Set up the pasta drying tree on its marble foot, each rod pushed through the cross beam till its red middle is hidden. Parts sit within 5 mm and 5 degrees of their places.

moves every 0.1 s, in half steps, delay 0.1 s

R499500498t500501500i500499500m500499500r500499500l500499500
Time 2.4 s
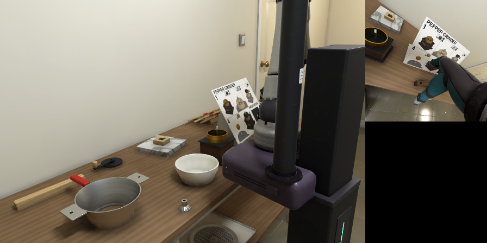C517 R599577569500600500437500578096t515488623i521606624m504606625r487607622l472604602e585475486

R487498501t500510501i500490501m500489500r500489500l500492504
R468494501500498500500t500511503i500493502m500495500r500492500l500495503
R436488507500494500500t500507501i500494501m500496500r500497500l500499501
R407484510500492500500t500504500m500499500r500498500l501498501
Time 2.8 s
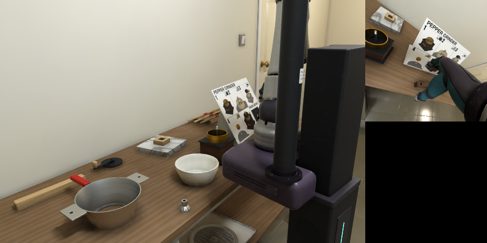C517 R595576569500600500437500577086t515498625i521598626m504600625r487599622l472599605e584475485

R377478515500490500500t500515501i500492501m500495500r500497500
R353474518500488500500t500499499i500499499m500496500
R334472520500488500500t500507500i500497500m500497500
R324472520500486500500t500493499i500505499m500499500
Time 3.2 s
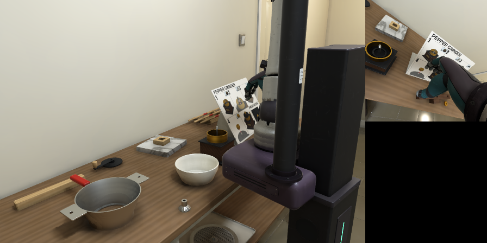C517 R575573572500600500432500573076t515503625i521593626m504595625r488596622l473597606e579474483

R319476520500486500500t500495499i500502499
R317480520503486501500
R317488520503486501500
R317494520501486502500
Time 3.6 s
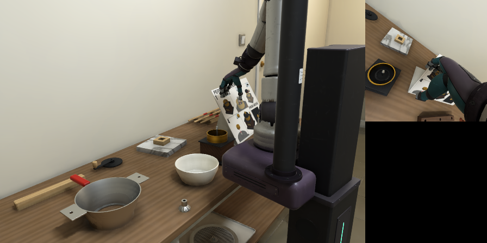C517 R547570576500600500427500568081t515499624i521595625m504595625r488596622l473597606e574474484

R317502520501486502500
R317510520501486502500
R317516520503486501500
R319522520502486499500
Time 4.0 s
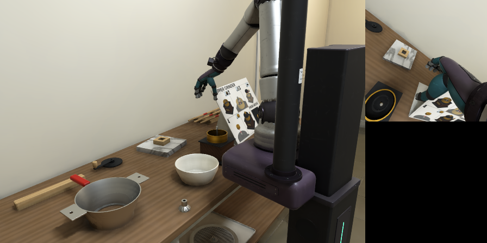C517 R518571579500600500422500562081t515499624i521595625m504595625r488596622l473597606e568476493

R322530521500486500500
R324536520501486502500
R329548518501486502500
R341564516503486501500
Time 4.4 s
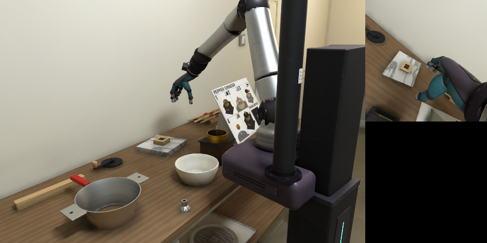C517 R491576583500600499417501556081t515499624i521595625m504595625r488596622l473597606e556483504

R365584515503488501500
R393606511
R426618509501494502500
R456622504
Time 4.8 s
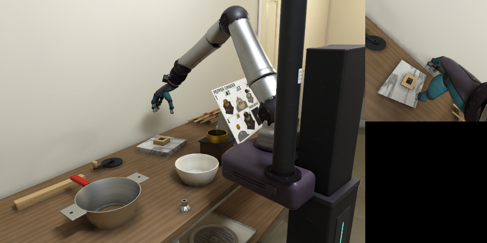C517 R471591585501600500414501552081t515499624i521595625m504595625r488596622l473597606e544494515

R479610502
R494590500
R500560500
R502534499
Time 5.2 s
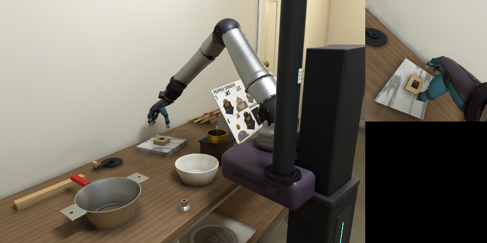C517 R468606585500600500414500551081t515499624i521595625m504595625r488596622l473597606e541502522

hold
hold
hold
hold
hold
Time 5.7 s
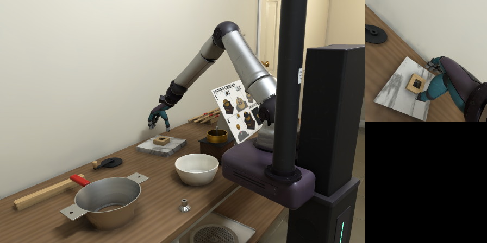C517 R469608586500600500414500551081t515499624i521595625m504595625r488596622l473597606e541503523

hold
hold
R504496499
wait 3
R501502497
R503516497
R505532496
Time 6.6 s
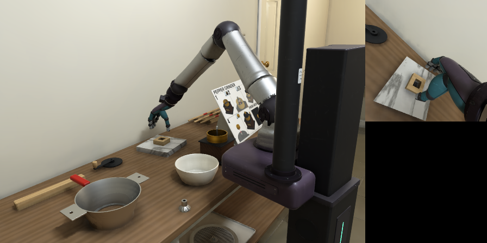C517 R469608585500600500414500551081t515499624i521595625m504595625r488596622l473597606e542503523

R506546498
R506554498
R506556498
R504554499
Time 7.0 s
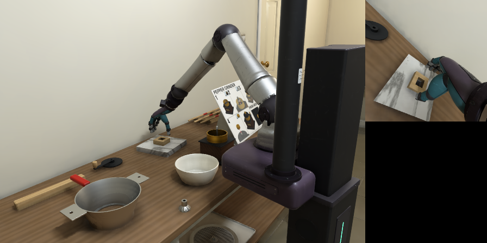C517 R469615585500600500414500551081t515499624i521595625m504595625r488596622l473597606e542507526

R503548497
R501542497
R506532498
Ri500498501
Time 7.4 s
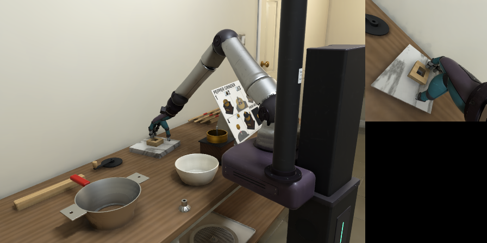C517 R468621585498600501414498550086t515499624i521598624m506600624r488596622l473597606e542510529

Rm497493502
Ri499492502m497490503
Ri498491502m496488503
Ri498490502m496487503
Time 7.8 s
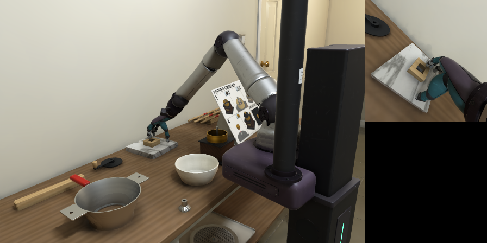C517 R467621585496600502413496550088t515499624i522601624m507603623r488596622l473597606e544511531

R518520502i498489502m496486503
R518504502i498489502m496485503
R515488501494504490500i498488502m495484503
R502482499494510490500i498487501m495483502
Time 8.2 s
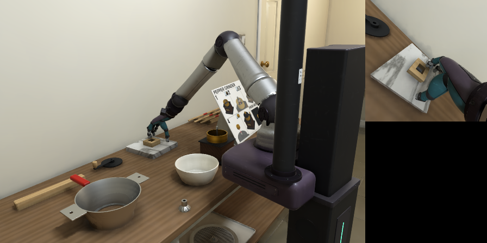C517 R467620585497600502413496550085t515499624i521596626m505601626r488596622l473597606e544510530

R482480492494516490500i499490501m496482501
R456492487494522490500m499495499
R443506485495524491500i501502500m501507499
R453526488497520493500i501507499m502510499
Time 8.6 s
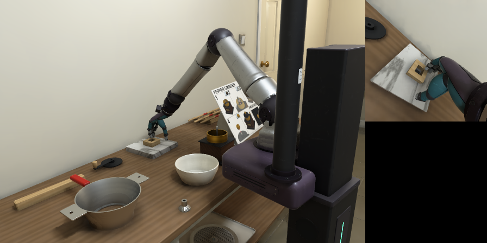C517 R464619584502600498418503558074t515499624i520587626m502587626r487596622l473597606e532509522

R470538490i501508499m502508500
R488550492m501506500
R499544496
R502528499
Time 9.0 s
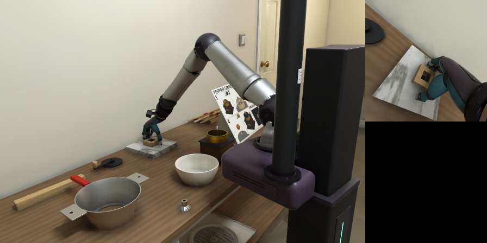C517 R459625583504600498422504562081t515499624i521595625m504594625r487596622l473597606e524512520

hold
hold
hold
Rm500504501
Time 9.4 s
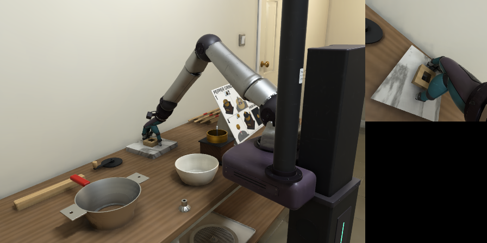C517 R459625583502600500422502562080t515499624i521594625m504593624r487596622l473597606e525513521

hold
Rt500506500i500496500m500497501r500495500l500498501
R502512495497500497500
R499504492497498499500t500502500i500499500m500499501r500495500l500496502
R498498490498498501500t500506501i500496501m500497501r500498500l500496502
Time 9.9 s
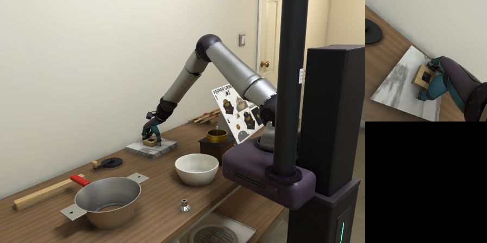C517 R459625583501600500422501562073t515503624i521593625m504591625r487591622l473595607e525513521

R496494489499496503500t500512500i500492500m500495500
R495492491t500515500i500491500m501494500
Rt500511499i500493500
Rt500490500i501503500m500502501
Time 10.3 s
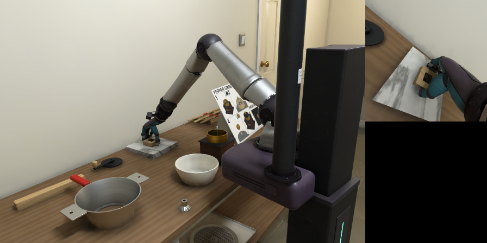C517 R458625582500600500421500561057t515514625i520586625m504587625r488590622l473590609e526512522

Rt500488500i501504500m500503501
Rt500487499i501505499m500503500
Rt500496500i500502500
Rt501508500i500492500m500493500r500493500
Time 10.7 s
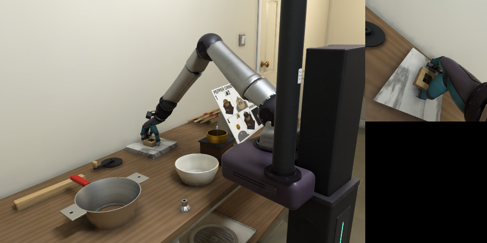C517 R457624582500600500421500561073t515502624i521590625m504589625r488590622l473590609e526512522

Rt503524500i500490501m500491501r499488500
Rt502522501i502490501m499491501r497489501
Rt503528497i500502500m500501500r500502500
Rt502529495i499488499m500489499r501489499
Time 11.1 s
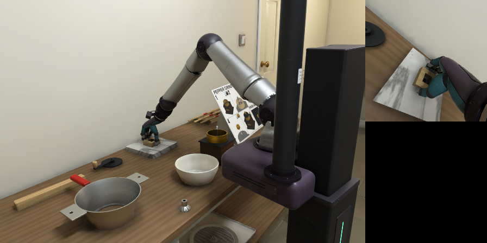C517 R457624582500600500421500561056t516513626i522584626m503584627r486584623l473590609e526512522

Rr501488499
Rt501525495i499485499m500486499r500486500
Rt501527495i500487500m500488499r500488500
Rm500490499r501490499
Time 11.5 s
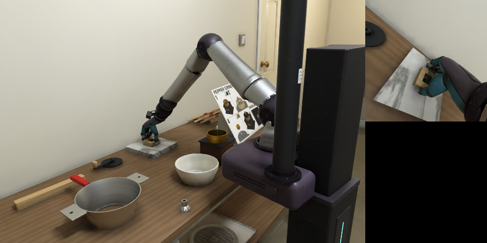C517 R457624582500600500420500560054t516514626i522584626m503584627r486583623l473590609e527512522

Ri500489500r501490499
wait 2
R512502493
R520502486
R529502480
R534502476
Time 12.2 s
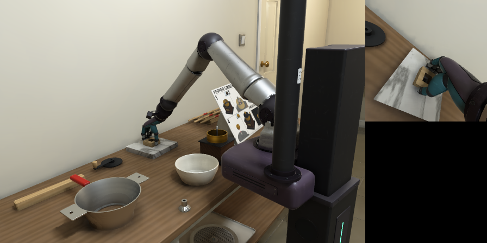C517 R459624581500600500420500561054t517516626i522585627m503585627r486585623l473590609e528511522

R536502476
R535502478
R535502478
R535502478
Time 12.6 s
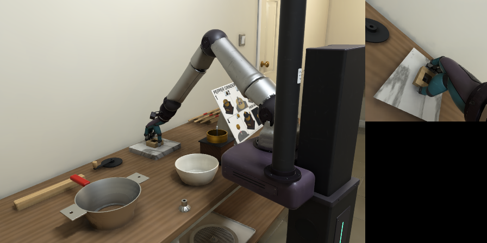C517 R463624578500600500421500561054t518516626i522586626m503585627r486584623l473590609e532508522

R535502478
R533502479
R526502484
hold
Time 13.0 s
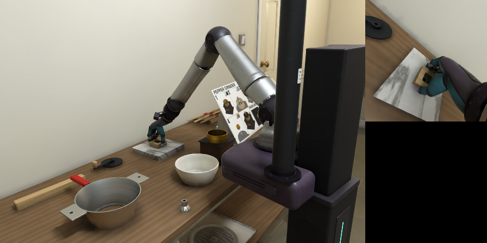C517 R467624576500600500421500561054t518516626i522586626m503585627r486584623l473590609e535506523

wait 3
Rt499513498i500493500m500494499r500494500l500501500
Rt500499500i500499500m500499500r500499500l500501500
Rt500498500i500502500m500502500r500502500l500502499
Rt500495500i500503500m500504500r500504500l500503499
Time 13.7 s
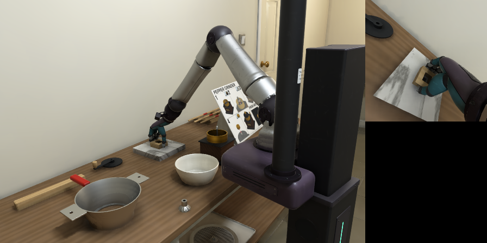C517 R468624575500600500421500561057t518516626i522588626m503587627r486586623l472591609e536506523

Rt499484499i500510500m500509499r500509499l500508497
Rt498482499i500516498m501512498r501511499l500507497
R502498499t498488498m501508498r501510499l500505498
Rt498496499i499503499m501500499r501502499l500501500
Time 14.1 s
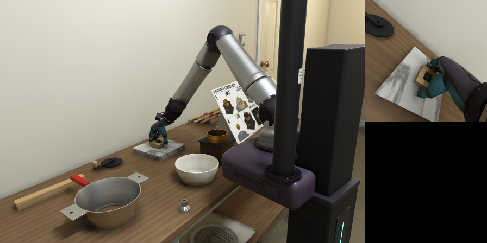C517 R468624575500600500421500561085t517500625i522603625m503598626r486597622l473596607e536506523

Ri499495501r501498499
Ri500496500m500497500
Ri500493500
Rm500499500
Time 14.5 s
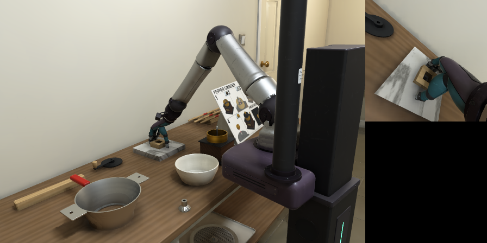C517 R468624575500600500421500561084t516498624i521599625m504596625r488596621l472596606e536506523

R502486499
R502464499
R499434498
R493408494
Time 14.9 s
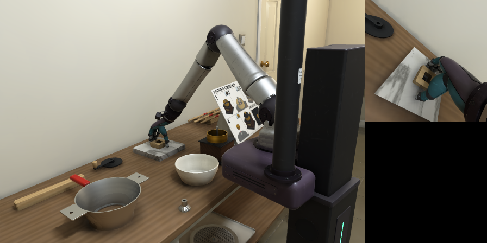C517 R468622575500600500421500561082t516498624i521595625m504596625r488596621l472596606e536503520

R468398478501500497500
R428406452504498494500
R387424428506496493500
R359440410508494493500e381500368
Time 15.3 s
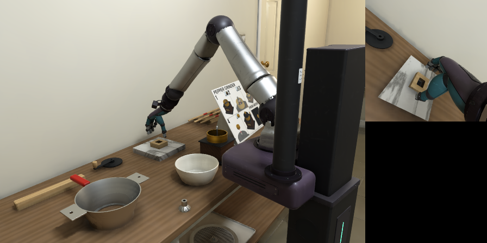C517 R462608571502600501421501561082t516498624i521595625m504595625r488596621l472596606e529496507

R353450406508494493500e384516369
R363458409508494493500e396526379
R383464423508496493500e418528403
R410474438
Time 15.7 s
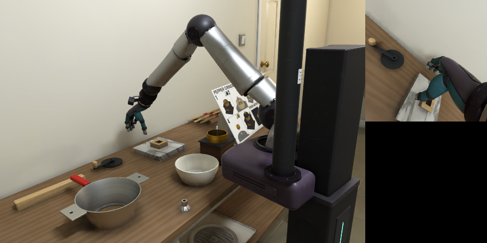C517 R440600558506600504419502558082t516498624i521595625m504595625r488596621l472596606e512499488

R439482459505498496500
R467490476
hold
hold
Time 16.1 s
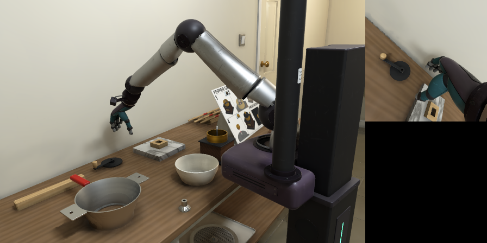C517 R430598551508599507418503558082t516498624i521595625m504595625r488596621l472596606e507501483

hold
hold
B498503500
B493512500
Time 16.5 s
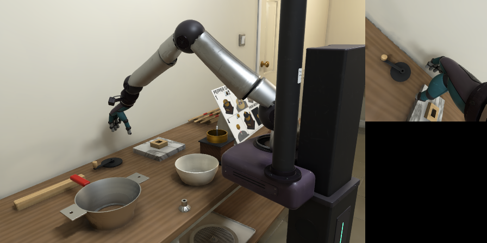C517 R430598551508599507418503557082t516498624i521595625m504595625r488596621l472596606e507501482

B486525500
B479537500
B473546500
B470552500
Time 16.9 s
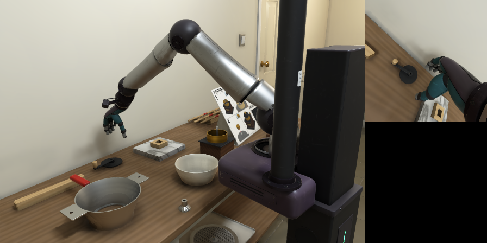C517 R424597536508599507418503557082t516498624i521595625m504595625r488596621l472596606e502501467

B469553500
B471550500
B475544501
B481534501
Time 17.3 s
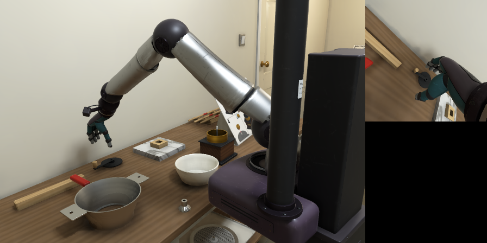C517 R415597512508599507418503557082t516498624i521595625m504595625r488596621l472596606e493501444

B487522500
B494509500
hold
hold
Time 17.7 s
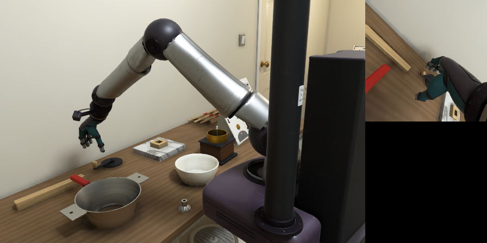C517 R413597506508599507418503557082t516498624i521595625m504595625r488596621l472596606e490501438

hold
hold
hold
hold
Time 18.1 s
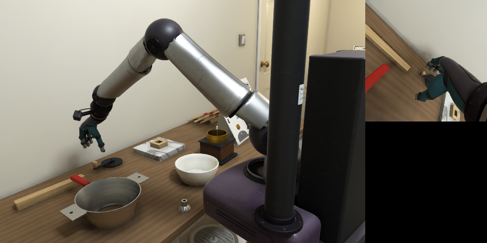C517 R413598506508599507418503557082t516498624i521595625m504595625r488596621l472596606e490501438

hold
R488494490t499512500i500488500m500488500r500487500l500492503
R468490478502498499500
R443482462503498497500t500511500i500488500m500488500r500488500l500491502
R421478449505496496500t500509500i500495500m500495500l500494500
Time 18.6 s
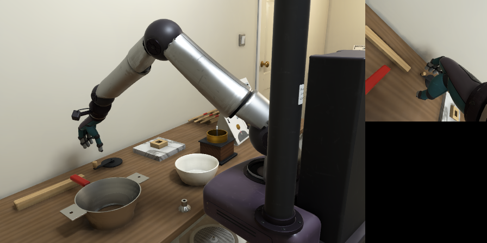C517 R410597505508599508418503557061t515508625i521584625m504585625r488585621l472589609e488503436

R399472436507496495500t500503500i500495500m500495500r500495500l500495500
R382472425509496495500t500503500i500496500m500496500r500496500l500495500
R371482419509496495500t500503500l500496500
R372502418508496493500t500506500i500497500
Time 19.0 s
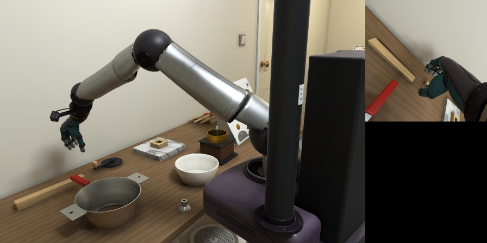C517 R394593496511599511417503556049t515514625i521578625m504579625r488579621l472582609e480512429

R389540429t500502500i500499500m500499500
R413576441505498496500
R445598461504498499500i500501500
R470602477
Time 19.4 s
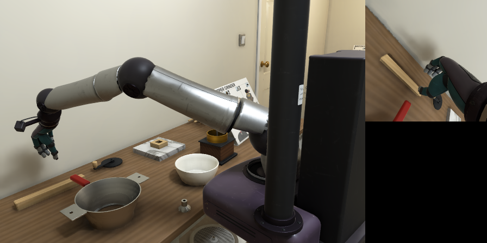C517 R377599485514598514416504555045t515517625i521576625m504577625r488578621l472580609e472529427

R489588489
R499568496
R501544497
hold
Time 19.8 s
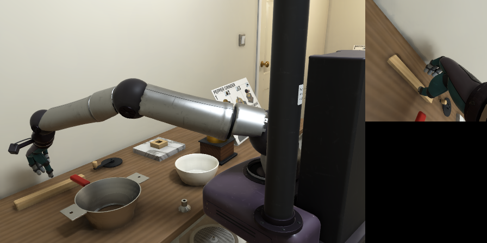C517 R374613483514598515416504554046t515517625i521577625m504577625r488578621l472580609e469536427

hold
hold
hold
hold
hold
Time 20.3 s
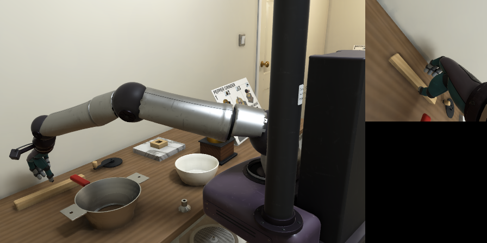C517 R374615483514598515416504554046t515517625i521577625m504577625r488578621l472580609e469537427

R504498500
hold
R504496500
R504496500
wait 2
R504520499
R504540499
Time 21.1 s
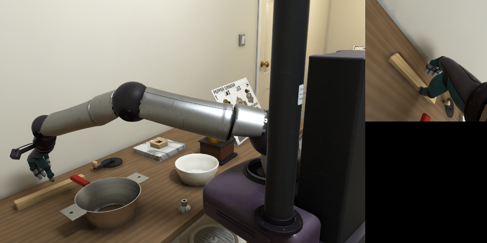C517 R374615483514598515416504554046t515517625i521577625m504577625r488578621l472580609e469537427

R503560497
R504564499
R504562499
R504554499
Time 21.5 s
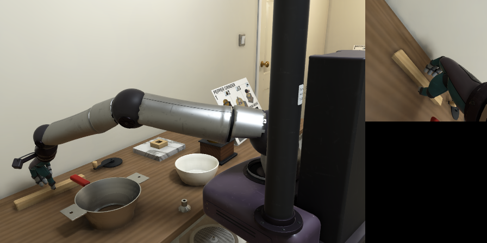C517 R375625483514598515416504554046t515517625i521577625m504577625r488578621l472580609e468543427

R502536499
hold
R503506501
hold
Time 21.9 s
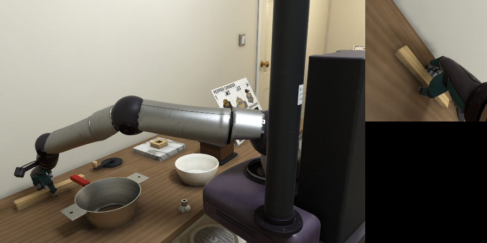C517 R374630483514598515416504554046t515517625i521577625m504577625r488578621l472580609e467546428

hold
hold
Rt501508500i500493500m500493500r500492500
Rt501515501i502494501m499494502r499492501
Rt503526495i502487498m500488496r500492500
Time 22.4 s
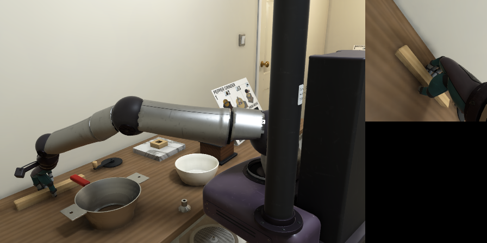C517 R374630483514598515416504554034t516523625i521573626m504572626r487572622l472580609e467546428

Rt504528492i501487497m500488496r500493500
Rt504528489i501487497m501488495
Rt503528488m501488495
Rt503529487i499487497
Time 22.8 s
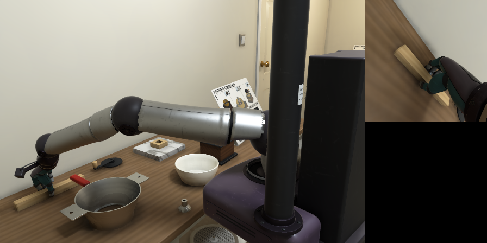C517 R375630483514598515416504554022t518532624i525571626m504568624r487566622l472580609e467546428

Rt502528487r500498499
Rm500488495r500497499
Rr500496499
hold
hold
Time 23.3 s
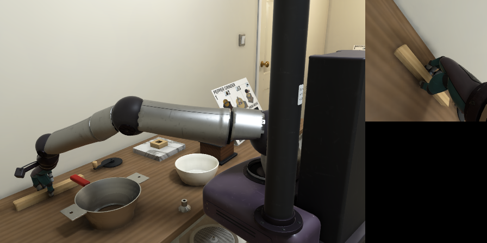C517 R374630483514598515416504554022t518533624i524571626m504568624r487566622l472580609e467546428

R504474499
R504448499
R502410499
R504380500500502500500
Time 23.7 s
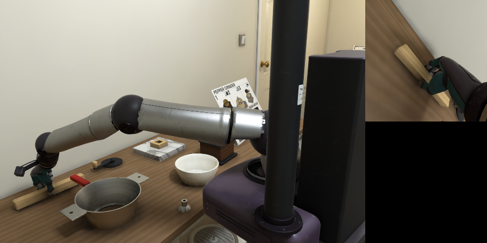C517 R375626483514598515416504554022t518533623i524571626m504568624r487565622l472580609e468542427

R511356502498506507500e521414481
R521346505499512515500
R538364509498522533500
R557394515498534550500
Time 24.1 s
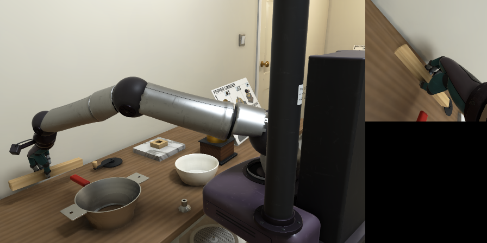C517 R376605483510598514418500557022t518533623i524572626m504568624r487565622l472580609e472527423

R574436519496544563500
R583468520497548570500
R585488521497550572500
R583496520497550570500
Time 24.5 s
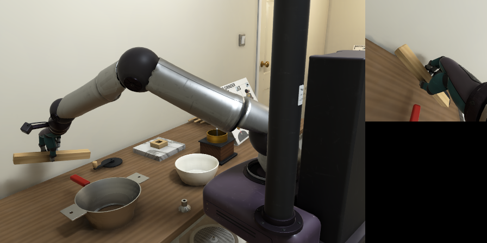C517 R385596486481597513436477574022t518533623i524572626m504568624r487565622l472580609e478514410

R576496520497546565500
R567496517499540558500
R555496515499532548500
R542496510501524536500
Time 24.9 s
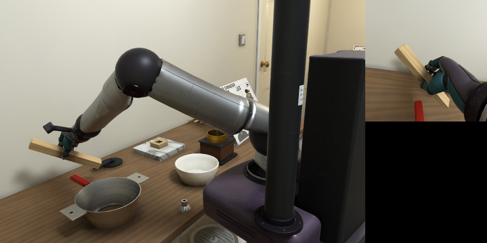C517 R394595489453586519466462586022t518533623i524572626m504568624r487565622l472580609e479518397

R528496506500516522500
hold
R507498502
hold
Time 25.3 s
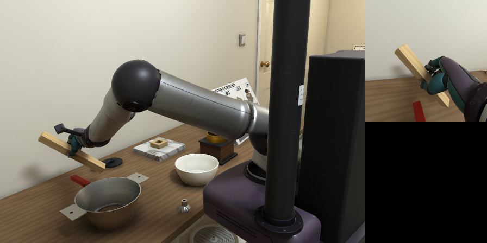C517 R398595490444580524479459589022t518533623i524572626m504568624r487565622l472580609e478521392

hold
hold
hold
R504492499e499494503
R504484499e499484503
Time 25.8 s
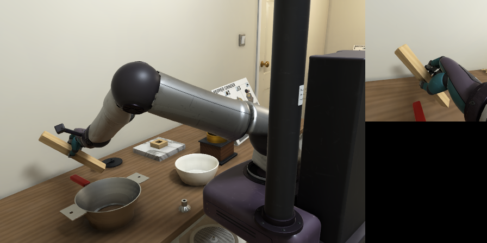C517 R398595490444580524479459589022t518533623i524572626m504568624r487565622l472580609e478522392

R504472500e499474503
R503460501e498464501
R503446501e500454500
R502434499e502444499
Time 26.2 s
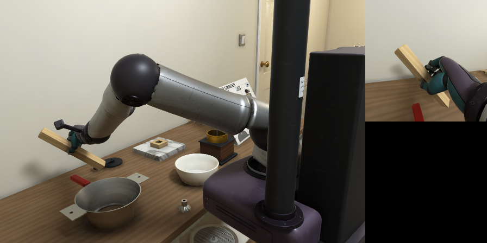C517 R398590490445580524479459589022t518533623i524572626m504568624r487565622l472580609e478516393

R504430499e503440497
R504430499e503440497
R504438500e499444498
R503436501e499444498
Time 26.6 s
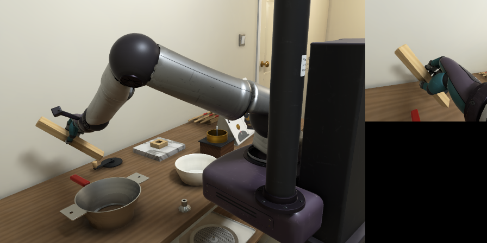C517 R398580490444580524479459589022t518533623i524572626m504568624r487565622l472580609e479506393

R503440501e497446499
R502438499e499444498
R504438499e499444498
R504440499e499444498
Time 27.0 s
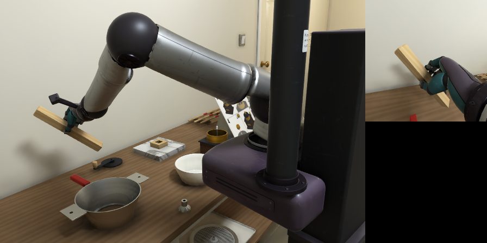C517 R398571490445580524479459589022t518533623i524572626m504568624r487565622l472580609e479497393

R504438499e499444498
R504440500e497444499
R504438500e497444499
R504434500e499440498
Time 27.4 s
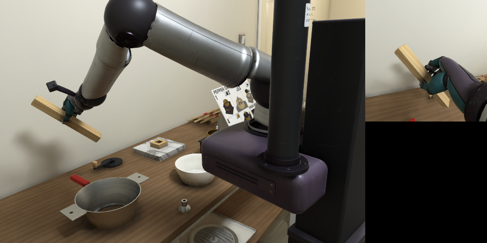C517 R398562490444580524479459589022t518533623i524572626m504568624r487565622l472580609e479488392

R502434499e500440500
R502438499e500444500
R502444499e497448499
R504442500e497448499
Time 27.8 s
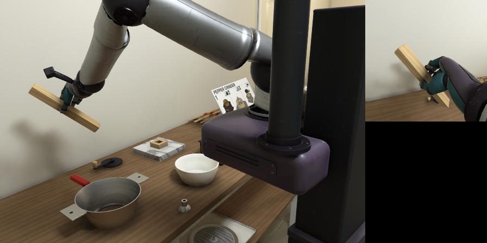C517 R398552490444580524479459589022t518533623i524572626m504568624r487565622l472580609e479479393

R504440500e499446498
R504440500e499446498
R504440499e499446498
R504440499e499446498
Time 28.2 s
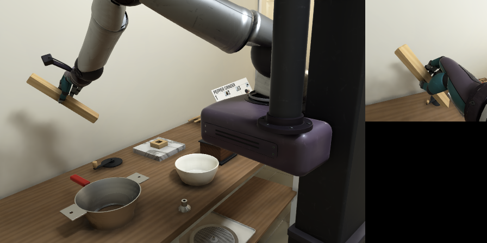C517 R398543490445580524479459589022t518533623i524572626m504568624r487565622l472580609e479470393

R504442499e499448498
R504448499e497452499
R504458500e494460500
R504472500e494472500
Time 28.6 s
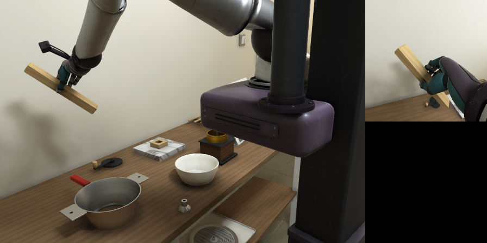C517 R398536490445580524479459589022t518533623i524572626m504568624r487565622l472580609e479462393

hold
hold
hold
hold
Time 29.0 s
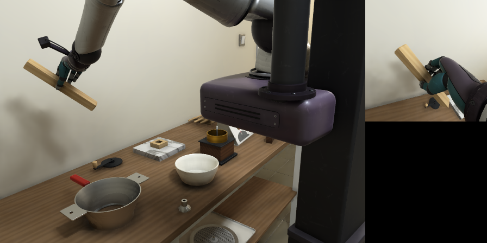C517 R398534490445580524479459589022t518533623i524572626m504568624r487565622l472580609e478460393

hold
B502496500
B505488500
B508478500
B512468500
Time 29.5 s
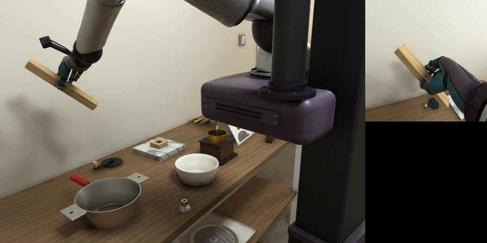C517 R400534494445580524479459589022t518533623i524572626m504568624r487565622l472580609e481460397

B515459500
B518451500
B520445500
R502496499 B522440500
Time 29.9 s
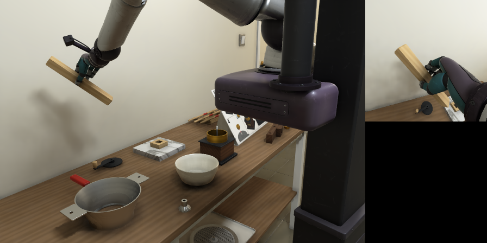C517 R411534513445580524479459589022t518533623i524572626m504568624r487565622l472580609e491459415

B524437500
B524435500
B524435501
B523437501
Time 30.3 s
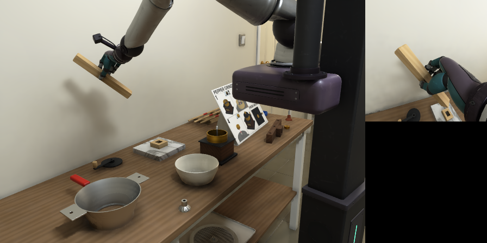C517 R426534538444580524479459589022t518533623i524572626m504568624r487565622l472580609e506460440

B523441500
B521445500
B518451500
B515459500
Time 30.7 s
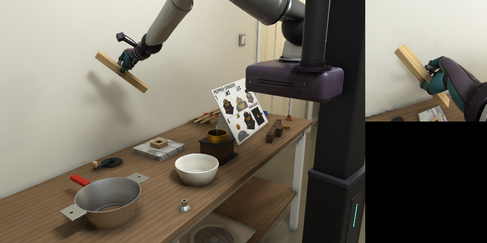C517 R439534559444580524479459589022t518533623i524572626m504568624r487565622l472580609e519460461

B512468500
B509477500
B505487500
hold
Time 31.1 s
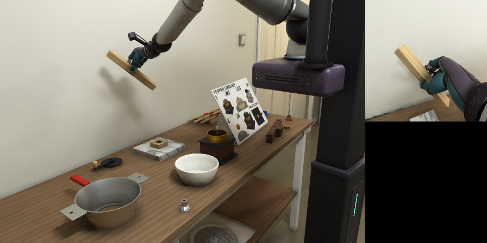C517 R445534569444580524479459589022t518533623i524572626m504568624r487565622l472580609e525460471

hold
hold
hold
hold
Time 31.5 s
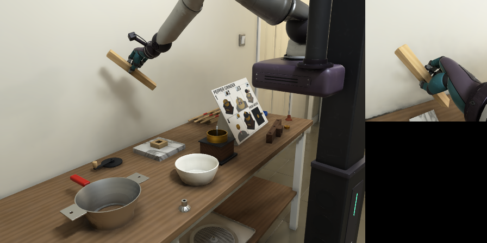C517 R444534568445580524479459589022t518533623i524572626m504568624r487565622l472580609e525460471

hold
hold
hold
R511512502499506509500
R521528505500512517500
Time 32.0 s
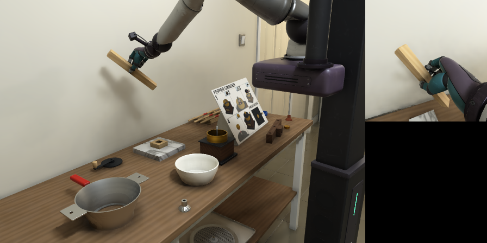C517 R444534569444580524479459589022t518533623i524572626m504568624r487565622l472580609e524460471

R535552508499522530500
R546568508499530543500
R556586511501538553500
R563596513500542562500e489670444
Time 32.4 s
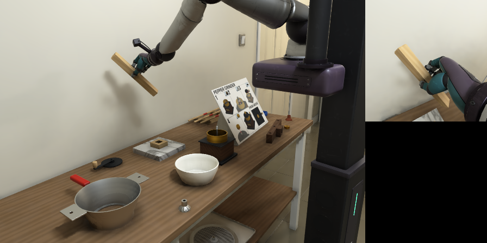C517 R449542570435570530497458591022t518533623i524572626m504568624r487565622l472580609e521476463

R566606516502546566500e490650474
R571612518501550570500
R576620520499552571500
R576628520499552569500
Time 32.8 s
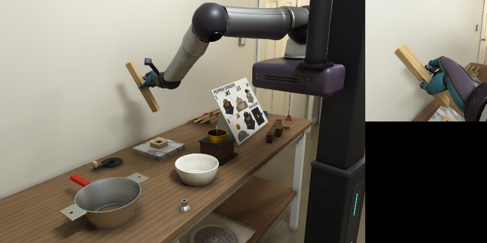C517 R457557573424545547532463587022t518533623i524572626m504568624r487565622l472580609e520498461

R566630516498544556500e487596556
R549628511497534544500e492598557
R532610505499522526500e498586546
R518586502
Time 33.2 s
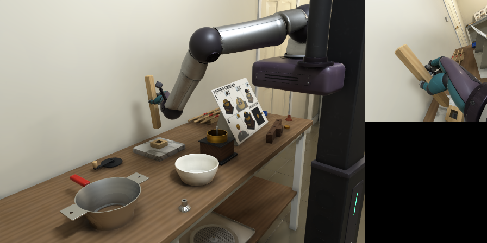C517 R466576576427522564560477577022t518533623i524572626m504568624r487565622l472580609e518513470

R511554500
R506530500
R504512500498500501500
hold
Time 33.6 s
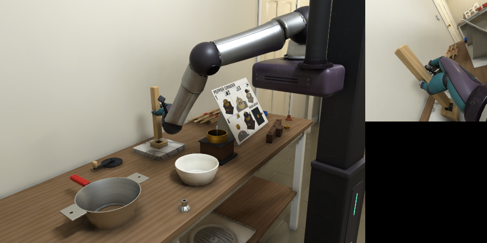C517 R467585576428520567563479575022t518533623i524572626m504568624r487565622l472580609e518518473

hold
hold
hold
Re494490513
Re486476531
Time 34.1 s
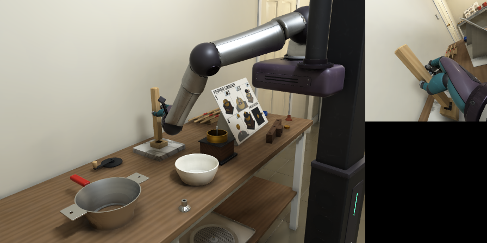C517 R467586576428520566563480575022t518533623i524572626m504568624r487565622l472580609e518518473

Re481462546
Re479462553
R502500499e482470554
R503504497e488486541
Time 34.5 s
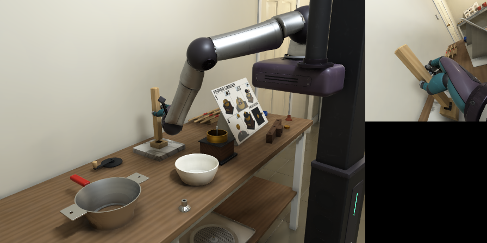C517 R467586576428520567564480575022t518533623i524572626m504568624r487565622l472580609e515512480

R503508497501500502500e495498526
R503512497e498508518
R504514499
R504514499
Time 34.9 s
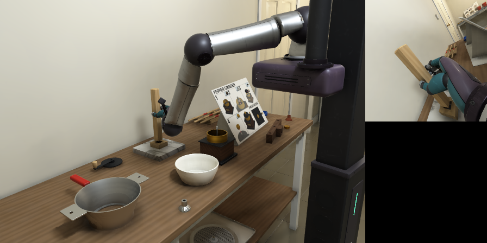C517 R467587576428520567564480574022t518533623i524572626m504568624r487565622l472580609e515512484

R504514499
R504514499
R502514499
R502514499
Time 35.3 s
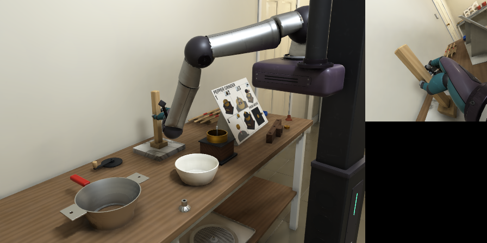C517 R467590576428520567564480575022t518533623i524571626m504568624r487565622l472580609e515514485

R503514501
R504514500
R504514499
R504514499
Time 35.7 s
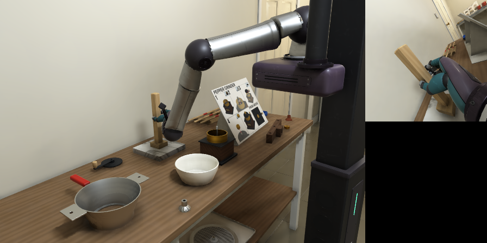C517 R467593576428520567564480575022t518533623i524572626m504568624r487565622l472580609e515516486

R504514499
R503514501
R502514499e500514517
R502514499e500508522
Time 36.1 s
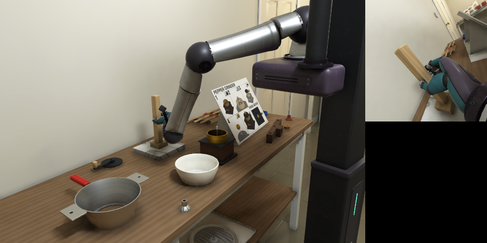C517 R467595576428520567564480575022t518533623i524572626m504568624r487565622l472580609e516518487

R504514499e498508529
R503514501e499508526
Re500506522
R502506499
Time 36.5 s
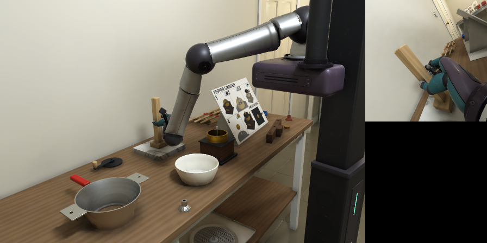C517 R467598576428520567564480574022t518533623i524572626m504568624r487565622l472580609e516519491

hold
hold
hold
Rt500518493i499491498m500492497r501500500
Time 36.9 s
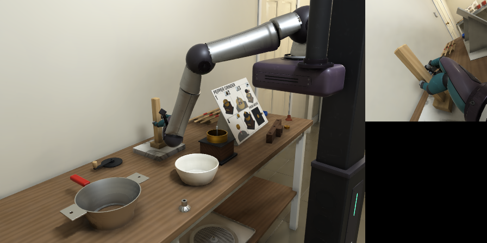C517 R467598576428519567564480574023t519532623i525572626m504568624r488566622l472580609e516519492

Rt500504499i500498500m500498500r501500500
Rt500498500i500501500m500501500r500501500l500502500
Rt500496500i500503500m500503500r499503500l500504500
Rt499491500i500506500m500507500r499508500l500507500
Rt497483500i498511499m500512500r500511500l501504501
Rt497486501i497506500m500508501r500510500l500502500
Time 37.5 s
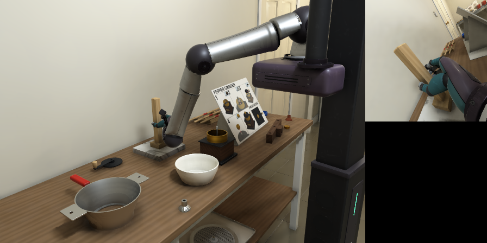C517 R467599576428520567564480575040t518523624i524579626m504576625r487574622l472587609e516520492

Rt497492501i497500500m500503501l500497500
hold
hold
Rl500498500
R504498500
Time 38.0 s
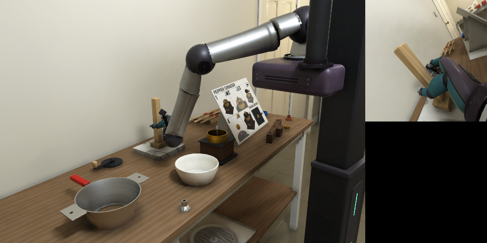C517 R467599576428520567564480575050t515515625i521580626m504579626r487579622l472582610e516520492

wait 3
R517490487
R532482473
R552474452
R568466442
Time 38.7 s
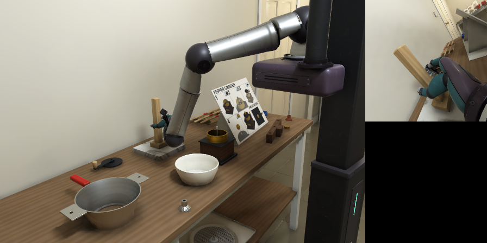C517 R470597574428520567564480575050t515515625i521580626m504579626r487579622l472582610e515516488

R587460441496504500500
R603456450489510498500e496420446
R626452477477518496500e494396472
R646452506464528495500
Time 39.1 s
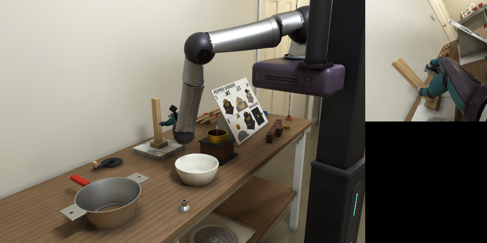C517 R483592565430522568565482574050t515515625i521580626m504579626r487579622l472582610e514505480

R660450531454536492500e496356534
R667452545448540492500
R670454553445542491500
R673456556444544489500
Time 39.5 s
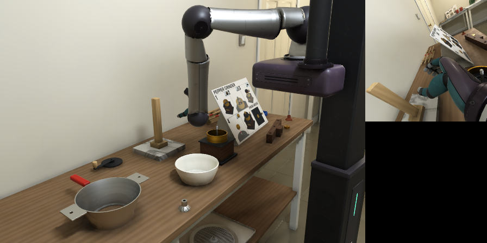C517 R507585570443541571577495564050t515515625i521580626m504579626r487579622l472582610e514483487

R674460558443544490500e534362618
R674466558443544490500e547372628
R674474558443544490500e559386638
R674480558443544490500
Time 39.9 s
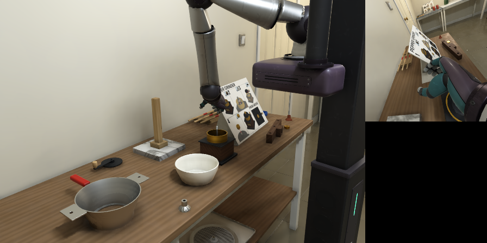C517 R534580579462565566589507544050t515515625i521580626m504579626r487579622l472582610e520463506

R675488560443544490500
R673494560443542492500
R670502559445542491500e643436689
R666508559446540493500e664454684
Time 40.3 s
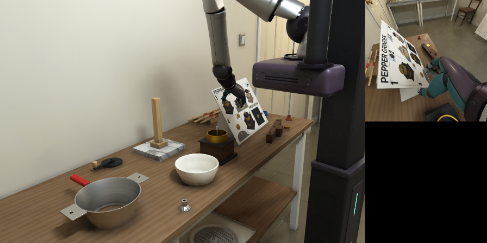C517 R561579587481585550598511519050t515515625i521580626m504579626r487579622l472582610e536450533

R664516559445540491500e683474676
R666522559445540491500e697498662
R663538558446538493500e690528646
R657554553448536494500e671560628
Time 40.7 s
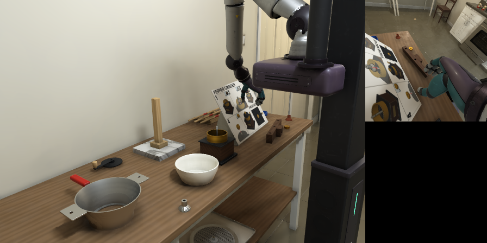C517 R587582596494596527600508494050t515515625i521580626m504579626r487579622l472582610e564448559

R635580545455532496500e634590609
R607602534464526496500
R572616522475518497500
R545620511
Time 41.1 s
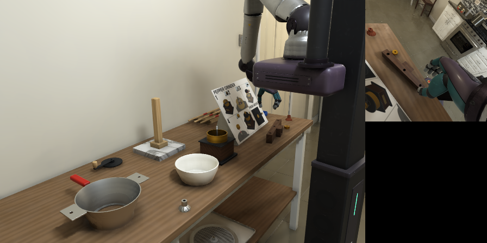C517 R607595603499600504597502476050t515515625i521580626m504579626r487579622l472582610e582463575

R523606504493504498500
R511584500
R506554498
hold
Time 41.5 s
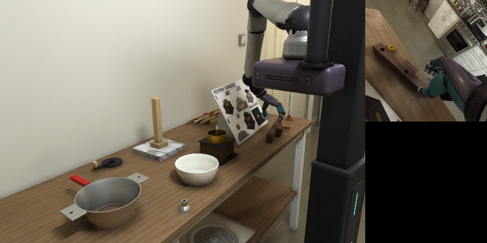C517 R611611604500600499596500473050t515515625i521580626m504579626r487579622l472582610e584477580

R501512497
hold
hold
hold
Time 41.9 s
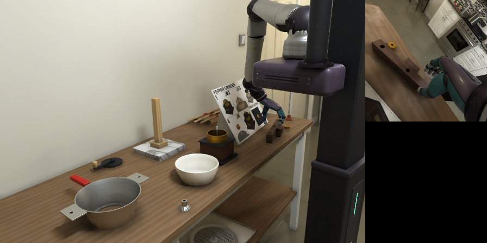C517 R611613604500600500596500473050t515515625i521580626m504579626r487579622l472582610e584479580

hold
hold
R499498496
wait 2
R499500496
hold
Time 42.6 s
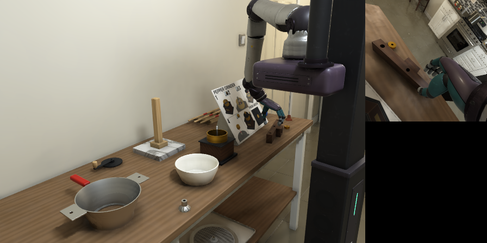C517 R611613604500600500596500473050t515515625i521580626m504579626r487579622l472582610e584479580

hold
hold
R501518497t500502500i500498500m500498500r500498500l500498500
R501540497t500505499i500497499e491540505
R501556497t500501500i500499500m500499500e492556507
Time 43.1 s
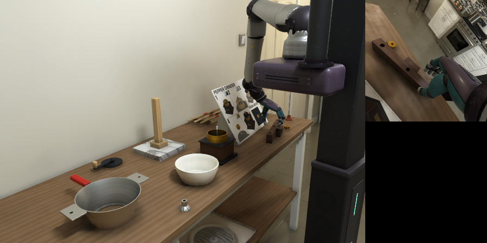C517 R611616603500600500596500473046t515516625i521578626m504578626r487578622l472581609e584481581

R499560498i500499500e492562507
R499558498e496558506
R501552497e495552504
R501536497
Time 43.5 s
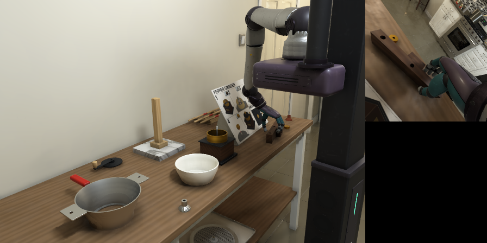C517 R611625603500600499596500473046t515516625i521577626m504578626r487578622l472580609e583490582

hold
hold
hold
hold
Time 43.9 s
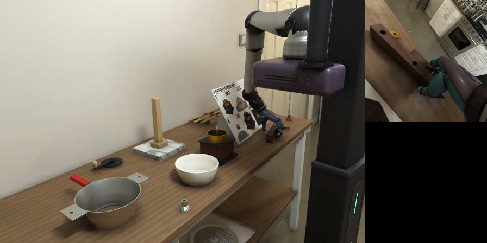C517 R611628603500600500596500473046t515516625i521577626m504578626r487578622l472580609e582492582

R501500497t501509500i500493500r500493500l500494500
Rt501515501i501494501r498494502l499488501
Rt503527495i501487498r499491500l499488500
Rt504528492i501487497r500490499l501490499
Rt504528489i501487497r501489498
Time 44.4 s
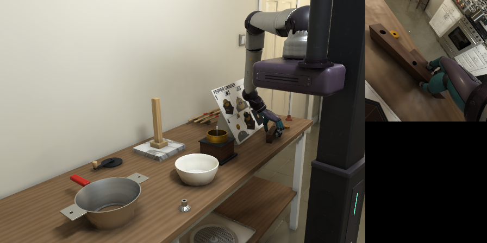C517 R611628603500600500596500473027t517532624i523572626m504578626r486567622l472567610e582492582

Rt503528488i501487497r501490498
Rt502529486r501490497
Rr501490497
hold
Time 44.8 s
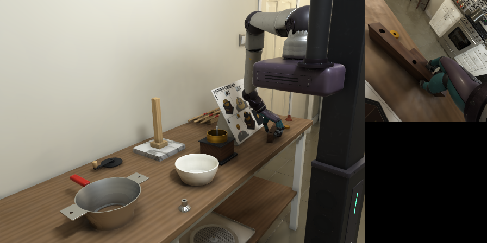C517 R611628603500600500596500473026t519535623i525574626m504578626r486566623l473565609e582492582

Rt500527487i499485497r501489497
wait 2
R499478498
R499452498
R500416500501502502500
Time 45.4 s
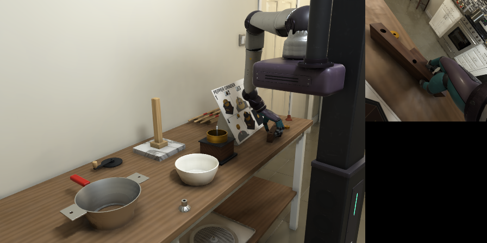C517 R611626603500600500596500473026t519535623i526574626m504578626r485565623l473565609e582490582

R499388498
R492364497503502503500e505372474
R481352494504500505500e503362463
R458348490508502510500
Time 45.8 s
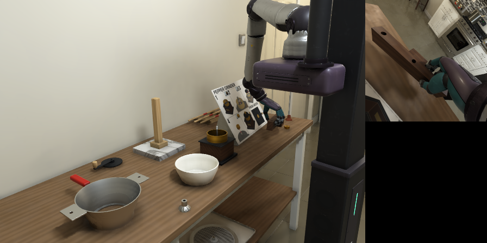C517 R610607603499600501596501473026t520535623i526575626m504578626r485565623l473565609e584472579

R434350484510502515500
R406362478514504520500
R383372474519504527500
R366384470522504530500e489384416
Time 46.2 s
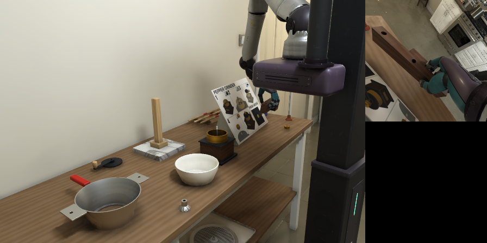C517 R597585601489599507595513471026t520535623i526575626m504578626r485565623l473565609e585450569

R356392469524504534500
R350396467524504536500
R347398469524504536500
R349398468524504536500e511426421
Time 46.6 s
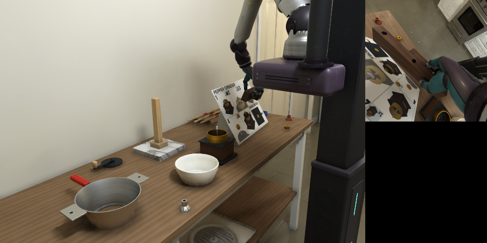C517 R573569597471594520590533472026t520536623i526575626m504578626r485565623l473565609e584434555

R349400468525504538500e509436424
R350400467525506538500e511444427
R353404468524506536500e512454436
R365410470523504532500
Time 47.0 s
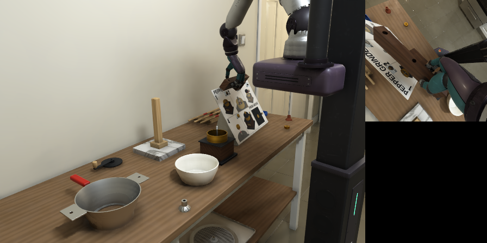C517 R549553593455583533581554475025t520536623i526575626m504578626r485565623l473565609e585424544

R381422475520502529500
R407438480515502522500
R430452486511502517500
R458470490
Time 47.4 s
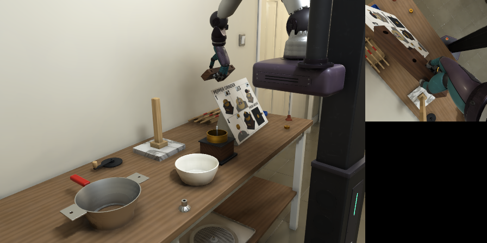C517 R532542590445573541572566480025t520536623i526575626m504578626r485565623l473565609e585421537

R481482494505500507500
R495492498503500503500
hold
hold
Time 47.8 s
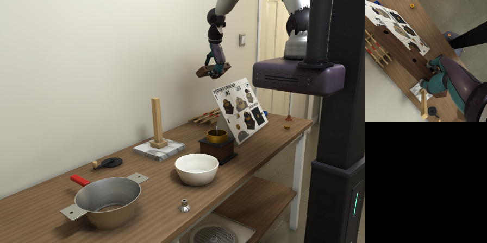C517 R529540589443571542571568481025t520536623i526575626m504578626r485565623l473565609e585420536

hold
hold
hold
R504498499
hold
R504498500
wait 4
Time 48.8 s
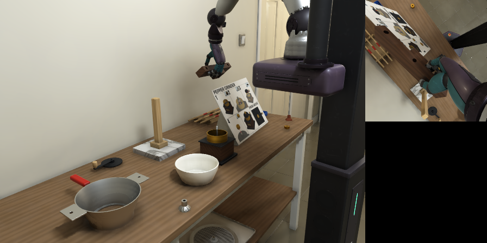C517 R529540590443571542570568481025t520536623i526576626m504578626r485565623l473565609e585420536

R484494491505500502500
R463492482509502507500
R433488470514504514500
R408486462519504521500
R379482452523506527500
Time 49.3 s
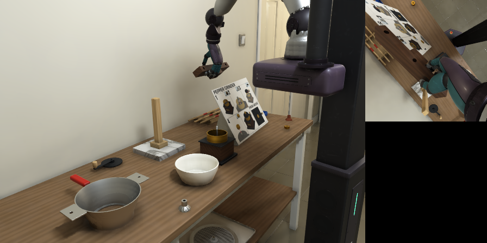C517 R523539587441566546567572483025t521536623i526576626m504578626r485565623l473565609e581420533

R359480445527506532500
R346480439531506535500e390510418
R338478435531506537500e379518401
R336478434531506537500e372528384
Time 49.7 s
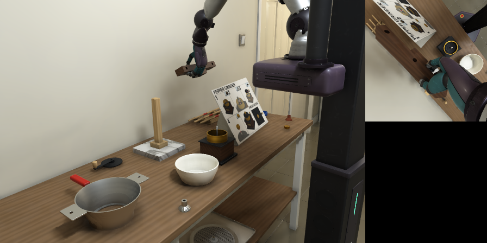C517 R501536580433548556554584492025t521536622i525576626m504578626r485565623l473565609e565421523

R336480434531508537500e373542375
R342492438531508535500e372560371
R351510441530506534500e375578374
R376540451526504529500
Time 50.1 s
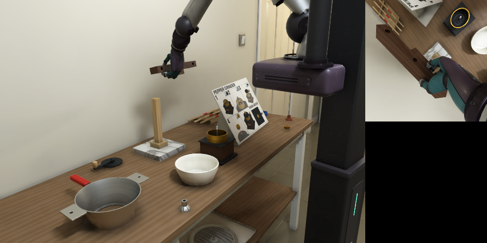C517 R475534571429525565537593504025t521536622i525576626m504578626r485565623l473565609e546429505

R404566462520504524500
R439586476513502517500
R467594487508502510500
R488586496
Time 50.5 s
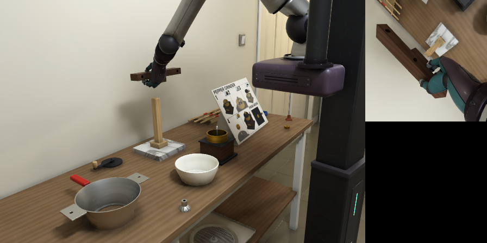C517 R460543565428510568525596513025t521537622i525576626m504578626r485565623l473565609e531443493

R498570501
R503544501
R504524500
hold
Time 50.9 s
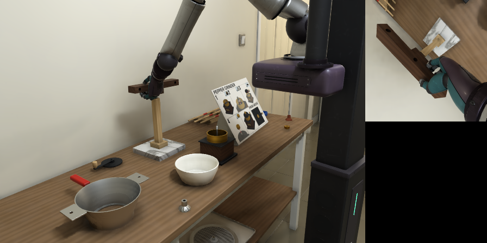C517 R458554565428508569524596514025t521537622i525576626m504578626r485565623l473565609e526450494

hold
hold
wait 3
R507496502
hold
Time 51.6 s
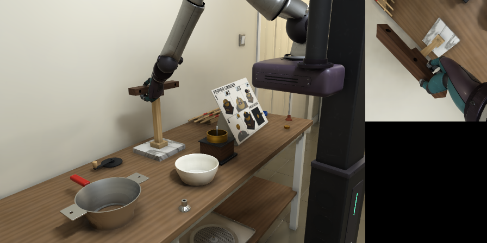C517 R458555565428508569524596514025t521537622i525576626m504578626r485565623l473565609e526451494

hold
hold
hold
R503500501502498499500
R502504499503494497500
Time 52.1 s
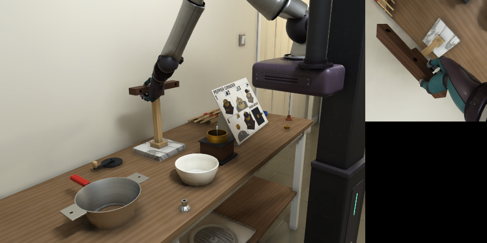C517 R459555565428508569524596514025t521537622i525576626m504578626r485565623l473565609e526451494

R502508499504492494500
R504510499
R504512499
R504512500501498497500
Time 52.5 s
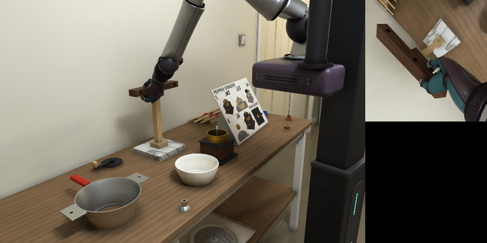C517 R458556565426509566526595516025t521537622i525576626m504578626r485565623l473565609e525452494

R504512500
R504512500
R504514499
R504514499
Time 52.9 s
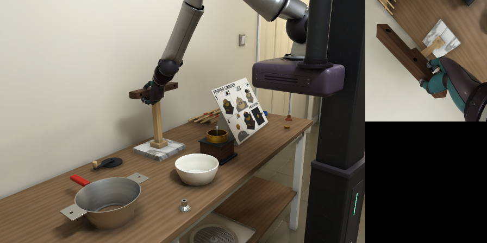C517 R458559565425510566527595516025t521537622i525576626m504578626r485565623l473565609e524453495

R504514499
R504514499
R504514500
R503514501e491516499
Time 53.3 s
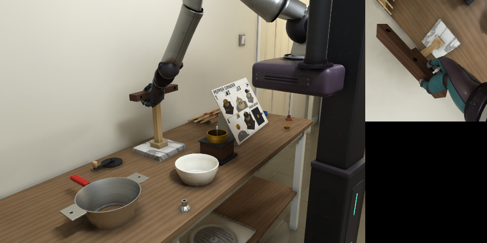C517 R458561565425510566527595516025t521537622i525576626m504578626r485565623l473565609e523455496

R503512501e492516497
R504512500e492516497
R504510499e493512498
R504506499e496508500
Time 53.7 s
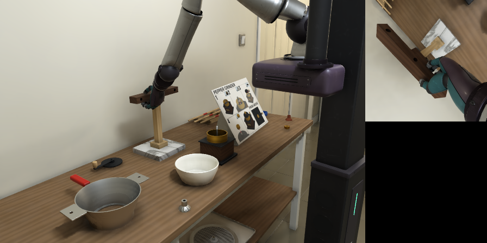C517 R458564565426510566527595516025t521537622i525576626m504578626r485565623l473565609e522457496

Re497506499
hold
hold
hold
Rt498519492i499487498r501492498
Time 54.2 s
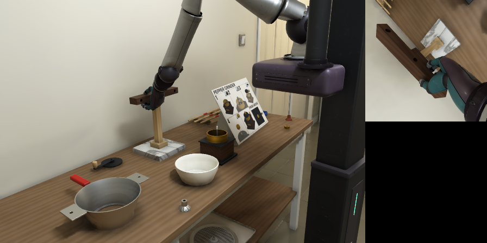C517 R458564565425510566527595516025t521537622i525576626m504578626r485565623l473565609e522457496

Rt499507498i500495500r500497499
Rt500499500i500501500m500501500r500501500l500501500
Rt500497500i500503500m500504500r500503500l500504500
Rt500495500i501505499m500506500r500504500l500506500
Rt496478501i499509499m500510500r501514499l500516501
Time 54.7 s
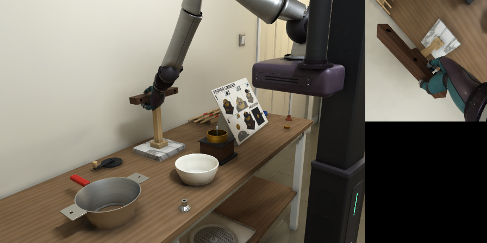C517 R458564565425510566527595516032t521533623i525580626m504581626r485568623l473568609e522457496

Rt495479502i497507499m500504500r502511499l500515500
Rt495485501i496502499m500498500r502510499l500511500
R506500498m500495500r501505499
R518500485i499497500
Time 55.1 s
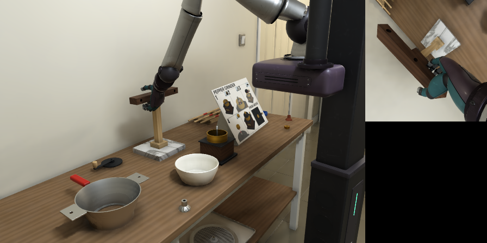C517 R458564565425510566527595516056t516513624i522585625m504583626r487581622l473584609e522457495

R532500466t499499500i499497500
R550498447i499497500
R565496435500498500500e516472475
R581494437506488493500e520468473
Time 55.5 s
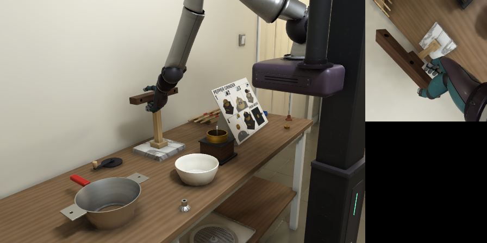C517 R464564558425510566527595516054t515512624i521582625m504582626r487582621l473584610e524454493

R592490456514476486500e520466484
R593484492522460474500
R587480527530448467500
R580478553534442461500
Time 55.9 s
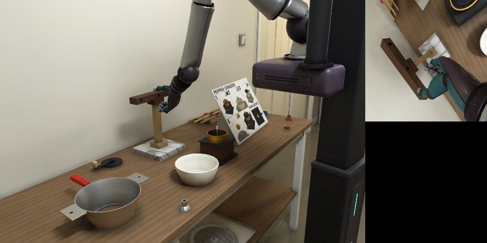C517 R477562554416513553533589531054t515512624i521582625m504582626r487582621l473584610e527449494

R575476561536438459500
R572474565536438459500e522476562
R572474565536438459500e524476564
R571474567536438459500e526478563
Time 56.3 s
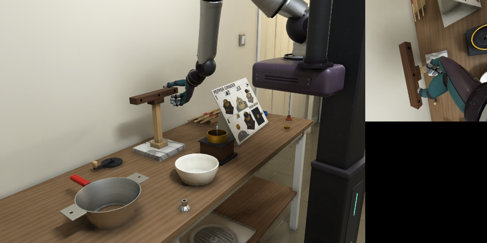C517 R488559563407525527536573558054t515512624i521582625m504582626r487582621l473584610e530445504

R571474567536438459500e529476564
R568474566536438459500e532476563
R567474564536440459500e533478558
R561476558533444462500e531480548
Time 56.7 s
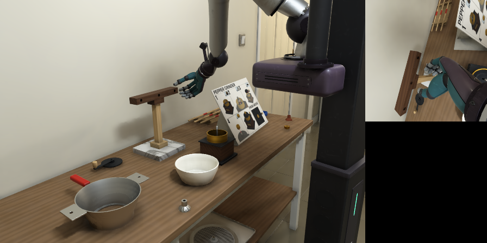C517 R498556573409542503527552581054t515512624i521582625m504582626r487582621l473584610e535441513

R553480550528452468500e526484539
R541484540522462474500e520488531
R532488528516472481500e515492522
R520490518511482489500e509494514
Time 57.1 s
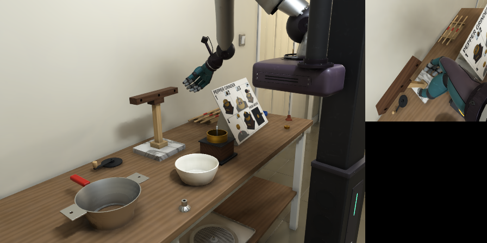C517 R505554579418557490514537592054t515512624i521582625m504582626r487582621l473584610e538439519

Re505498507
hold
R504498500
hold
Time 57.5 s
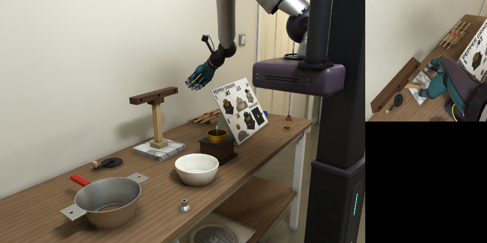C517 R506553580420559488511534593054t515512624i521582625m504582626r487582621l473584610e539438519

hold
Ri500501501
Rt500494501i501507501m500504500r501493499l500499500
Rt500485501i502516501m501512501r501474488l502483498
Rt500480499i502517499m502519500r502463469l506462484
Rt500482498i502515498m502519500r502468455l506459463
Ri501509498m501513499r502485460l503476455
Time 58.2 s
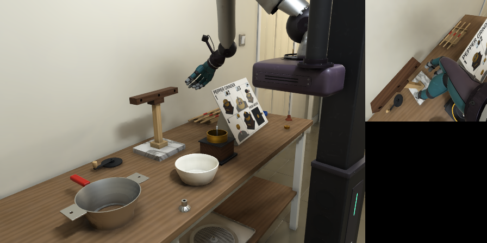C517 R506553580420559488511534593088t515495625i523599626m505597626r489548599l477553600e539438519

hold
Rl500500487
Rr500500498l500500496
Rr500500498 B498496500
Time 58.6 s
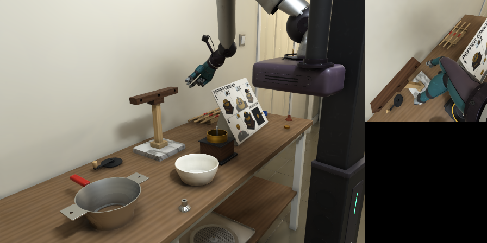C517 R506553580420559488511534593096t515488623i523606624m506606626r490540568l478539561e539438519

B493485500
B485471500
R511496502498500501500 B480459500
B478455500
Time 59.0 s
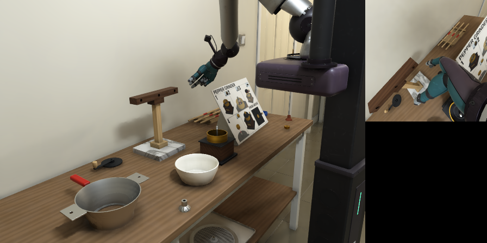C517 R514554582420559488511534593096t515488623i523606624m506606626r490540566l478539560e551438522

B480460500
B486472500
B495487500
B504496500
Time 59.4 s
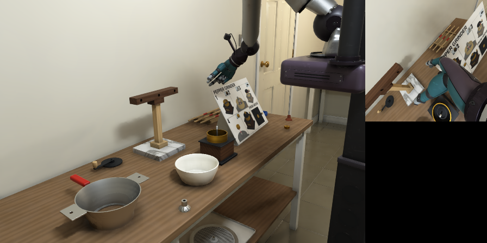C517 R533553586420558487511535593096t515488623i523606624m506606625r490540566l478539560e565438526

B514494500
B523487500
B531479500
B539473500
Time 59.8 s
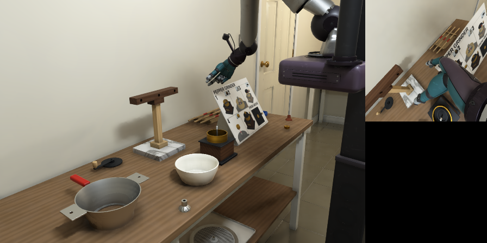C517 R529553593420559487511535593096t515488623i523606624m506606625r490540566l478539560e563438535

B545469500
B550466500
B554464500
B557462501
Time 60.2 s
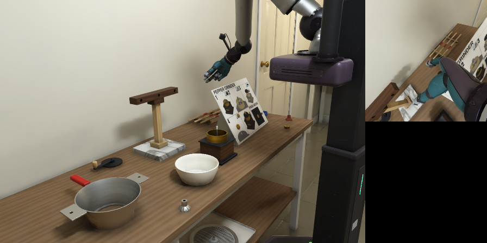C517 R528553617420559487511535593096t515488623i523606624m506606625r490540566l478539560e561438560

B557462501
B556462500
B553464500
B549467500
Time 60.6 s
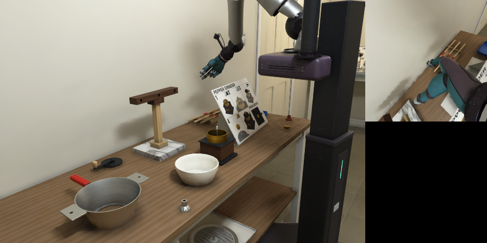C517 R525553646420559487511535593096t515488623i523606624m506606625r490540566l478539560e558438589

B544471500
B537476500
B529481500
B520487500
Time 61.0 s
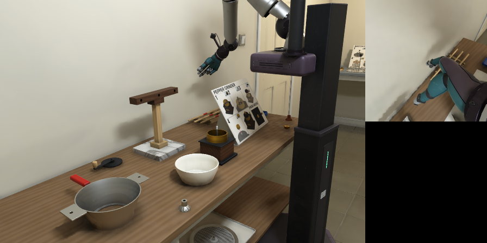C517 R523554667420559487511535593096t515488623i523606624m506606625r490540566l478539560e556438608

B511493500
hold
hold
hold
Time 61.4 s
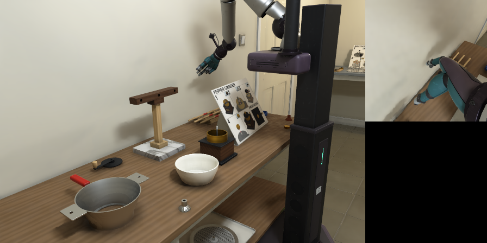C517 R523553672420559487511535593096t515488623i523606624m506606625r490540566l478539560e556438611

hold
hold
hold
hold
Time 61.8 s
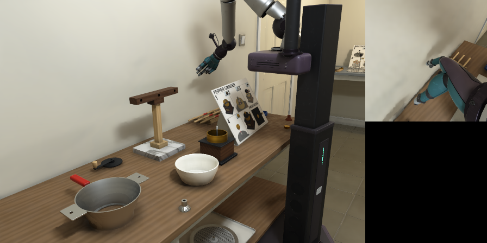C517 R523553672420559487511535593096t515488623i523606624m506606625r490540566l478539560e556438611

hold
R511502506505492496500t500516501i500488501m500488500
R519504516509484490500
R531508531516472481500t500514501i500488500m500489500
R541512540522462474500t500512500i500489500m500488500
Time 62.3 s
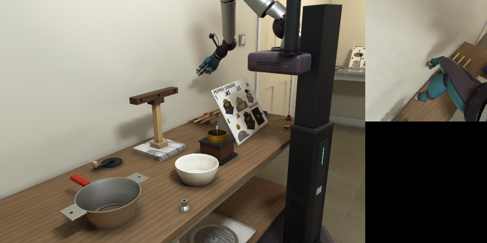C517 R524554673422561485507532594077t515502624i523594626m506596626r490540566l478539560e556439613

R549516550528452468500t500514500i500488500m500488500e494524534
R557518555533444462500t500513500i500488500m500488500e488532537
R561520560536440459500t500511500i500489500m500488500e486538535
R564522561537438458500t500509500i500488500m500488500e484540536
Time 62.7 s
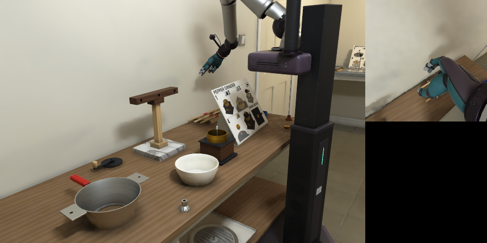C517 R532557680439576478487518597048t515517625i523580626m506581626r490540566l478539560e555443618

R564524561537436458500t500498500i500499500m500498500e483544534
R564524561537436458500t500507498i500495499m500496498r500500499l501501499e481548533
R563528559537436458500t500503500i500496500m500495500r500501500l501500500
R561538560537438458500m500495500
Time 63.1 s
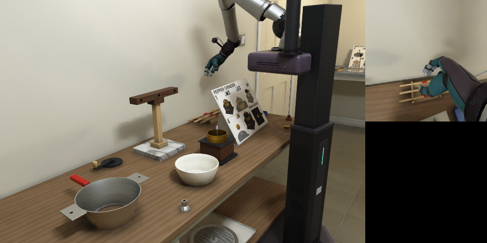C517 R542562690466592478457505590034t515523624i523572625m506573625r490540565l479539559e552450624

R556564558536440459500t500501501m500497501r500500501
R547590557533444462500t501510498i500495499m500496499r500500499l500500499
R534616551527454468500t500501500i501500500m500499500r500499500l500501500e472618549
R523632543521464477500i500501500l500501500e475628548
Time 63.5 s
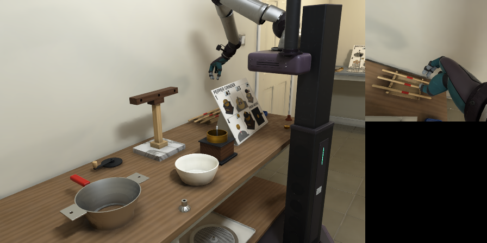C517 R551572700493599490431502573022t516530624i523566625m506567625r490540566l479539559e548463631

R508642531514476486500t499495501r500500501l500500501e483628545
R499642524510486492500e489624538
R492636518e495616532
R490628514
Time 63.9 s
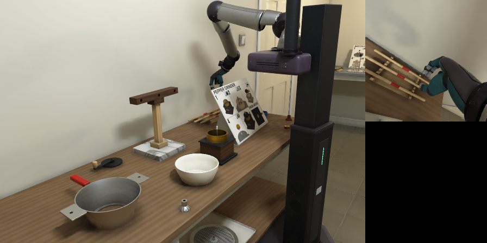C517 R553594705502600497422504563028t515525625i523568625m506568625r490540566l479539560e546483637

R490606508
R493582505
R497550503
hold
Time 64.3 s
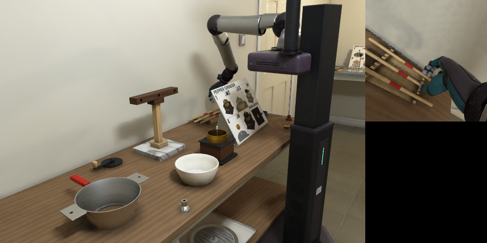C517 R551610707503600498422504562028t515525625i523568625m506568625r490540567l479539560e547494640

hold
hold
R502500499
hold
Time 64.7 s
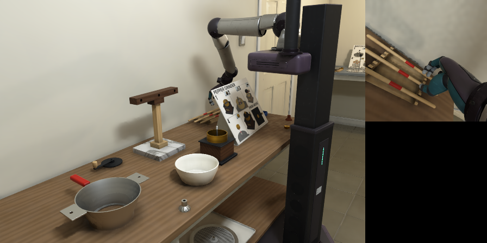C517 R551612707502600498422503563028t515525625i523568625m506568625r490540567l479539560e547495641

hold
hold
R499500498
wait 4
R500520500
R501542502
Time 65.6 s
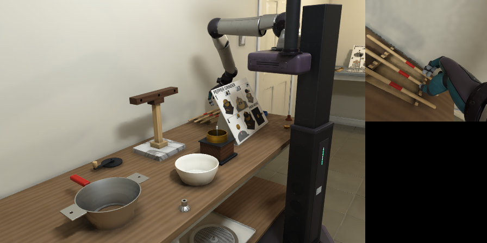C517 R550612707502600498422503563028t515525625i523568625m506568625r490540567l479539560e547496641

R501560502e511552511
R503564501e509558507
R504560499
R503554497500500500500
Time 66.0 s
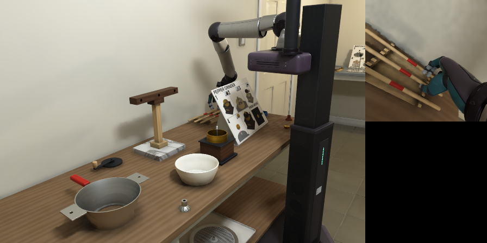C517 R550621708503600498422503563028t515525625i523568625m506568625r490540567l479539560e548504642

R501538497
hold
hold
hold
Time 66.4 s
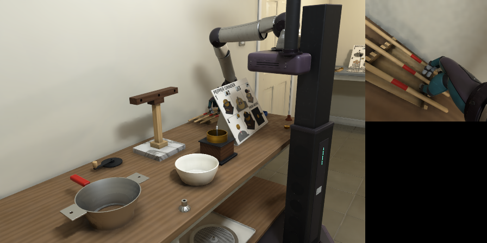C517 R550627707503600498422504562028t515525625i523568625m506568625r490540567l479539560e549508643

hold
Rt501507500i498497500m498501500
Rt501512498i499493498
Rt502514497m498497501
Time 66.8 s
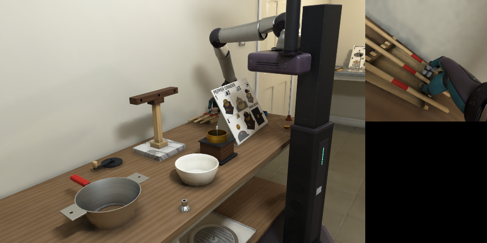C517 R550627707503600498422504563021t516531624i522565625m504568625r490540567l479539560e549508643

Rt502514496i500493498m500493498
Rt502512497i499493498
Rt501513496m500493498
Rt501514495m500494497
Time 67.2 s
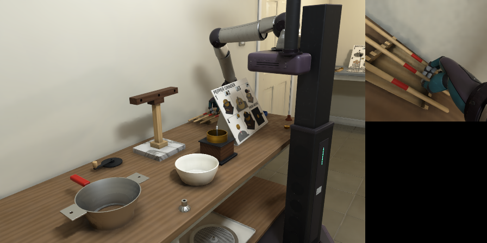C517 R550627707503600498422504563007t517540623i522562624m504562624r490540567l479539560e549508643

Rt501514494m500494497
hold
hold
hold
Re509490514
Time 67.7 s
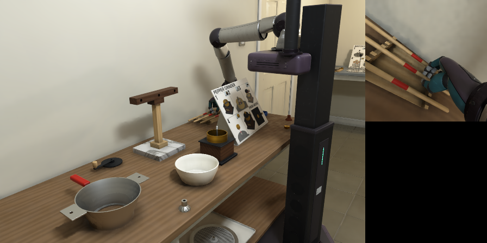C517 R550627707503600498422504563007t517540622i522562624m504562624r490540567l479539560e549508643

R504500499e526470535
Re545454556
Re560444567
Re569444570
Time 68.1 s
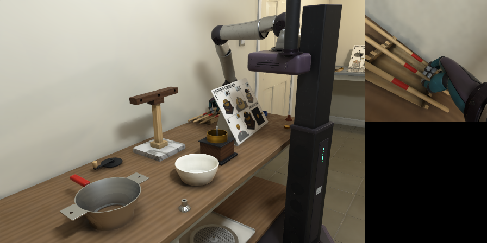C517 R550628707503600498422503563006t517541622i522562624m504562624r490540567l479539560e554502649

hold
hold
hold
R500476500
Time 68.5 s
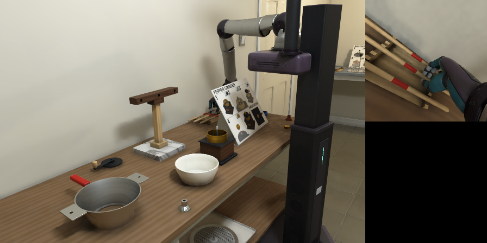C517 R550627707503600498422504562006t517541622i522562624m504562624r490540567l479539560e561497655

R499452498e594418561
R500416494e607382562
R500386489e590362539
R496358478e545354494
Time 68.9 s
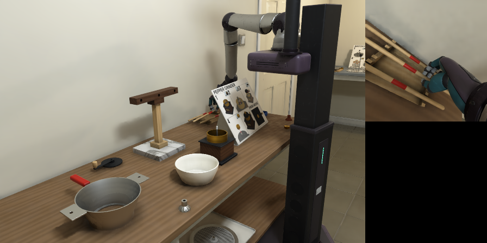C517 R551618707503600498422503563006t517541622i522563624m504562623r490540567l479539560e572483662

R495344464e523348465
R496334456e524342450
R497330452e532342438
R497330448498502501500e544344430
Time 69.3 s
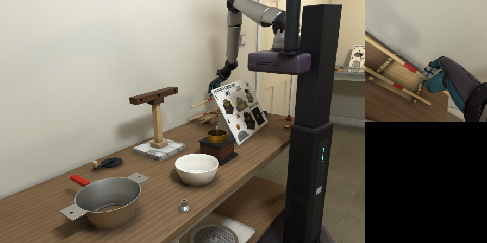C517 R550593701503600498422503563006t517541622i522563624m504562623r490540567l479539560e575459655

R496334439496504500500e555350419
R493344419493508498500
R489358399489512500500
R483384372487518499500
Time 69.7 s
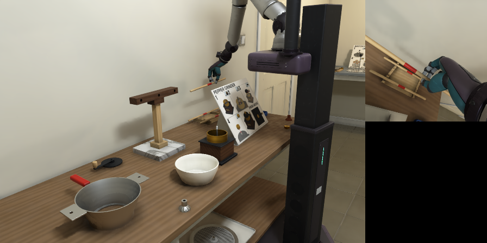C517 R549569691503600496424505565006t517541622i522563624m504562623r490540567l479539560e583436642

R477410350482524498500
R473438333480530497500
R471458323478534498500
R471472318476536499500
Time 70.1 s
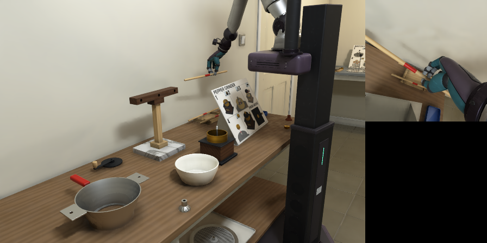C517 R544557667502599486434512574006t517541622i522563624m504562623r490540567l479539560e585423623

R473478318475538497500
R475478317475538497500
R475478317475536497500
R475478317476536499500
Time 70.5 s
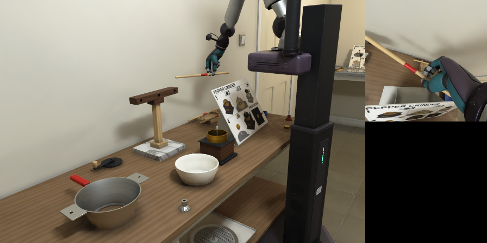C517 R539553638499596474451523584006t517541622i522563624m504562623r490540567l479539560e583418603

R475478317476536499500
R474480319476536499500
R476480325478534498500e529486425
R477480340478530498500e527490442
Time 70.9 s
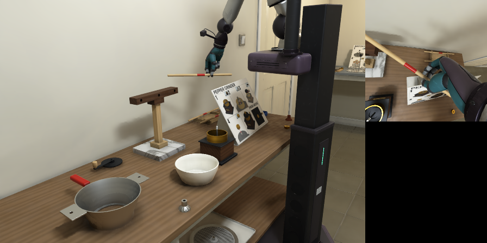C517 R535550610494593463468533589006t517541622i522563624m504562623r490540567l479539560e586415587

R483482359482526498500e522492457
R485486388485522499500e516496468
R491490416489516498500
R495494448491510499500
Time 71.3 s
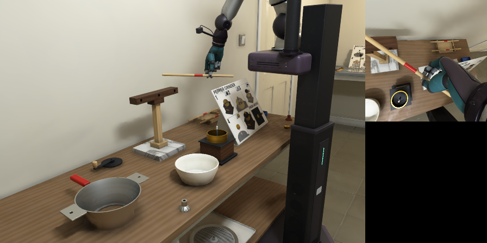C517 R532547590489589456480541589006t517541622i522563624m504562623r490540567l479539560e589414581

hold
hold
hold
hold
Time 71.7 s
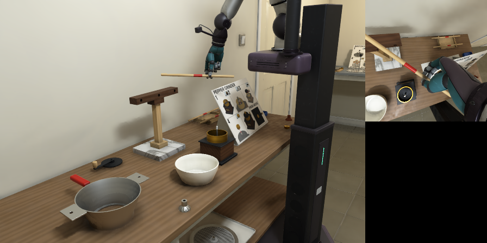C517 R531547587489588455482543588006t517541622i522563624m504562623r490540567l479539560e589414581

R497500480496504501500
R490504457494512500500
R480506424488520502500
R472510397484528502500
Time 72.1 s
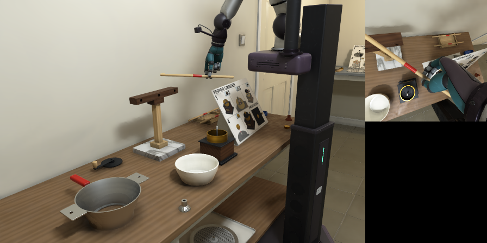C517 R529547581486587453486546588006t517541622i522563624m504562623r490540567l479539560e588414579

R463512369479536502500
R457514347475542503500
R452516334474544504500
R451516328472546504500
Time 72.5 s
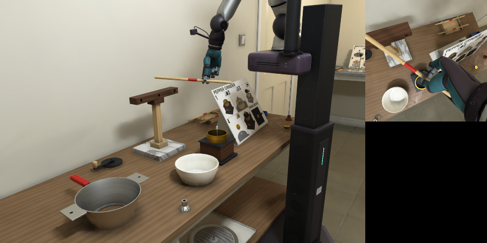C517 R522549560474581447503555583006t517541622i522563624m504562623r490540567l479539560e583418570

R452518324471548503500
R452518324469548503500
R452518324469548503500
R454520329472546504500
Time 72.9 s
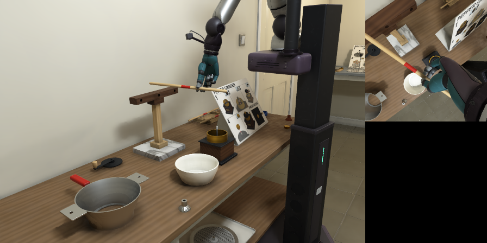C517 R513552532459572444522568570006t517541622i522563624m504562623r490540567l479539560e579424557

R457536354475540503500
R462552388480530503500
R464562439486520503500
R468558482
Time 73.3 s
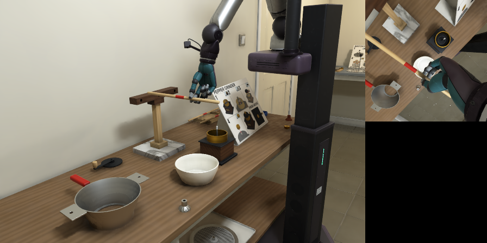C517 R506559512447565445533575557006t517541622i522563624m504562623r490540567l479539560e574433545

R468540512
R471522524
R479508519
hold
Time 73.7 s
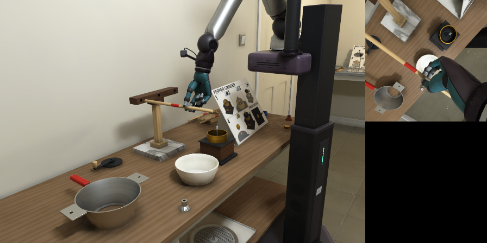C517 R501564514446564445534576555006t517541622i522563624m504562623r490540567l479539560e568437545

R496500506
hold
hold
hold
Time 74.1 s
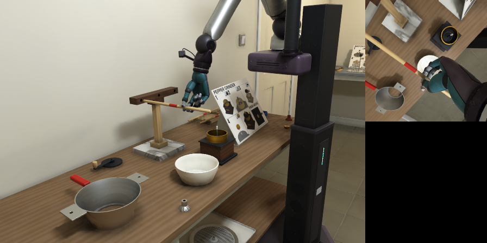C517 R501564514446564445534576555006t517541622i522563624m504562623r490540567l479539560e568437545

hold
hold
R503498503
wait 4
R500500504
R497500508
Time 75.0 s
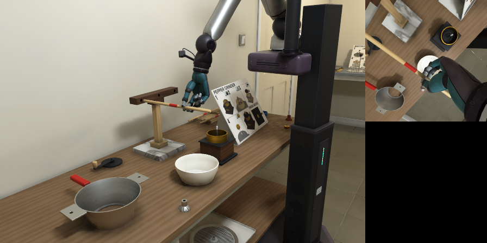C517 R501564514446564445534576555006t517541622i522563624m504562623r490540567l479539560e568437545

R495500508502498499500
R493500509
R491500510
R492500512501500502500
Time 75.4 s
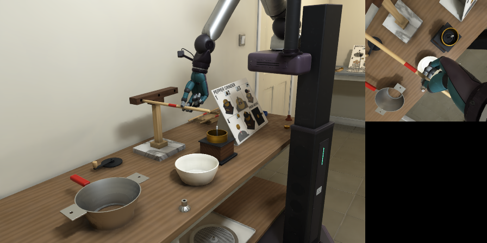C517 R500564516447564445534576556006t517541622i522563624m504562623r490540567l479539560e567438546

R492500512
R492498512
R491498510
R491498510
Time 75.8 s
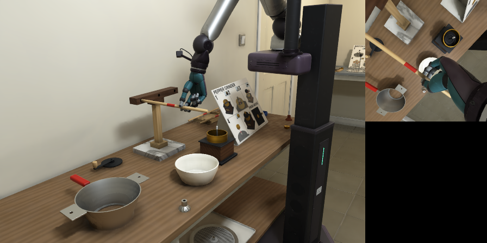C517 R498564517446564445533576556006t517541622i522563624m504562623r490540567l479539560e566438547

R491500510
R491498510
R493498509
R496498506
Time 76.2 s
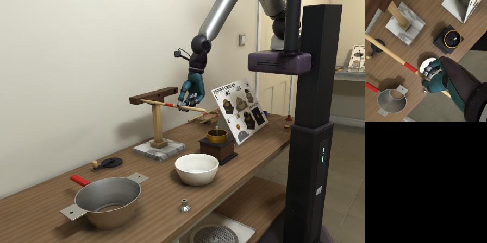C517 R496564518446564445533576556006t517541622i522563624m504562623r490540567l479539560e565438548

hold
hold
hold
R485498512
R469498525
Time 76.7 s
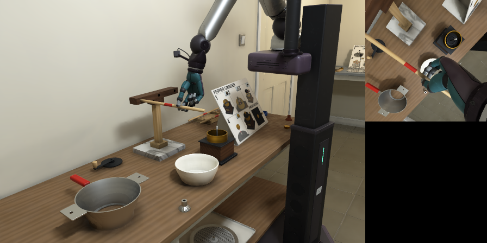C517 R496564519446564445533576556006t517541622i522563624m504562623r490540567l479539560e564438548

R450498538499502498500e463512533
R441498546
R434496551499504498500
R432496552
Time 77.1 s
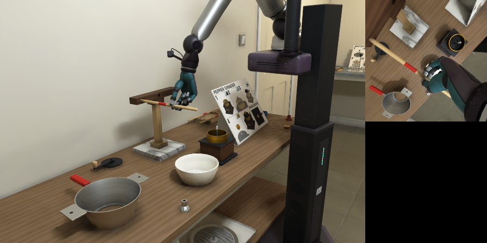C517 R487564525446564446534576556006t517541622i522563624m504562623r490540567l479539560e559440553

R434496551498504501500
R435498553
R435500555
R436500557
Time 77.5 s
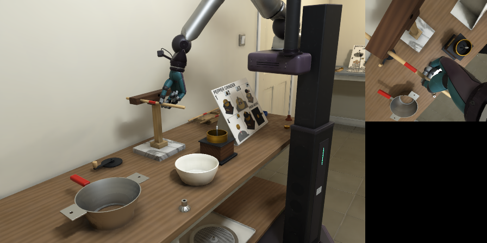C517 R476564533445564446535576554006t517541622i522563624m504562623r490540567l479539560e553443559

R440498555
R443498552
R449498547
R454500543
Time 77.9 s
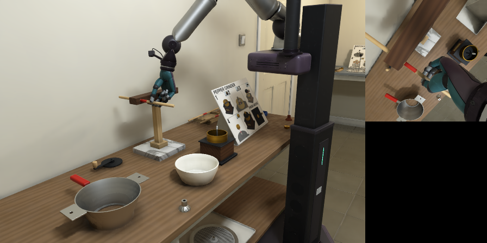C517 R467564541445564446535576554006t517541622i522563624m504562623r490540567l479539560e548447565

R460500537
R467498532
R478498521
hold
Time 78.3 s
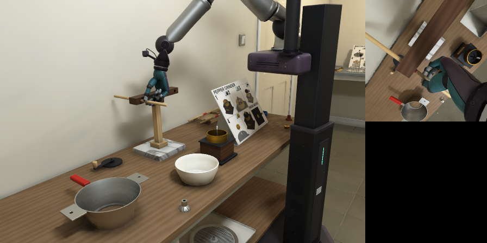C517 R461564546445564446535576554006t517541622i522563624m504562623r490540567l479539560e545450568

hold
hold
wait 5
Rt500507498i500496499m500497499
Rt499500500i500499500m500499500
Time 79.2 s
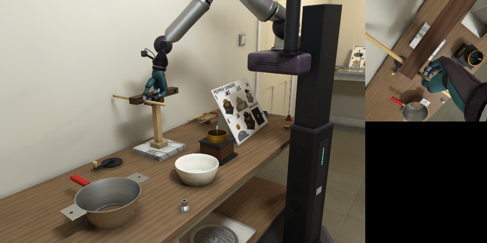C517 R460564547445564446535576554006t517541622i522563624m504562623r490540567l479539560e545450568

Rt500498500i500502500m500502500
Rt500496500i500504500m500504500
hold
Rm500502500
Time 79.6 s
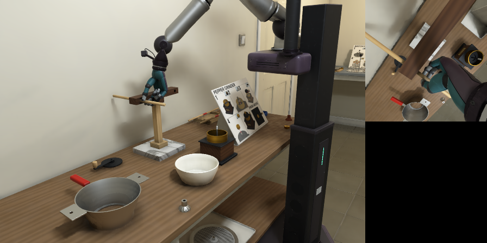C517 R460564547445564446535576554013t517537622i522566624m504565623r490540567l479539560e545450568

Rt499493501i501500500m501501501
Rt499491501m502501501
R506496500t499492502i501500501m502502502
R518484508t499495501i501501501
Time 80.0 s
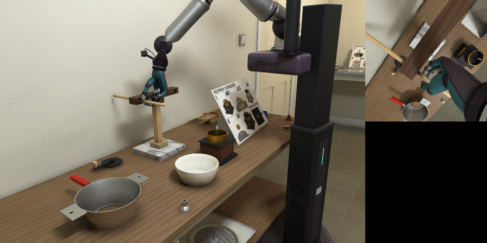C517 R460564547445564446535576554022t516530623i523567624m505567624r490540567l479539560e545450568

R533470519t499497501
R551452532
R561436541
R561410541
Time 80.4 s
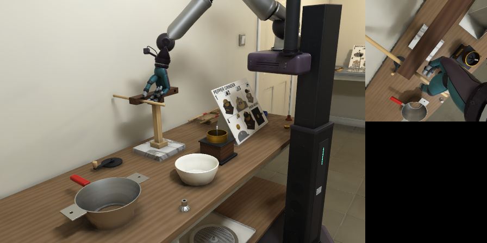C517 R465560550445564446535576554027t515526625i524568625m506568626r490540567l479539560e550443571

R555390543502498499500
R559394565506486498500e572422549
R568416598510474498500
R580450632512462498500
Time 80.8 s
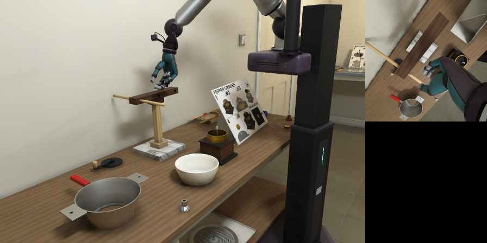C517 R473544558447565445534575557027t515526625i524568625m506568626r490540567l479539560e561430578

R587474651514456497500
R591490660516452498500
R594498661518450497500
R594500663518450497500
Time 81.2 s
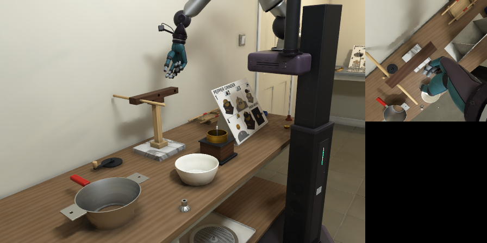C517 R487540581461570440520570568027t515526625i524568625m506568626r490540567l479539560e569423591

R596504662518450497500
R596506662516450498500
R596512662516450498500
R596516662516450498500
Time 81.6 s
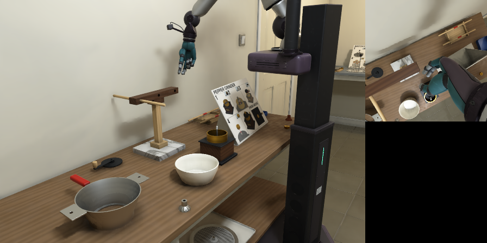C517 R501541606478576438501563577027t515526625i524568625m506568626r490540567l479539560e576421603

R596520660518450497500
R595526659518450497500
R595530659518452497500
R594534657518452497500
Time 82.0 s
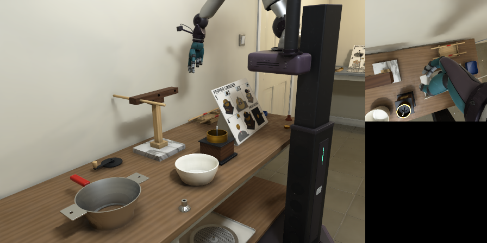C517 R516545631495581442480556580027t515526625i524568625m506568626r490540567l479539560e581422616

R594538657516452498500
R593544655516452498500
R593548655516452498500e544540603
R595552654518452497500
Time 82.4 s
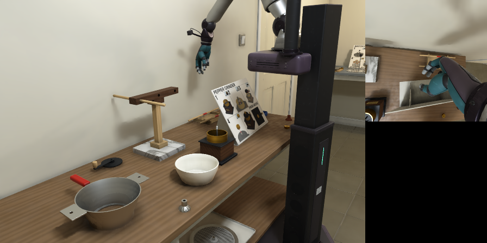C517 R530551656510586450461550577027t515526625i524568625m506568626r490540567l479539560e586427630

R595554652519452499500
R590562646517454500500
R584574637515458499500
R575592623515462499500
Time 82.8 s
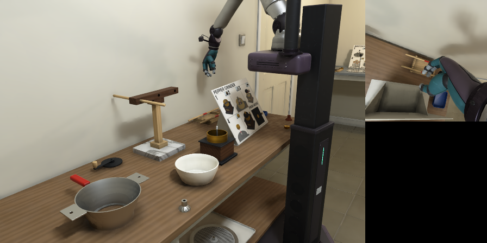C517 R545560680522590462442544569027t515526625i524568625m506568626r490540567l479539560e594435646

R565608608513468499500
R552622585511474500500
R539632564508480499500
R526638541506486500500
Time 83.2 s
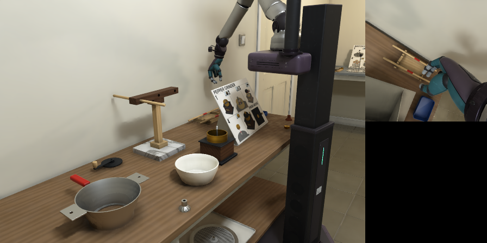C517 R555577697528591471431540560027t515526625i524568625m506568626r490540567l479539560e598451660

R516640526
R509638514
R504628505503498501500
R500608500
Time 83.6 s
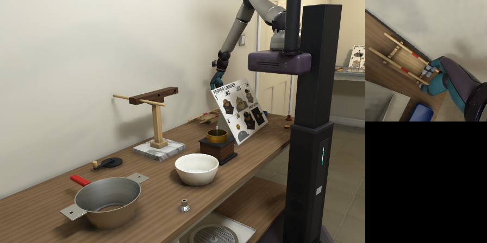C517 R557599702530592474429540558027t515526625i524568625m506568626r490540567l479539560e596468668

R499582498
R501552497
hold
hold
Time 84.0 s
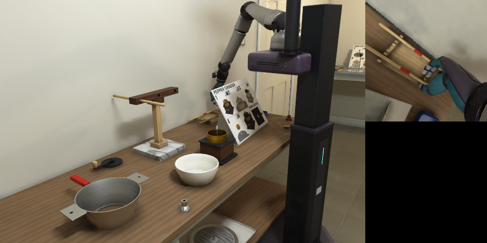C517 R557611702530592474428539558027t515526625i524568625m506568626r490540567l479539560e595477670

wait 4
R499498498
hold
hold
R497514499t500502500i500498500m500498500
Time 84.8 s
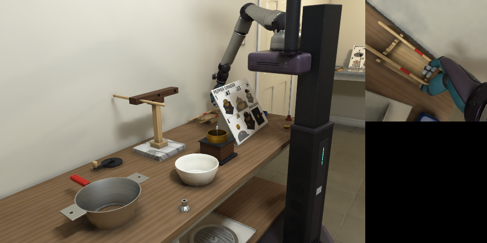C517 R557612702530592475428539558027t515526625i524568625m506568626r490540567l479539560e594477670

R497532499
R499548496i500499500
R502554493
R505552492
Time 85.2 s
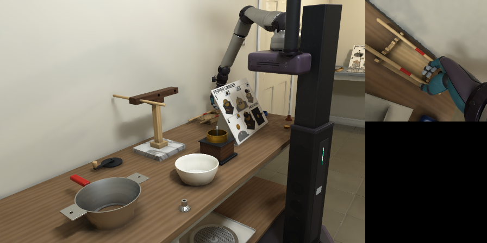C517 R556618702530592475428539558024t515527625i524566625m506566626r490540567l479539560e593483671

R511548489
R513542489500500500500
R513536489
R509526490
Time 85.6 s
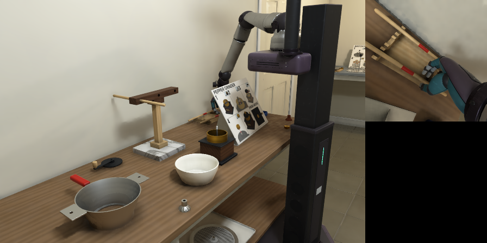C517 R558625701530592474428539558024t515527625i524566625m506566626r490540567l479539560e593488672

hold
hold
hold
hold
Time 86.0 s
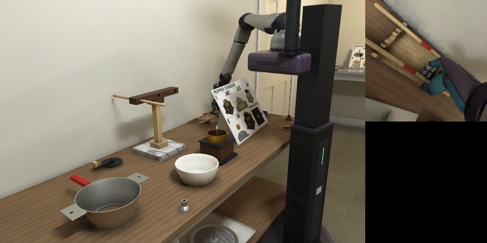C517 R559627700530592475428539558024t515527625i524566625m506566626r490540567l479539560e593490672

Rt501507500i498497500m498496500
Rt502514497i498493498m499493497
Rt502515496m499493497
Rt502515495i500493498m500493497
Rt502515495i500493498m500494497
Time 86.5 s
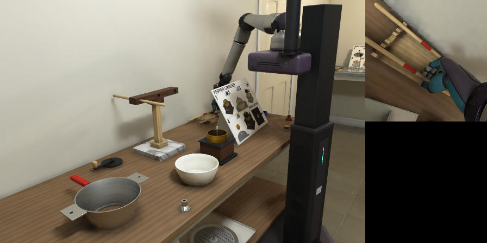C517 R559627700530592474428539558007t517538623i522561624m504561624r490540567l479539560e593490672

Rt501515494m499494497
hold
hold
Rm501493497
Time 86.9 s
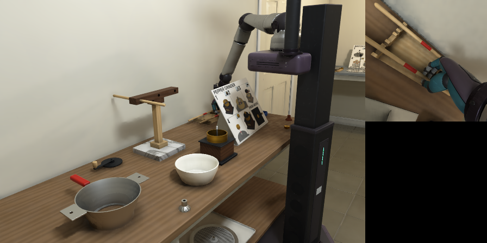C517 R559627700530592474428539558006t517540622i523561624m503561624r490540567l479539560e593490672

hold
hold
R495478504
R488452509
R481414507
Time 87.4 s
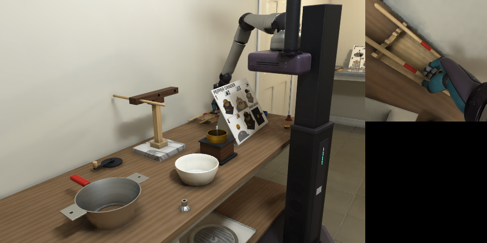C517 R558625701530592474428539558006t517540622i523561624m504561623r490540567l479539560e593488671

R478384500
R478356487
R479338478
R479326472
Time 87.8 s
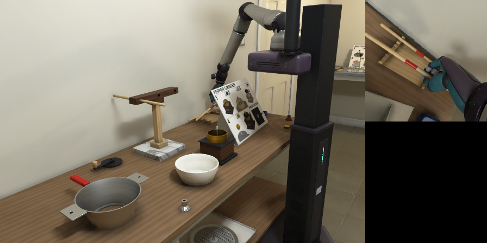C517 R554605700530592475428539558000t517548619i522558623m504554621r490540566l479539560e592471668

R479326467
R485370472
hold
R498470490
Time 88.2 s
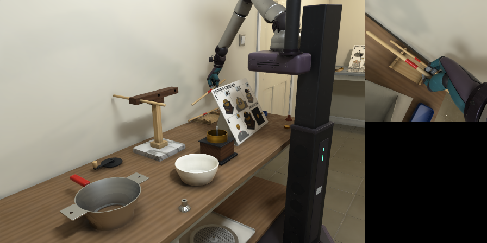C517 R552583696530592475428539558000t517549619i522558623m504554621r490540566l479539560e594452660

hold
hold
hold
hold
R508520499497500503500
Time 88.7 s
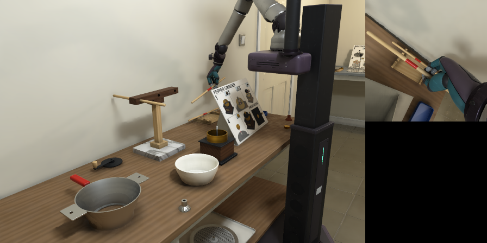C517 R551582696530592475428539558000t517549619i522558623m504554621r490540566l479539560e594452659

R513542501492498507500
R520564503489496511500
R523576504485496512500
R525582503484496515500
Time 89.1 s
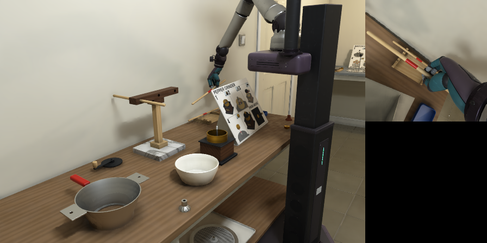C517 R553589696527592471426539555000t517549619i522558623m504554621r490540566l479539560e599459665

R525586503484496515500
R527586503484496515500
R525586503484496515500
R524584501486496514500
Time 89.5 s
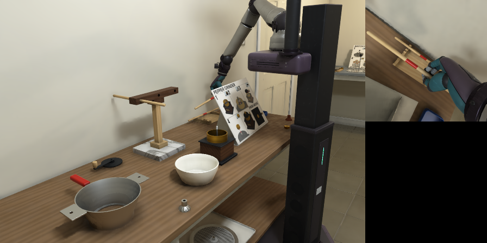C517 R556602697522591464422538550000t517549619i522558623m504554621r490540566l479539560e610475672

R520582503488496513500
R518576502489498511500
R513570501490498508500
R510564498
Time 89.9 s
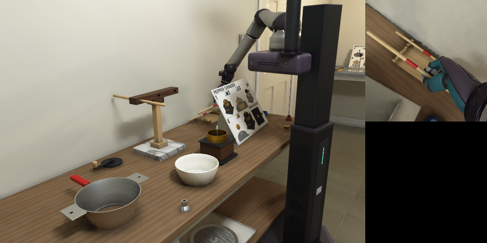C517 R559615697517589458419537546000t517549619i522558623m504554621r490540566l479539560e617490675

R508558499495500504500
R504552499
R502546499499500503500
R502542499
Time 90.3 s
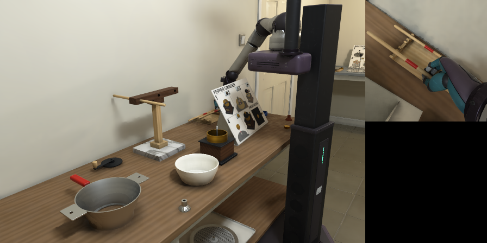C517 R560624697515588455418536544000t517549619i522558623m504554621r490540566l479539560e618500675

R501536497
R501526497
hold
hold
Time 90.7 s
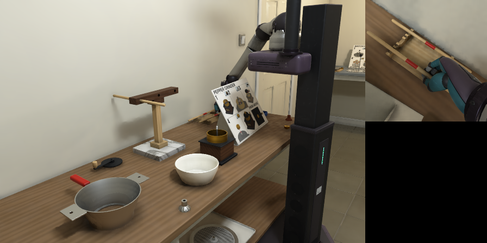C517 R560629697514588455418536544000t517549619i522558623m504554621r490540566l479539560e617504675

hold
hold
R503504497
Rt498477505i501510502m502514504
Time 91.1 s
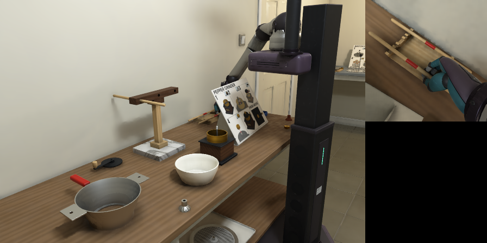C517 R560629697514589456418535545000t517549619i522558623m504554621r490539566l479539560e617504675

R503500497
R503498497m501515505
R501498497i501507501m502515505r500501500
R499496498i501506501m502515505
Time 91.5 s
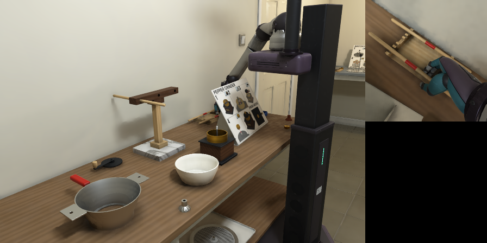C517 R561629697514588456418536544020t515527624i523565625m506560622r490540566l479539560e617504675

R499492498i501505501m502516505
R499492496504500499500i501504501m501516505
R497494497511504496500i500500501
R494496496519506493500i500498500m500512504
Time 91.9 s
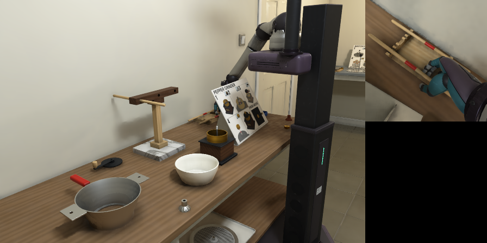C517 R560628697515589456418536545029t515526624i524571626m507568625r490541566l479539560e617502675

R492498497526508490500
R490498497531508490500
R490498497532510490500
R491498499531510490500m500508502
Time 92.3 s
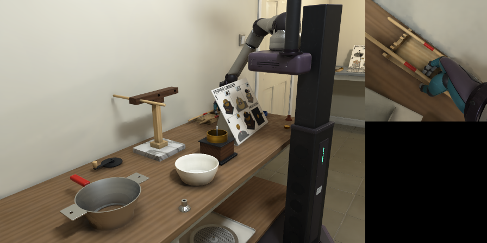C517 R559627698517593468422533553029t515525624i524569626m507571626r490541566l479539560e609494675

R493498498529508491500
R496498500521506494500m500505502
R498498501513504495500
R500498500507502497500m499502501
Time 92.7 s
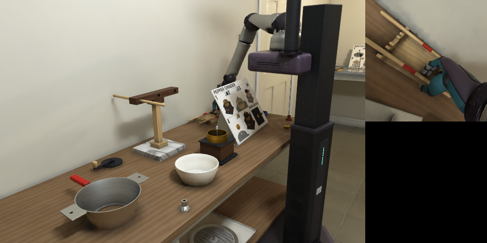C517 R558627698520596480425528560031t515525624i524569626m507574627r490541566l479539560e598489673

Rm499500500
Rm499499500
Rm500497499
Rm500496499
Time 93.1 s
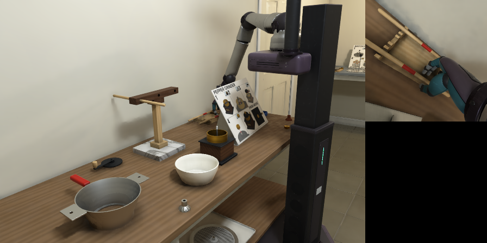C517 R558627698521596482426528561031t515525624i524569626m506574627r490541566l479539560e596488672

Rm501496498
Rm500497499
Rt500504501i498497500m498497501
Rt501512498i498493499m498493498
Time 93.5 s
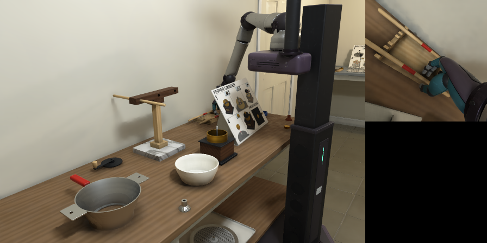C517 R558627698521596482426528561027t515526624i524568626m506569626r490541566l479539560e596488672

Rt502513497i498493498
Rt502514496i499493498m500493497
Rt502511497i499493498m500493497
Rt501510498i500493498m500494497
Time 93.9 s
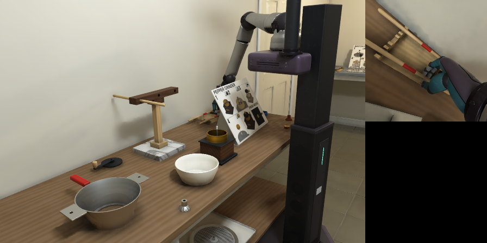C517 R558627698521596482426528561008t517539622i522561624m504562624r490541566l479539560e596488672

Rt500511497m500494497
Rt500512496m500494497
Rt500513495
hold
Rm500494497
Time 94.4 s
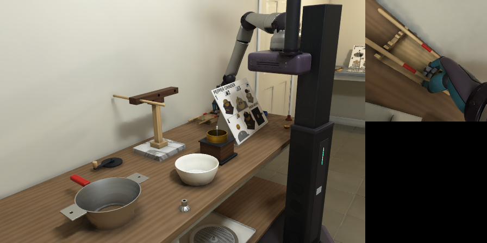C517 R558627698521596482426528561006t516539623i522561624m504561623r490541566l479539560e596488672

hold
hold
Rt500506498i500497499m500497499
Rt501500500i500499500m501500500
Rt500499500i500501500m500501500
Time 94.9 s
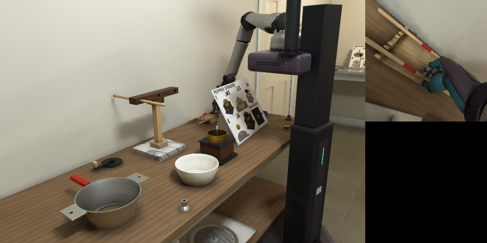C517 R558627698521596482426528561007t516539623i523561624m504561623r490541566l479539560e596488672

R500496500m500501500
hold
hold
R500496500
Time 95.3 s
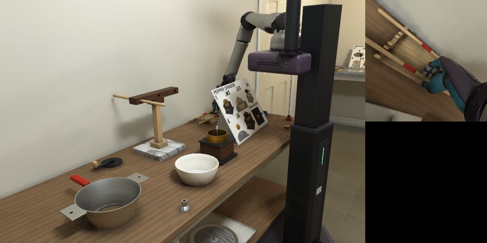C517 R558627698521596482426528561010t516537623i523562624m504562623r490541566l479539560e596488672

hold
hold
hold
Rt498494501i499497500m500497500
Rt499497502i499493498m500494497
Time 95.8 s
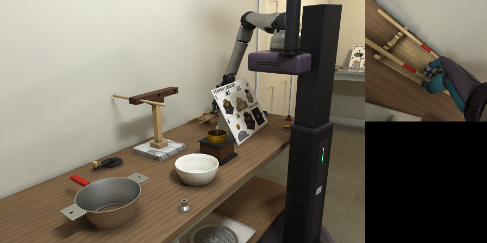C517 R558627699521596482426528561010t516537623i523562624m504562623r490541566l479539560e596488672

Rt501510498m500494497
Rt502514496i499493498m501494497
Rt502516494i499493497m501494496
Rt501516494m501494497
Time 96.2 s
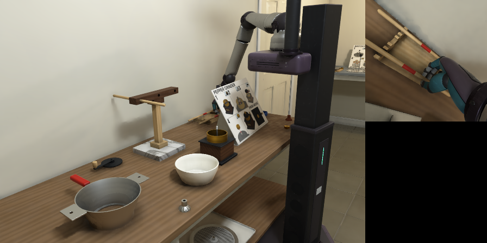C517 R558627699521596482426528561007t516536624i522558624m504558621r490541566l479539560e596488672

Rt501516494i500493497
hold
hold
R496482501
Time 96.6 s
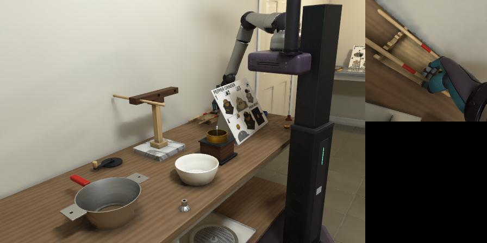C517 R558627699521596482426528561006t516536624i522558623m505558621r490541566l479539560e596488672

R493462505
R487436505
R485414501
R483388494
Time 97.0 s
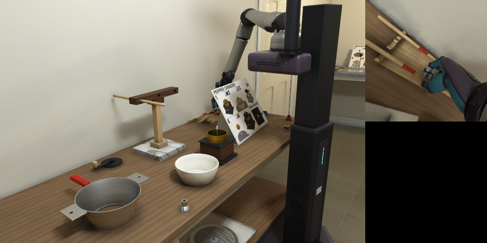C517 R556619699521596482426527561006t516536624i522558623m505557621r490541566l479539560e595481671

R481364484
R480344476
R479334472
R477328468
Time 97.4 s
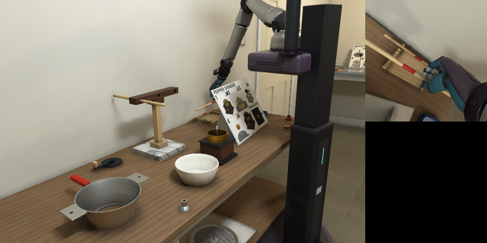C517 R553597697521596483426527561006t516536624i522558623m505557621r490541566l479539560e594461664

R476328464498504501500
R472332449497510499500
R465342432496518500500
R457360403496530500500
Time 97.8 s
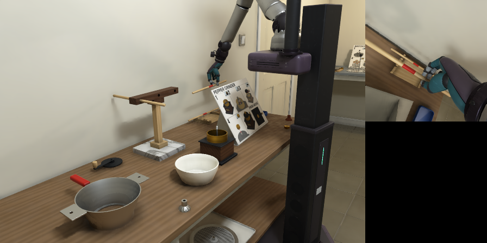C517 R548571690520596481428528564006t516536624i522558623m505557621r490541566l479539560e594440650

R451380382494542500500
R447406360494552500500
R445426350494560500500e435434336
R445442343492562501500e445450339
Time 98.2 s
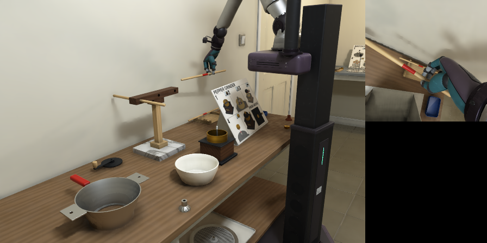C517 R540555670514595474446530579006t516536624i522558623m505557621r490541566l479539560e584425625

R445450343492564501500e456462346
R448456353494560500500e467472356
R453462366493556498500e479480373
R465468391496546500500
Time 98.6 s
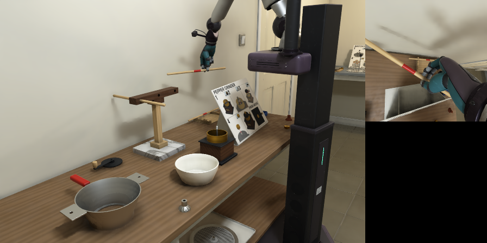C517 R531548647505594467474533591006t516536624i522558623m505557621r490541566l479539560e578419602

R472476416496536500500
R484484446
R493490471498512501500
hold
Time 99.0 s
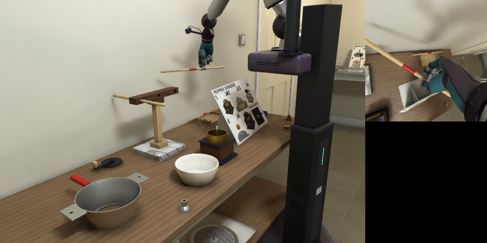C517 R527545636499594465488534593006t516536624i522558623m505557621r490541566l479539560e578419593

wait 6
R504500500
hold
hold
R509502477498506501500
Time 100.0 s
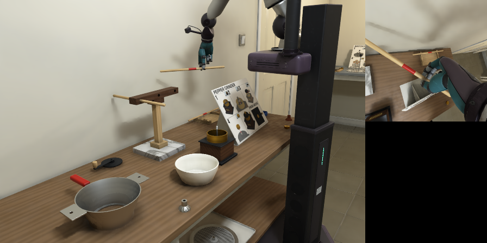C517 R527545635499594465489534593006t516536624i522558623m505557621r490541566l479539560e578418593

R512504453498512501500
R519508416498522501500
R525512386498530501500
R530516354496538501500
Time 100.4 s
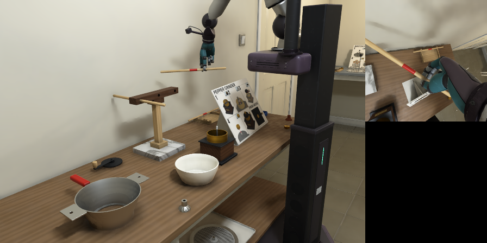C517 R529546625495593465498535594006t516536624i522558623m505557621r490541566l479539560e579418587

R535518333494544502500
R536520319494548502500
R540520313494550502500
R539520312494550502500
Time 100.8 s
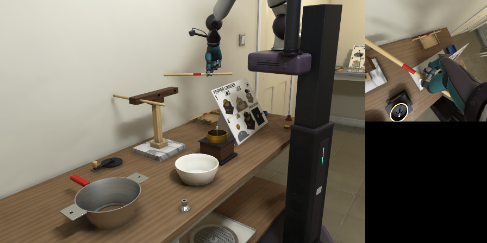C517 R533549598485592465520538590006t516536624i522558623m505557621r490541566l479539560e583417572

R541520309494550502500
R541522309494550502500
R538524312494550502500e517518427
R533538333494546502500e497526435
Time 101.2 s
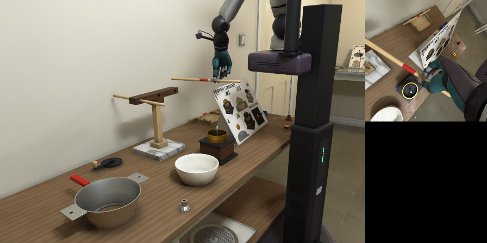C517 R538552569475591468543540581006t516536624i522558623m505557621r490541566l479539560e588419559

R521554366494538502500e472534442
R506564421e451542455
R490564469
R476546505
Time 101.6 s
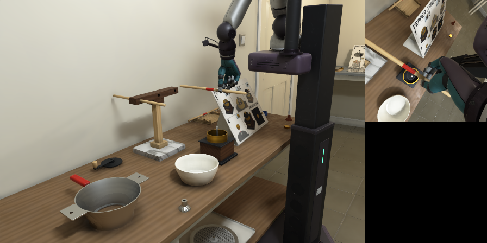C517 R540561553469591471555542573006t516536624i522558623m505557621r490541566l479539560e583424551

R474526521497502499500
R479510519
hold
hold
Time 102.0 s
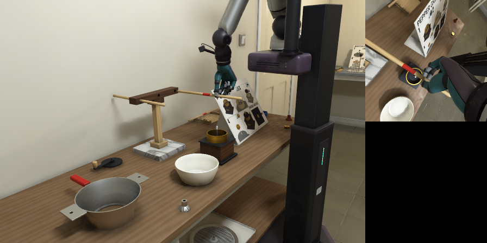C517 R536564555469591471556542572006t516536624i522558623m505557621r490541566l479539560e578427551

R499500503
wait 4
R501498502
hold
hold
R500500504
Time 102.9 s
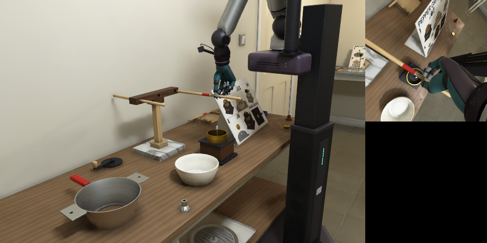C517 R536564556469591471556542572006t516536624i522558623m505557621r490541566l479539560e577427551

R496500506501500502500
R493500509
R491500510
R491500510
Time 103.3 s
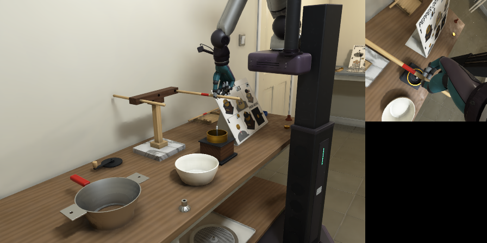C517 R535565557469590471555542572006t516536624i522558623m505557621r490541566l479539560e577427551

R491500510
R491498510
R492498512
R492498512
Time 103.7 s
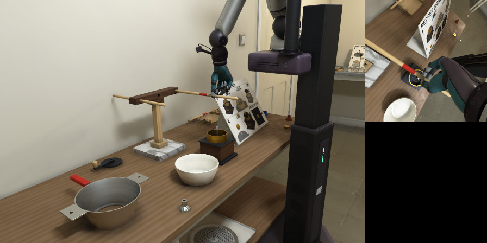C517 R533565558469590471555542572006t516536624i522558623m505557621r490541566l479539560e576428552

R492500512
R491500510
R491500510
R493498509
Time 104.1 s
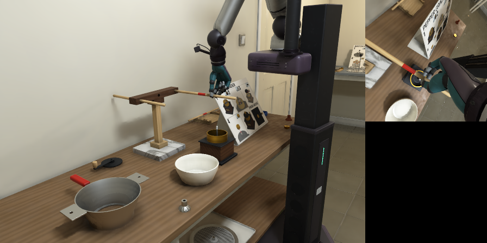C517 R531565559469590471555542572006t516536624i522558623m505557621r490541566l479539560e575428553

hold
R498498505
hold
hold
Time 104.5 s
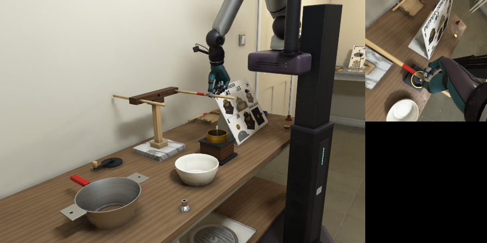C517 R530564560469590471555542572006t516536624i522558623m505557621r490541566l479539560e574428553

hold
R488500513
R472498528
R456498542
R447498552
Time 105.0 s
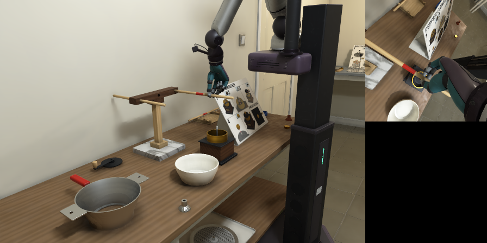C517 R528564562469590471555542572006t516536624i522558623m505557621r490541566l479539560e572429555

R442498556
R439498558500498500500
R439498558
R439498558
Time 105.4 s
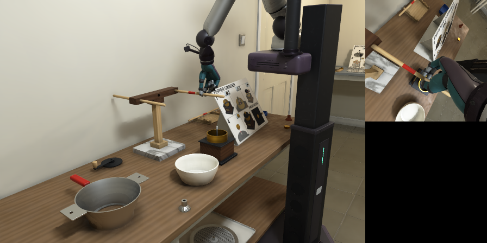C517 R519564571469591471555542572006t516536624i522558623m505557621r490541566l479539560e566431559

R438498556
R438500556500500500500
R441500553
R444500549
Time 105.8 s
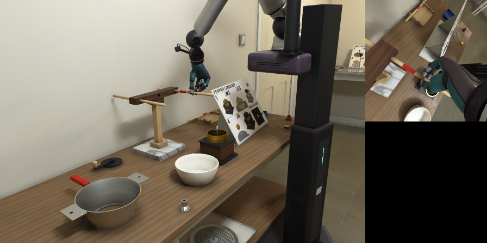C517 R509564579470591470555542572006t516536624i522558623m505557621r490541566l479539560e560434563

R451500545
R456498541
R462500536
R466498530
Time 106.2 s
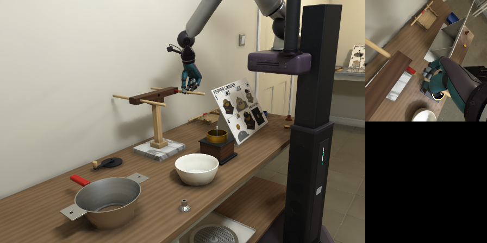C517 R500565586470591470555542572006t516536624i522558623m505557621r490541566l479539560e556437567

R478498521
hold
R498498505
hold
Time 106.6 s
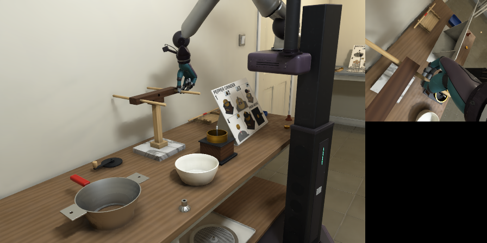C517 R497565589470591470555542572006t516536624i522558623m505557621r490541566l479539560e554438569

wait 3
R504498499
hold
hold
R504498499t500508498i500496499m500497499
Rt499500500i500499500m500499500
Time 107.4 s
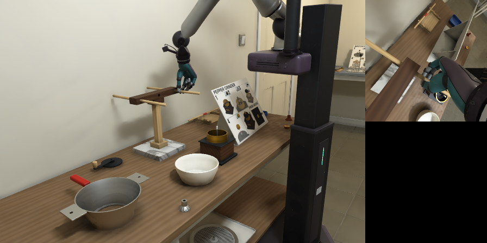C517 R497565589470591471555542572007t516536624i522558623m505558621r490541566l479539560e554438568

Rt500498500i500502500m500502500
Rt500496500i500504500m500504500
Rt500492500i500507501m500508502
Rt500492500i501508501m501509503
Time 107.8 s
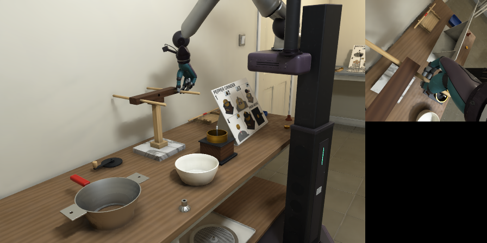C517 R497565589470591471555542572016t516531624i523562624m505562621r490541566l479539560e554438568

Ri501505501m501505503
Ri501502501m501502502
Ri500501501
hold
Rm500501500
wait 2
R512480504
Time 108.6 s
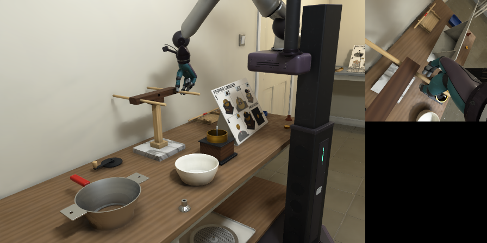C517 R497565589470591471555542572028t515525624i523568626m506568625r490541566l479539560e554438568

R521458509
R534432517
R545418528500496500500
R556426558504486500500
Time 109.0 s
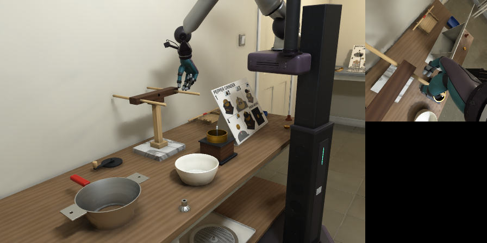C517 R500557591470591470555542573028t515525624i523568626m506568625r490541566l479539560e560432570

R566446588511472500500
R573476624519456499500
R575500647523444500500
R578518659528436500500
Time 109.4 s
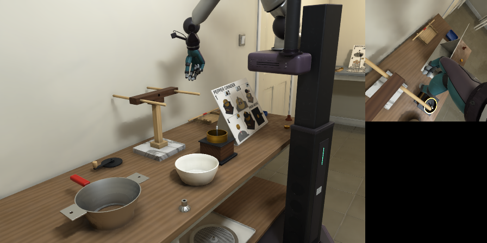C517 R511551608475593472539536585028t515525624i523568626m506568625r490541566l479539560e567425575

R578524665528434500500
R580528664530434499500
R581528666530434499500
R581530666530432501500
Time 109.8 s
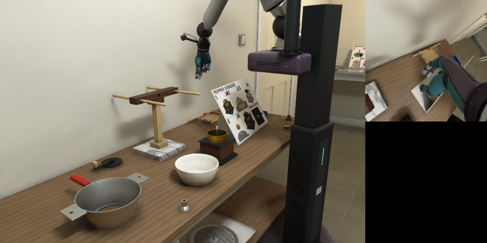C517 R522555634484596479507522597028t515525624i523568626m506568625r490541566l479539560e566426583

R581530666529432502500
R582530664529432502500e442554578
R582530664529434502500e434568590
R582532664529434502500e432584603
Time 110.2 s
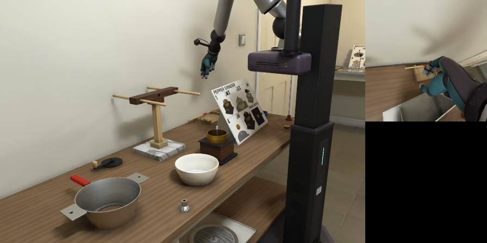C517 R534560660489599489471508595028t515525624i523568626m506568625r490541566l479539560e558432595

R579534662529434502500e438598622
R576544659528436500500e450612639
R569556653526440501500e462626647
R556578641524446501500
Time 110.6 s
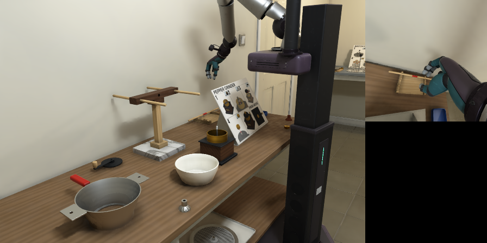C517 R545566685491600500440495580028t515525624i523568626m506568625r490541566l479539560e550447615

R541596625520454501500
R525614604516464502500
R508626583511474502500
R496632562507484502500e503636574
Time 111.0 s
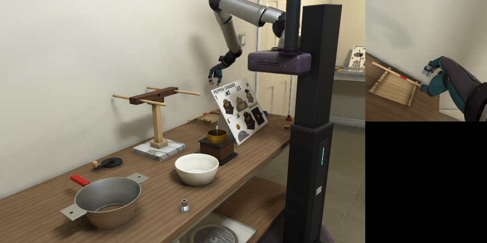C517 R550582704490599507424488564028t515525624i523568626m506568625r490541566l479539560e548469635

R484634547e505634558
R477632535503496501500e506624543
R476624526e508614533
R477604517e505596519
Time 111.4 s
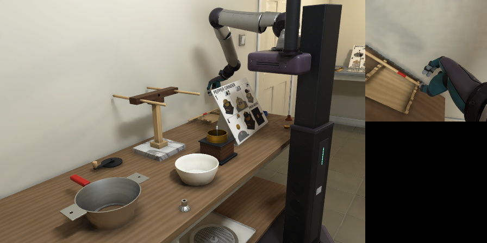C517 R547602711490599508422487561028t515525624i523568626m506568625r490541566l479539560e549488643

R483580513
R488550507
hold
R498510501
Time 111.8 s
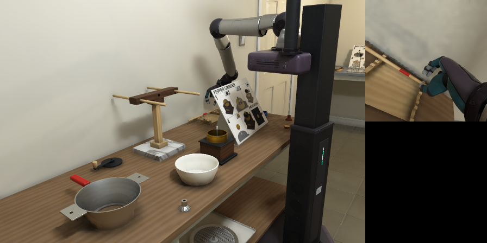C517 R545613712490599508422487561028t515525624i523568626m506568625r490541566l479539560e550497644

hold
hold
hold
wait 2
R498518505501500502500t500502500i500498500l500500499
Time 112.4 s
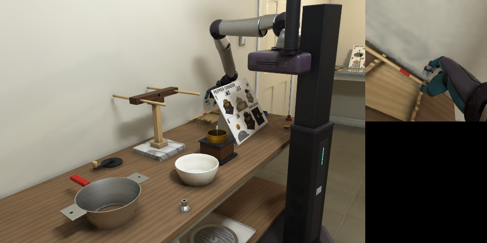C517 R544613712490599508422487561028t515525624i523568626m506568625r490541566l479539560e550497644

R491540510t500507499i500496499m500498500r500500498l500500498
R490558512t500502500i500498500m500499500r500499500l500500499
R489562511t500506498i500496499m500497499r500500499l501500499
R492560507t499497501i500502501m500500501r500500501l500500501
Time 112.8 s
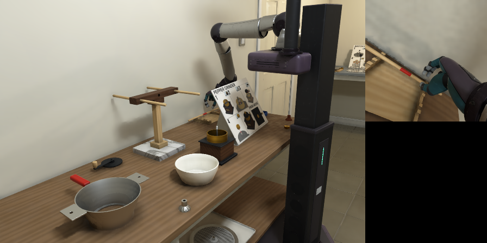C517 R543620714489599508422486561021t516530623i523565625m506567625r490540565l479539559e552504646

R493552505i500502500m500500501l500500501
R497536503l500500501
hold
R502508499
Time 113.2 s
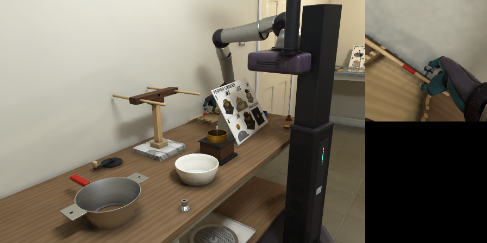C517 R542627715489599508422486561025t515527625i523567625m506567625r490540566l479539560e554509647

hold
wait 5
R499498498
hold
hold
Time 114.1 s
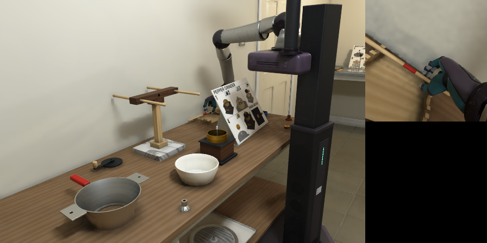C517 R542627715489599509422486561025t515527625i523567625m506567625r490540566l479539560e554510647

Rt501507500i499497500m498496500
Rt502514496i499493498m498493497
Rt502515496
Rt502514496i499493498m500493497
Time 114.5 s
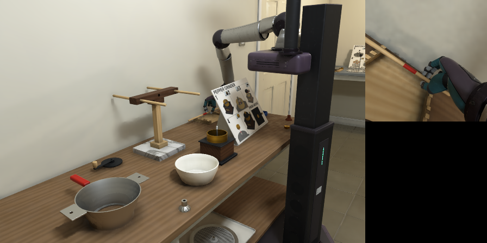C517 R541627715489599509422486561009t516537622i522562624m504561623r490540566l479539560e554510647

Rt501512497i499493498m500494497
Rt501513496m500494497
Rt501515494
hold
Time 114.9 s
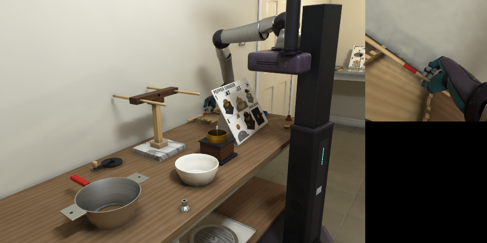C517 R541627715489599508422486561007t516539623i522561624m504560623r490540566l479539560e554510647

hold
R504480499
R507460495e486472490
R507436491
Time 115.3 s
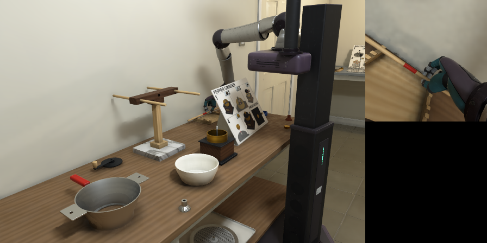C517 R542625715489599509422486561007t516539623i522561624m504561623r490540566l479539560e553508647

R511420483
R511394472
R515374460
R516356451e471372453
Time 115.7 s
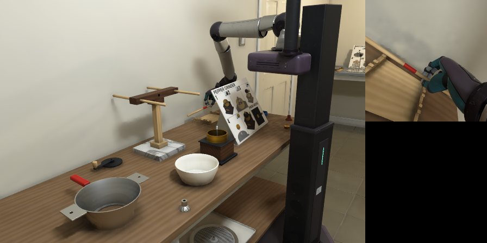C517 R543611711489599509422486561006t516539623i522561624m504561623r490540566l479539560e549495643

R517344444
R516340440
R516338436
R513342429496504500500e508350420
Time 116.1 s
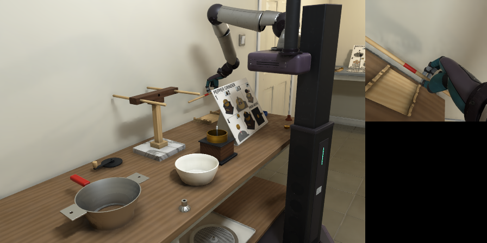C517 R545587703489599509422486561006t516539623i522561624m504561623r490540566l479539560e546473635

R510346415494508500500e516350406
R501362397487514499500e526350387
R493378376480522499500e538352376
R484404356473530497500
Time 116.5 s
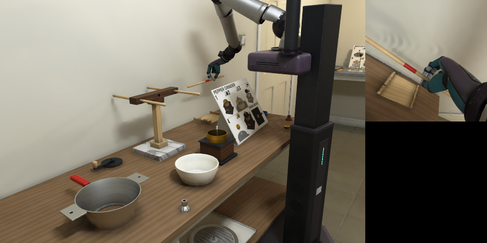C517 R546565688490599505426489566006t516539623i522562624m504561623r490540566l479539560e549450619

R478424341470536499500
R473444333467540498500
R470456327464542496500
R468462326464544495500
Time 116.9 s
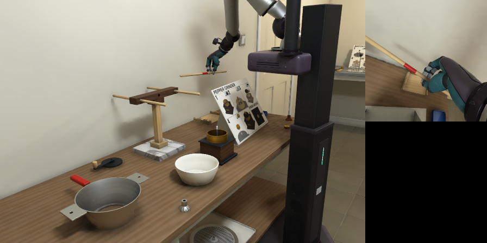C517 R541554663490599491441501581006t516539623i522562624m504561623r490540566l479539560e561430599

R467466324462544495500
R468466326464544496500
R468466332466544496500
R472468348469540497500
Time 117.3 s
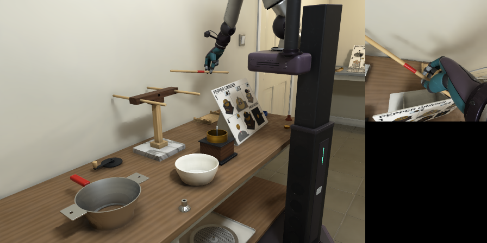C517 R536549635487596474462519590006t516540623i522562624m504561623r490540566l479539560e580417592

R477470366473534495500
R483478393478526498500
R488484417482520498500
R493492449
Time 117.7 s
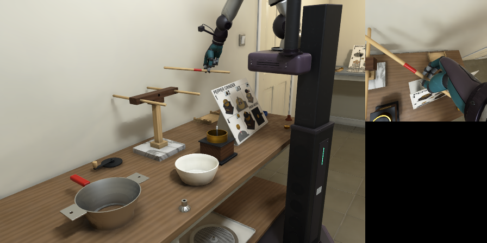C517 R532545617484592465477531592006t516540623i522562624m504560623r490540566l479539560e590413593

hold
R500498489
hold
hold
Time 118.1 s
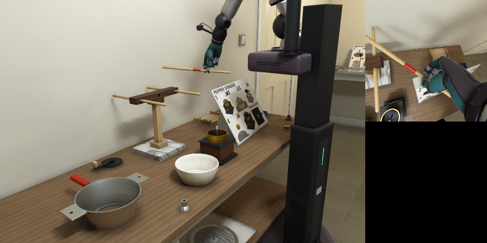C517 R531545613483591463480534592006t516540623i522562624m504560623r490540566l479539560e591413593

hold
R501502480496506500500
R498504456489512500500
R495508420483520500500
R494512389479528502500
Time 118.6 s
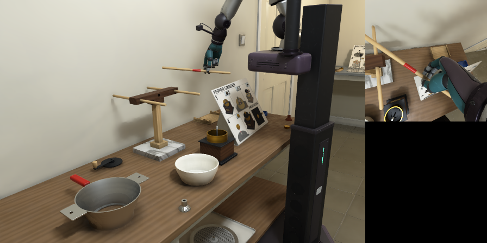C517 R530545608481590460485538591006t516540623i522562624m504560623r490540566l479539560e591413592

R493516359475536501500
R491518336471540503500
R491520324467544502500
R490522317464546501500
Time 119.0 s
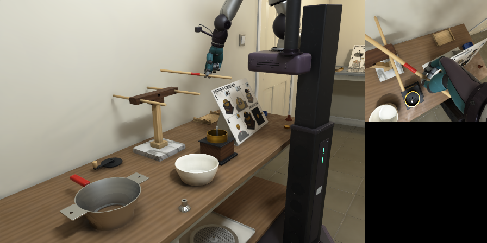C517 R528548584471583453502550586006t516540623i522562624m504560623r490540566l479539560e587414586

R491522315464546501500
R491522313464546501500
R490522311464546501500e470526411
R490524316464546501500e477532395
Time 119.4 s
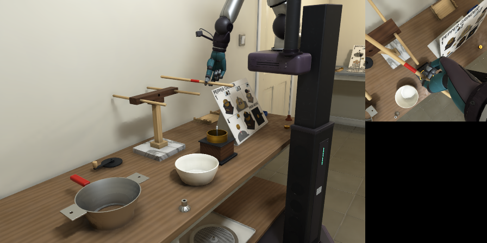C517 R525551555458573447522565572006t517540622i522562624m504560623r490540566l479539560e582417575

R488540340468540501500e474542388
R486554375474532504500e465550398
R481564428484522502500e451552427
R476560477e443548462
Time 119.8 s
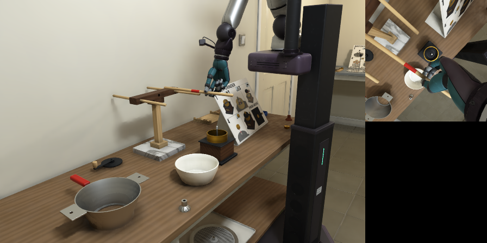C517 R523558533447565446534575556006t517540622i522562624m504560623r490540566l479539560e577424559

R472544511e448534492
R473524523
R479508519
R487502511
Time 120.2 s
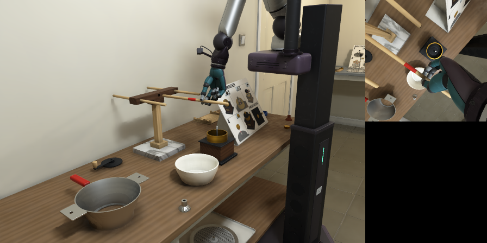C517 R518563535446564446536576554006t517540622i522562624m504560623r490540566l479539560e571428558

hold
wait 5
R503498503
hold
hold
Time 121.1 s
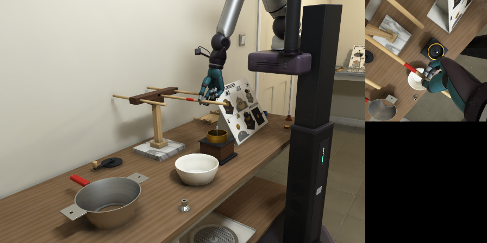C517 R518564535446564446536576555006t517540622i522562624m504560623r490540566l479539560e570428559

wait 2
R500500504501500502500
R497502508501498504500
R495504508
R494504511
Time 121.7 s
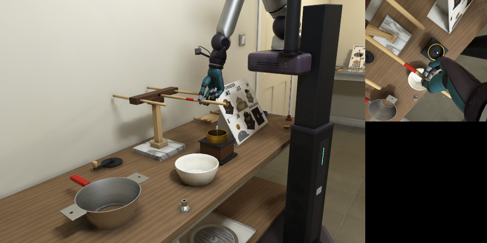C517 R517564536445564446535576555006t517540622i522562624m504560623r490540566l479539560e569429559

R492502512501498502500
R490500512
R489498511
R489498511
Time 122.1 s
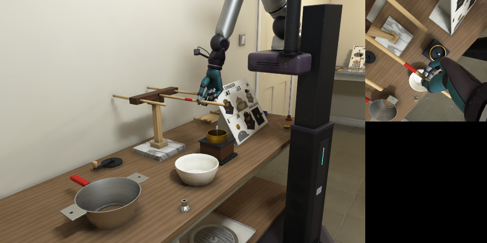C517 R516564538445564446534576556006t517540622i522562624m504560623r490540566l479539560e568429560

R489498511
R489500511
R491500510
R494498507
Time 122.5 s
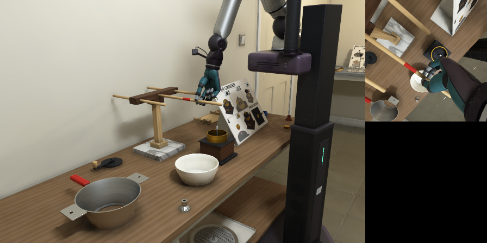C517 R514564539445564446533576556006t517540622i522562624m504560623r490540566l479539560e567429562

R498498505
hold
hold
hold
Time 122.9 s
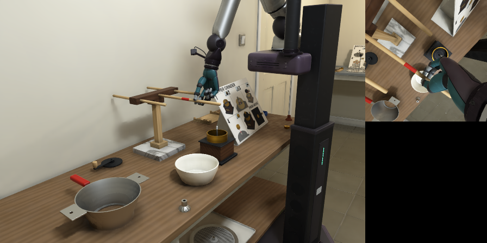C517 R513564540445564446533576556006t517540622i522562624m504560623r490540566l479539560e567429562

R486498514
R471498526
R453498539
R443498547499502498500
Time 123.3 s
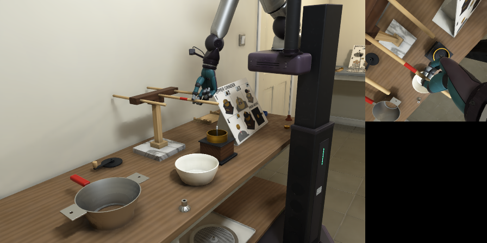C517 R509564543445564446533576556006t517540622i522562624m504560623r490540566l479539560e565430565

R438498551
R437496554
R437496554
R436496557
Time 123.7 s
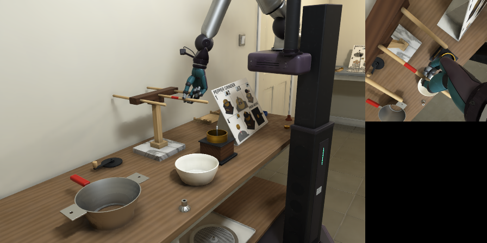C517 R499564551446564446535576555006t517540622i522562624m504560623r490540566l479539560e560432572

R436498557
R438498556
R441500553
R445500551
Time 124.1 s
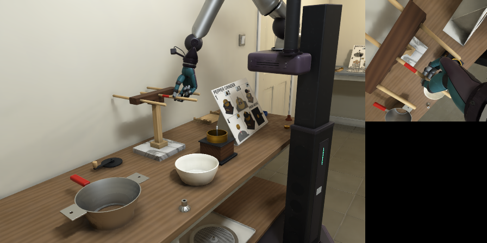C517 R489564559446564446535576555006t517540622i522562624m504560623r490540566l479539560e555435579

R449500545
R456498541
R462498534e482518531
R468498529
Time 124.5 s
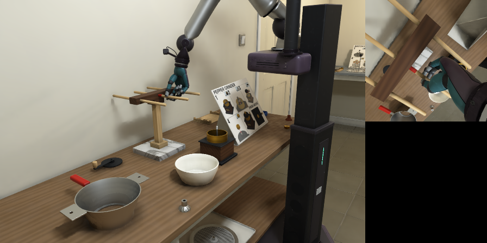C517 R481564566446564446535576555006t517540622i522562624m504560623r490540566l479539560e552438584

R478498521
hold
hold
hold
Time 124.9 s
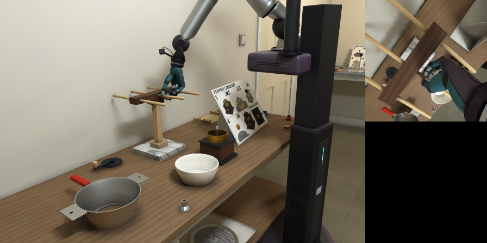C517 R478564568446564446535576555006t517540622i522562624m504560623r490540566l479539560e551439586

R503498501
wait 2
Rt500507497i500496499m500497499
Rt500499500i500499500m500499500
Rt500498500i500502500m500502500
Rt500496500i500504500m500504500
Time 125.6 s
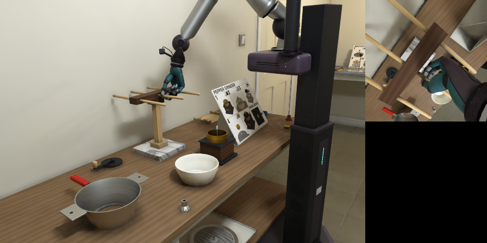C517 R478564568445564446535576555009t517538623i522562624m504561623r490540566l479539560e551439586

Rt499490501i500508501m500509501
Rt499488501i501508501m501508502
Ri501503501m502504502
Rt499495501i501500500m502501501
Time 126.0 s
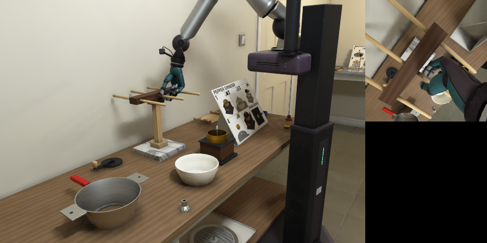C517 R478564568445564446535576555027t516528624i523571625m504569624r490540566l479539560e551439586

R510492505t499497501
R525478514
R542462527t500499500m500501500
R558444535i500501500
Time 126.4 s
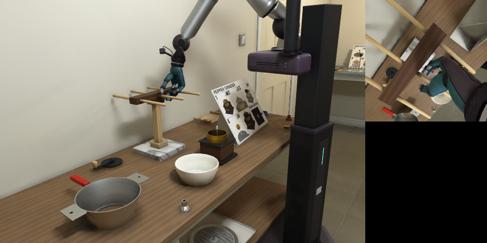C517 R480563569445564446535576555031t515523625i523570625m506570625r490540566l479539560e553436587

R577438528
R596436504
R609442471
R618450438
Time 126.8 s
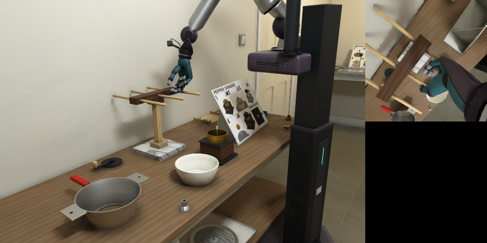C517 R491554573445564446534576555032t515523624i523571625m506570625r490540566l479539560e565426589

R615460420
R610466413
R597472422
R579478438
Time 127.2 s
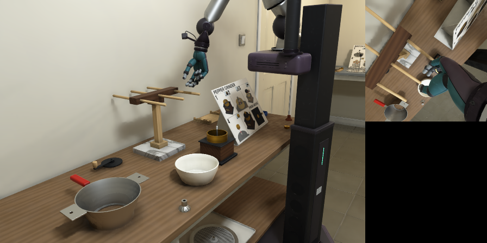C517 R508547561445564446534576555032t515523624i523571625m506570625r490540566l479539560e578419581

R555484458
R532490477
hold
R507498497
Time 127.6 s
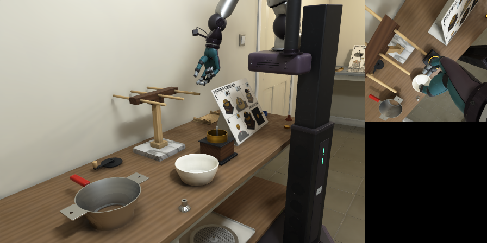C517 R517545554445564446534576555032t515523624i523571625m506570625r490540566l479539560e583416578

hold
hold
hold
hold
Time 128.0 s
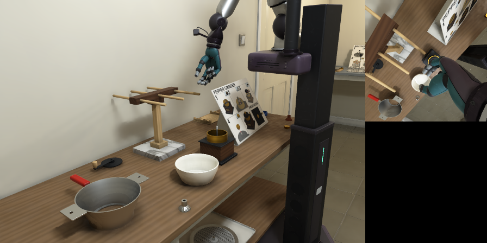C517 R517545554445564446535576555032t515523624i523571625m506570625r490540566l479539560e583416578

hold
hold
hold
hold
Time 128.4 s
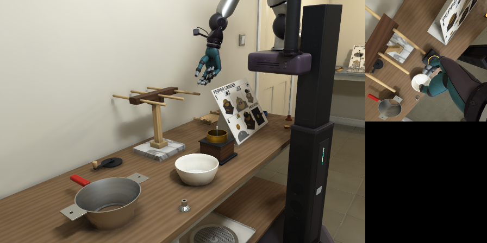C517 R517545554445564446535576555032t515523624i523571625m506570625r490540566l479539560e583416578

done
